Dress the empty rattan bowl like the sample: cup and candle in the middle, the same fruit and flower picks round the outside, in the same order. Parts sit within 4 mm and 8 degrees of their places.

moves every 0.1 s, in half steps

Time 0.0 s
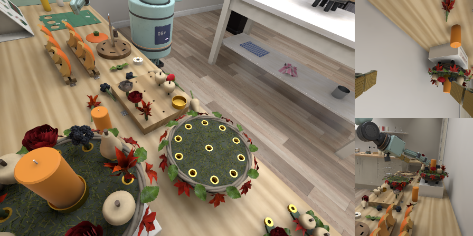C548 R414546385484544411599509487176e446401503

R500500500500500500460
R504502500502496504460
R512506499503488510460
R526512498506478521500
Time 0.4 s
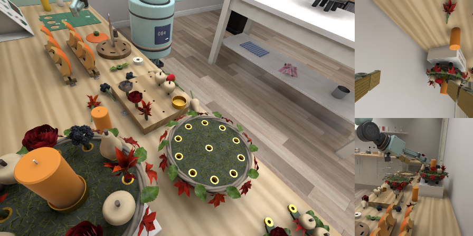C548 R416547385487544411599515493157e446401503

R540518499510466529460
R554524498513456537460
R562528499513448541460
R570532497511444543460
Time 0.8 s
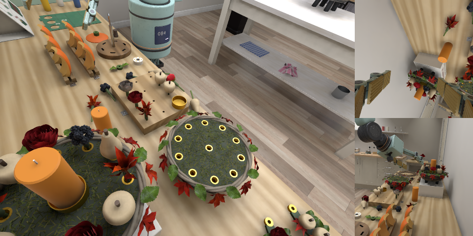C548 R427552384501550413588541525115e445401502

R572534499509444545468
R572532499507442545500
R572530499507440543500
R570532501505440542500
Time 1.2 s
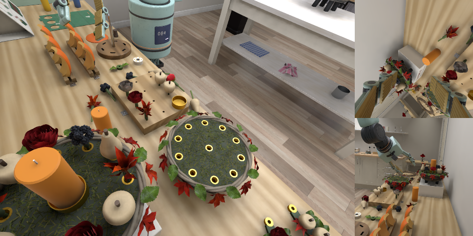C548 R442558384518557420552563557090e446403498

R570532499501440542500
R570532499499440542500
R568532499499440540500
R568532501497440540500
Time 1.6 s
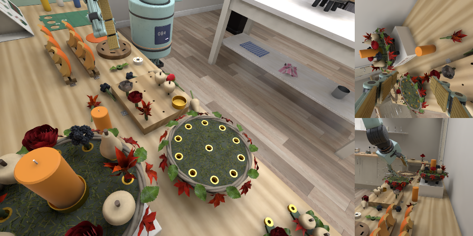C548 R457565384531564430503573568090e447405494

R566530497493438540500
R566530499493438538500
R564530499491438537500
R564530499491438537500
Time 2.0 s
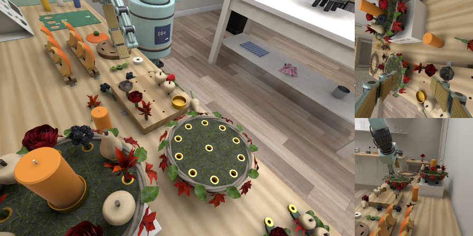C548 R471572384540571442453570553090e451408488

R564530499489438535500
R562530499487440533500
R560530500487440533500
R560528498486438533500
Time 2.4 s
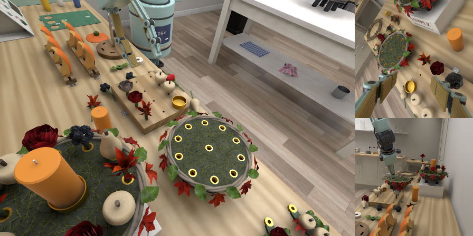C548 R484578384544577454420557518090e456411482

R560530498486436533500
R556532498486438533500
R556530498484438531500
R554528498484438529500
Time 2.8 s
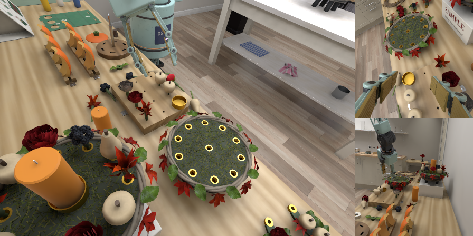C548 R496584383544583465411535472090e464414476

R552532498484436529500
R550532498482436529500
R548532498482436529500
R540530497484444525500
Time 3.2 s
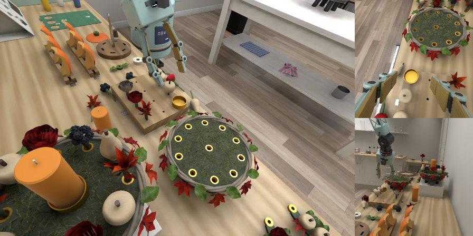C548 R506591383540588474430511430090e472418470

R530528498488452521500
R516520497491466515500
R510512499493478510500
R504508500496488504500
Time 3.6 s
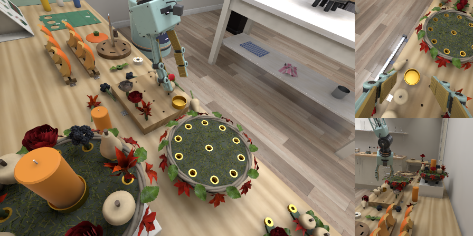C548 R510595383536591478446501416090e477420467

hold
hold
hold
R500506500500496500488
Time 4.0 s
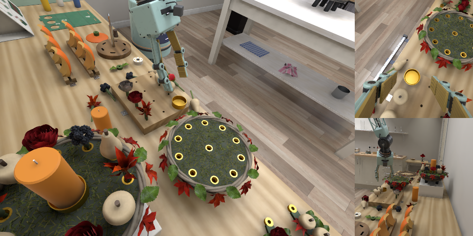C548 R510596383536590478448500415090e477421466

R502512498500488500500
R504522496500482500500
R504530494500480500500
R508540495502484500500
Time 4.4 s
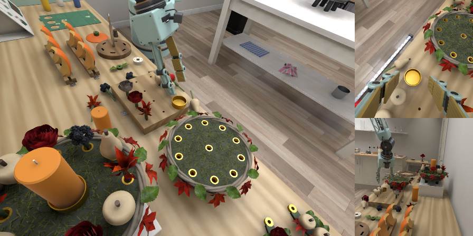C548 R511601382539591483460500409078e477424462

R512548495502490500500
R515552493
R514554495498498500500
R512548495
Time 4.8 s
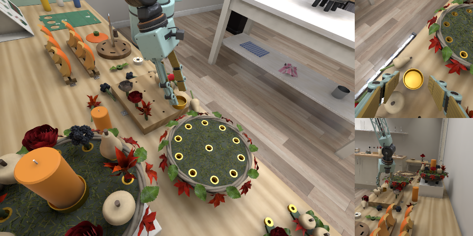C548 R514612381539591485463501407078e478432454

R510538497
R508526499
R504516498
hold
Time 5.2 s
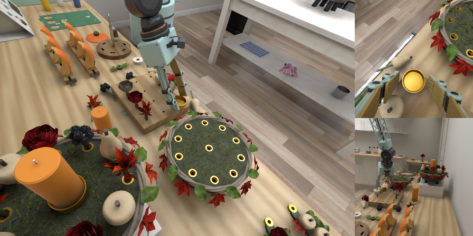C548 R515617380539591485463500407078e479436450

R500500500
R500500500
R500500500500500500476
hold
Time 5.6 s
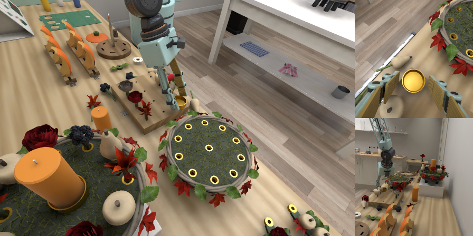C548 R515617380539591484463500407078e479436449

hold
hold
hold
hold
R500500500500500500494
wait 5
R500488500
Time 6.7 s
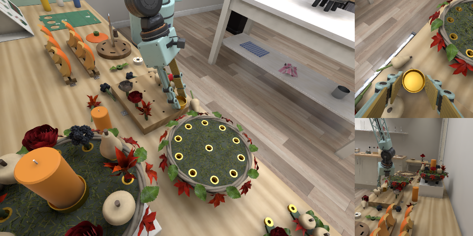C548 R515617380539591485463500407058e479436450

R500472500
R500448500
R502428498
R507402484498506500500
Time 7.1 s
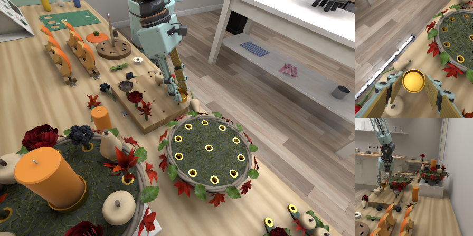C548 R515604380539591484462500407058e479430456

R513390467496512502500
R525398436496518502500
R537418406496520500500
R545440385496524498500
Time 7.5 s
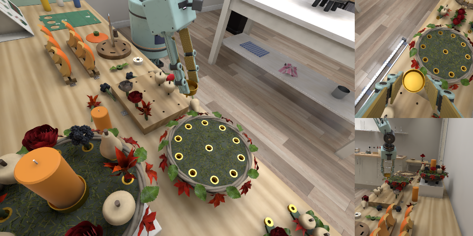C548 R521585365535591478450498413058e483422465

R547456377494526498500
R552474371494528498500
R554490370494530498500
R551510377494530496500
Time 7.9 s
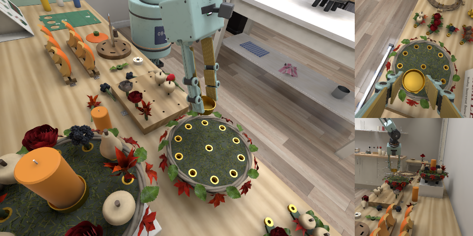C548 R531580339530591472434498425058e490430457

R546526389494530496500
R536542416496524496500
R524550444498520498500
R512544471498512498500
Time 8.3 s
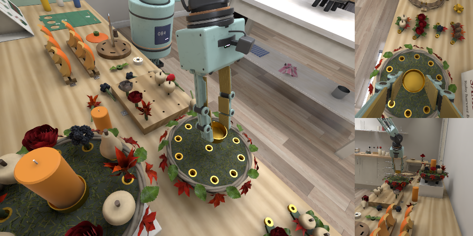C548 R537587324526591469424500435058e497442446

R505530490498506498500
R500514500
R500506500500502500500
hold
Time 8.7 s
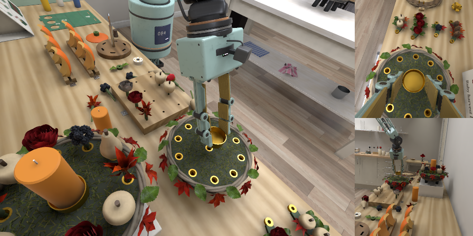C548 R537591323526591467422500438058e498445445

hold
R500502502
R500506502
R500512502498500500500
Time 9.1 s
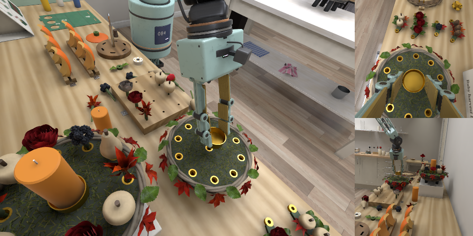C548 R538592323526591467422500438058e498445444

R500516502
R500524502
R500530500
R500534500
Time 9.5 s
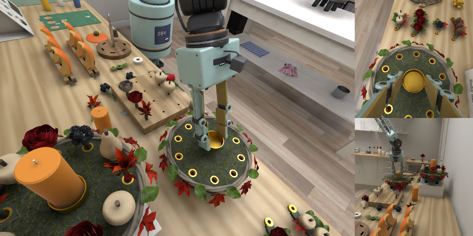C548 R538597323526591467422500438058e498447443

R500532500
R500526500
R500522500
R500514500
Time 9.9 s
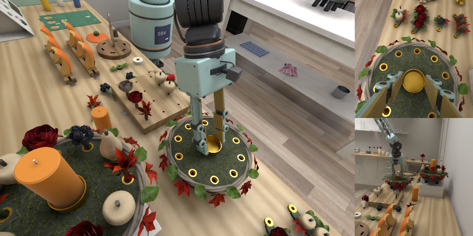C548 R538603323526591467422500438058e499450440

R500510500
hold
hold
R500502500502500500514
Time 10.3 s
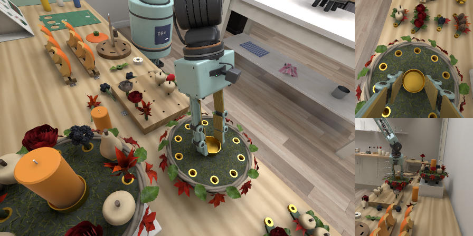C548 R537603323526591467422500438058e498450440

hold
R500502500500500500500
hold
hold
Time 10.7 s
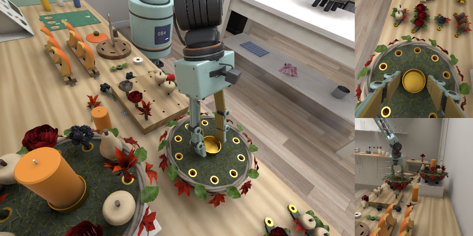C548 R538603323526591467422500438072e499451440

hold
R498490502
R495472508
R479452514
R456442523
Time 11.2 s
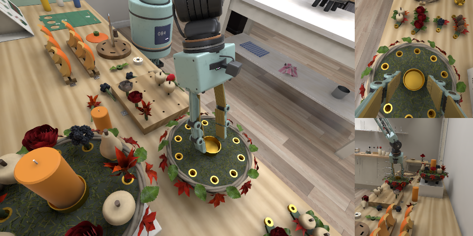C548 R536598325526591467422500438072e497447443

R424448530500500498500
R393466538500504498500
R373482541502506498500
R369490540502506498500
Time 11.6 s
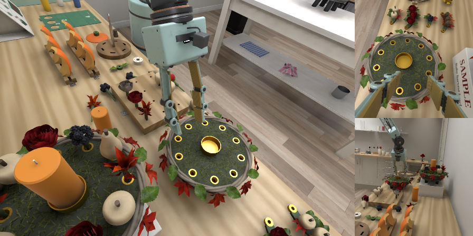C548 R519590331526590465420500440072e485436450

R367494538502506498500
R367498538502508500500
R365500538502510500500
R367502538502510502500
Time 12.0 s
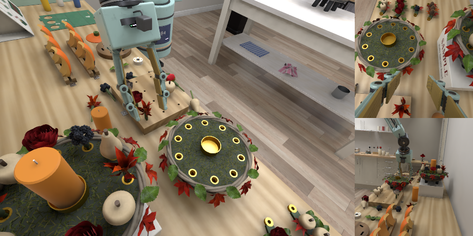C548 R488589340526589463417501445072e469431455

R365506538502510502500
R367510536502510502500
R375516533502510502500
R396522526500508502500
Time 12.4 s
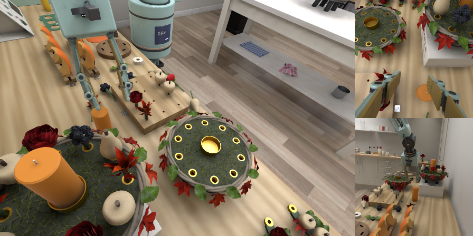C548 R460590347524589461413502451072e454429459

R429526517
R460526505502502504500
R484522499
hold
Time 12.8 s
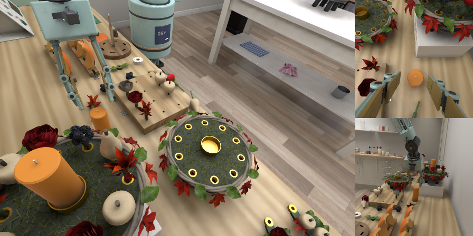C548 R450595349523589461412501452072e448431458

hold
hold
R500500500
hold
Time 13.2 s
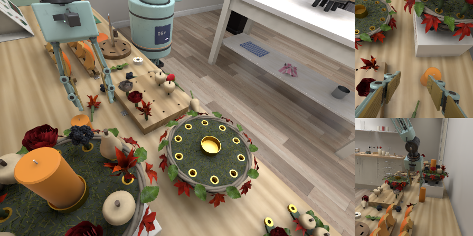C548 R449596349522589461412500452072e448431457

hold
hold
R493502491
R483502483498500500500
R472500474498502500500
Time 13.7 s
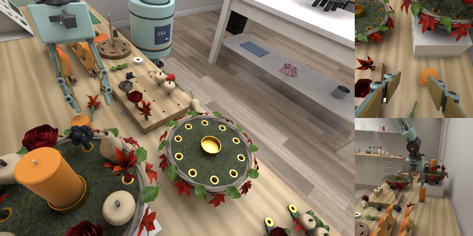C548 R447596347522589460412500452072e448432457

R466498469496502500500
R467512463498500500500
R473536464
R488550469
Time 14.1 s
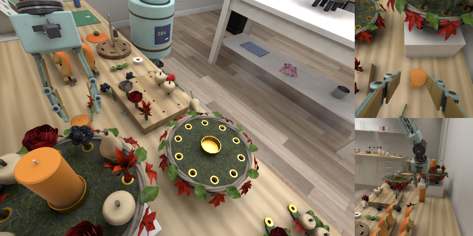C548 R441601339522589461412501452072e443438452

R501550480
R507542488
R505534490
R502520494
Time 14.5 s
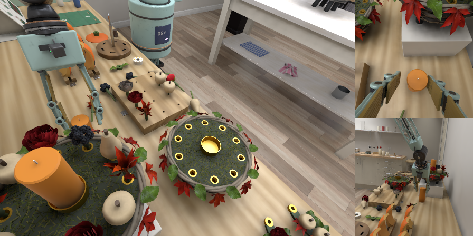C548 R442609337522589460412500453072e443444446

R502508496
R502504500
hold
hold
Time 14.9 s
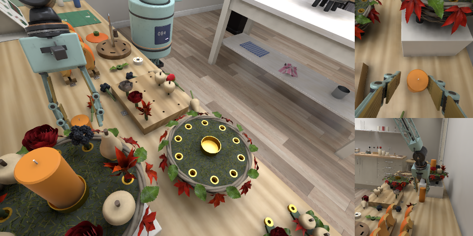C548 R442610337522589460412500453072e443445446

R500500500500500500474
hold
hold
hold
hold
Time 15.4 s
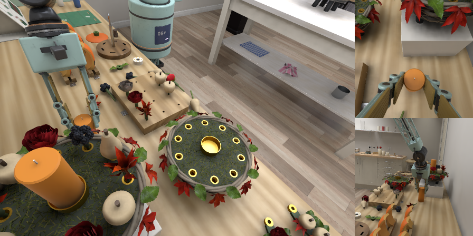C548 R442610337522589460412500453049e443445446

hold
hold
R500500500500500500495
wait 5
R502488500
R504472500
R514450505
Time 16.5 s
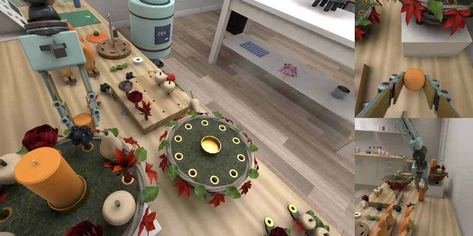C548 R442607337522589459412500453049e443444447

R527434508
R559422512500498500500
R585418514500496500500
R605420514502494498500
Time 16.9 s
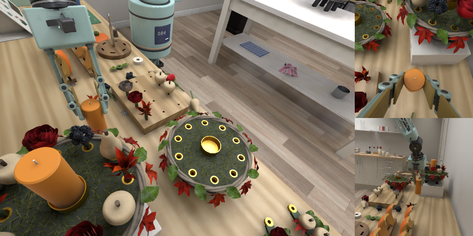C548 R453592339522589459412499452049e451433455

R614424510502492498500
R620432503500490498500
R625436497498490498500
R627442491498490498500
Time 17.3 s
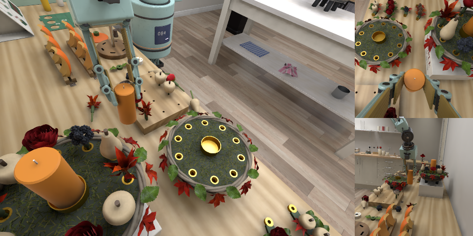C548 R475579340524589461415499448049e465425462

R627448485498488496500
R628458479498488496500
R630466472498490496500
R631476464496492498500
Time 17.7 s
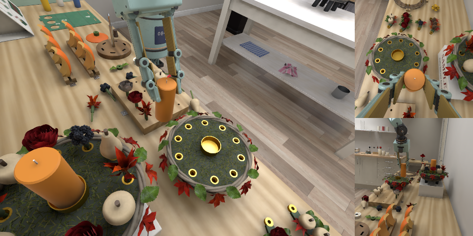C548 R505568336527589462419499441049e478423463

R630488458496492498500
R622506453496494498500
R608522452498496498500
R579540460
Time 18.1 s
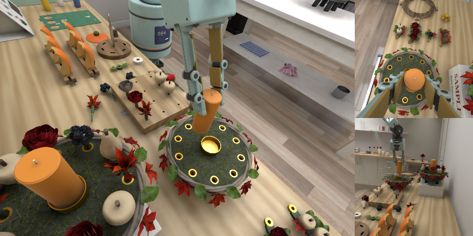C548 R530569327527589464422499438049e492431456

R550546472500498496500
R525538484500500496500
R509526493
R500514498
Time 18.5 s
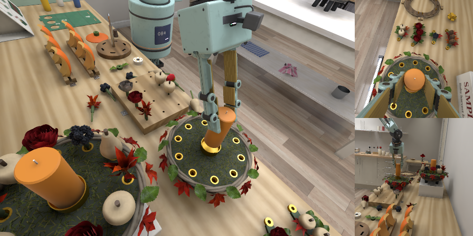C548 R538577323528589465422500438049e496438450

R496504502
hold
hold
hold
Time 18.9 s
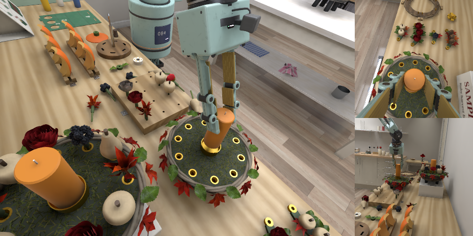C548 R538578323529589464422500438049e496438450

R498502498
R498504498
R498508500
R498508500
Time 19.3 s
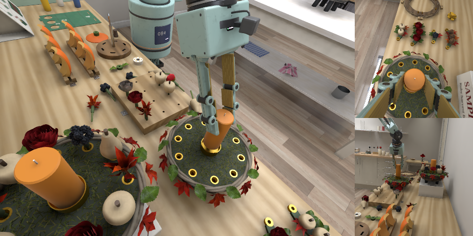C548 R537579323528589465422500438049e496438450

R498510500
R498510500
R500512500
R500510500
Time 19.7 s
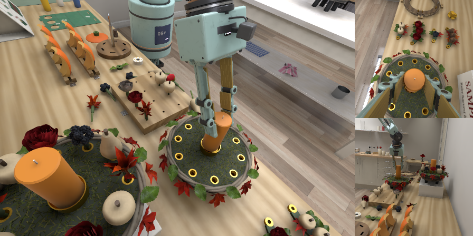C548 R537581323529589464422500438049e496439449

R500512500
R500510502
R500510502
R500508500
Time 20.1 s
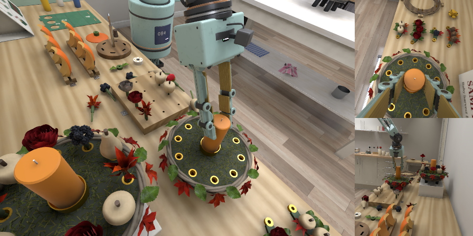C548 R537584323529589464422500438049e496440448

R500508500
hold
hold
R500502500500500500515
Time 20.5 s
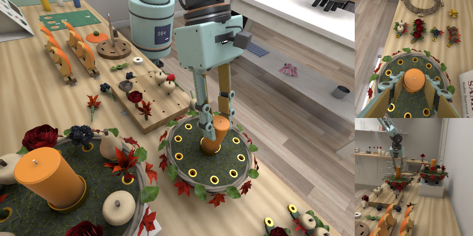C548 R537585323529589464422500438049e496441448

hold
hold
hold
hold
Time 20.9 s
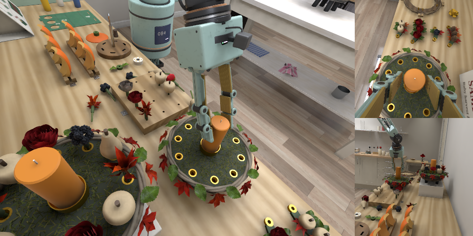C548 R537585323529589464422500438064e496441447

R498486502
R493470508
R482454525500496502500
R471450544498488502503
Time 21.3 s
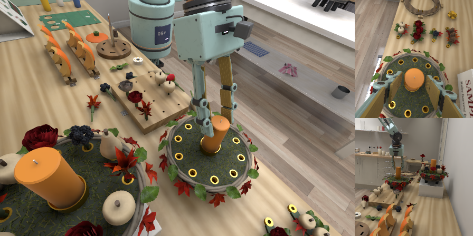C548 R536581324529589464422500438064e495437451

R458466573500482504500
R447490598502478504500
R440512612504478504500
R435520614506480502500
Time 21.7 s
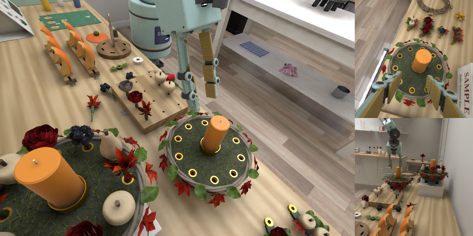C548 R527576341531589466431497428067e487425461

R439522616508480503500
R439524616508480505500
R439526616508482505500
R439530616510482503500
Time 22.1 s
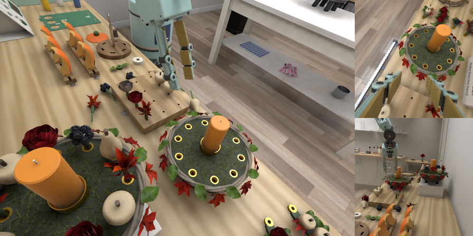C548 R513580364533590471441496420067e479417470

R439532616510484503500
R441536614510484503500
R441538614508484503500
R442542612508484503500
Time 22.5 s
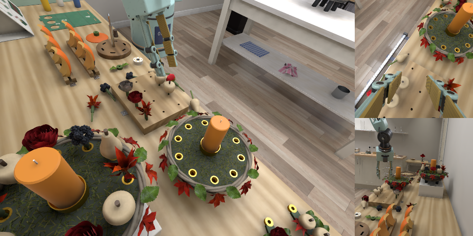C548 R499588391535591478451497413067e471413476

R450544601508484503500
R462544583506484502500
R478540555506486502500
R492532529506488500500
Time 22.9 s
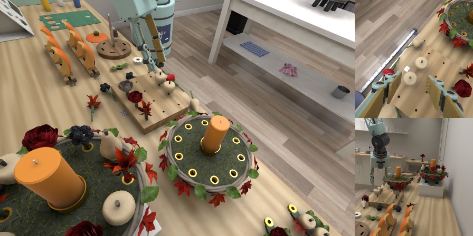C548 R491595407536591482459498409067e465413476

R499520510
R500512504
R500502502
hold
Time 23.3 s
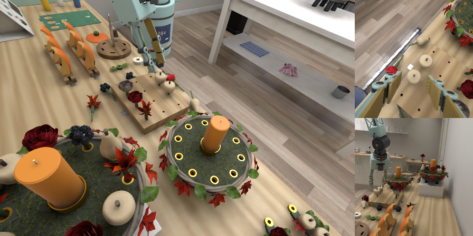C548 R490598410537592485463500407067e464415474

hold
hold
R502508498
R504518498
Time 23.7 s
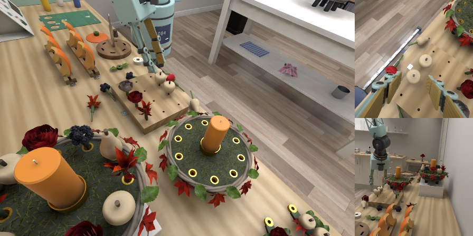C548 R490599409537592486463500407067e464415473

R508530497
R510538495498498502500
R512542495
R512542495500500500500
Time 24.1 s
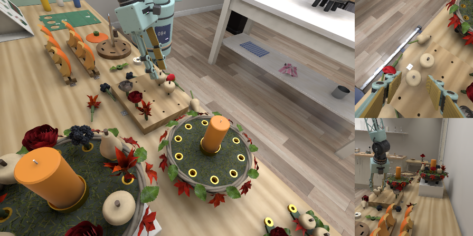C548 R492605409536592486464500407067e466420467

R508534497
R506528496
R504516498
R502510498
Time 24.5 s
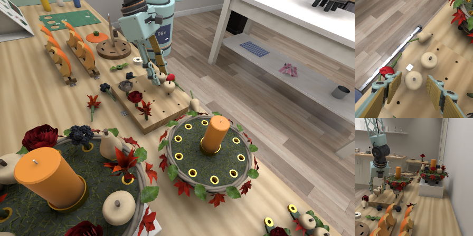C548 R494612408536592486464500407067e466424462

R500504500
hold
R500500500
R500500500500500500477
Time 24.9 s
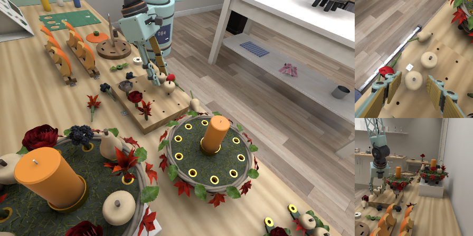C548 R494613408536592486463500407067e466425462

hold
hold
hold
hold
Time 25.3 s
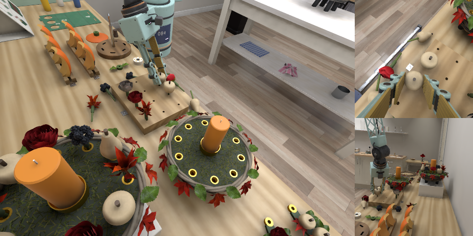C548 R494613408536592486463500407046e466425462

hold
hold
R500500500500500500497
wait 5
R500488500
R500472500
R500448500
R502428498
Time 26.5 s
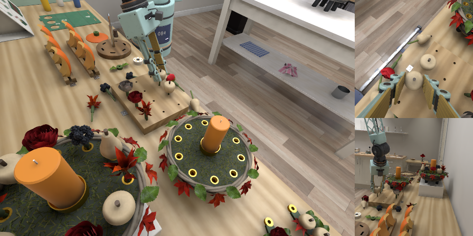C548 R494608408536592486463500407046e467421466

R511402493496502500500
R525386486492502497500
R548388470490500497500
R568400449492500495500
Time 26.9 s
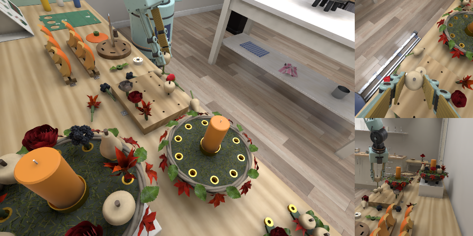C548 R499585404537591480462495407046e471408483

R588422428494500494500
R594440417496498494500
R597458405497498492500
R596470399
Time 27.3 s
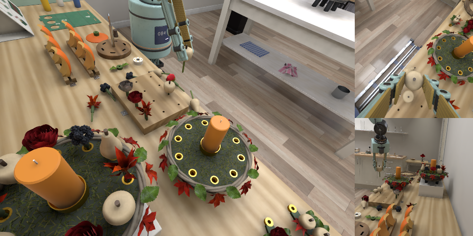C548 R515572391538590479463494407046e480408485

R592482395499500492500
R590492390498502494500
R587502386498504494500
R583506384498506494500
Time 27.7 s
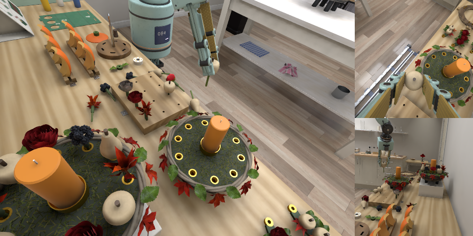C548 R536569366540590481462497408046e489417472

R577516381496508494500
R571522381496508496500
R567528381496510496500
R559536378496512498500
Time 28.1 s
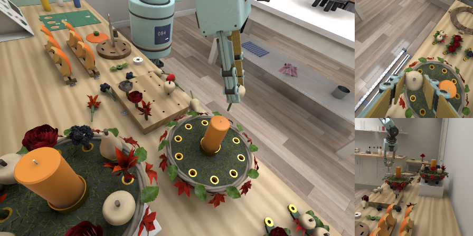C548 R549571345539590481458499409046e497432456

R551546385496512498500
R544550397496512498500
R530554418496512498500
R520552443498512498500
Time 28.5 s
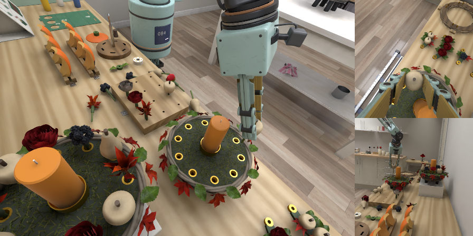C548 R559582321537591480450501413046e504451441

R512542469
R507530484496506500500
R502516496
R500508500498502500500
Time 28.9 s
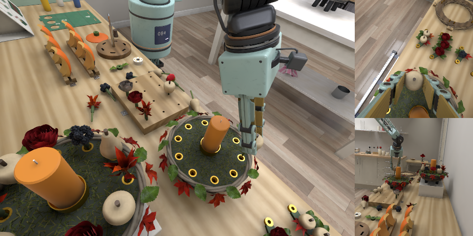C548 R560588317536591478447501415046e506457437

hold
hold
R502502498
R502504498502500498500
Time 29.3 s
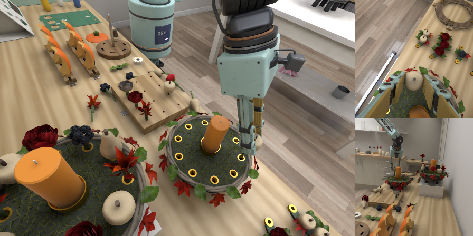C548 R560588316536591477446500416046e506457437

R500508498
R498514498
R500522500
R502530500
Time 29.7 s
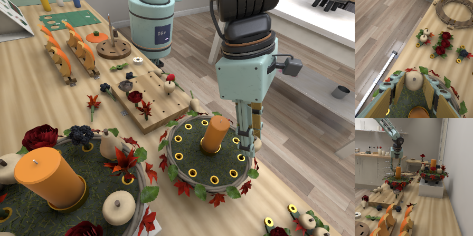C548 R560591316537591478446501416046e505459436

R502534500
R500532500
R500528500
R500522500
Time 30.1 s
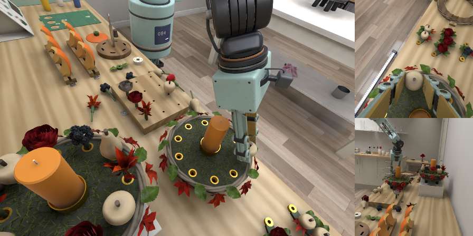C548 R560598316537591478447502416046e506462434

R500514500
R500510500
hold
hold
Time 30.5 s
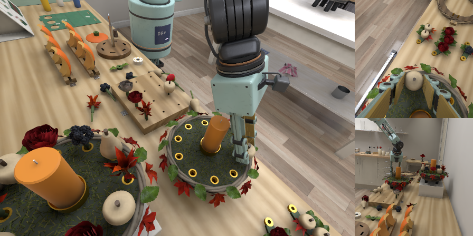C548 R560600316537590478446501416046e506463433

R500500500
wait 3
R500500500500500500514
hold
hold
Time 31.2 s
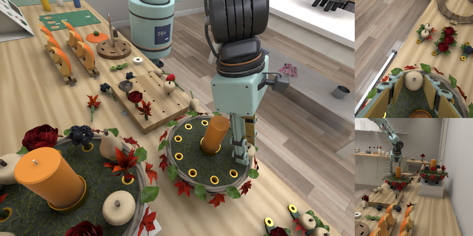C548 R560600316537590478446501416051e506463433

hold
hold
hold
R498494500
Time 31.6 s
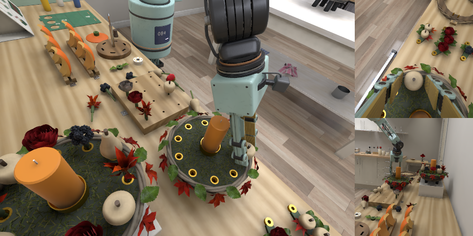C548 R560600316537590478446501416060e506463433

R494480504
R493458512502500500500
R498436526508504501500
R513426547516508501490
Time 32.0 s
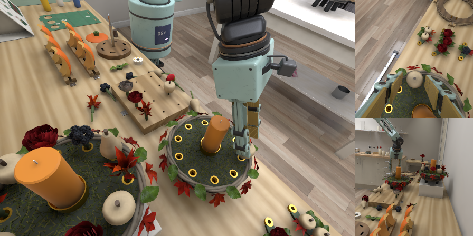C548 R559592319537591479445503416060e505457437

R532432577526512504500
R545448602533514509500
R543468618539518515500
R527486622543520519500
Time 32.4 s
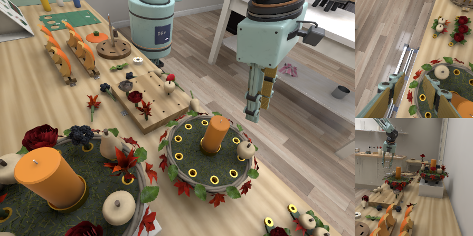C548 R567580341529596496434517427050e511448445

R505506621544524525500
R481524615546526531500
R460542605545528535500
R443560592543528537500
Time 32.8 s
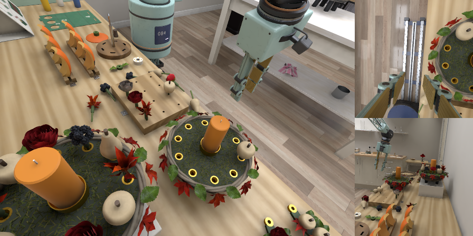C548 R564584362513598516419520445050e518448447

R430568579539528539500
R423574568537528541500
R417580558533528541500
R420582548529524538500
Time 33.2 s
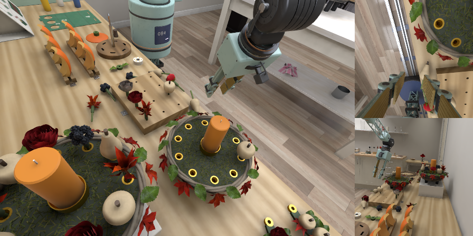C548 R546601377492591541405505469050e520460439

R433574539524518534500
R450562528518514529500
R470544520512508521500
R485528509507504513500
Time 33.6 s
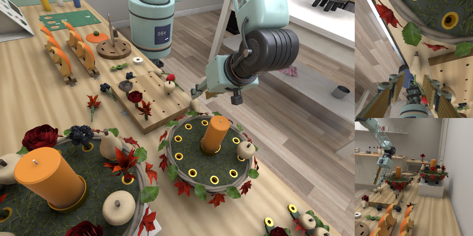C548 R538612383481583552403492478050e521474431

R494512506
hold
hold
hold
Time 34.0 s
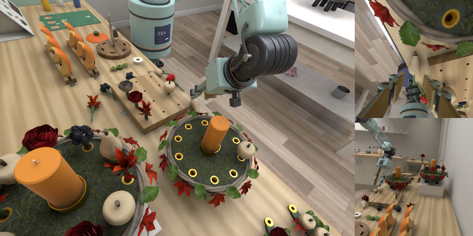C548 R537613383480583552403490478050e522476431

R500508504502500502504
R497518508
R497530512
R493534516500498500500
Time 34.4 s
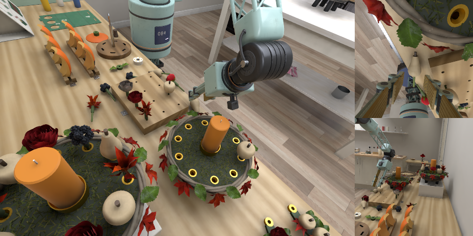C548 R537616384479582553403490478054e523478430

R493538516
R493538516
R495532512
R495526510
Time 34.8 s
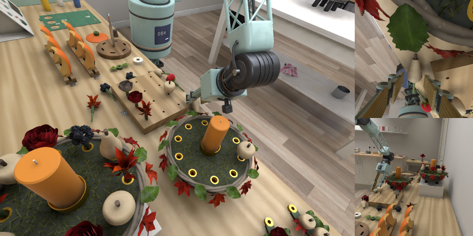C548 R535624388479582553403490477054e523480429

R496518506
R498510504
R500504502
hold
hold
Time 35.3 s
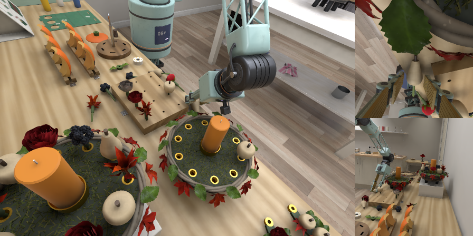C548 R535627388479582553403490477054e523481429

R500500502500500500484
hold
R500500500
hold
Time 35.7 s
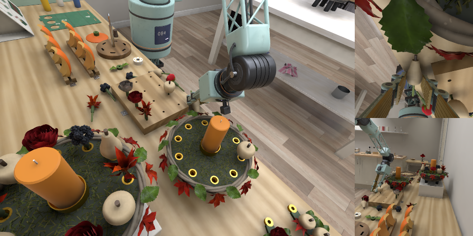C548 R535627389479582553403490477040e523480429

R500500500500500500496
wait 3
R500488500
R498474500
R496456498501502488500
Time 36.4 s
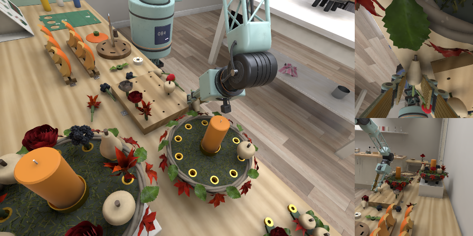C548 R535625389479582553403490477040e523479429

R490444493502506474500
R477428482499510456500
R468416474496514444500
R457406465491518437500
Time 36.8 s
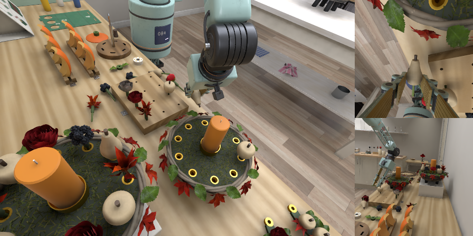C548 R531610386503585552403515482040e507465432

R453404458487518435500
R451404452481518436500
R454408448475518438500
R456412445468518441500
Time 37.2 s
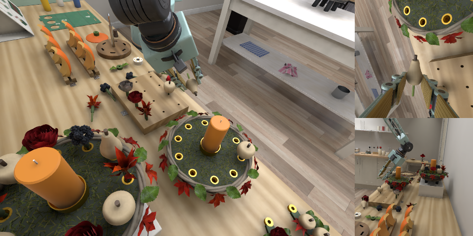C548 R522591377546580538416553488040e479451438

R458416439462518445500
R461420433456520451500
R463424427451522454500
R468432423447524460500
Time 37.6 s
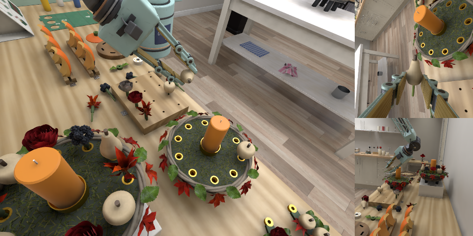C548 R514574363575565508437575477040e460442445

R472440418442526466500
R478450412440528473500
R485460405437530483500
R495476403440532494500
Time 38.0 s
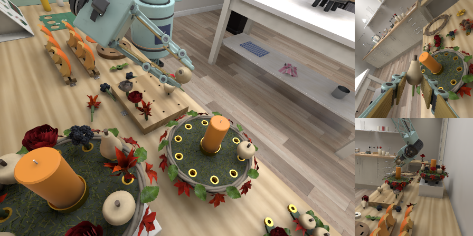C548 R509563345584545471446572456040e452439449

R503490404442534502500
R511508407447532510500
R519524407451532516500
R529544408456532523500
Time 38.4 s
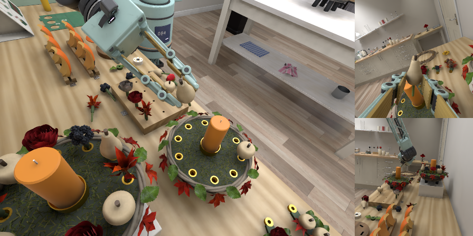C548 R512564326574532441434550444040e458442446

R537564410460532531500
R540580421467530534500
R539592435477526534500
R531590454486522529500
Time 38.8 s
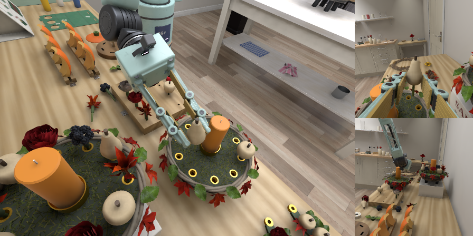C548 R519579309556530423417521448040e473453436

R522580472492516523500
R513558487495512518500
R506538494499506512500
R502522500502504506500
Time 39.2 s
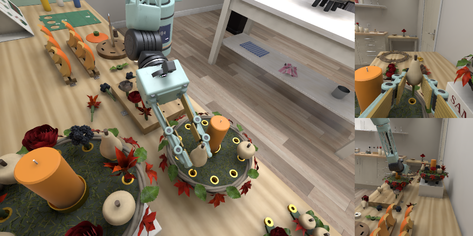C548 R523592305546533417411507454040e481460431

R500508500
hold
hold
R500500500
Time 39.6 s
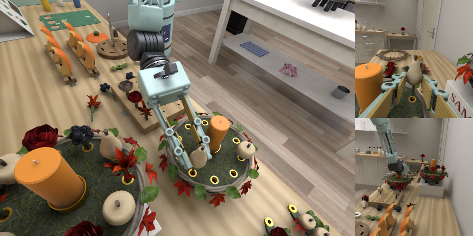C548 R523593305544534417411507455040e482460431

R500502500
R500504500502500502500
R500506500
R500510500
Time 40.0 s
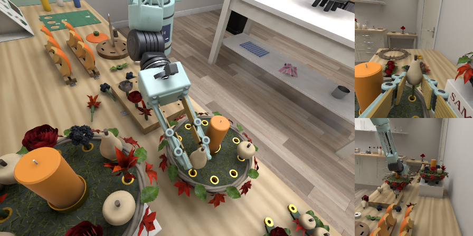C548 R523594305544535417411506455040e482460431

R500520500
R500528500
R500534500
R500534500
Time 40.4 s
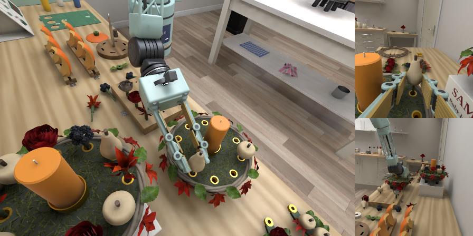C548 R523600305544535418411506455040e482464429

R500530500
R500522500
R500516500
R500510500
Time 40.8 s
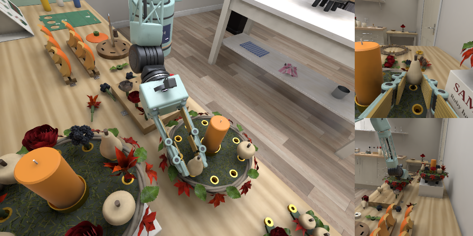C548 R523604305544535417411506455040e482468427

R500504500
hold
hold
R500500500500500500500
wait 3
R500500500500500500514
hold
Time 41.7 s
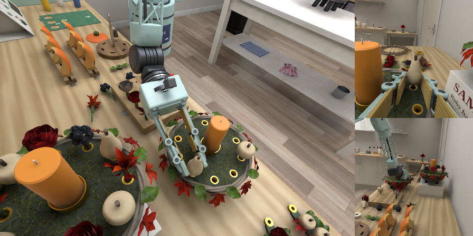C548 R523604305544534417411506455040e482469426

hold
hold
hold
hold
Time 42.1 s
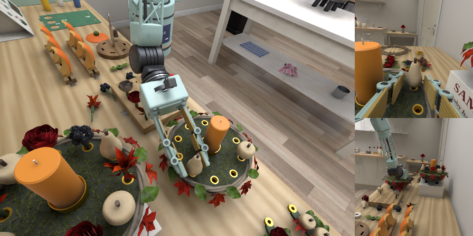C548 R523604305544534417411506455054e482469427

R496498504
R491488513502500500500
R482474531
R472456550504498502500
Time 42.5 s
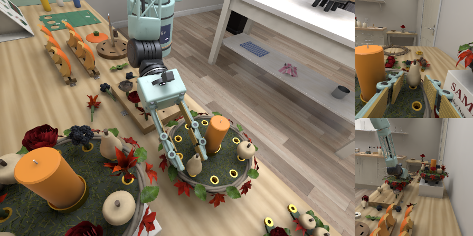C548 R520600310544535417411506455054e481465428

R467446568508496503512
R465446590514492505500
R468456606519488507500
R467466616521486510500
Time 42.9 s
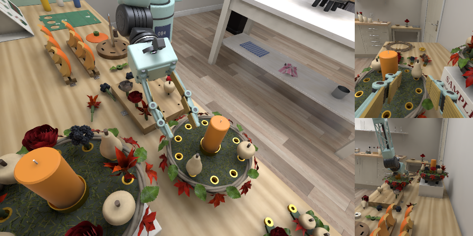C548 R514591326546543422412507452066e475447440

R469476620521486512500
R473486622523486514500
R475492624523484514500
R477498627525484514500
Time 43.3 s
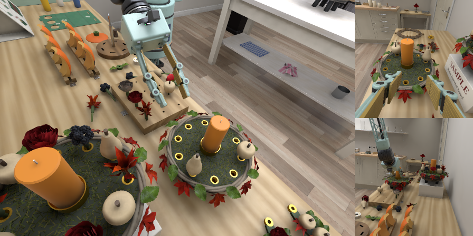C548 R508587351547557433416506446066e469431455

R477504627525482516500
R479510625523482518500
R479518625525482520500
R481524625524480522500
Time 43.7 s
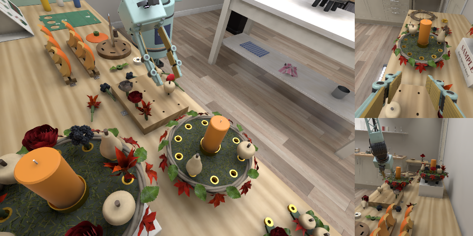C548 R502589380545573448422504437066e467420467

R483530615524478524500
R487538595520478524500
R495540568516480521500
R501536536513484515500
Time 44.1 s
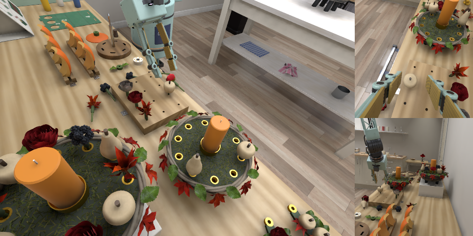C548 R500596398540583462431500427066e468416473

R505526516509490509500
hold
R502504502504498502500
hold
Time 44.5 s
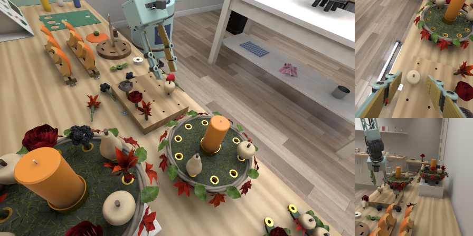C548 R500599399539586466433500425066e469417471

hold
hold
R500504498500494500500
R500508496500488500500
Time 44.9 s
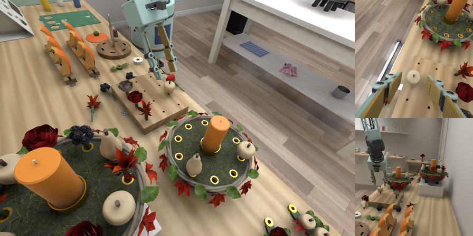C548 R500599399539586467436500423066e469417471

R501514492500482500500
R505520492498478500500
R507528490498482500500
R509534491500488500500
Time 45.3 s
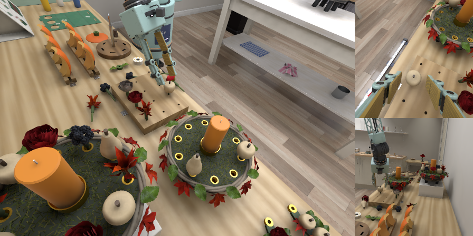C548 R501604397543586473446500416066e467421465

R511534491
R513534491
R510532495
R508526495
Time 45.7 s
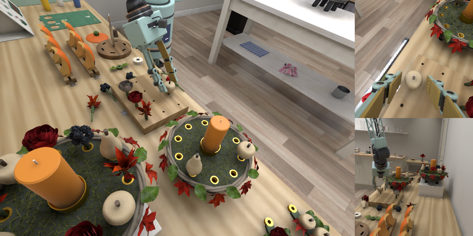C548 R503611395544586474448500415066e468427459

R504518498
R504510498
hold
R500500500
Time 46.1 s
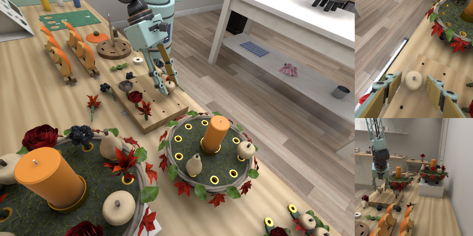C548 R504613395544586473448500415066e469429457

R500500500500500500478
hold
R500500500
hold
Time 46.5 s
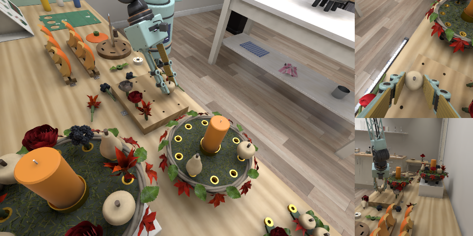C548 R504613395544586473448500415046e469429457

R500500500500500500496
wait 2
R500488500
R500472500
R500448502
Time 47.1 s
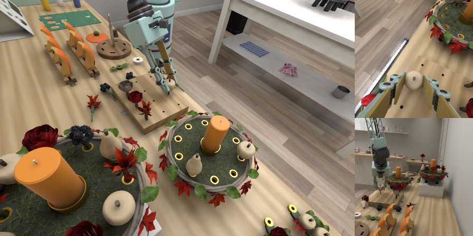C548 R504609395544586473448500415046e469427459

R500430496500500500500
R504414472498504500500
R508408442498508498500
R513414409496510498500
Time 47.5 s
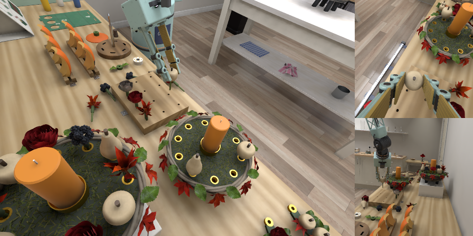C548 R505591387543586471444499417046e471418470

R514428387494512498500
R520444373494512498500
R520454369494514498500
R520464367492516497500
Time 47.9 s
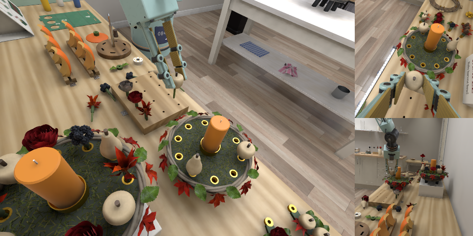C548 R509580361540585467438499422046e474419469

R520478365492518497500
R520498371494518498500
R519518381498518498500
R515536411498514498500
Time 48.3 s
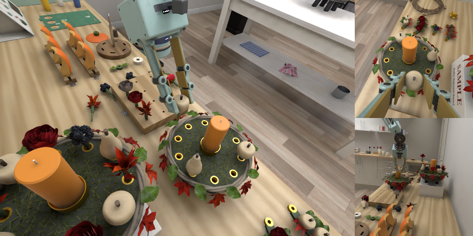C548 R512581336536586464429500429046e478429457

R510546441500512498500
R508542471498510498500
R505528490500506500500
R502516500
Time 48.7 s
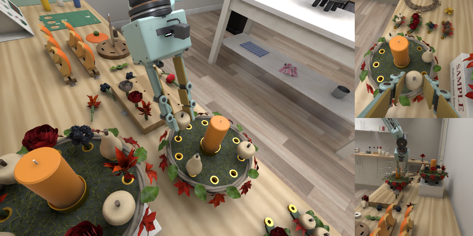C548 R513588330535586463426501433046e480436450

hold
hold
hold
R498504500
R498506500500500498500
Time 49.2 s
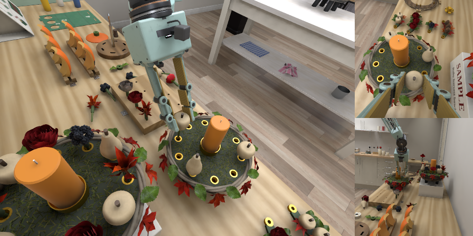C548 R513588330535586463426501433046e480437449

R500508500
R500512500
R500522500
R500530500
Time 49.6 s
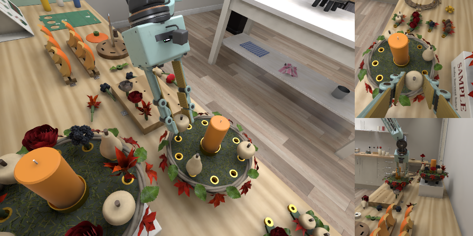C548 R513590330535586463426502433046e479438448

R500534500
R500532500
R500526500
R500522500
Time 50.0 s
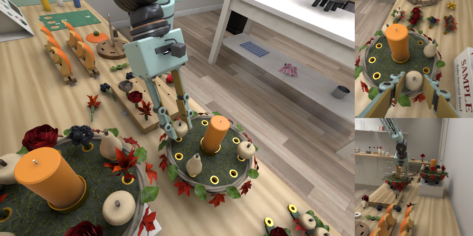C548 R513598330536586463426502433046e479442445

R500516500
R500510500
hold
R500504500502500500500
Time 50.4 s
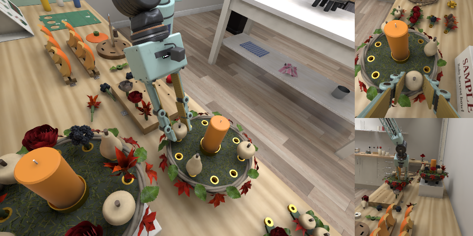C548 R513600330536586463426502433046e479443444

hold
hold
R500500500
hold
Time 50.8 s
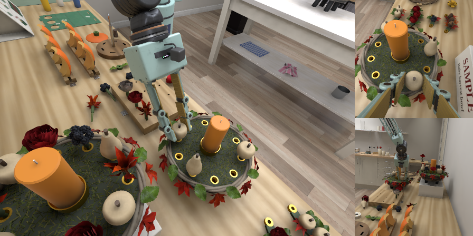C548 R513600330536586463426502433046e479443444

hold
hold
R500500500500500500514
hold
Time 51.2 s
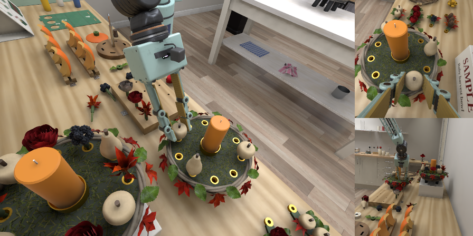C548 R513600330536586464426502433046e479443444

hold
hold
hold
hold
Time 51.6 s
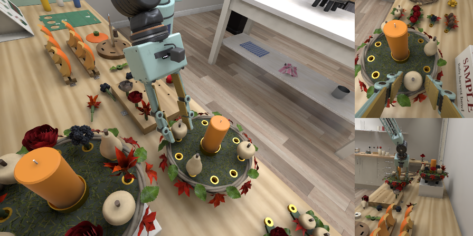C548 R513600330536586464426502433060e479443444

hold
R498486504
R491470509
R479454516502512496500
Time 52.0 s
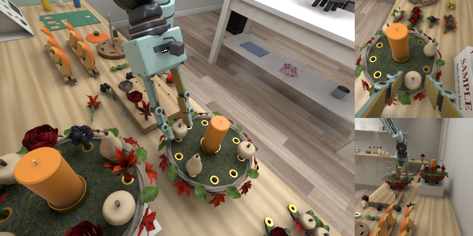C548 R512596331535586463425502434060e479441446

R468452522509526491506
R450460528515542483500
R429476535522554478500
R415490542526560476500
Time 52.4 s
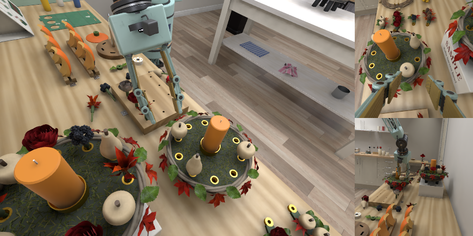C548 R500588338534586461409520463066e473433453

R414496546526560476500
R414500552526562476500
R412506556528562476500
R415508558528560478500
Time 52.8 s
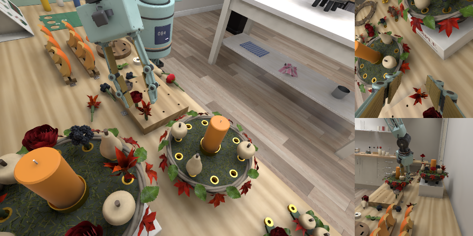C548 R481588349533586462409540511066e463428458

R417510560528560478500
R419514564528562478500
R421516566528562478500
R425518569528562478500
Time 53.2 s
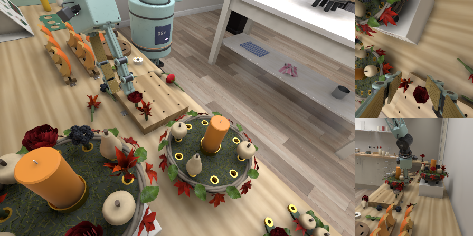C548 R465591362531588463432548556066e454424464

R427520569528562480500
R429526571528560480500
R432528573528560478500
R434528575528562478500
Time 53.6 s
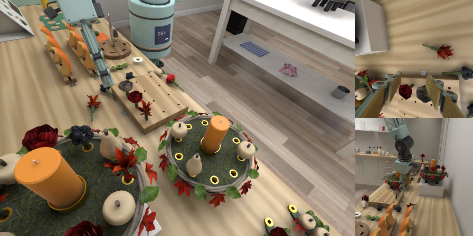C548 R450596377530589465473543586066e445423468

R438530576530562480500
R444532576530562480500
R448536574530562478500
R454540575530562478500
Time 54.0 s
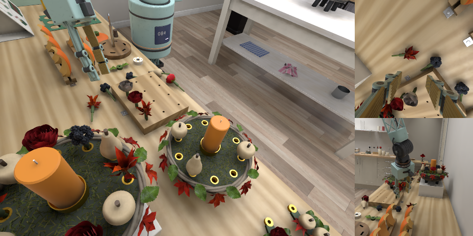C548 R438602392530590469522525594066e435423471

R459544571530560480500
R470544558527554482500
R481540543523544486500
R492532523519530489500
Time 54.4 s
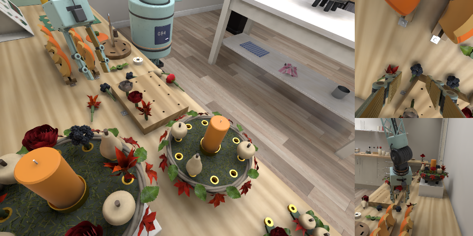C548 R432611403532591473557505582066e427426471

R499524512512520495500
R500514504508510499500
hold
hold
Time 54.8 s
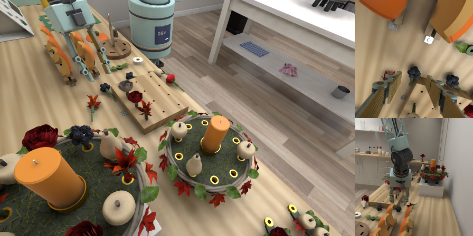C548 R432613404532592475563500578066e426428469

hold
R502504500500504500500
R504508500500508500500
R506514498498514500500
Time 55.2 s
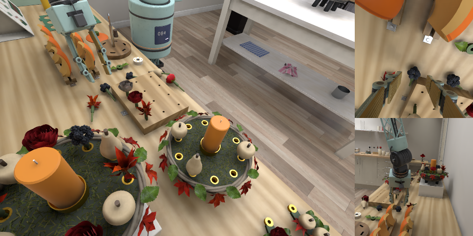C548 R433614404531592474565500576066e426428468

R508518497498516500500
R508524495500514500500
R506530494500510500500
R507534492
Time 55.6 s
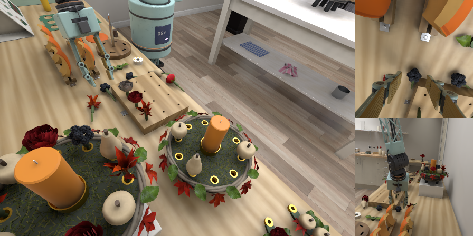C548 R434619403528591471572500570066e427431465

R507536492
R507530492
R504524496
R502516498
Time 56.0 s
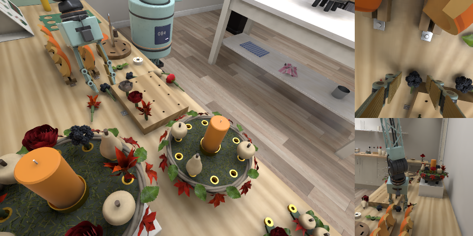C548 R435625402528591471572500569066e426436460

R502510498
R502504498
hold
hold
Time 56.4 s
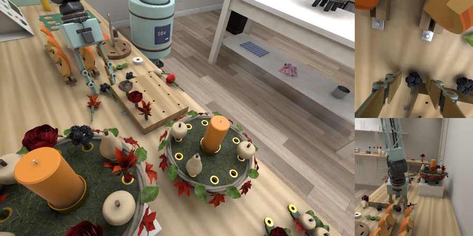C548 R436627401528591471572500569066e426437459

R500500500500500502473
hold
hold
hold
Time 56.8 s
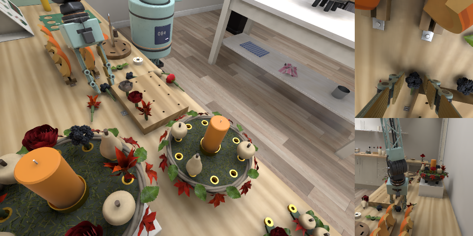C548 R436627401527592471572501569052e427437459

hold
hold
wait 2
R500488500500500500490
R500472498
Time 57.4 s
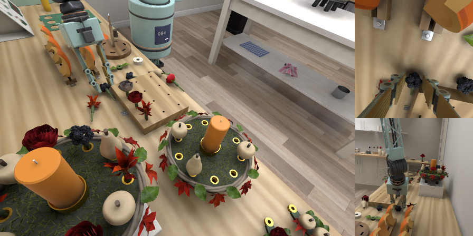C548 R436626401528592471572501569045e427436459

R501450490496500500500
R506434476494498502500
R514416453488494505500
R521404429483492507500
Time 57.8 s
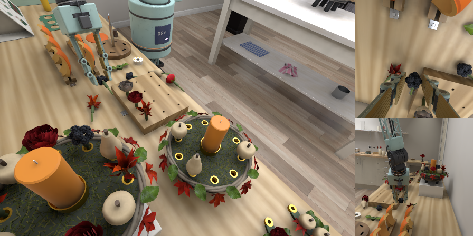C548 R438610394526590465570507571044e432427467

R528400414479490508500
R533400406477490506500
R539404403477490506500
R545408401478490504500
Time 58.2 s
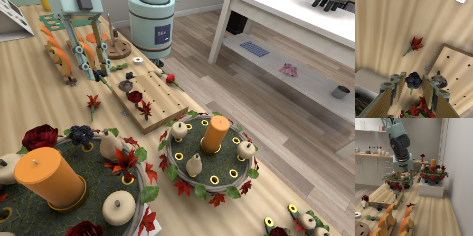C548 R445590375524586456564520574044e443419474

R554412398478488504500
R558416398478488502500
R566422399478486500500
R570426399478482500500
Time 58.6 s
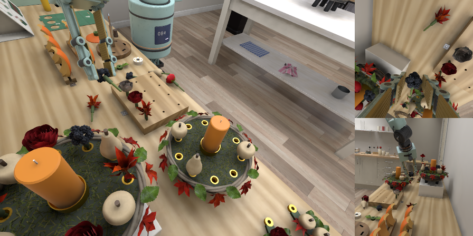C548 R456575357525582448557530576044e452416475

R578434400480474501500
R584442402484466499500
R587452404490458501500
R589460410494452504500
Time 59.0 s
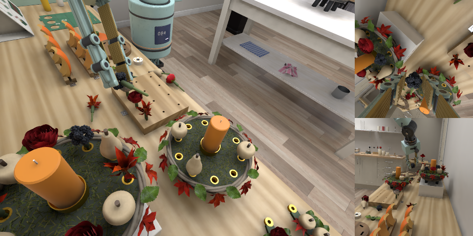C548 R475561335537579450533539586044e458420469

R592470417497452510500
R594480425499452514500
R591488435503456520500
R587496438506460529500
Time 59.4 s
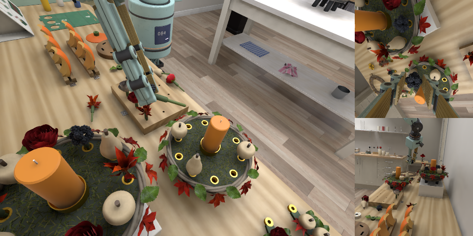C548 R494557320540586467497537593044e465431455

R588506444507464537500
R588514446507468543500
R586520452504474550500
R583524456504480556500
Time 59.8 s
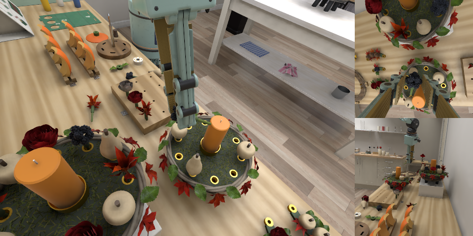C548 R512559309517597481466524591044e484447441

R581532462500488560500
R577538464497492564500
R572542471493496564500
R566544475489502561500
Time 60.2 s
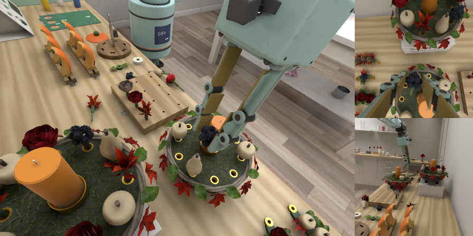C548 R528566303477595480454507589044e511466432

R560548480488504559500
R551550482484504557500
R545554487482506555500
R537554491482506549500
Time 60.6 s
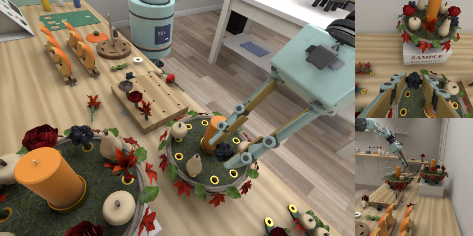C548 R538576300444578473457500590044e535490429

R529556492483506545500
R518554495483504537500
R510540499488502525500
R504524500493502514500
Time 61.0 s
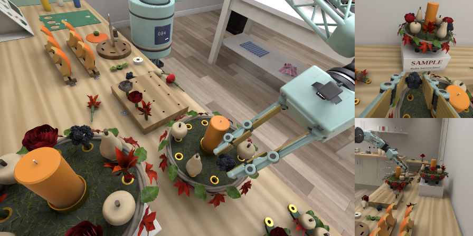C548 R542584299428561468460499591044e548512428

R500512500
R498506502500500502500
hold
hold
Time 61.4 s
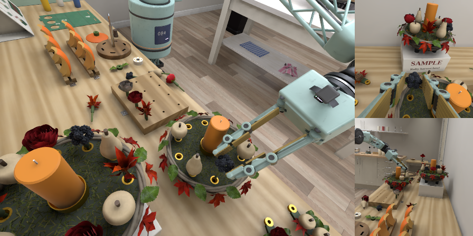C548 R542585299427560468460499592044e549514428

R500504500
R500506500
R502512500
R502516500
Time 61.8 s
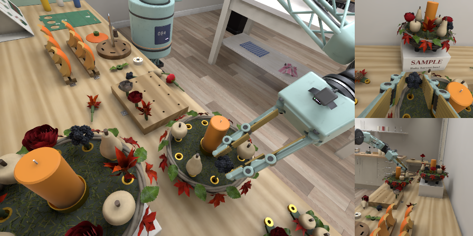C548 R542587299427560468460499592044e549515428

R500524500
R500530500
R500534500
R500532500
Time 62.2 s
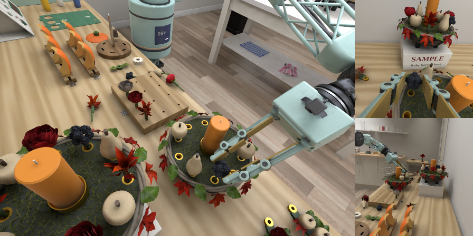C548 R542593299426560468460499592044e549518428

R500526500
R500522500
R500516500
R500510500500500498500
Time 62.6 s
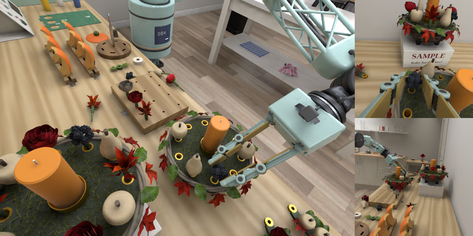C548 R542597299427560468460499592044e550520427

R500504500
hold
hold
R500500500500500500514
hold
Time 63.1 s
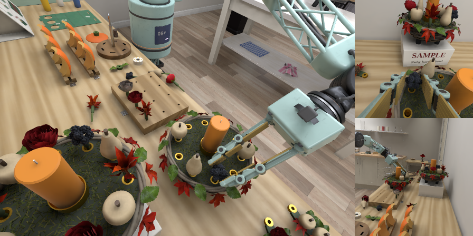C548 R542598299427561468460500592044e549520427

hold
hold
hold
hold
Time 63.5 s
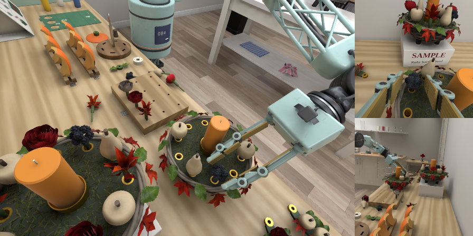C548 R542598299427561468460500592058e549520427

R506492502
R516476507
R529450512
R539426515
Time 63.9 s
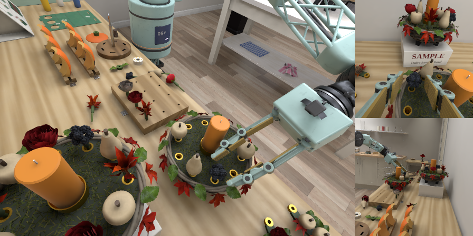C548 R545593300427560468460500592058e551518429

R539412519504498494500
R528414524511496483500
R516418527516496473522
R500432530520496467500
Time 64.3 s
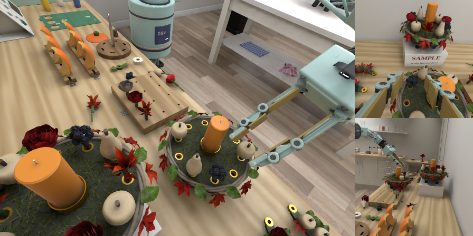C548 R551575305434569470457498590059e550501432

R483450537523496462500
R469460540525496458500
R457466545526498454500
R448474550526500450500
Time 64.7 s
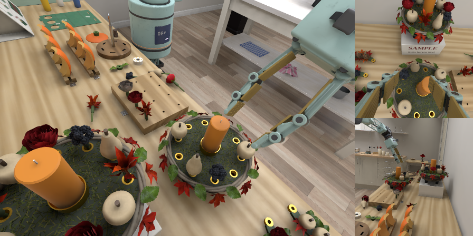C548 R547567312452585478454496588080e535476436

R434480557526504446500
R421488564527508438500
R411496568525512434500
R403502569519518433500
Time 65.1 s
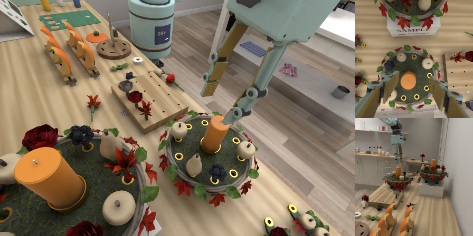C548 R533564324486599494455499589080e509453441

R405508567515524435500
R401516567513530439500
R399520565512534443500
R397524565508538446500
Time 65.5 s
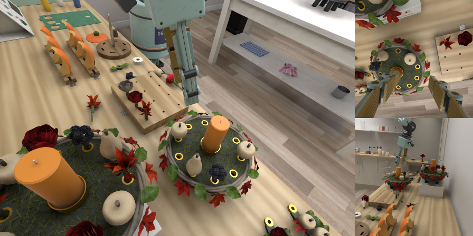C548 R514566338527596500473508596080e479439447

R399528563506542450500
R399532563505546456500
R399536561505550462500
R399540561504552468500
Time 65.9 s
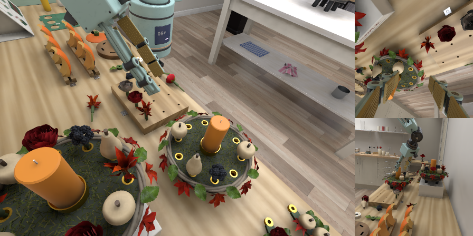C548 R490573352558580486512509599080e456432455

R397542563504554474500
R397548561505556482500
R397550561505558486500
R399552559507558492500
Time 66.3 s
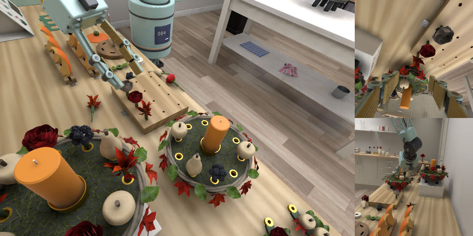C548 R469583365560570462552502585080e439428463

R397558559510558499500
R401562557514556503500
R401566557516554507500
R402572553517552511500
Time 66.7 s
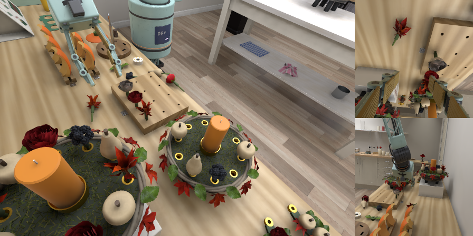C548 R447595377542572445582496557080e431427468

R410574547519550515500
R427570535521546516500
R448560524521538514500
R469542508515526511500
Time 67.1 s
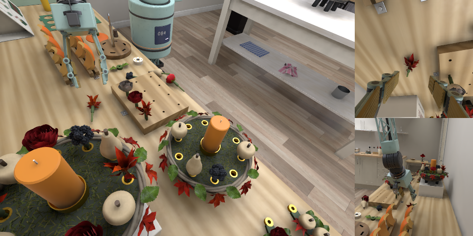C548 R432608385521580443595497531080e430429466

R486526499511514509500
R498510494506506506500
hold
hold
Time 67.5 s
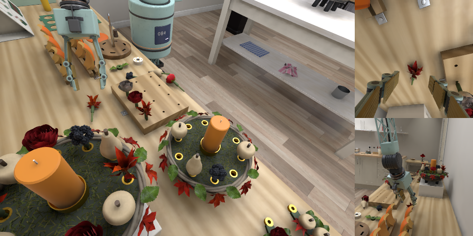C548 R429613385513584447598499522080e432430464

R500500498
hold
R502508496
R503516492
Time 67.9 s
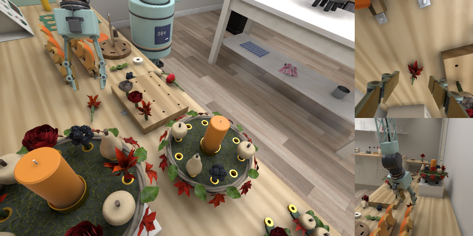C548 R430613385512584447598500522080e432430463

R505528486502502502500
R505534484
R505538482
R501540484
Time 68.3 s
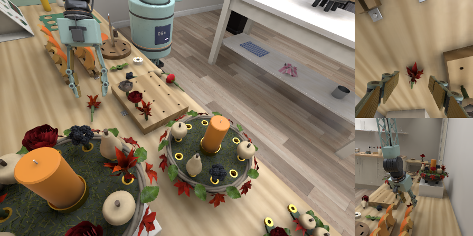C548 R431620382511584448598500521080e433436457

R501534488
R501526490
R501518492
R502512494
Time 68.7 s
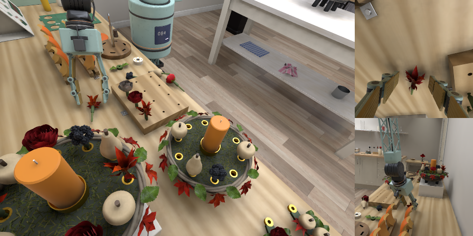C548 R431626379511584447598500521080e432441453

hold
hold
hold
R500500500500500500460
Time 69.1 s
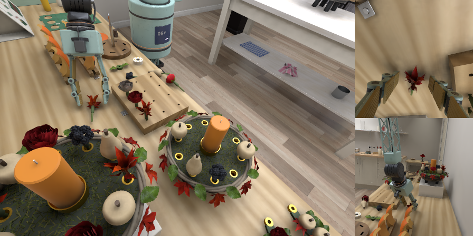C548 R431627379511584447598500521080e432442452

hold
hold
hold
hold
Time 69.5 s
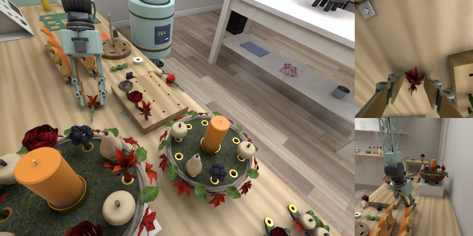C548 R431627379511584447598500521056e432442452

hold
hold
hold
hold
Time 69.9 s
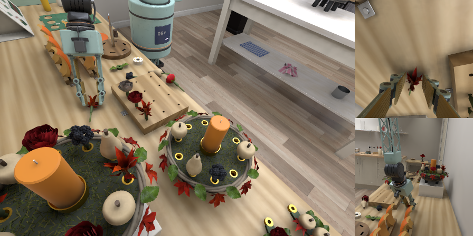C548 R431627379511584447598500521044e432442452

hold
hold
R500488500500500500490
R500474500498498502500
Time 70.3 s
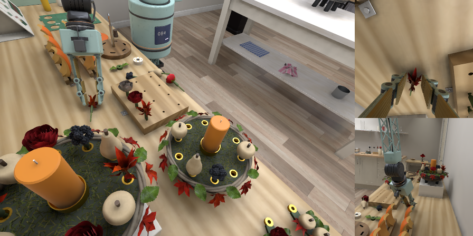C548 R431625379511584447598501521041e432441453

R504456498495488508500
R511444491493478514500
R523428482490464523500
R536416473486454531500
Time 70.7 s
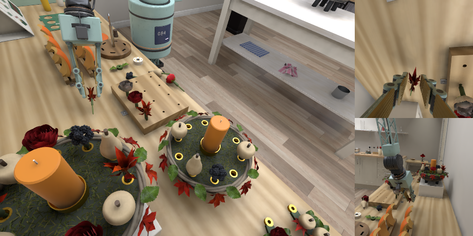C548 R433615377511582444593512536035e436433459

R547412465483448537500
R551412460481446537500
R558414454481446537500
R560418452481446537500
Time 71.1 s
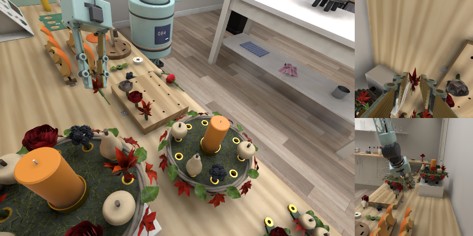C548 R446594368512578438561543566034e447422468

R564424451479446539500
R564428451479446539500
R564434451479448541500
R566436449479448541500
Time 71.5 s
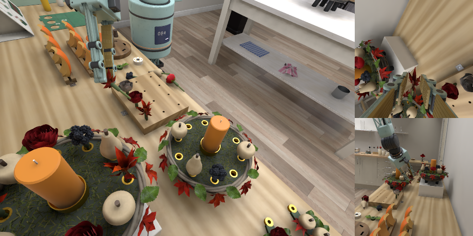C548 R457581359514573433522563574035e456416473

R568444447477448540500
R568446445477448542500
R570454445477448542500
R572458445477448542500
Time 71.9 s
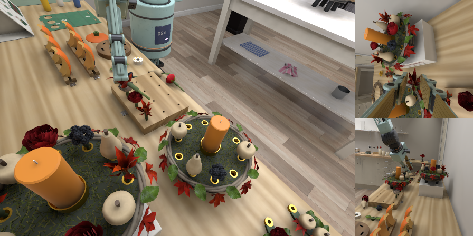C548 R474568346519567428468573560035e464415474

R570468445479450543500
R572474445479450545500
R572482445476450546500
R572488445476450546500
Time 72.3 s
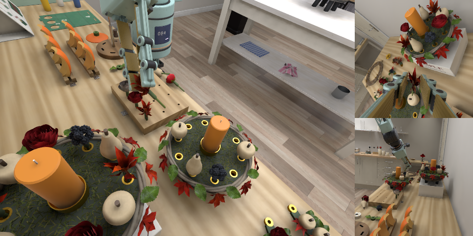C548 R487564336523564427431564535035e471417471

R570500445476450546500
R570510447476450546500
R568522447478452547500
R566532449478452547500
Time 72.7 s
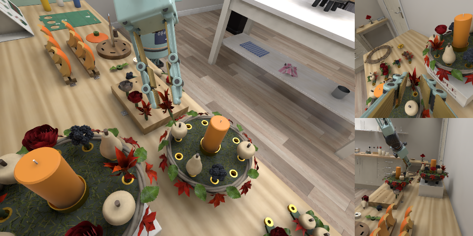C548 R504566324528562426406533492035e477423464

R558548454481454545500
R547560461483458541500
R534562474487466535500
R521560484490474527500
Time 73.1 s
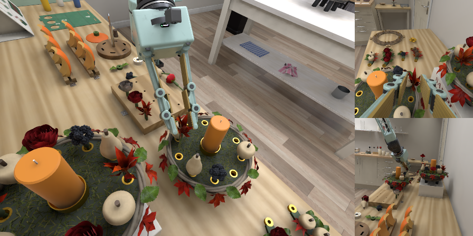C548 R513576317530563428406506465035e482433453

R511544493495484516500
R502530496497492508500
R500512500
hold
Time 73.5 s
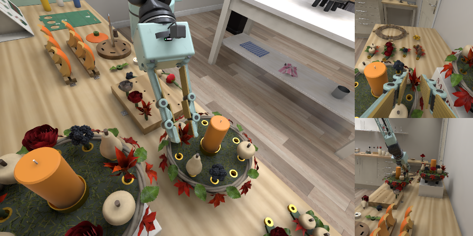C548 R514583316531563429409497458035e483437449

R500502502500500500500
hold
hold
R500500500502500498500
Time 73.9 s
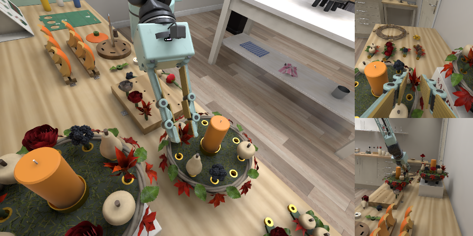C548 R514583316531563429409497458035e483437449

R498500498504500494500
R498502498507500492500
R500506500507500492500
R500508500504500494500
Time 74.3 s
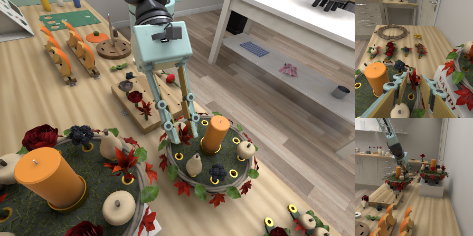C548 R514584316534565432409503458035e481438448

R498512500504500496500
R498520500
R500528500
R500534500
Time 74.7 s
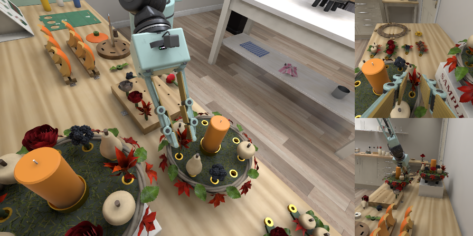C548 R514588316535565433409505458035e481440446

R500532500
R500528500
R500524500
R500516500
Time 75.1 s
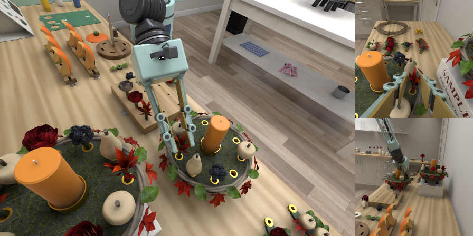C548 R514594316535565433409505458035e481444443

R500508500
hold
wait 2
R500500500500500500539
hold
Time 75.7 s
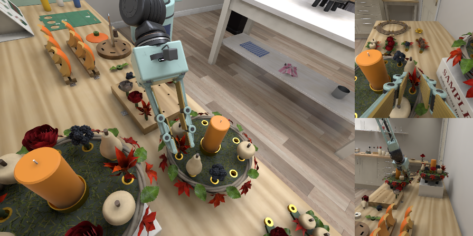C548 R514595316535565433409505458034e481445443

hold
hold
hold
hold
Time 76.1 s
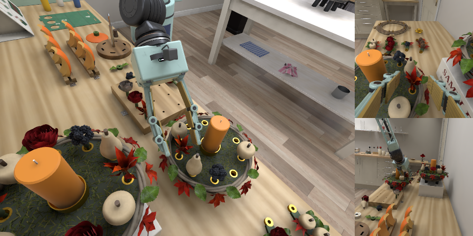C548 R514595316535565433409505458074e481445443

hold
hold
R498492506
R491476513
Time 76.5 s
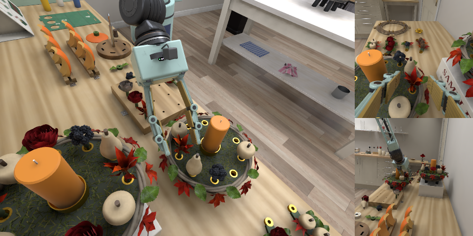C548 R514594316535565433409505458074e481444443

R486462527502506494500
R485458539509514485500
R488470553518526475494
R491486572527538466500
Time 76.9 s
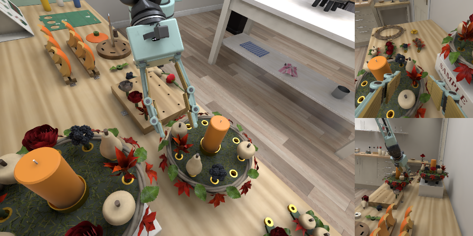C548 R510586325534566433406519472068e479436450

R494502586531544460500
R493508596533546458500
R493512600535546459500
R494516604537546461500
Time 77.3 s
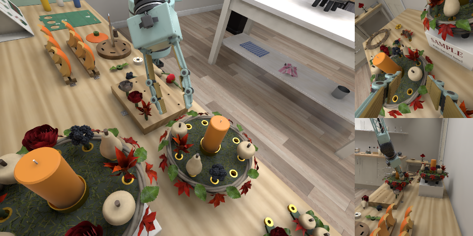C548 R509587343532570436412546506068e479428458

R494518604537548463500
R496520606535548462500
R496520606535548464500
R494524608537548467500
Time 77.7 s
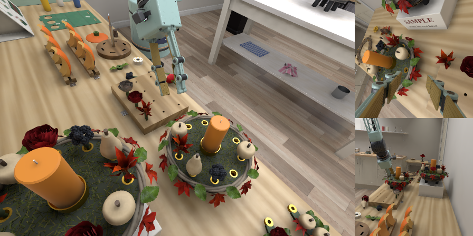C548 R507591364531576442437561547068e479421466

R496524608537550467500
R496524608537550467500
R496524606536552469500
R496526606536552471500
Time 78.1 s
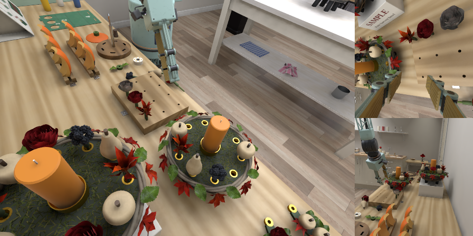C548 R505595386529581449476557578068e479416472

R498528604536552473500
R496528604536554473500
R496528604536556475500
R497532598534556474500
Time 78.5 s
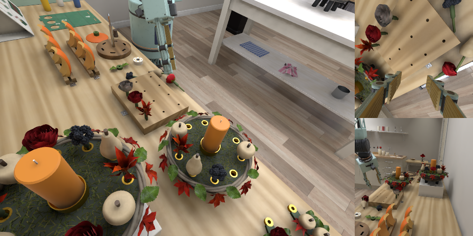C548 R504601410527587459526535590068e479413476

R499534594536558477500
R499536588536558479500
R500534576532554480500
R502534556527546484500
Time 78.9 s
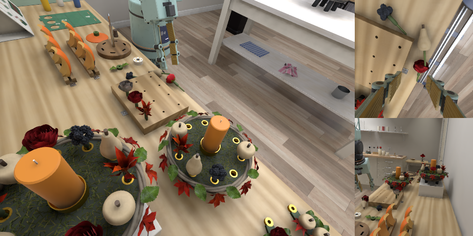C548 R503607427526591467564510576068e480414475

R503528534521536490500
R505522516515524493500
R502514504508512497500
R500506500
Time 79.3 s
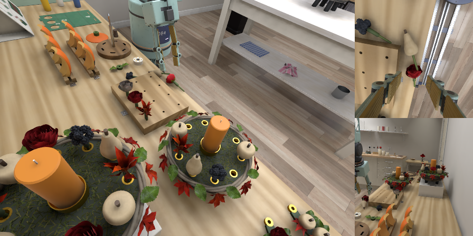C548 R504611430525592471576500565068e482416472

hold
hold
hold
R502510498
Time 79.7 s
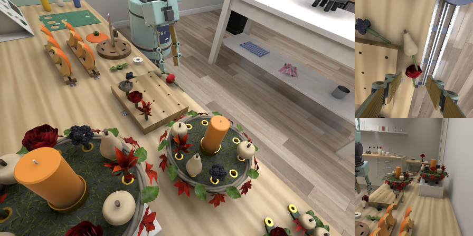C548 R504611430525592471575500566068e482416472

R504520496
R506532494502498500500
R506538494
R507542492
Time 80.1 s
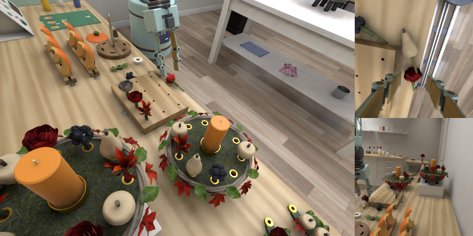C548 R505618429525593472575500566068e483421466

R507542490
R507534492
R504526494
R504518496
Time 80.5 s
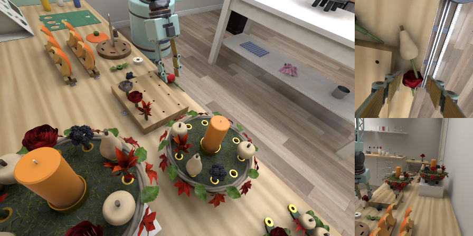C548 R506625428525593472575500566068e485428458

R502512498
hold
hold
hold
R500500500500500500470
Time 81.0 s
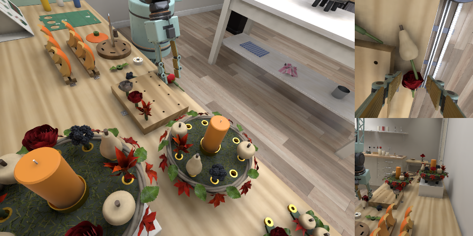C548 R507626428525593472575500566068e485430456

hold
hold
hold
hold
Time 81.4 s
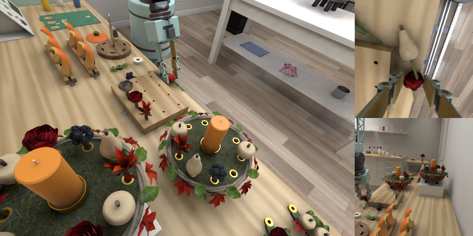C548 R507626427525593472575500566050e485430456

hold
hold
hold
hold
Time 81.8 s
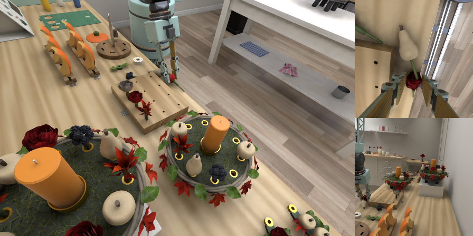C548 R507626427525593472575500566040e485430456

hold
hold
R500488500500500500492
R500474498
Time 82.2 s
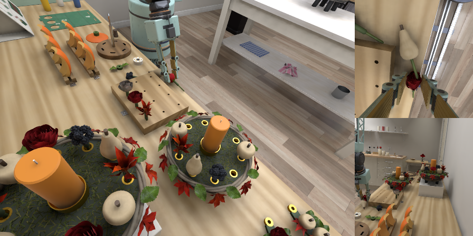C548 R507625427525593472575500566038e485429457

R500456494496496496500
R501442486493492491500
R502424468489484487493
R506408448483480483500
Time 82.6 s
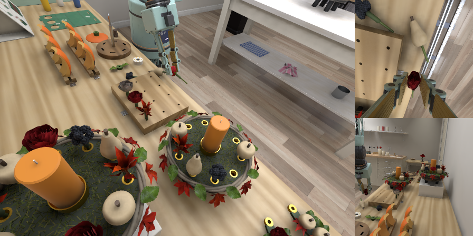C548 R507611423533589468569500572032e480421466

R507402430481476483500
R512400421481472485500
R514404417481468489500
R517408413483466491490
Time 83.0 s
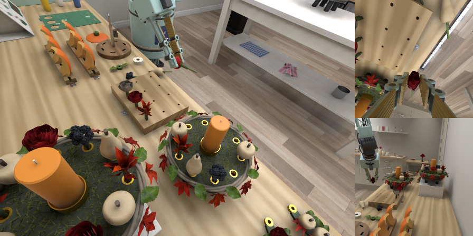C548 R510591406547582466553505585030e472412477

R519412407482464495490
R521418407484462499500
R525424404486460505505
R527428402485460511500
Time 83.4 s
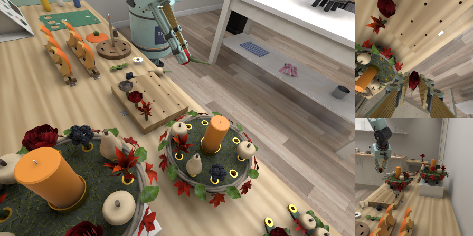C548 R514574387554580474527513595027e471411480

R531436402487460517500
R533442404486462521500
R535450402486464527495
R537456405486466531500
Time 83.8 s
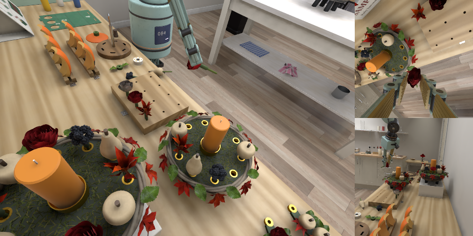C548 R521562367545588482495522597034e477414475

R541464403487468535500
R543472401487472541500
R545480401485476545500
R547488403480478547500
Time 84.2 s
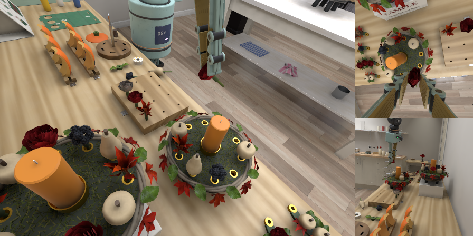C548 R529556347521596484468522592031e491422466

R547498405478482549496
R551506410478486551509
R553514412476488552490
R553526414472490554500
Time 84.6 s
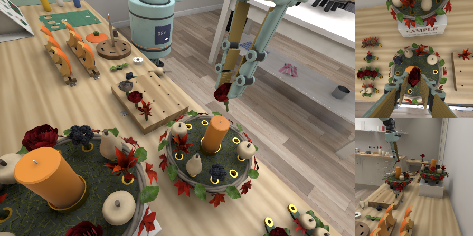C548 R538557330494597475453519586031e509434457

R552538416470490554500
R554548420468490554510
R554560426466490554500
R551574436466490552500
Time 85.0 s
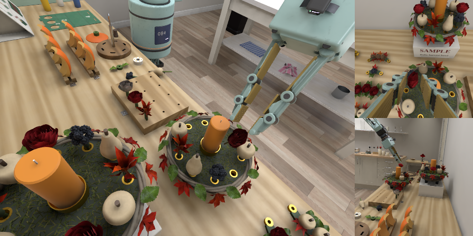C548 R548565314463582457441515579038e531453449

R544580447469488546493
R531578466473488538500
R517554485482490525500
R508526499
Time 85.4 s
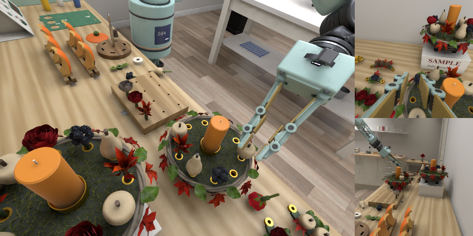C548 R555579305447562442432510573031e546471444

hold
hold
hold
hold
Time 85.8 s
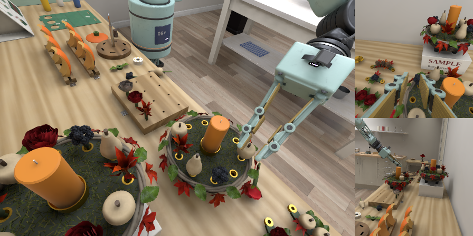C548 R555580306447561441432511572031e547471445

R500500500
hold
hold
hold
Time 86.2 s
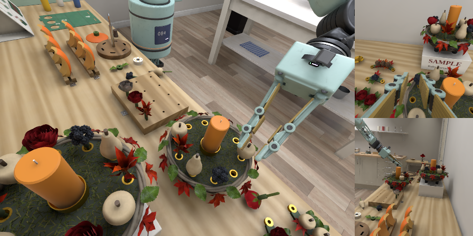C548 R555580306448561441432511572031e547471445

hold
hold
R516502503504496498540
R535502509510492497540
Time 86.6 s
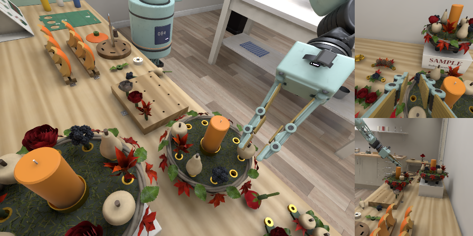C548 R555580306448562441431510572031e547471445

R559500516519486493540
R577502520525480492540
R590514525529474488531
R596528525533470484500
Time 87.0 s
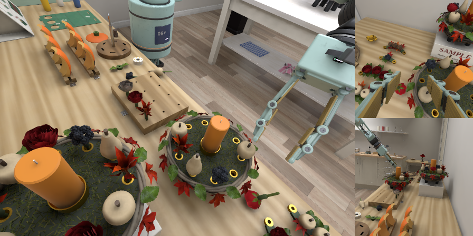C548 R573582311461575447421502561075e549470447

R583536520531470484500
R563538513525474486500
R538534507517482489500
R520524503511488491500
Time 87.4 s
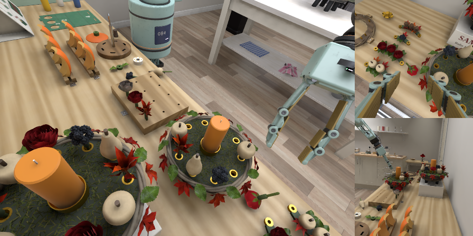C548 R585589313474585454412499548075e550473445

R506512500
R500504500502496496500
hold
hold
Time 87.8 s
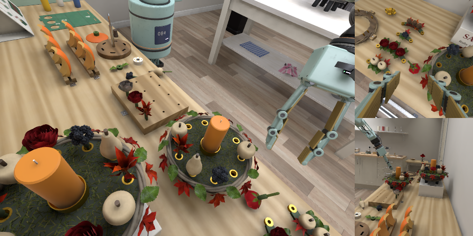C548 R585590313477586455411500546075e548472445

R498502498500508494460
R496504494499516486500
R493508489498526478500
R489508487498534470500
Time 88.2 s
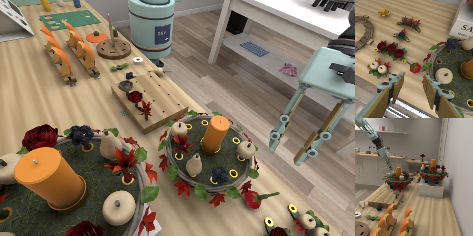C548 R584591312481588457419510558045e547473444

R487510483497542464500
R485510481497548460500
R487510483499550460500
R485510481499552460500
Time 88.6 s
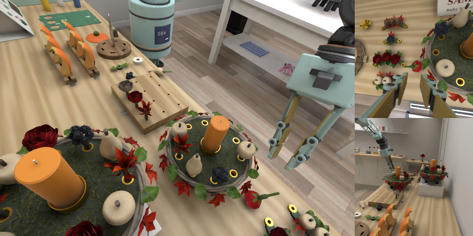C548 R582593309490591460445528579035e540473440

R487512481501552460500
R487510483501552460500
R487510481501552460500
R487508483503552460500
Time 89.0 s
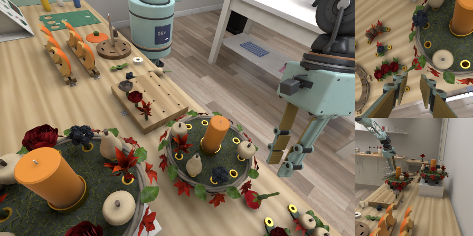C548 R579595304502593463495537593035e533474436

R487510483503552460500
R487512483505552462500
R489510485507552462500
R491512483507550462500
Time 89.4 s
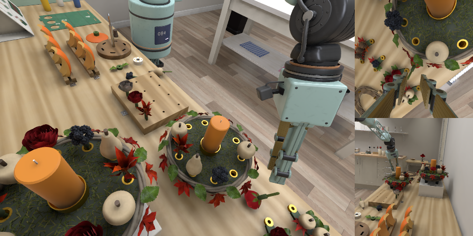C548 R576598301513592464540528587035e527474433

R493510487506544468500
R495508492506536474500
R498506496503524482500
R500506498503514488500
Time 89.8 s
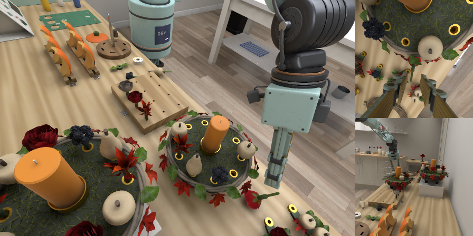C548 R576599299520591463563517576035e523474432

hold
R498502498500502498500
hold
hold
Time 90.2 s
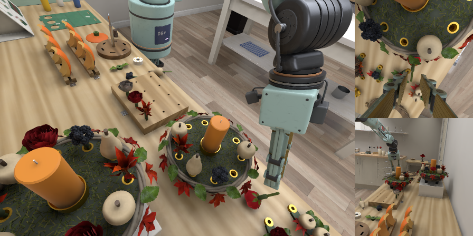C548 R575600299521591463565515574035e522475431

R498510494500500500494
R499520488500502500500
R499536482
R501546482500502500500
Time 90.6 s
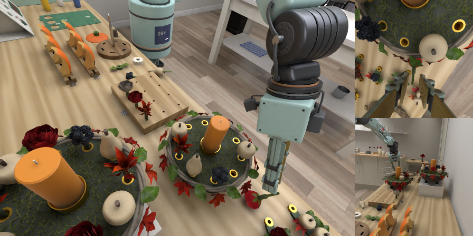C548 R575605296520591464566515574029e523479429

R501550480
R503552482498502500500
R505542486
R505534490
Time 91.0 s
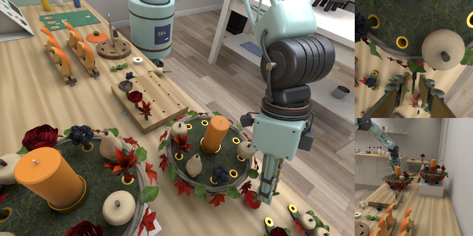C548 R576615293520591463566515573029e524488426

R503520492
R500514496
hold
hold
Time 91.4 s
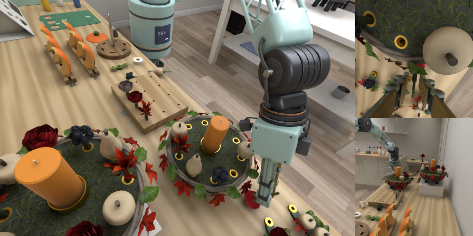C548 R576617292520591463567515573029e524491425

R500500500
R500500500500500500480
hold
hold
hold
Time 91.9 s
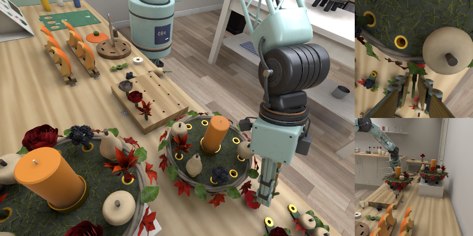C548 R576617292520591463567515573016e524491425

hold
hold
hold
R500500500500500500497
hold
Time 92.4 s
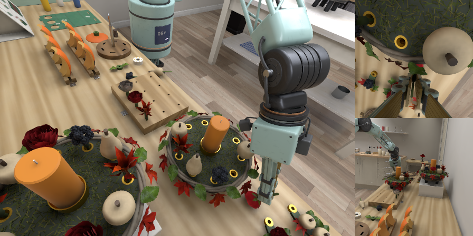C548 R576617292520591463567515573009e524491425

hold
hold
hold
R502488498
R502472498
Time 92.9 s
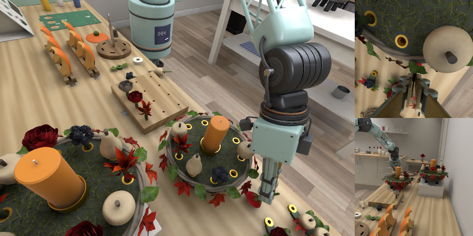C548 R577616292520591463567515573007e524490425

R504448496
R506428494
R511404491
R513384491
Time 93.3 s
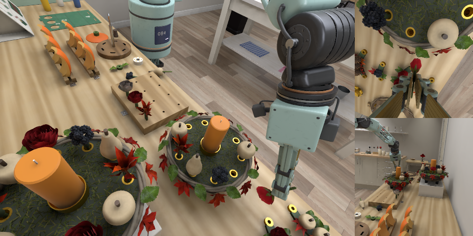C548 R578602291520591462567516573007e524485427

R509366493
R496358498
R459370517501498508500
R417394538503498516500
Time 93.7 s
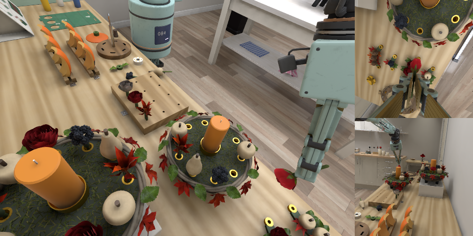C548 R574571292517591463565518574007e522473432

R390418552504496526500
R379434557508492533500
R377456559511492539500
R373470561513494541500
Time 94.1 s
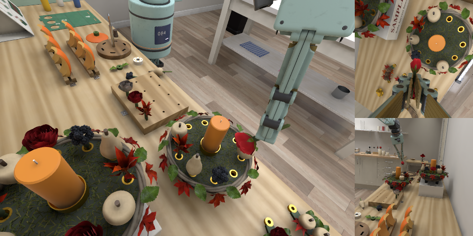C548 R552559302502594465558527577007e515455441

R373482563515494543500
R371490563517494543500
R369500562517494543500
R369506562519496544500
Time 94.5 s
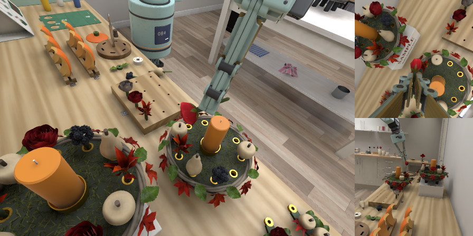C548 R525557315477593472545535582007e511445447

R371514563521498544500
R373522563521498544500
R371530563521498542500
R373534563523498540500
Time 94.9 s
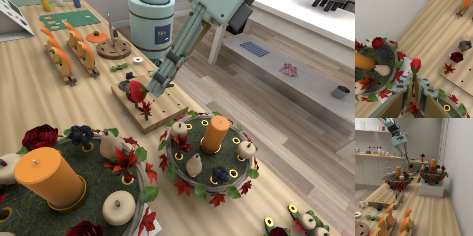C548 R498560328454587482532536588007e508442449

R375548561525498538500
R377554561525500536500
R379556559524500534500
R379562559524502530500
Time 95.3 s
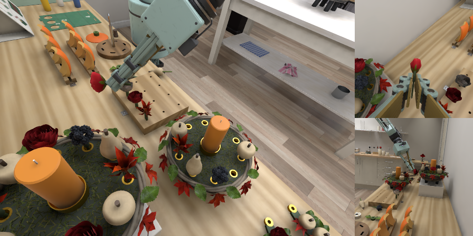C548 R469571342433574494522527594007e504446445

R383570559524504526500
R385576558524504522500
R388580556523508516500
R390584556519512509500
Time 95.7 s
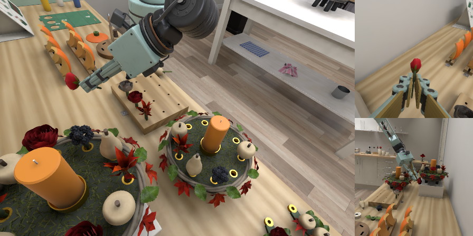C548 R449584352425565506522517596007e497454437

R394592554518514505500
R398596551516514503500
R404600549514514503500
R410600545514512501500
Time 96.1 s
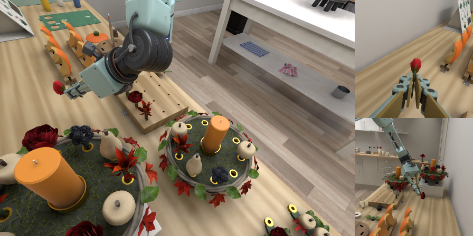C548 R424606364424561523532505594007e485467427

R429594537512508501500
R448588526510506501500
R475574514
R490560505
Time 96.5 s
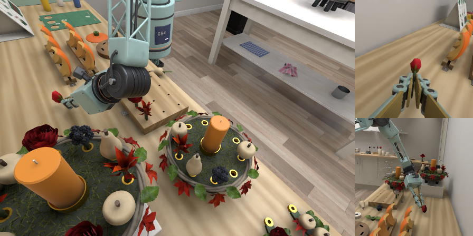C548 R415624368425559530536499593007e477482420

R500536500
R502518498
R502506500
hold
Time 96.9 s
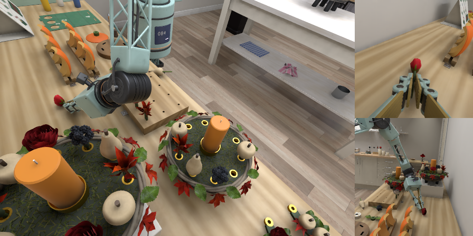C548 R415627368425559529536500593007e477486418

hold
R500500500500502500517
hold
R500502500500500500500
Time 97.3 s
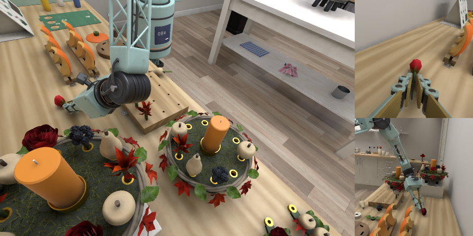C548 R415628368425559530537500593017e477486418

hold
hold
hold
R502496500
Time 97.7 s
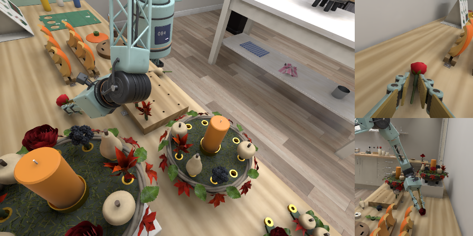C548 R415628368425559529536500593024e477486418

R508484497
R519472491500500498500
R523462490501504488500
R519458493504508474500
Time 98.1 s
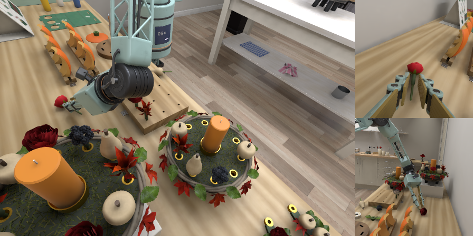C548 R419622367428563530537498593024e478482420

R498464502503510456500
R481474511502512440500
R465480515497514432500
R461482515491512429540
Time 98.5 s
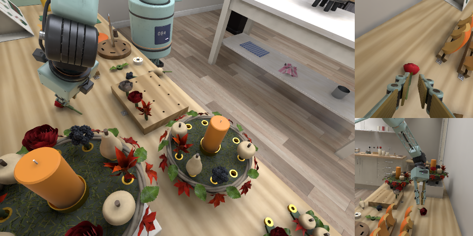C548 R415616369461585535540481590024e461469427

R459482517485510431540
R456480519479508432540
R453482517473508436540
R450484518469508437533
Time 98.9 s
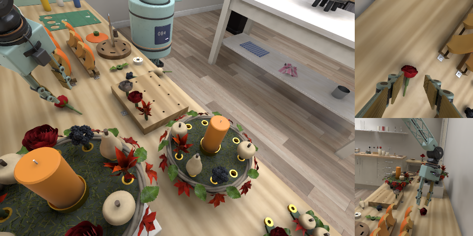C548 R407613372498597525535477591055e435457439

R450486518462508443500
R450488518458510449500
R459494515459512461500
R467502510464510471500
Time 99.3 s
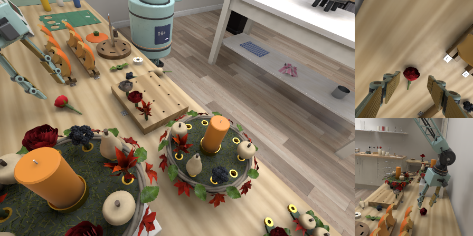C548 R398611376532595498534490593074e412450453

R483506507473508480500
R490508503483504489500
R496508500490502493500
hold
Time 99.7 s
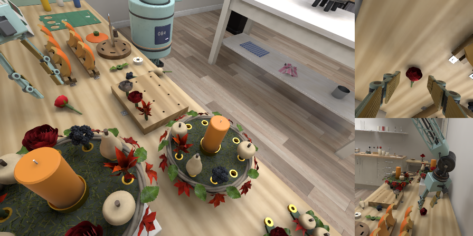C548 R395612376541590484537500593074e404450458

hold
hold
R504502498
R510506497500502502500
R514512495
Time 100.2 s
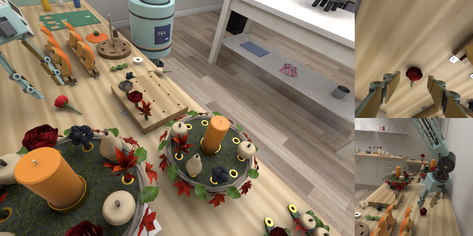C548 R396613376541590484537500593074e404450458

R516516495502504502500
R516526495
R516532495
R512538495
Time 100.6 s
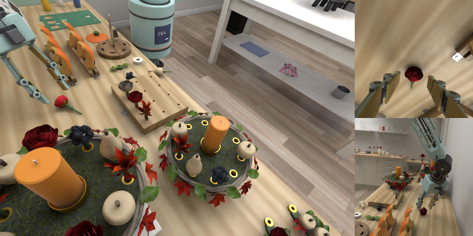C548 R400618375540590484539500592074e406452455

R510538495
R510534497
R508528497
R506518496
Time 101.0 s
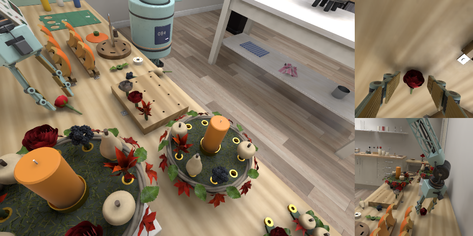C548 R402625374540590484539499592074e406457452

R502510498
R502504500
hold
hold
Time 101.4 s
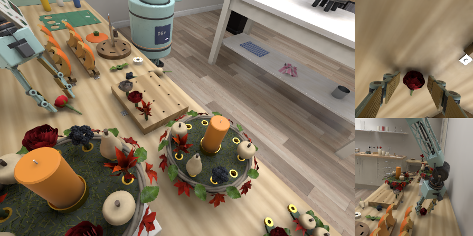C548 R402627374540590484539500592074e406458451

R500500500500500500464
hold
hold
hold
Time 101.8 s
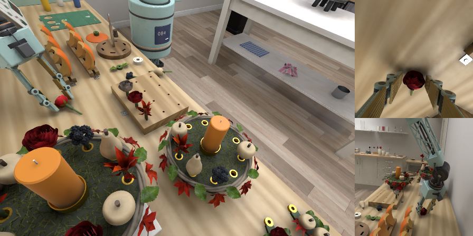C548 R402627374540590484539500592061e406458451

hold
hold
hold
hold
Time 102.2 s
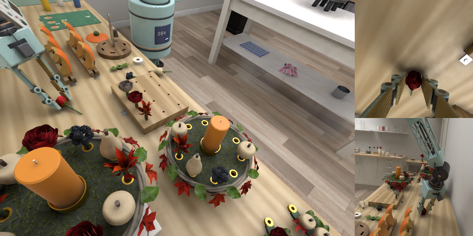C548 R402627374540590483539500592040e406458451

R500500500500500500494
hold
hold
R500500500500500500490
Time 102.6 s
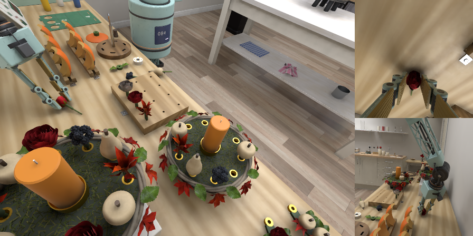C548 R402627374540590483539500592037e406458451

hold
R500500500500500500504
R500500500500500500505
hold
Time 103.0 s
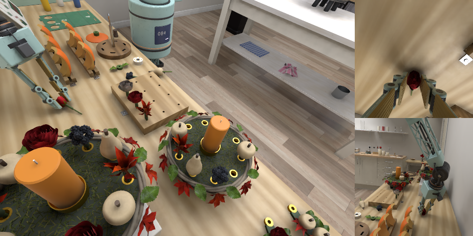C548 R402627374540590483539500592039e406458451

R500498500500500500497
R500488500
R500472500
R506450494500494506500
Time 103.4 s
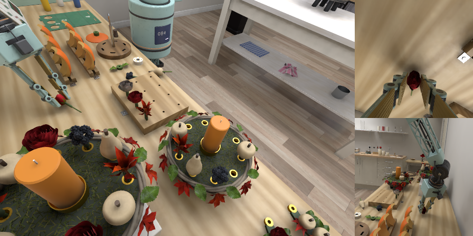C548 R402624374540590483539500592034e406456452

R519432483501488512494
R540416469501480516500
R557406456501474520500
R574402447500472522500
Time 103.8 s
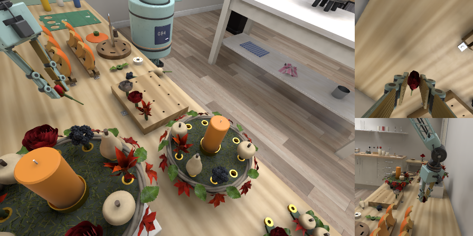C548 R409608368532594487527504596031e419445455

R583404442498472524490
R587410440496472524490
R591412441496472524500
R595418441496474524505
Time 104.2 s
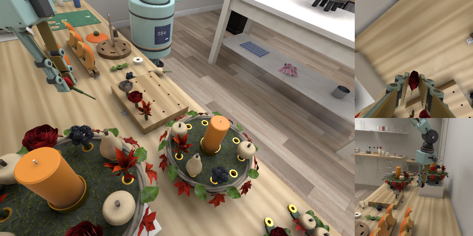C548 R430586355515598491503509600026e440435455

R599424439494474524500
R603430441494474526505
R607434442492476525500
R611438440492476525496
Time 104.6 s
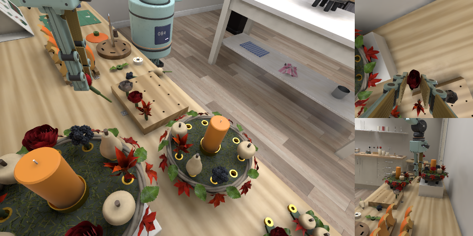C548 R452571342499599488483512598034e460431456

R613444442492478525500
R617452441490478525500
R619458443488478525500
R621464443488478525500
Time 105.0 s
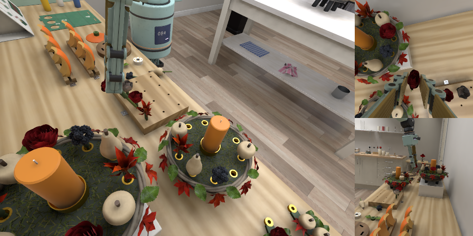C548 R476560330483597481465512593031e480431455

R624472445488480525500
R626480447486480525500
R628486449486480527500
R630498452484480527500
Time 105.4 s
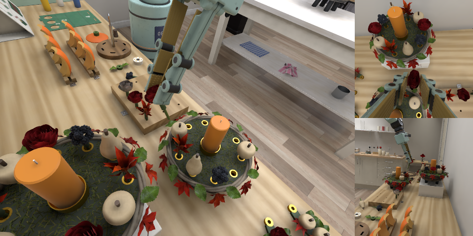C548 R503556320469590470450511586031e500436452

R632508452484482527500
R632518456484482527500
R630530458482482527500
R625546463482482525500
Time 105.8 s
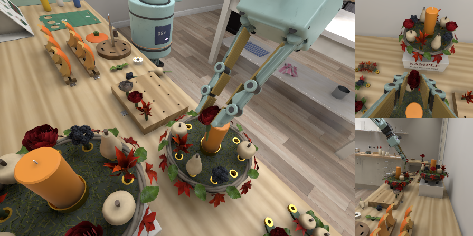C548 R530560311457580457438509578031e521448449

R619558467482480525500
R604574472484482525500
R590582479486484523500
R563582487489486519500
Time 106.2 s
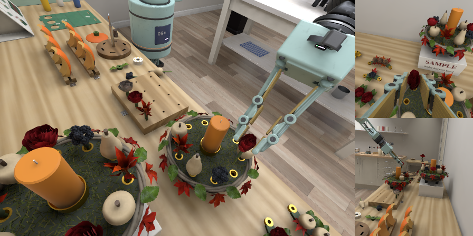C548 R550572306451569447429504571031e540465445

R537572493493490516500
R514552497495494510500
R504534498498496506500
R496516500
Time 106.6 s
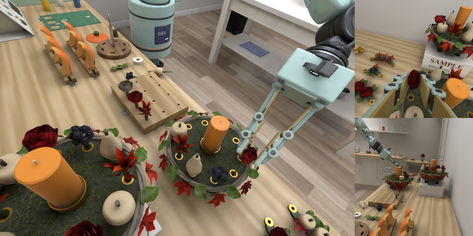C548 R555584305447562442426500567031e547474443

hold
hold
hold
R500502502500500498500
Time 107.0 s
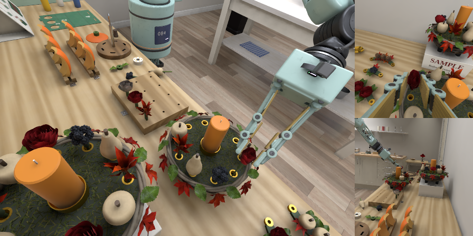C548 R555584305448562442426501567031e547474443

R500504502500500496500
R500506502
R500510500500500498500
R502520500
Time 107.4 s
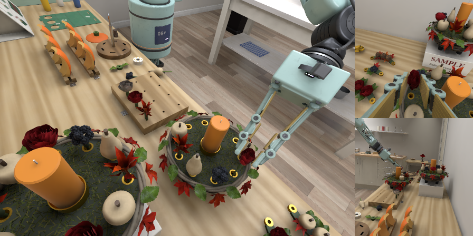C548 R555586305449563442426502567031e547474443

R500528500
R500532500
R500544500
R498550496
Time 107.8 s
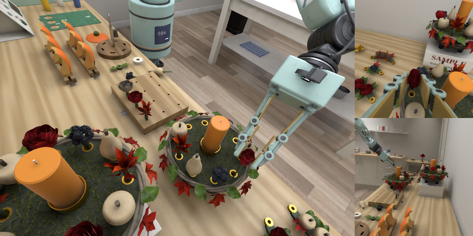C548 R556589306449562441426503567033e548476443

R496550496
R494546496506500496505
R490534495504500498500
R496520496502498500507
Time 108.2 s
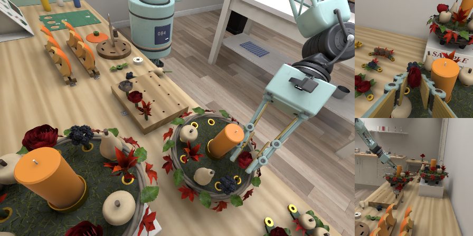C548 R555594305449563441426502567031e548479441

hold
R500512498500500500509
R500512498502500498490
R500510496502498496497
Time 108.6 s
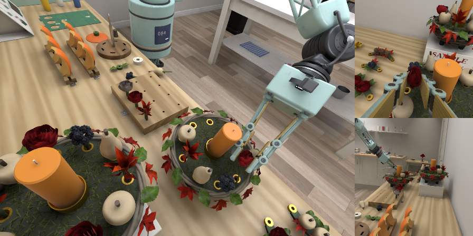C548 R555595306448562441426502567032e549479441

hold
hold
hold
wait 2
R500508496
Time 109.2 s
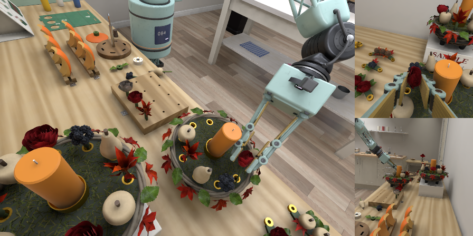C548 R555594305449563441426502567032e548479441

R500502496
R500498496
R500496498
R502496496
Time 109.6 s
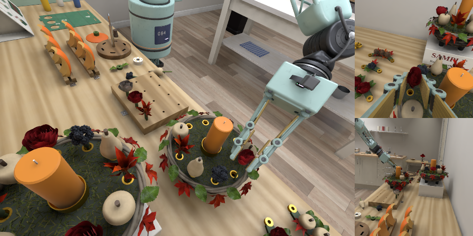C548 R555593306448563442426502567033e548478442

R502496494
R502492494
R500488498
R500488500
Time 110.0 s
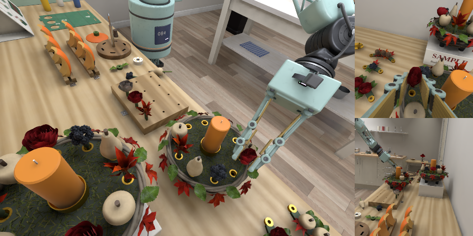C548 R555591305449563441426502567031e548477442

R500488500
R500490500
R500488500
R500486500
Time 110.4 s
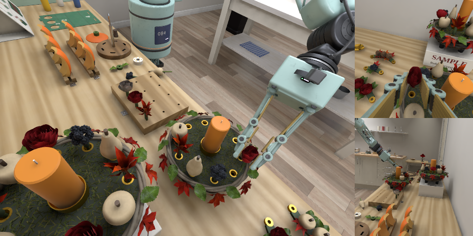C548 R555589305450563441425502567031e547475443

R500484500
R500480500
R500474500
R500472500
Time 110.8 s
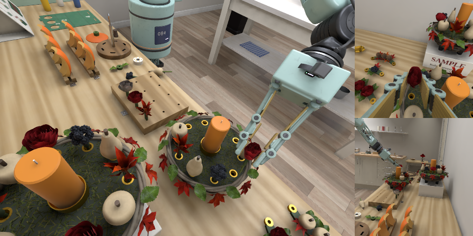C548 R555585305450563441425502566031e546473444

R500472500
R498478500
R498484500
R500492500
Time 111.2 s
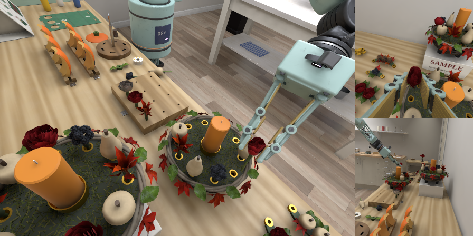C548 R555580305450563441425502566031e546470445

hold
hold
hold
R500490500
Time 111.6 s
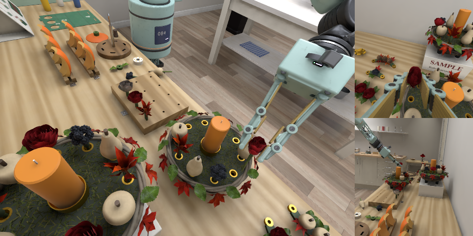C548 R555579305450563441425502567031e546470445

R500480502
R503466510500498500500
R510458523500494502500
R517456545500490502500
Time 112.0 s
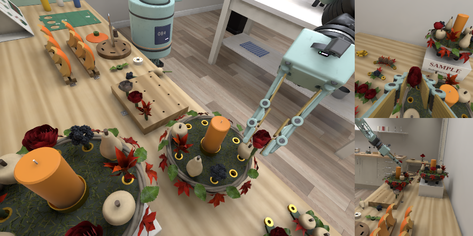C548 R556573307450563440424502565031e545465448

R521460566502486502500
R518464586504484504500
R509470599508482505500
R490482606510482505500
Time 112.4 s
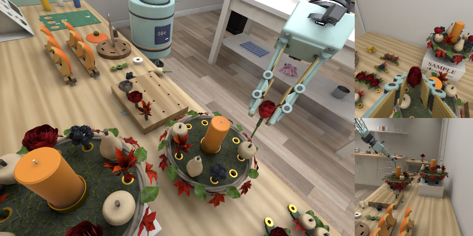C548 R559566321456562435417500556031e543447461

R466494602512484503500
R439516586514488501500
R413534566516492501500
R397554542516496501500
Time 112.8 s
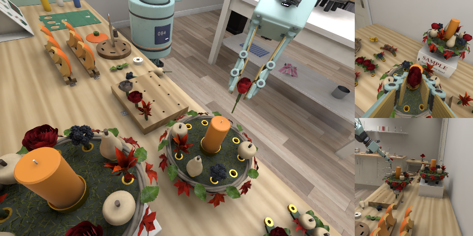C548 R548568342463565433411495544031e534432471

R392562522514500499500
R405566505514504499500
R422564498512504499500
R448556496508504501500
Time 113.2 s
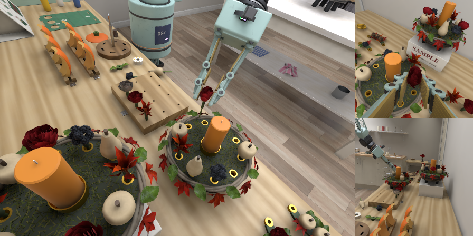C548 R529581344464570438410492543031e525432466

R464546495506502500500
R482534497
R490522499504500500500
R498510500
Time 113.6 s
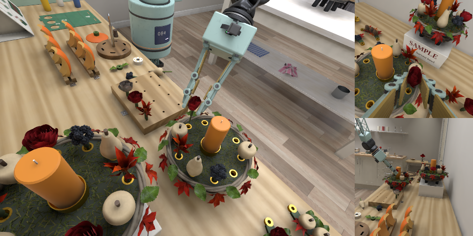C548 R524588344464572441410491544031e524436461

R500504500
hold
hold
hold
R498504500498500498500
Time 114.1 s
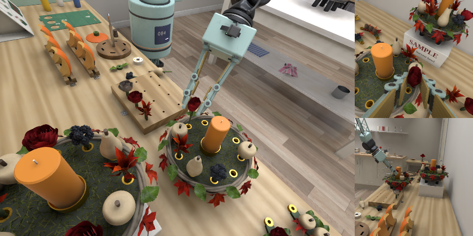C548 R524589344464572441410490544031e524436461

R498508500
R500510500
R502518500
R500528500
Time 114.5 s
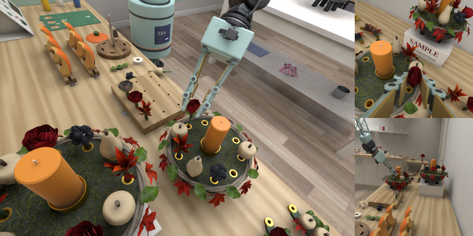C548 R524591344464572441410491544031e524437460

R500534500
R500534500
R500528500
R500522500
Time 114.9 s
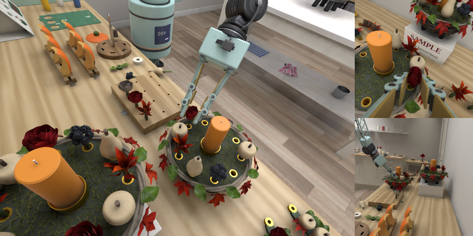C548 R524599344464572441410491544031e525441456

R500514500
R500510502
hold
R500502500
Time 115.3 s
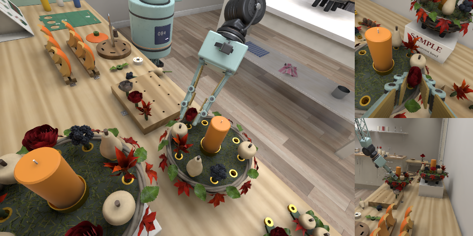C548 R524600344464572441410491544031e526442455

hold
hold
R500500500500500500537
hold
hold
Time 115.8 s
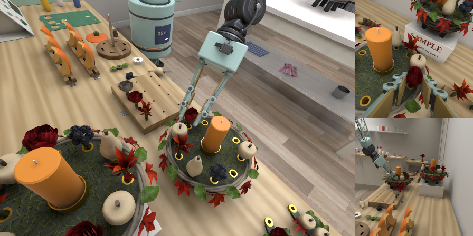C548 R524600344464572441410491544037e526443455

hold
hold
hold
R500496502
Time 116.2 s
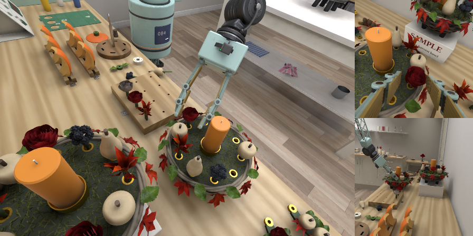C548 R524600344464572441410491544068e526443455

R505484508
R511466517
R514446527506496502500
R511434535514492507506
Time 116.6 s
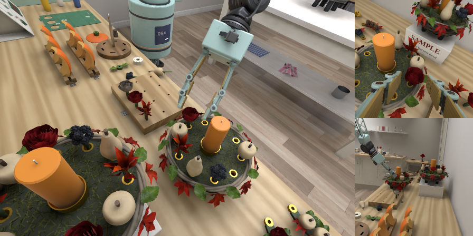C548 R526592348464573441410489541068e526437460

R499440536521488510500
R486454533527484510500
R470468528532482506500
R464476527534482505500
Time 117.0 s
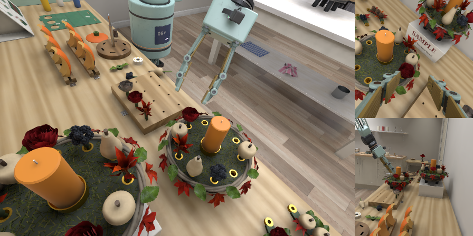C548 R523584354466579450407478529074e520428468

R460482523532480502500
R458490523530480498500
R454490523528480496500
R452494521529478494500
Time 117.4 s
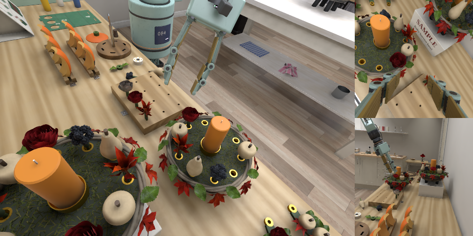C548 R513580360473589464404474507074e510423470

R454498521527476492500
R450498520523476488500
R450500520519476485500
R450502518517474485500
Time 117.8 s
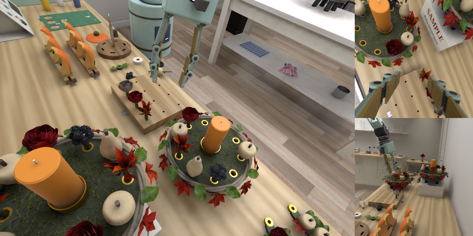C548 R503580364486596474403482486074e498420470

R451504516515474485500
R451506516511474485500
R451508516507474484500
R450510518505474482500
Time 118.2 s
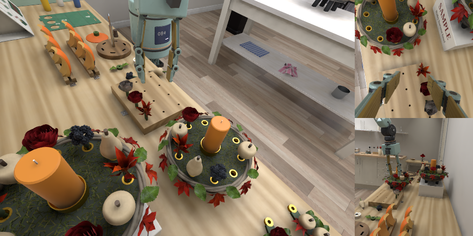C548 R494581367499598479405492469074e485418470

R451510516501474484500
R451512514499474484500
R455514515497474486500
R455518515495474486500
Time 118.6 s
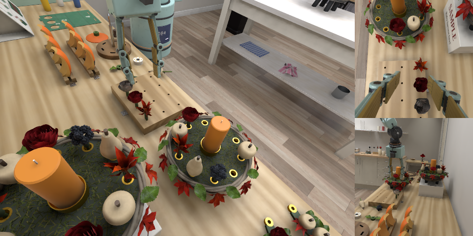C548 R483584370515597480414503450074e473418470

R457518513491474487500
R459520513489476489500
R461522511487476491500
R465524507486476493500
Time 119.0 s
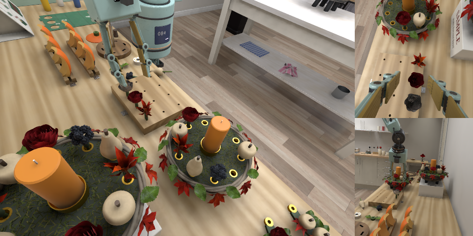C548 R475588373525594476423504437074e463419469

R472526504486478495500
R484524503486482497500
R494522502490486499500
R498514500494492500500
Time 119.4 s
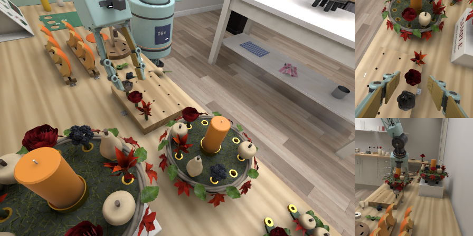C548 R471593373532590471433500426074e456421467

R500506500498496500500
hold
hold
hold
R502510498
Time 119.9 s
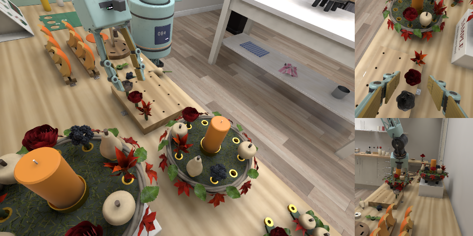C548 R471594373532590471434500425074e456422466

R504518496502500500500
R506530494
R509536493
R509542491500500502500
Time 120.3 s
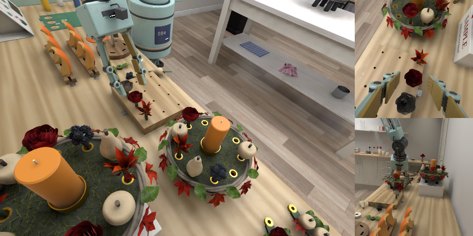C548 R472599372532591472434500425074e456425462

R509542491
R508534495
R506528494
R504518496
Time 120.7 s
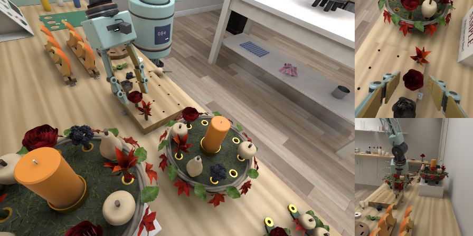C548 R474607371531591472434500425074e457430457

R502510498
R502504500
hold
hold
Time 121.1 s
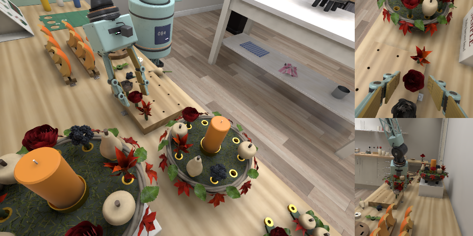C548 R475608371531591472434500425074e457431456

R500500500500500500463
hold
hold
hold
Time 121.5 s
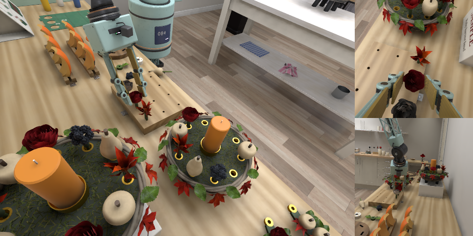C548 R475608371531591472434500425053e457431456

hold
hold
hold
hold
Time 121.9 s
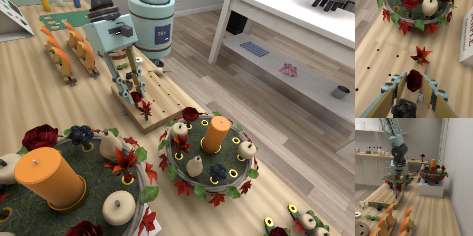C548 R475608371531591472434500425040e457431456

hold
hold
R498488500500500500493
R498472500
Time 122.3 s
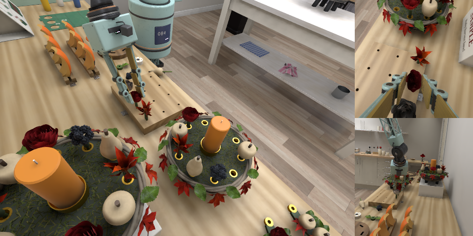C548 R474607370531591472434500425038e457431456

R498446500
R504428498502502498490
R522410500506510494490
R546404499513518491495
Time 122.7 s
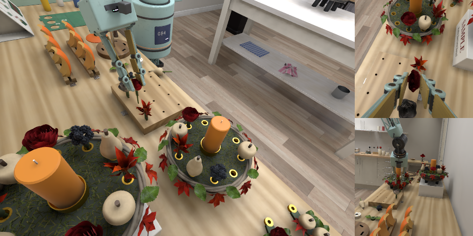C548 R477591370532591473430503429030e459423465

R572404497515522489500
R589408491517522491500
R602414484517522493500
R608420476516522495500
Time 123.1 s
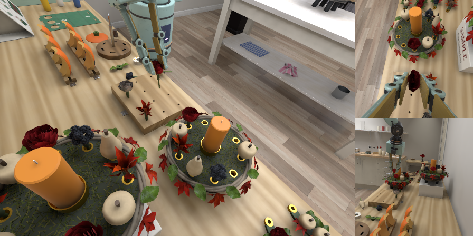C548 R496572368532592477419514442031e470415474

R607430468516524497490
R607438458516524499490
R604448450512526503490
R600458443510530505500
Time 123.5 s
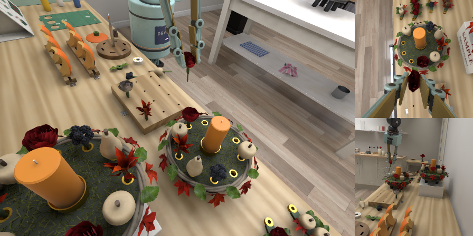C548 R518559360526595483410517460031e483415474

R597468433508534507500
R592478425505536510500
R586492416501540512510
R581502410497544512500
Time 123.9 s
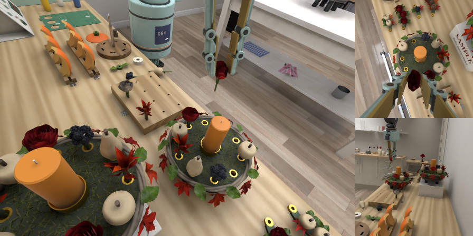C548 R536554344512598482401510487040e498424465

R571516403493546514490
R564530398491550513491
R554544398487550513500
R534540424485536509500
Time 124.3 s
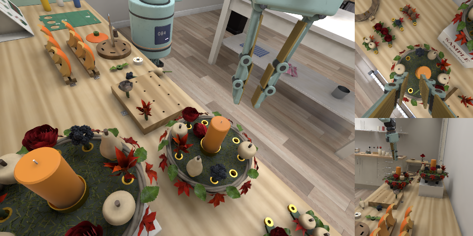C548 R548559326497598479402501518031e514442451

hold
R498502494
hold
R500506498498500500500
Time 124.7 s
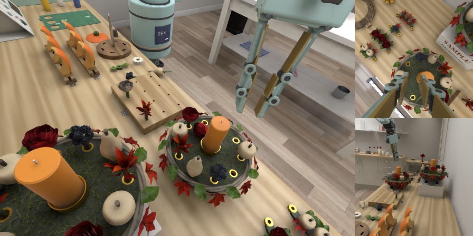C548 R550562321494597475403500525031e517445449

hold
hold
hold
R497510514500508500489
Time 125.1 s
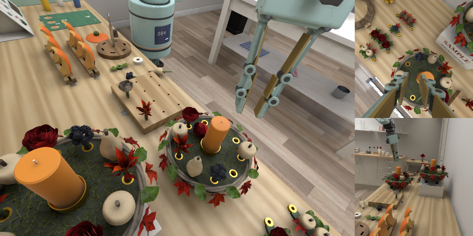C548 R550562322493596474403500525031e517445449

R494520528502520500500
R490530547502534498500
R485540561502546498500
R483558571500556500500
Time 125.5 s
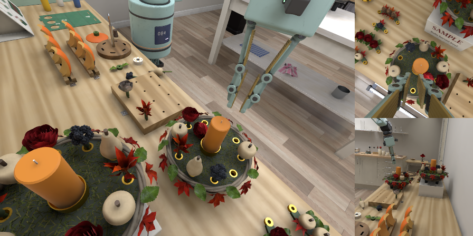C548 R547569332488597477414502551020e518442452

R483576569502558500500
R484586557502550502500
R487578539502540502500
R492558521504526502500
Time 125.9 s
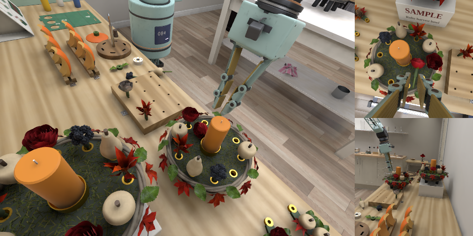C548 R544586343481597482436502577020e521443453

R496536506504514502500
R496516502502506500500
hold
R500500500
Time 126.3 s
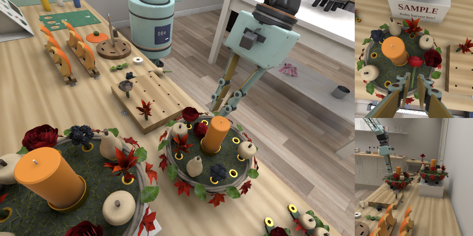C548 R543589343480597484439501579020e522446450

hold
hold
hold
R498508498
R496518496500498502500
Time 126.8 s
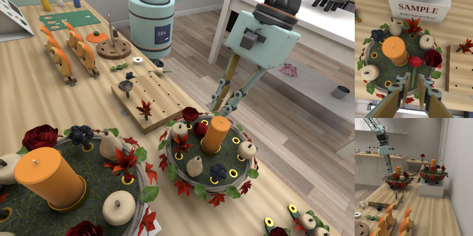C548 R543589343480597484439500579020e522447450

R494532494500496502500
R492538493
R492542493500498500500
R494544496
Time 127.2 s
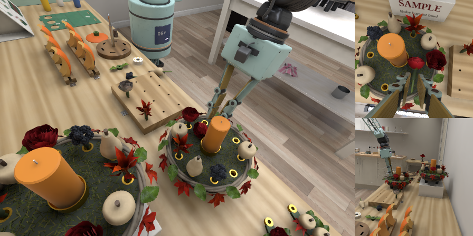C548 R542597342479597484437500578020e523451447

R496538498
R494526498
R496516498
R498512498
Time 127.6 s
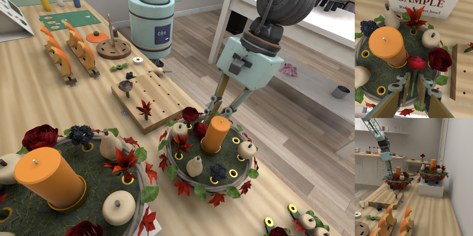C548 R541603341480597484437500578020e523454445

R500506500
hold
hold
R500500500500500500489
hold
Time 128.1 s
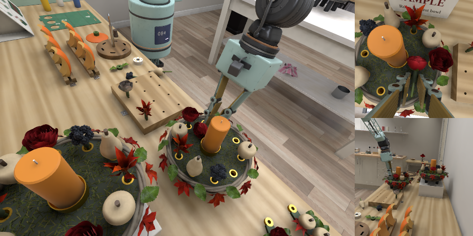C548 R541604341480597484437500578020e523454444

hold
hold
hold
R500500500500500500497
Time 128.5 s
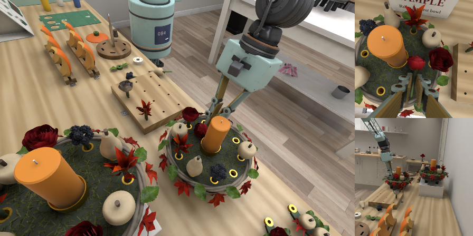C548 R541604341480597484437500578010e523454444

hold
hold
R502492502
R506482504500500500496
R513466509
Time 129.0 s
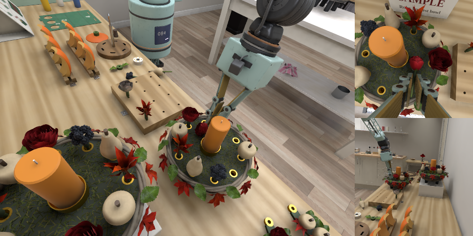C548 R542602341480597484437500578007e523453445

R521450512
R527424516
R521404518500502500500
R481394515496508498500
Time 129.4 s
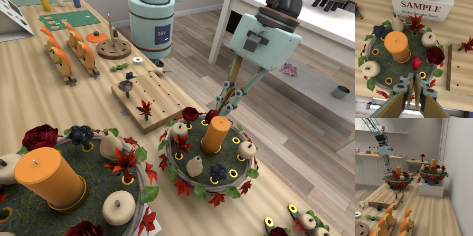C548 R546591344480596483437500578005e524445452

R433398507492516497500
R392424500490522495500
R376460495490528495500
R366496492494530498500
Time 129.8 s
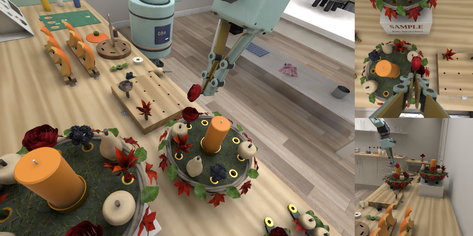C548 R531572345480596479447507585004e511432460

R366518492496530500500
R370542492498528500500
R374560493500526502500
R384576493502524502500
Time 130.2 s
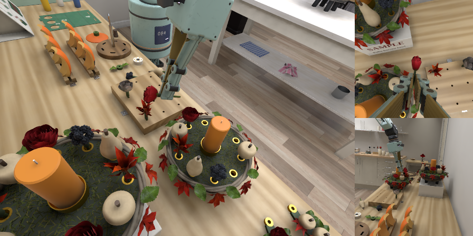C548 R500579343478596482468511594004e498433455

R392586494504522502500
R400596495506516504500
R408604495508512505500
R420608496508510505500
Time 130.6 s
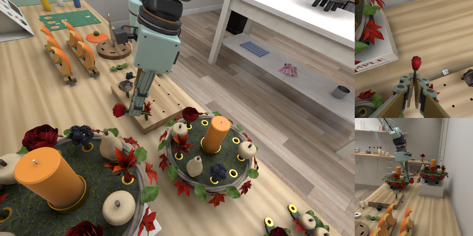C548 R479598342475596489480506598004e489444444

R432610495508508503500
R452598496506506502500
R470584498504504502500
R488568501502502502500
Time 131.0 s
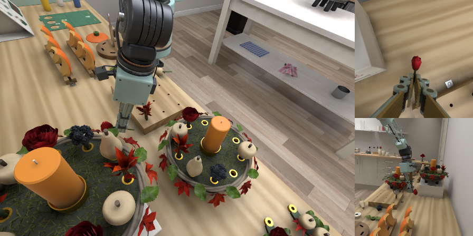C548 R468619342474597496486500599004e483459432

R498552500
R502530500
R500516500
hold
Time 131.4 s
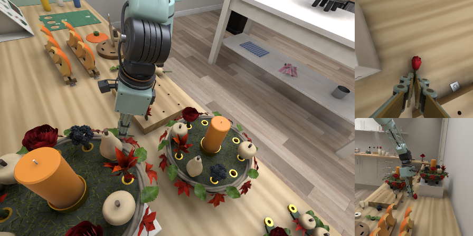C548 R467627342473596497486500599004e484464429

hold
hold
hold
R502500500500500500518
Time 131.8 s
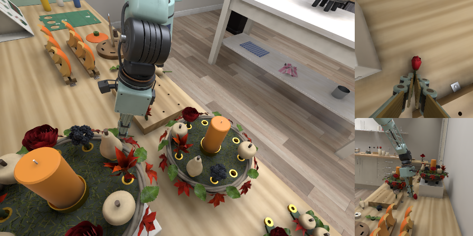C548 R467627341473596496486500599004e484464429

hold
hold
hold
hold
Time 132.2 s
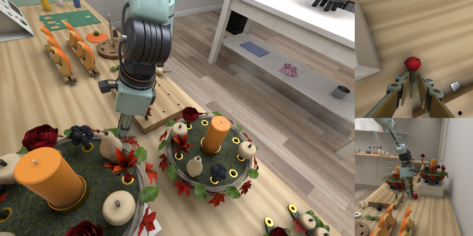C548 R467627342473596496486500599024e484464429

hold
R500498500
R502482500
R506464502
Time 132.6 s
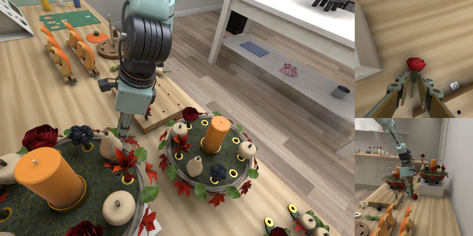C548 R468625341473596496486500599024e484463430

R503440510504502494500
R494428522511504487540
R468432532520508471540
R447452540525510456540
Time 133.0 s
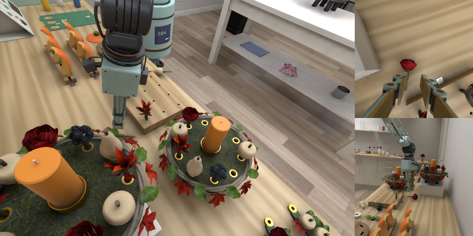C548 R465611347485599505489493599043e478455435

R432476525524510444538
R435486507519508437500
R441500480509504432500
R447512462499502432500
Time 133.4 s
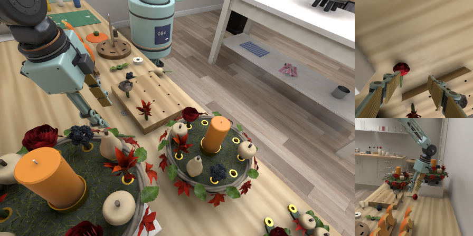C548 R452609346527595515488488599074e451462432

R459518455491502437500
R473520458488500447500
R488518469489500463500
R495516482492500475500
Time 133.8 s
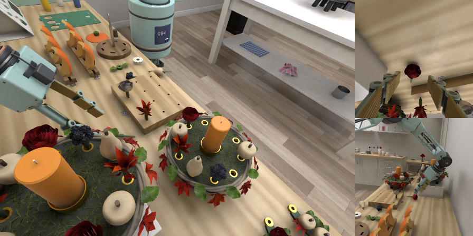C548 R447612339554584511485497599074e431480427

R500510494495500486500
hold
hold
R506506500498502500500
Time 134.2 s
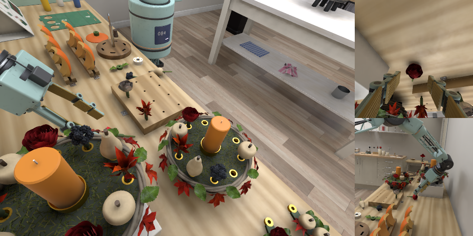C548 R447613338559580509485500599074e428483426

R512516501
R518526501
R520534501
R520538501
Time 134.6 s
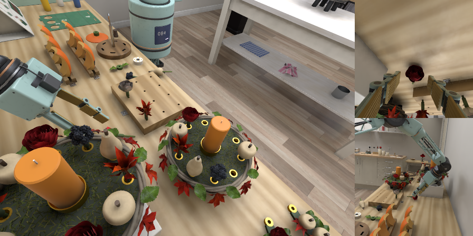C548 R451619339559580509485500599074e430485425

R518538503
R514534503
R512526501
R508516501
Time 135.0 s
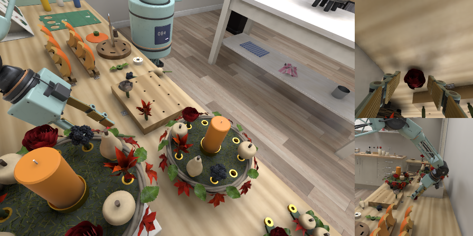C548 R454625339559580509485500599074e431488423

R504510500
hold
hold
R500500500498500500465
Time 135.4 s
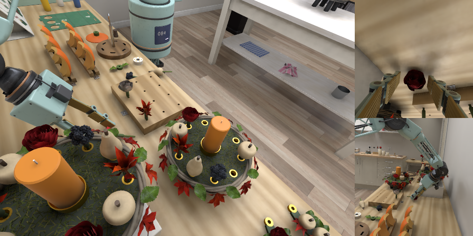C548 R455627339559580509485500599074e431489423

hold
R500500500500500500500
hold
hold
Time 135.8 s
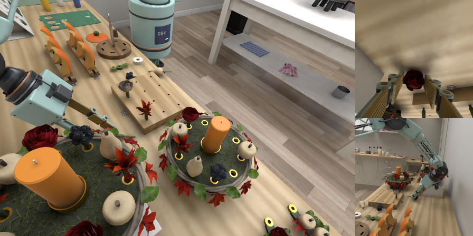C548 R455627339559580508485501599053e431488423

hold
R500500500500500500490
R500500500500500500490
hold
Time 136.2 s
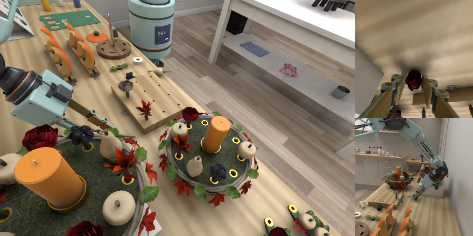C548 R455627339559580508485501599041e431488423

hold
hold
R500500500500500500493
hold
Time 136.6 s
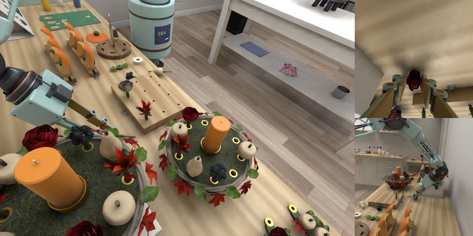C548 R455627339559580508485501599036e431488423

hold
R500500500500500500495
hold
R500500500500500500492
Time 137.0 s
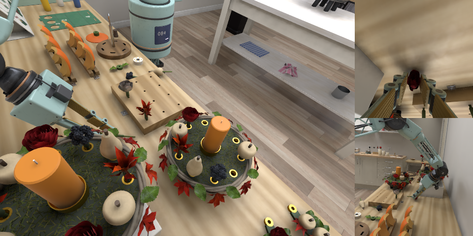C548 R455627339559580508485501599032e431488423

hold
hold
hold
hold
R500490500500500500490
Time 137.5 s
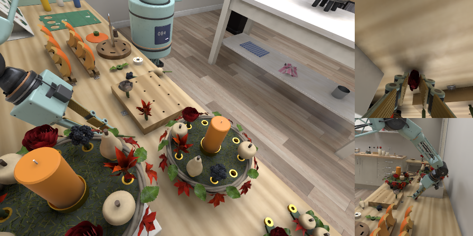C548 R455627339559580508485501599029e431488423

R502476500500500500490
R504456500
R512442501498498502505
R526426502496496502500
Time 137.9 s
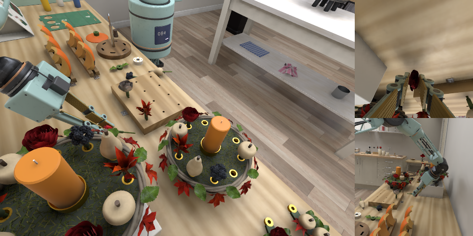C548 R455620339559580508485501599025e433482425

R542412501494494502500
R556402500494492502500
R568394497494490504495
R579394494492490503500
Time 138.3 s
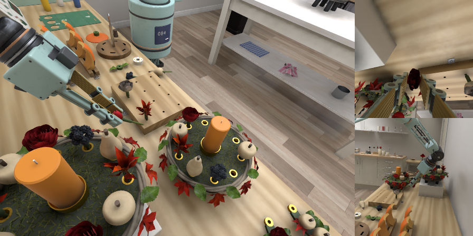C548 R465602339557582506481506598033e441466431

R585394490490488501500
R589400489490488501493
R591406485490488501500
R600412479490486503500
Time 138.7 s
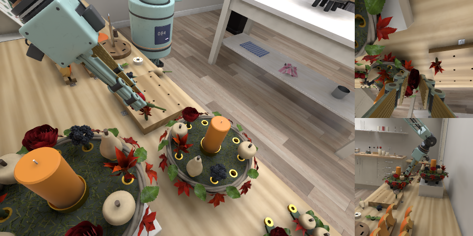C548 R483580337555584504473513596029e455453438

R602420476489484507500
R609426470489482517500
R609436468490482527509
R611452460491484537500
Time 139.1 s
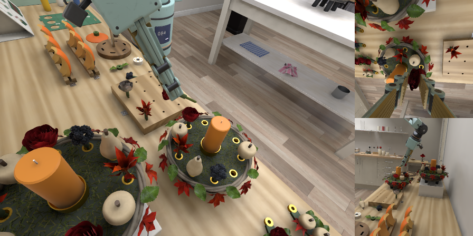C548 R507562331543590504458516590029e472448440

R614464454489488545500
R612482450486492551500
R608496448482496555500
R600520443480500557507
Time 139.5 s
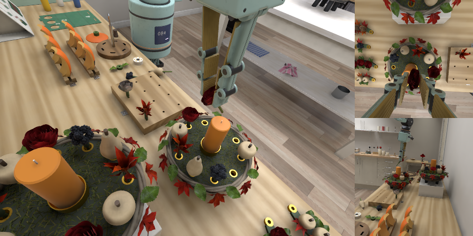C548 R530556322510600499448506585030e500455437

R595534441476502558500
R585554442472506558500
R574566447470508556500
R560574454468506550500
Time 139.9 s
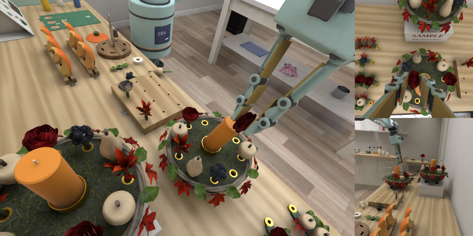C548 R548565311471594484451499587030e528476433

R543578461471504544500
R528574474477504534500
R515566481484502525500
R505550490489502515500
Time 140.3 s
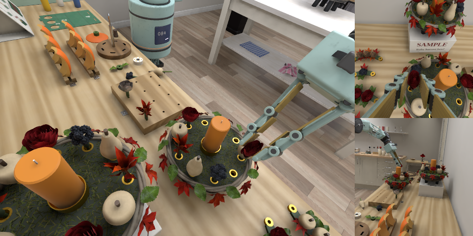C548 R555579305448581472454501589030e545495432

R500534496493500510500
R500518500
hold
hold
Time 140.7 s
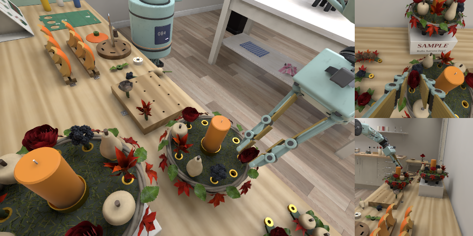C548 R556584304445578470454502589030e547498432

hold
hold
R500500500498502504500
R500498500495502510500
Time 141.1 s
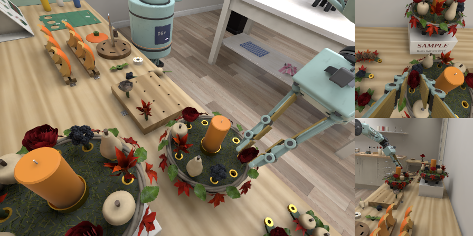C548 R555584304445578470454502589030e547498432

R500498500493504514500
R500500500491504517500
R500504500491504519500
R502504500491504519500
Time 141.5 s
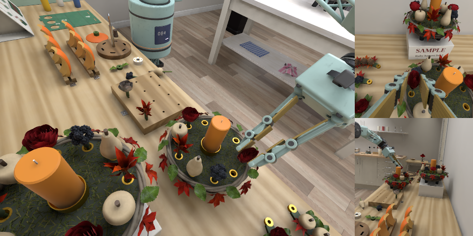C548 R555584304436570467456502590030e552504433

R502504500493504514500
R500504500493502510500
hold
hold
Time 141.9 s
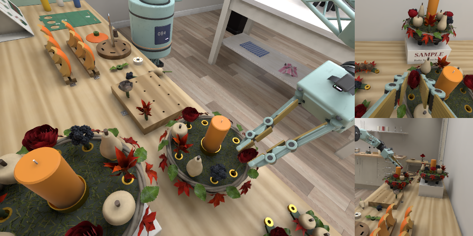C548 R555584304431563466458503591030e555509433

hold
hold
R502504500
R502506500
R502508500
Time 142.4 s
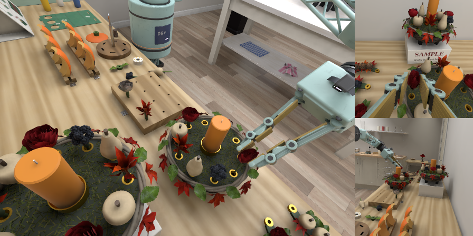C548 R556585304431564466458503591030e555509433

R500510500
R500520500
R500530500
R500534500
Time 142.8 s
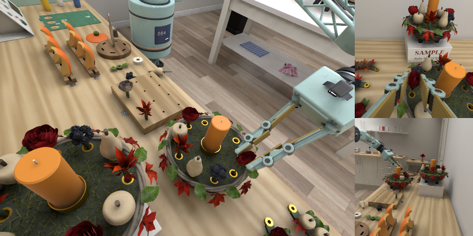C548 R556588304431564466458503591030e555511432

R500532500
R500528500
R502522500
R502516500
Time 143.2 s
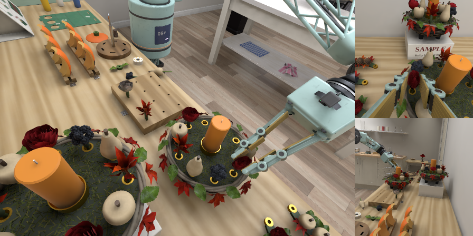C548 R556595304431564466458503591030e555514432

R500508500
R500504500502500500500
hold
hold
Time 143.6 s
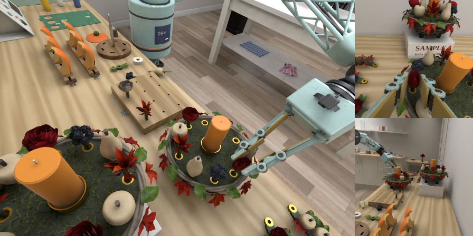C548 R556596304431564466458502591030e556515432

R498504500
R500500500
hold
hold
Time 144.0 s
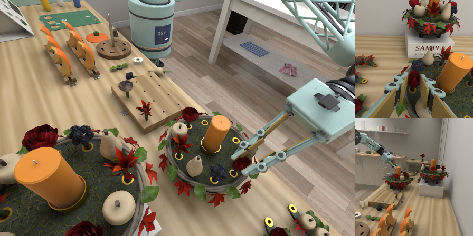C548 R556596304431564466458502591030e556515432

hold
R500500500500500500538
hold
hold
hold
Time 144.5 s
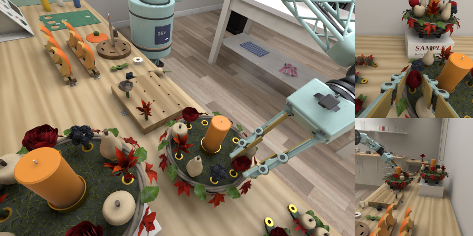C548 R556596304431564466458502591049e556515432

hold
hold
hold
R508488505
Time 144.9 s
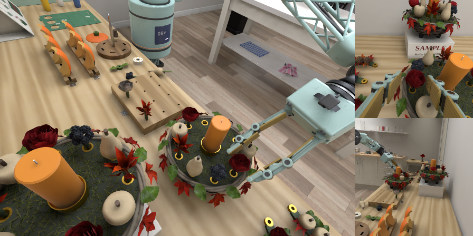C548 R556596304431564466458502591068e556515432

R517474509
R528454524507496492500
R533444537515492485460
R522444554524490478460
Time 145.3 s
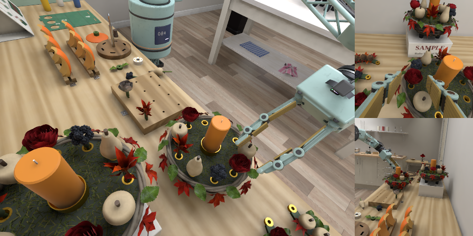C548 R561588309435568467455500589068e556505435

R511466565532488472460
R496480576534488468500
R489484587537490465464
R483490595537492461500
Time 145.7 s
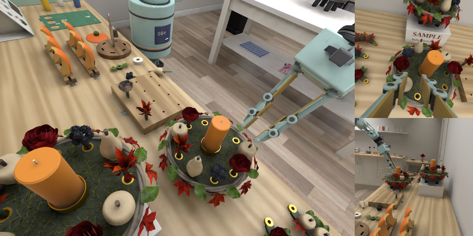C548 R562582324451584477446491583028e547477441

R474498602537494459500
R468502612537498457500
R461504617535502455500
R455508617534504452500
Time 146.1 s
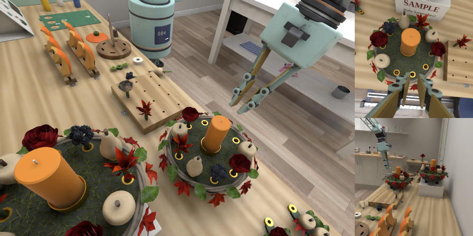C548 R556583346477597495439489579021e530453448

R451510617530508454500
R449514615525512456500
R445516614523516458500
R442518610521520459500
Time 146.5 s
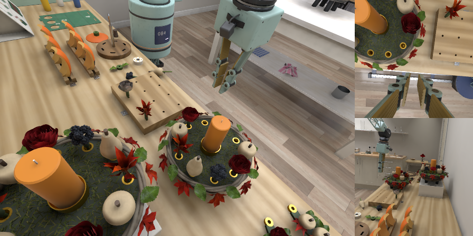C548 R545586371506599510442496581021e510436455

R440518606519524463500
R440522606516526467500
R436522606512528471500
R432526603510532475500
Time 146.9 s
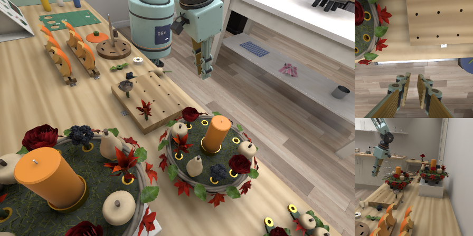C548 R533590393532594514457501590021e492426462

R428526603510536479500
R428530601509536485500
R426532599507538490500
R424534599506540494500
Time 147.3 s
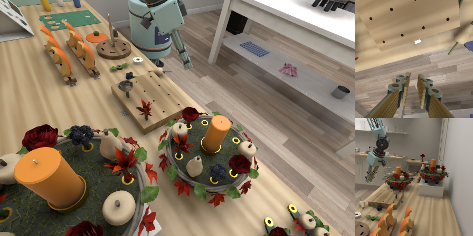C548 R518596413547588506484502599021e477420468

R420538598506540500500
R419544596505540508500
R430544581505534514500
R443544564507528517500
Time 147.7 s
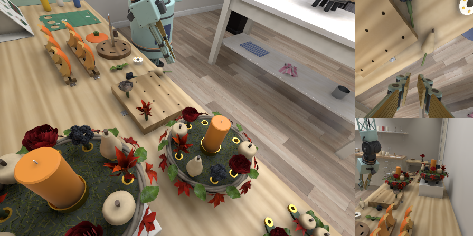C548 R502604432545589493513501599021e466416472

R465538541507518517500
R484530523505508514500
R497518510503502510500
hold
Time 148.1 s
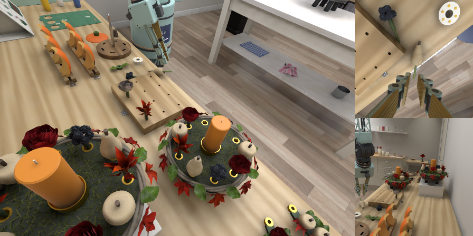C548 R497610438538592491522501598021e467417471

R500502500
hold
hold
hold
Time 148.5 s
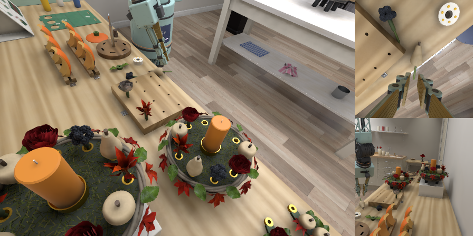C548 R497611438537593491522500598021e468417471

R504508500
R508516499
R510528499502500502500
R512536499
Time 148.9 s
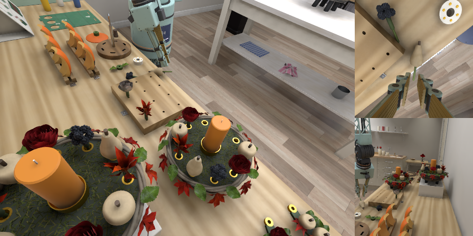C548 R498614438536593492522500598021e469420468

R512540497
R510540497
R508532499
R506526498
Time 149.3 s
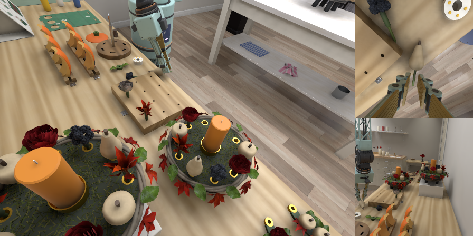C548 R501622438536593493522499598021e471426460

R504516498
R504510498
hold
hold
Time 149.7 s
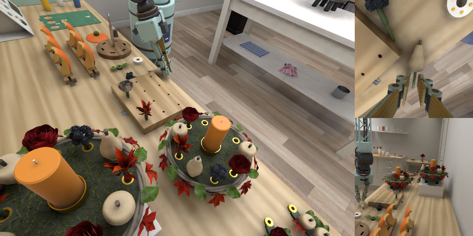C548 R501625437536593492522500598021e471429457

hold
R500500500500500500480
hold
hold
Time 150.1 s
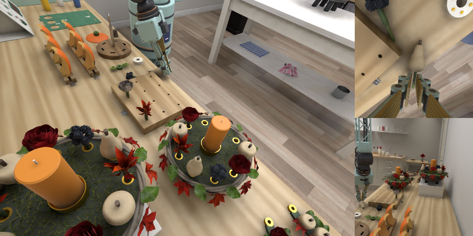C548 R501625437536593492522500598006e471429457

hold
hold
hold
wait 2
R498496502
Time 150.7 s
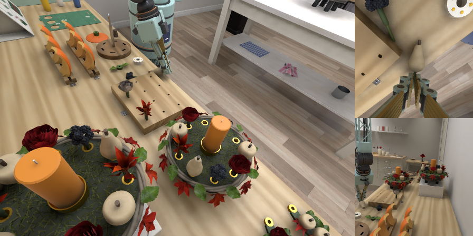C548 R501625437536593492522500598005e471429457

R492494501
R482494505
R469498506
R457500511
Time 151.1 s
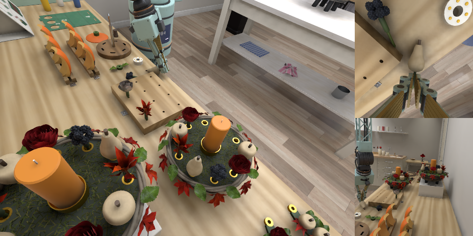C548 R497624438536593492522500598005e468428458

R449500512
R447500514
R449502512
R459504511
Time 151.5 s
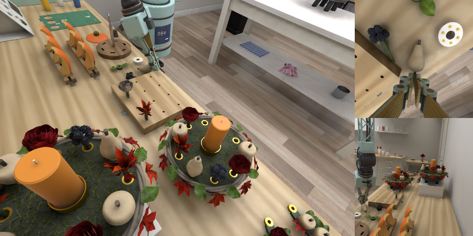C548 R487624441537593492522500598005e458428459

R469504508
R482504505
R492504501
R500504500
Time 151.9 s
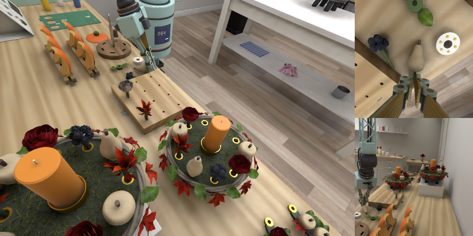C548 R482624442536593492522500598005e454428459

hold
hold
hold
R500500500500500500514
hold
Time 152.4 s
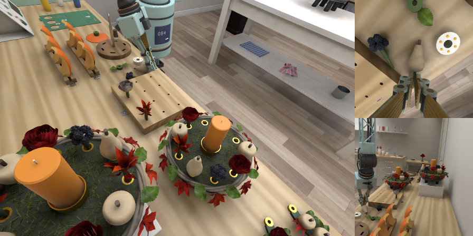C548 R483625442536593492522500598005e454428459

hold
hold
hold
hold
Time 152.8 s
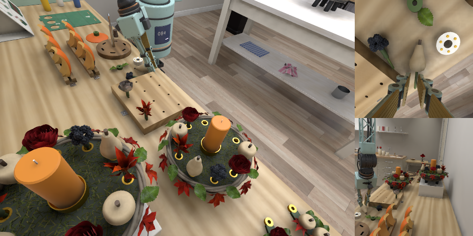C548 R483625442536593492522500598020e454428459

R500498500
R496486502
R492470503498500498500
R482454505498500494500
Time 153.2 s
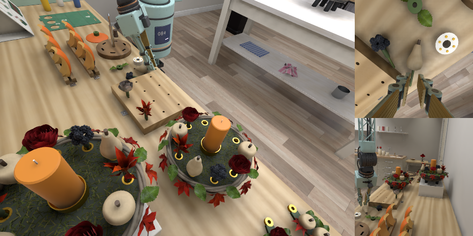C548 R482623442536593492522500598020e454426462

R471450506497500490500
R457462511497500484500
R447478514496502478500
R443490512496502474540
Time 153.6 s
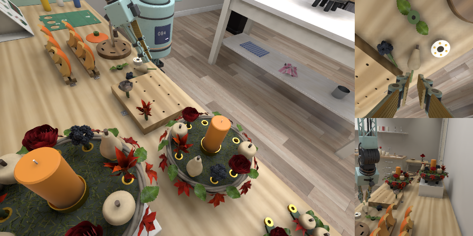C548 R474614444545589489522501597020e441422470

R447496512494502473500
R459502509496500478500
R473508506497498484500
R490510503499498490500
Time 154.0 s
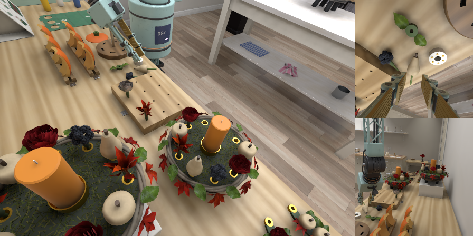C548 R465613446559580486522500597049e422429470

hold
R500502500
hold
hold
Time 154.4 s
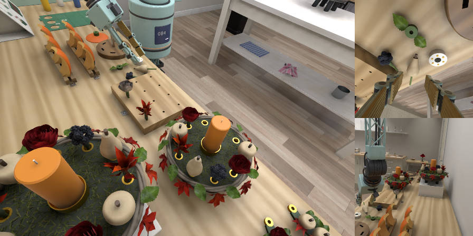C548 R465614446560579486522500598060e420430469

R502502498498502496500
R504506496497504490500
R504514494497506486500
R508518495495506484500
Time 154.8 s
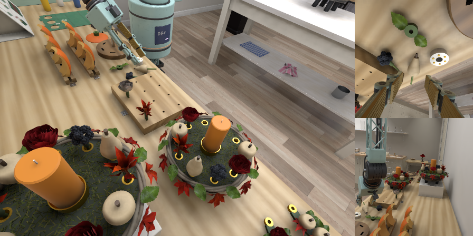C548 R465616445564575484524500597060e416434467

R513524493495506484500
R517530493497504488500
R519534493
R519532493
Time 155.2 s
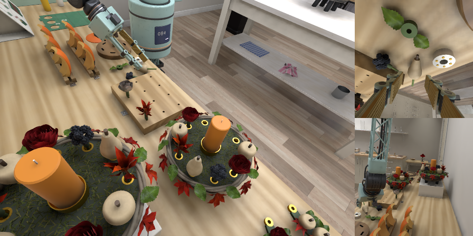C548 R469622444570569481527500596060e409445459

R516528495
R514524497
R508516499
R506508498
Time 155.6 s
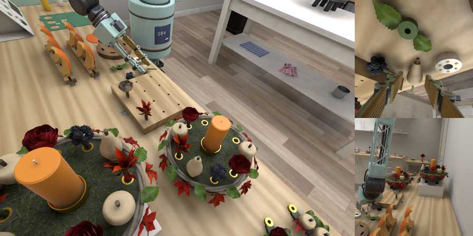C548 R472627443570569481527500596060e410450454

hold
R500502500
hold
R500500500500500500478
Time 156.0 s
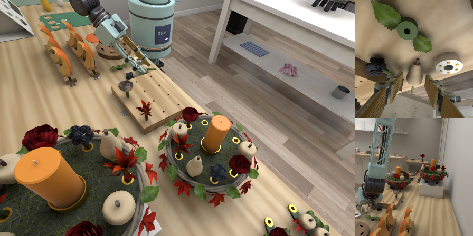C548 R472627443570569480527500596060e410451454

hold
hold
hold
hold
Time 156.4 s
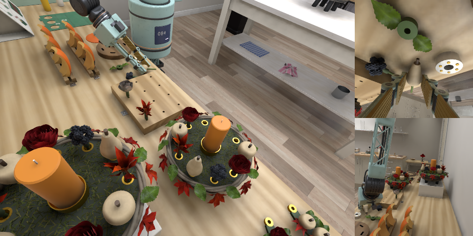C548 R472627443570569480527500596040e410451454

R500500500500500500496
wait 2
R500488500
R502476500
R506462496502492500500
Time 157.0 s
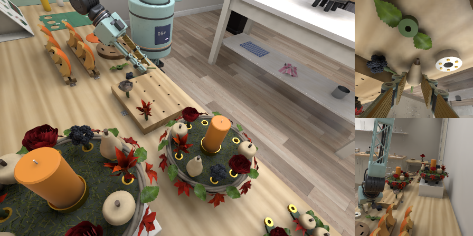C548 R472626443570569480527500596040e411448456

R517454489502482500500
R538444477504466502500
R557442464504454506500
R565446457505450514500
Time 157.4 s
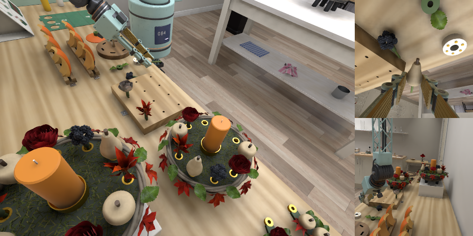C548 R477615440571571493511499599040e427437458

R566452455503452518500
R564454453499456520500
R562458450496458522500
R560462450496460524500
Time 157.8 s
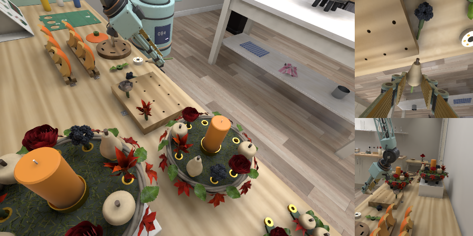C548 R491605430557580518476495597040e455428460

R560464448496464526500
R558466446494466530500
R558466444490466531500
R560468442487468535500
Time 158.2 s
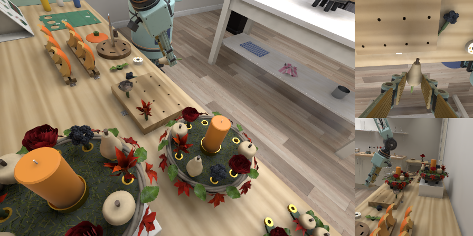C548 R503597419533590529452490587040e477424463

R561468438485472537500
R563470433483474539500
R564470427479474541500
R566472423475476544500
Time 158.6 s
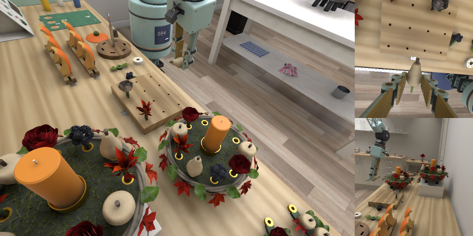C548 R517589403498598522437482576040e499423466

R566474419469478546500
R567478413463480545500
R569480407459482543500
R567484403455482543500
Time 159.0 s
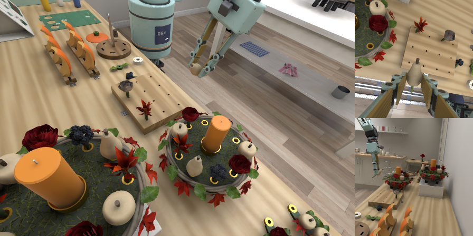C548 R532584385466594498433478571040e521428469

R564490398451482540500
R562496398447482536500
R558504398443482532500
R551514402444480526500
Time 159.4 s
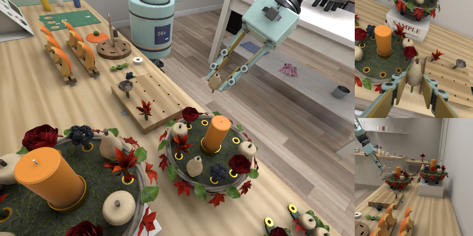C548 R545582364446576464431484571040e541439468

R545524409448478522500
R534534424455476517500
R522540445463478511500
R511540467475482508500
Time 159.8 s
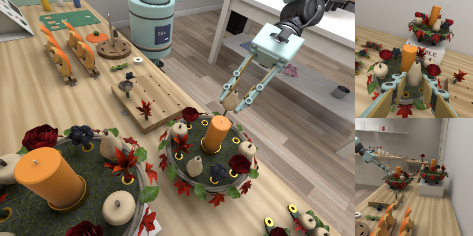C548 R553586349444556439424495565040e554452463

R501534486486488505500
R496526496
hold
R496504502502500500500
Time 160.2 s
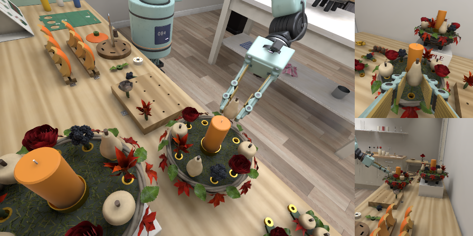C548 R554592346448548430420499559040e556457461

hold
hold
R498502500500500500500
hold
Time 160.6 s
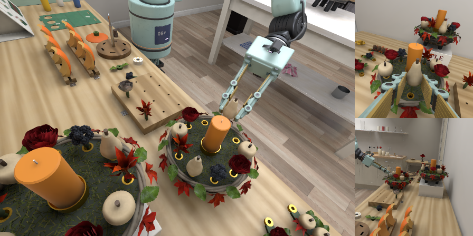C548 R554592346448548430420499559040e556456461

R500502500
R502504500
R502508500
R500510500
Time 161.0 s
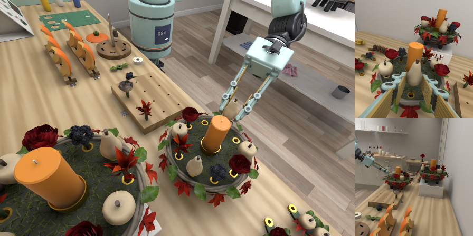C548 R554593346448548430420499559040e556457461

R500518500
R500528502
R500534500
R500534500
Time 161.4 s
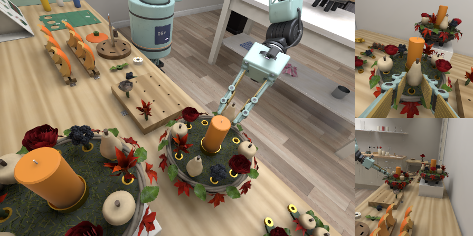C548 R554597346447548430420499560040e558461459

R500528500
R500524500
R500518502
R500512500
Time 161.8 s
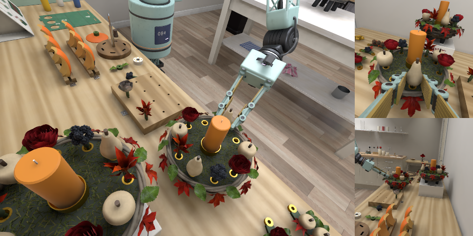C548 R554603346447548430420499559040e559464457

hold
hold
R500502500502500500514
hold
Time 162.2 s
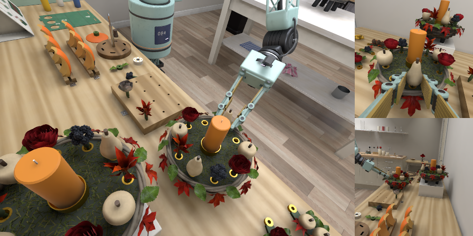C548 R554604346447548430420498559040e559465457

hold
hold
R504494504
R511482513
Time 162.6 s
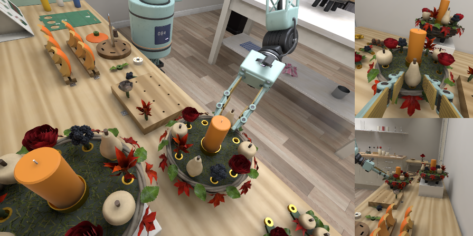C548 R554604346447548430420498560054e559464457

R518464527502500498500
R521448548510504497500
R507444567521512494504
R479454587535518491500
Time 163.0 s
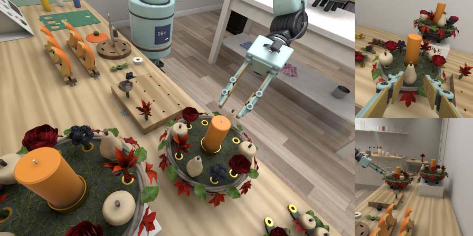C548 R557595355447554435421496561054e558454465

R449470596545522487500
R426482599550524482500
R419494596550526478500
R407502591548528474500
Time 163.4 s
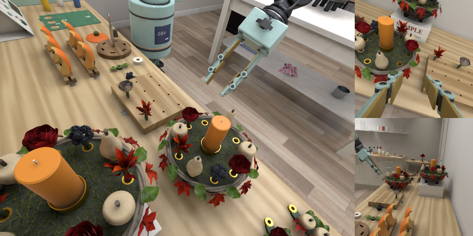C548 R544590376447576462429485569058e544437471

R403506587546528471500
R400510581543528467500
R400510577539530465500
R398514571535530462500
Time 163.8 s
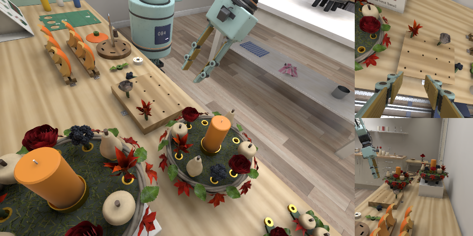C548 R524592393461592494438479576058e522427470

R403514563531530462500
R407516557525530464500
R410516553521530465500
R412516548517532465500
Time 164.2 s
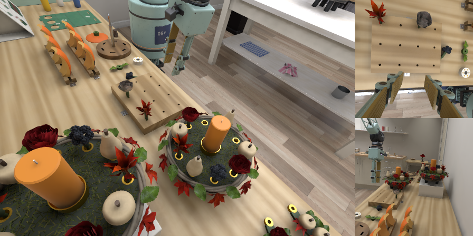C548 R507595404483598513448480583058e498422467

R413516542513532467500
R415516540508532469500
R417518538506532470500
R417520536504532472500
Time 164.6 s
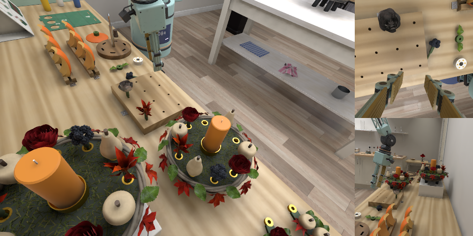C548 R486599414514597520466485593058e475421466

R421522532502532474500
R422522530498534478500
R418522528496536480500
R418524528494538479500
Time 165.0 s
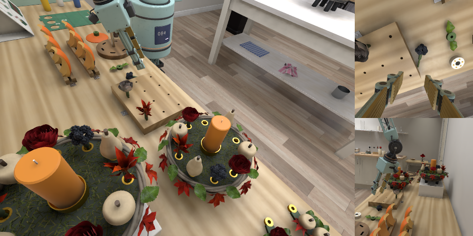C548 R470603420535593513487491599058e452422466

R416530526491538481500
R420534522491538483500
R433534517491534487500
R453532511492526493500
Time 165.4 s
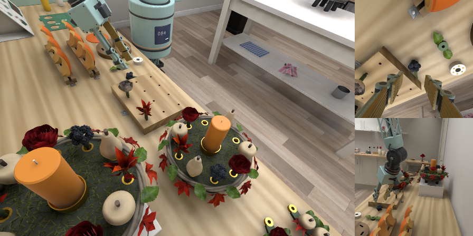C548 R453610424549587496514497599058e430427468

R477524506496516498500
R494514502498508500500
hold
R500500500
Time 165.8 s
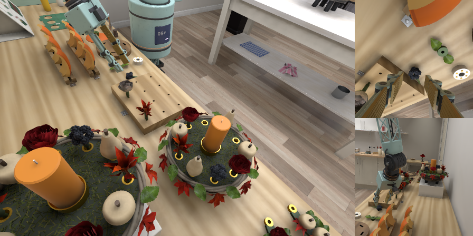C548 R450613425550586490521499598058e424429468

hold
hold
R504502498504504500495
R506506496506508500500
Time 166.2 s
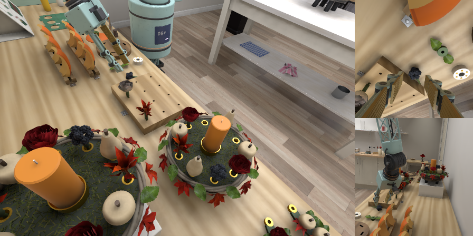C548 R451613425550586490522498597058e425429468

R510512495510512499500
R512516497512512497500
R514524497510510497500
R514530497506508498500
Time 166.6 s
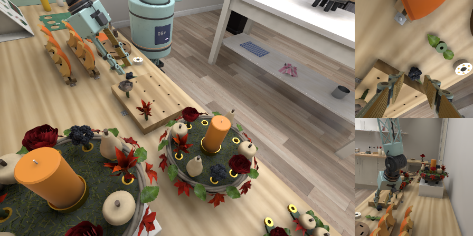C548 R453616424550586493529491595053e426432464

R514534497
R514534499
R512530501
R508524501
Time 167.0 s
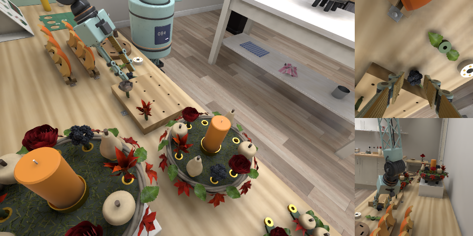C548 R456624424550586493532489594053e426437459

R506516500
R504510498
R502504500
hold
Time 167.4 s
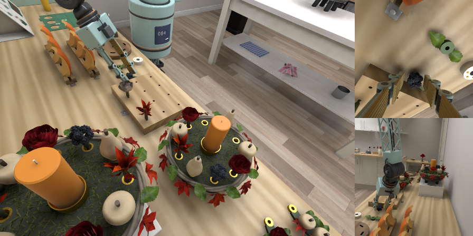C548 R457626424550586493532490594053e426439457

R500500500
R500500500500500500486
hold
R500500500
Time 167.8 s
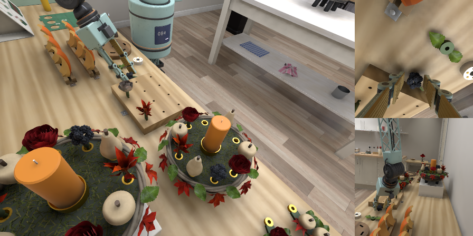C548 R457626424550586493532490594046e426439457

hold
hold
R500500500500500500496
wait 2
R500488500
R500472500
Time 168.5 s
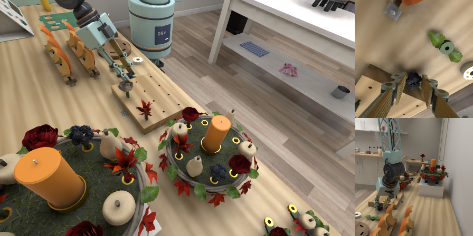C548 R457626424550586493532490594041e426439457

R502448498
R506430494500498502500
R521408482500492504500
R537396467501486508500
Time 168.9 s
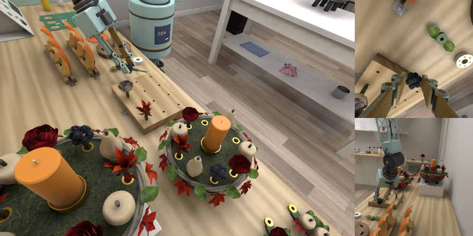C548 R458614423549587492531491595041e433427467

R556398450505482512500
R569408439507478517500
R577424432509478519500
R580436428508480521500
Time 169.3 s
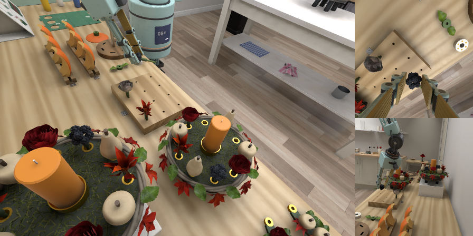C548 R470594412540592502519490598041e454417473

R580450426506482525500
R580458428502484528500
R582464426500486530500
R584470426497488534500
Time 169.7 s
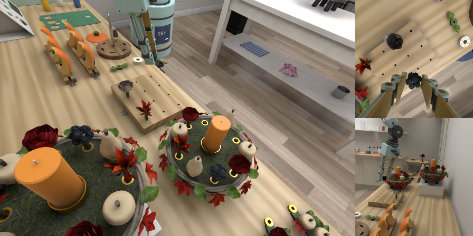C548 R488582396517598511508487599041e474417471

R584476422495492536500
R586480422491494539500
R588482418485496541500
R592488417479498545500
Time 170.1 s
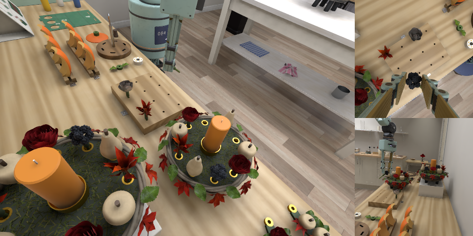C548 R506577380490599508506493600041e495423466

R593492415474500546500
R595500413468502548500
R595508413462502547500
R590518417457502545500
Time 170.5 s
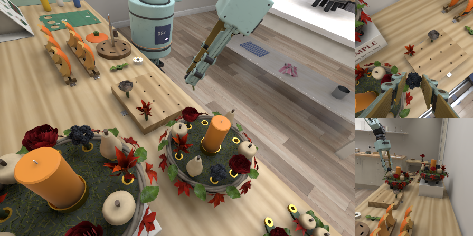C548 R522575364463593493507510599041e521435461

R580526426455502543500
R560534442457500535500
R545538459466498530500
R524534478476496520500
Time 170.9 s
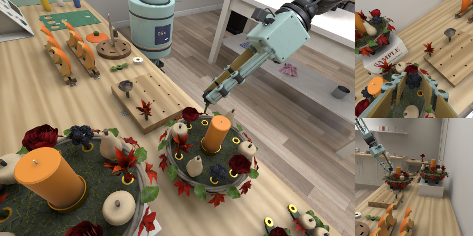C548 R538581350437572470503541591041e542451456

R511528491485496511500
R500516498
R500508500
hold
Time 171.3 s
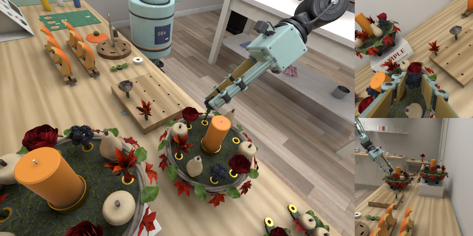C548 R540585348434566464499547588041e546454456

hold
hold
hold
R500502500500500498500
R500506502498500496500
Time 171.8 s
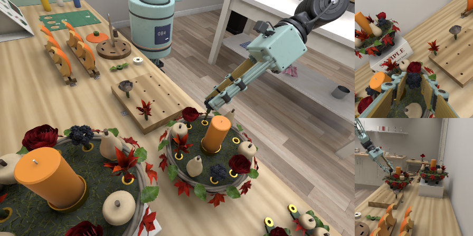C548 R540585348435567464499546589041e546454456

R500508502498500494500
R500512502500500494500
R498520500
R498530500
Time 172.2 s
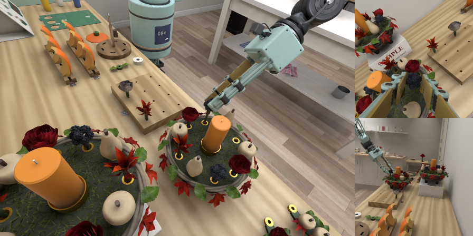C548 R540588349437569464501547588041e545454456

R500534498
R500532500
R500528500
R500522500
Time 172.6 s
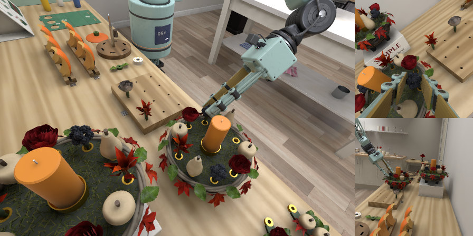C548 R540594349437569464501547588041e546458453

R500516500
R500510502
hold
hold
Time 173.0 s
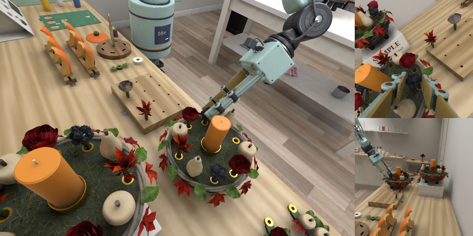C548 R540597349437569464501547588041e547459453

R500500500500500500517
hold
hold
hold
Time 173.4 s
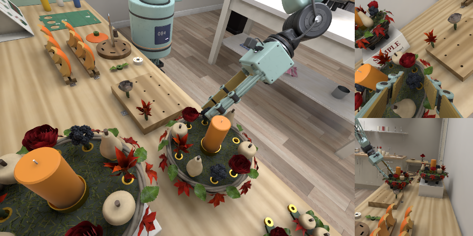C548 R540597349437569464501547588058e547459453

hold
hold
R504494504
R511480511
R517462519504496500500
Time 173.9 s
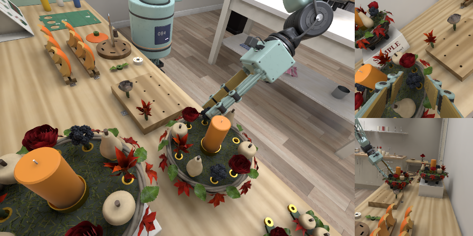C548 R541595350437569464501547588058e547458454

R514448527510486499500
R488444529520474497522
R448450528530464496500
R412464524536458497500
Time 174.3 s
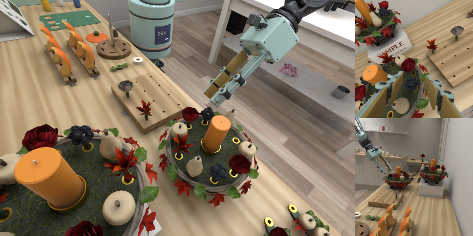C548 R538585355444574462485536592059e540443462

R394476522536456497500
R388488522532456496500
R386500520530458496500
R385512515528458498500
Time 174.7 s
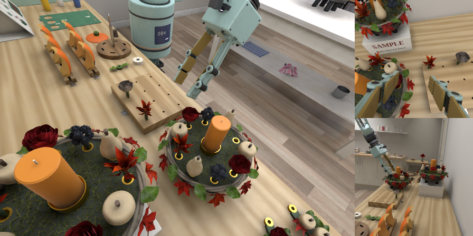C548 R515582360457583464455515588080e518428467

R387524512526458498500
R399536509522460498500
R419542504516466499500
R448540500512474501500
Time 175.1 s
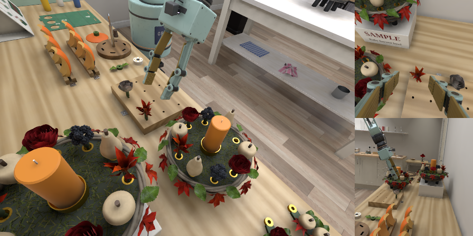C548 R496588361468588466433504574080e501425465

R474532498508484501500
R488518497504492500500
hold
R500502500
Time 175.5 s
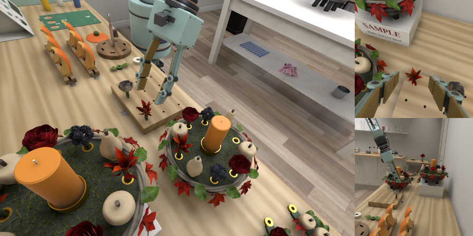C548 R490593361471590467425501566080e498426462

hold
hold
R500504500500504500500
R500508500502512500500
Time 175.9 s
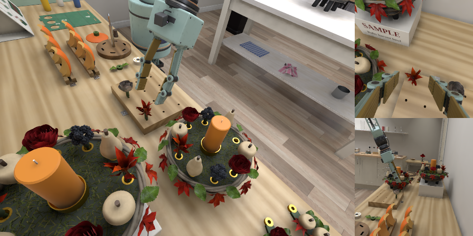C548 R490594361471590467426501567080e498427462

R498514498502518502500
R496520496502520502500
R494528496500518502500
R490532493500512500500
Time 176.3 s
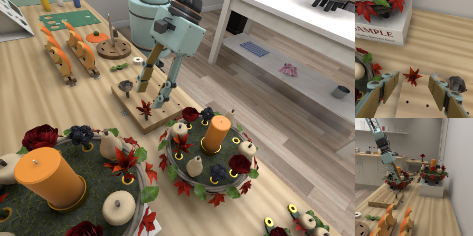C548 R490597360467590472434499576080e501431458

R490536493500506500500
R488536493
R492532493
R494526496
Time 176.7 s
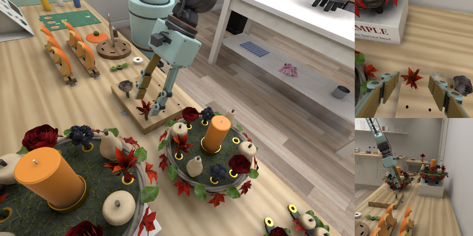C548 R488605359465590474438499578080e501436452

R496516496
R498510498
hold
hold
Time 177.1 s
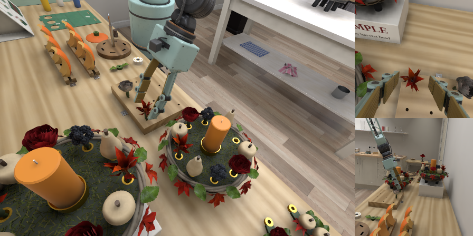C548 R487608358465590473438499578080e501438451

R500500500500500500461
hold
hold
hold
hold
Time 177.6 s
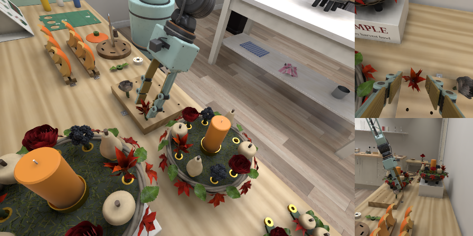C548 R487608358465590473438499578064e501438451

hold
hold
hold
hold
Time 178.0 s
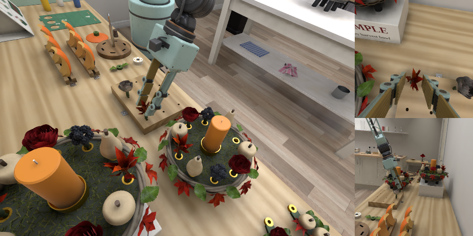C548 R487607358466590473438499578043e500438451

R500502500500500500491
hold
hold
R500502500500500500504
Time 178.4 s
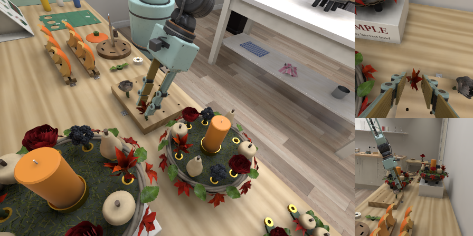C548 R487607358466590473438500578040e500438451

hold
R500502500500500500490
hold
R500502500500500500496
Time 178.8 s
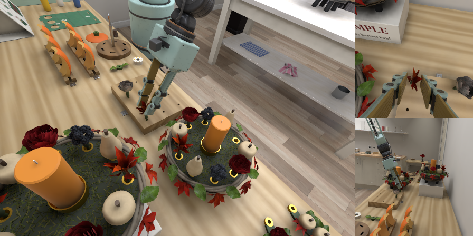C548 R487607358466590473438500578036e500438451

hold
R500502500502500500496
hold
hold
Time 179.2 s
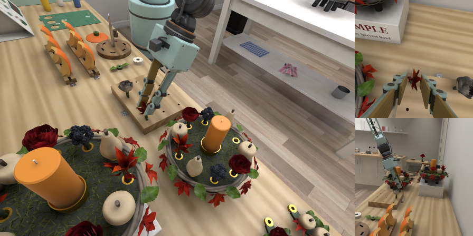C548 R487608358466590473438499578035e501438451

hold
hold
hold
R498488502
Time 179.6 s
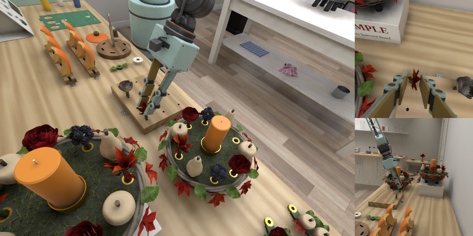C548 R487608358466590473438500578032e501438451

R498474502
R500448500
R504426498500500500500
R512400495498494500500
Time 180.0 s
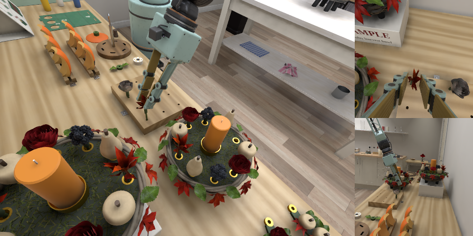C548 R487598358466590473437500578032e499432456

R525384490494488498500
R548384479492480495500
R570390471494472496500
R591406465494468498500
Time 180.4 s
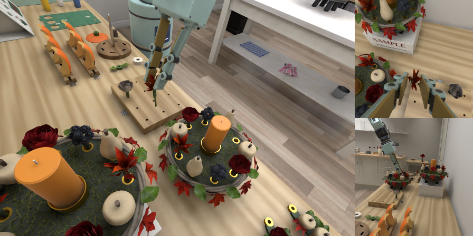C548 R497574355472589464427505568032e499420470

R601420461494464498500
R614438456494462498500
R620456455496460498500
R626480451496456500500
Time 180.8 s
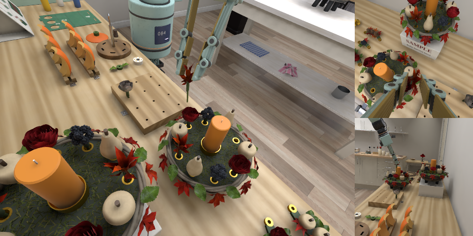C548 R516561347482588457414507550032e504417475

R626500451498456500500
R626524451498456502500
R620546455500456502500
R603570462500460502500
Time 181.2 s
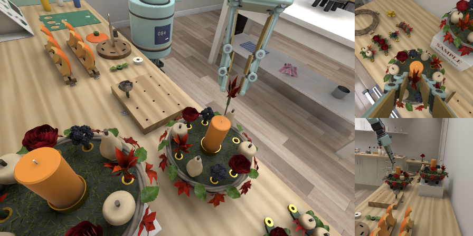C548 R546563337495589454402503518032e514425469

R583584466502466502500
R558584478502474502500
R533574488502482500500
R512552495500488498500
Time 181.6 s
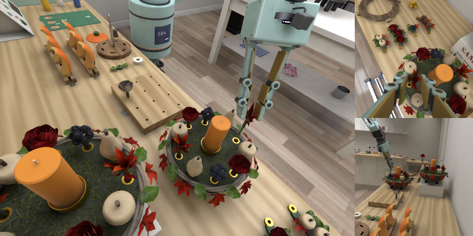C548 R559577332500590456400500500032e521436459

R504534498500494498500
hold
R498506502
R498502500
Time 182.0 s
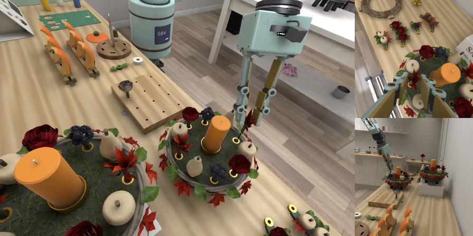C548 R560583332502590456400500496032e521438457

hold
hold
hold
R504502500502498506500
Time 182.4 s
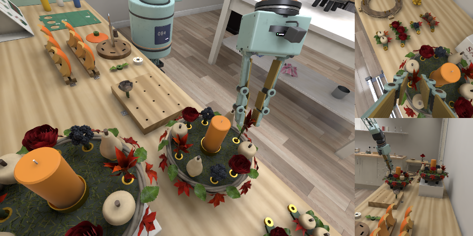C548 R560583332502590456400500496032e521438457

R508504499503498510500
R510506499503500512500
R506508496501502510500
R504516500
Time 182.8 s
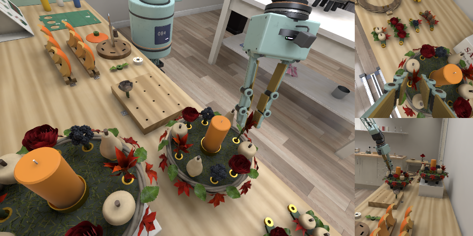C548 R561584331496591458400494496032e525441456

R502528500
R500534500
R500534500
R500528500
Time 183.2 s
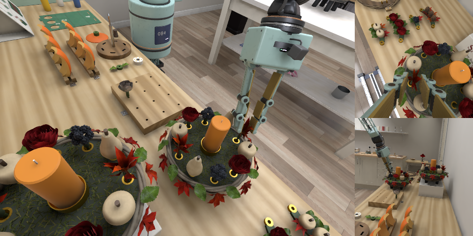C548 R561592331495590458400493496032e526444454

R500522500
R498516502
R498510500
R500504500
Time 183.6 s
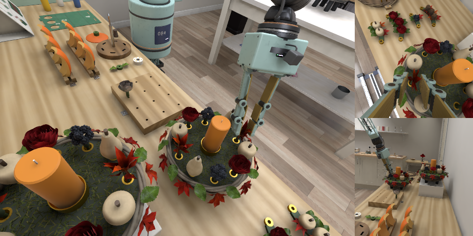C548 R561594331495590458400493496032e527446453

hold
hold
R500500500
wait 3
R500500500500500500540
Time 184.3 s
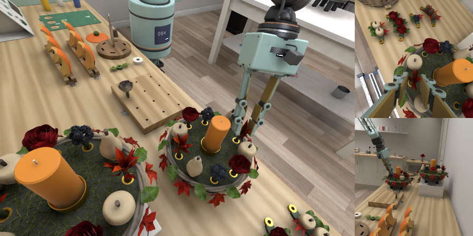C548 R561594331495590458400493496032e527446453

R500500500500500500540
R500500500500500500540
R500500500500500500532
hold
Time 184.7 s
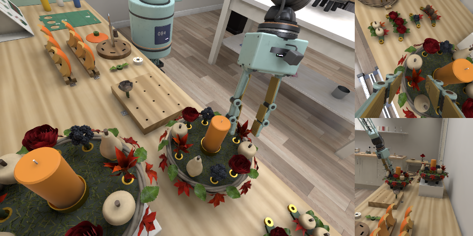C548 R561594332495590458400493496071e527446453

hold
R500494502
R502482506
R501462514
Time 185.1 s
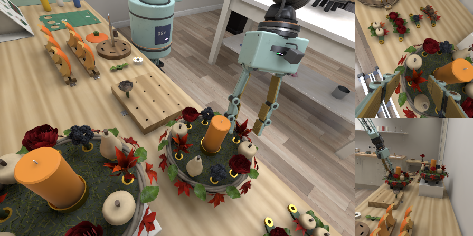C548 R561593332495590457400493496075e526445454

R500438524
R493422540500498502510
R480416559500498504500
R471416572500498504500
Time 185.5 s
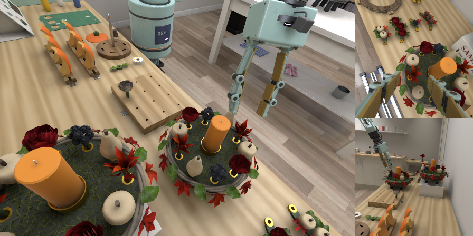C548 R560580338495590457400492495075e523433464

R466418578500498504500
R466424574502498506500
R471436564
R478450549504500504500
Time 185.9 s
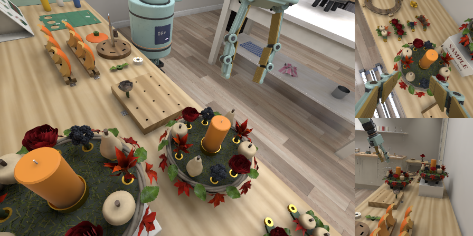C548 R553562355494589454401490493085e517418480

R486466533
R493480518502500502500
hold
hold
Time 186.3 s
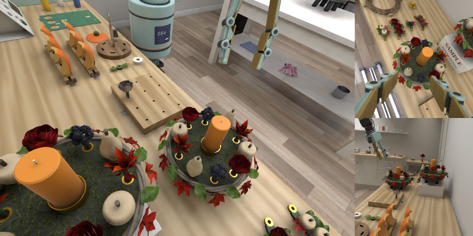C548 R551557360493589454401489493085e515414485

hold
hold
hold
hold
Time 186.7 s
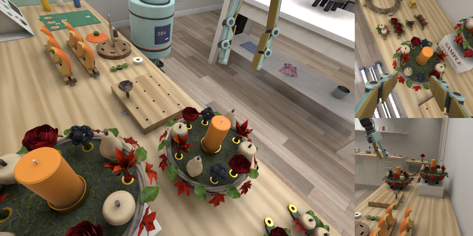C548 R551557360493589455401488493085e515414485

hold
hold
hold
hold
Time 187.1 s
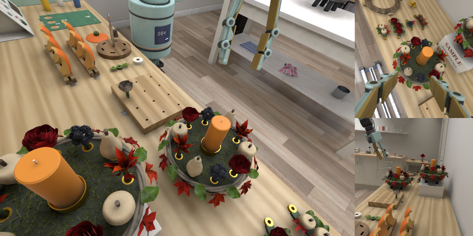C548 R551557360493589455401488493085e515414484

hold
hold
hold
hold
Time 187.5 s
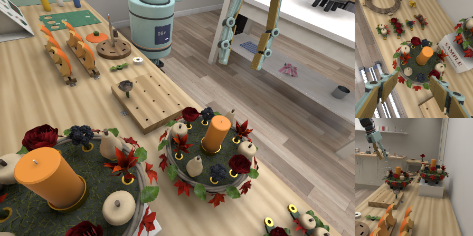C548 R551557360493589455401488493085e515414484

done
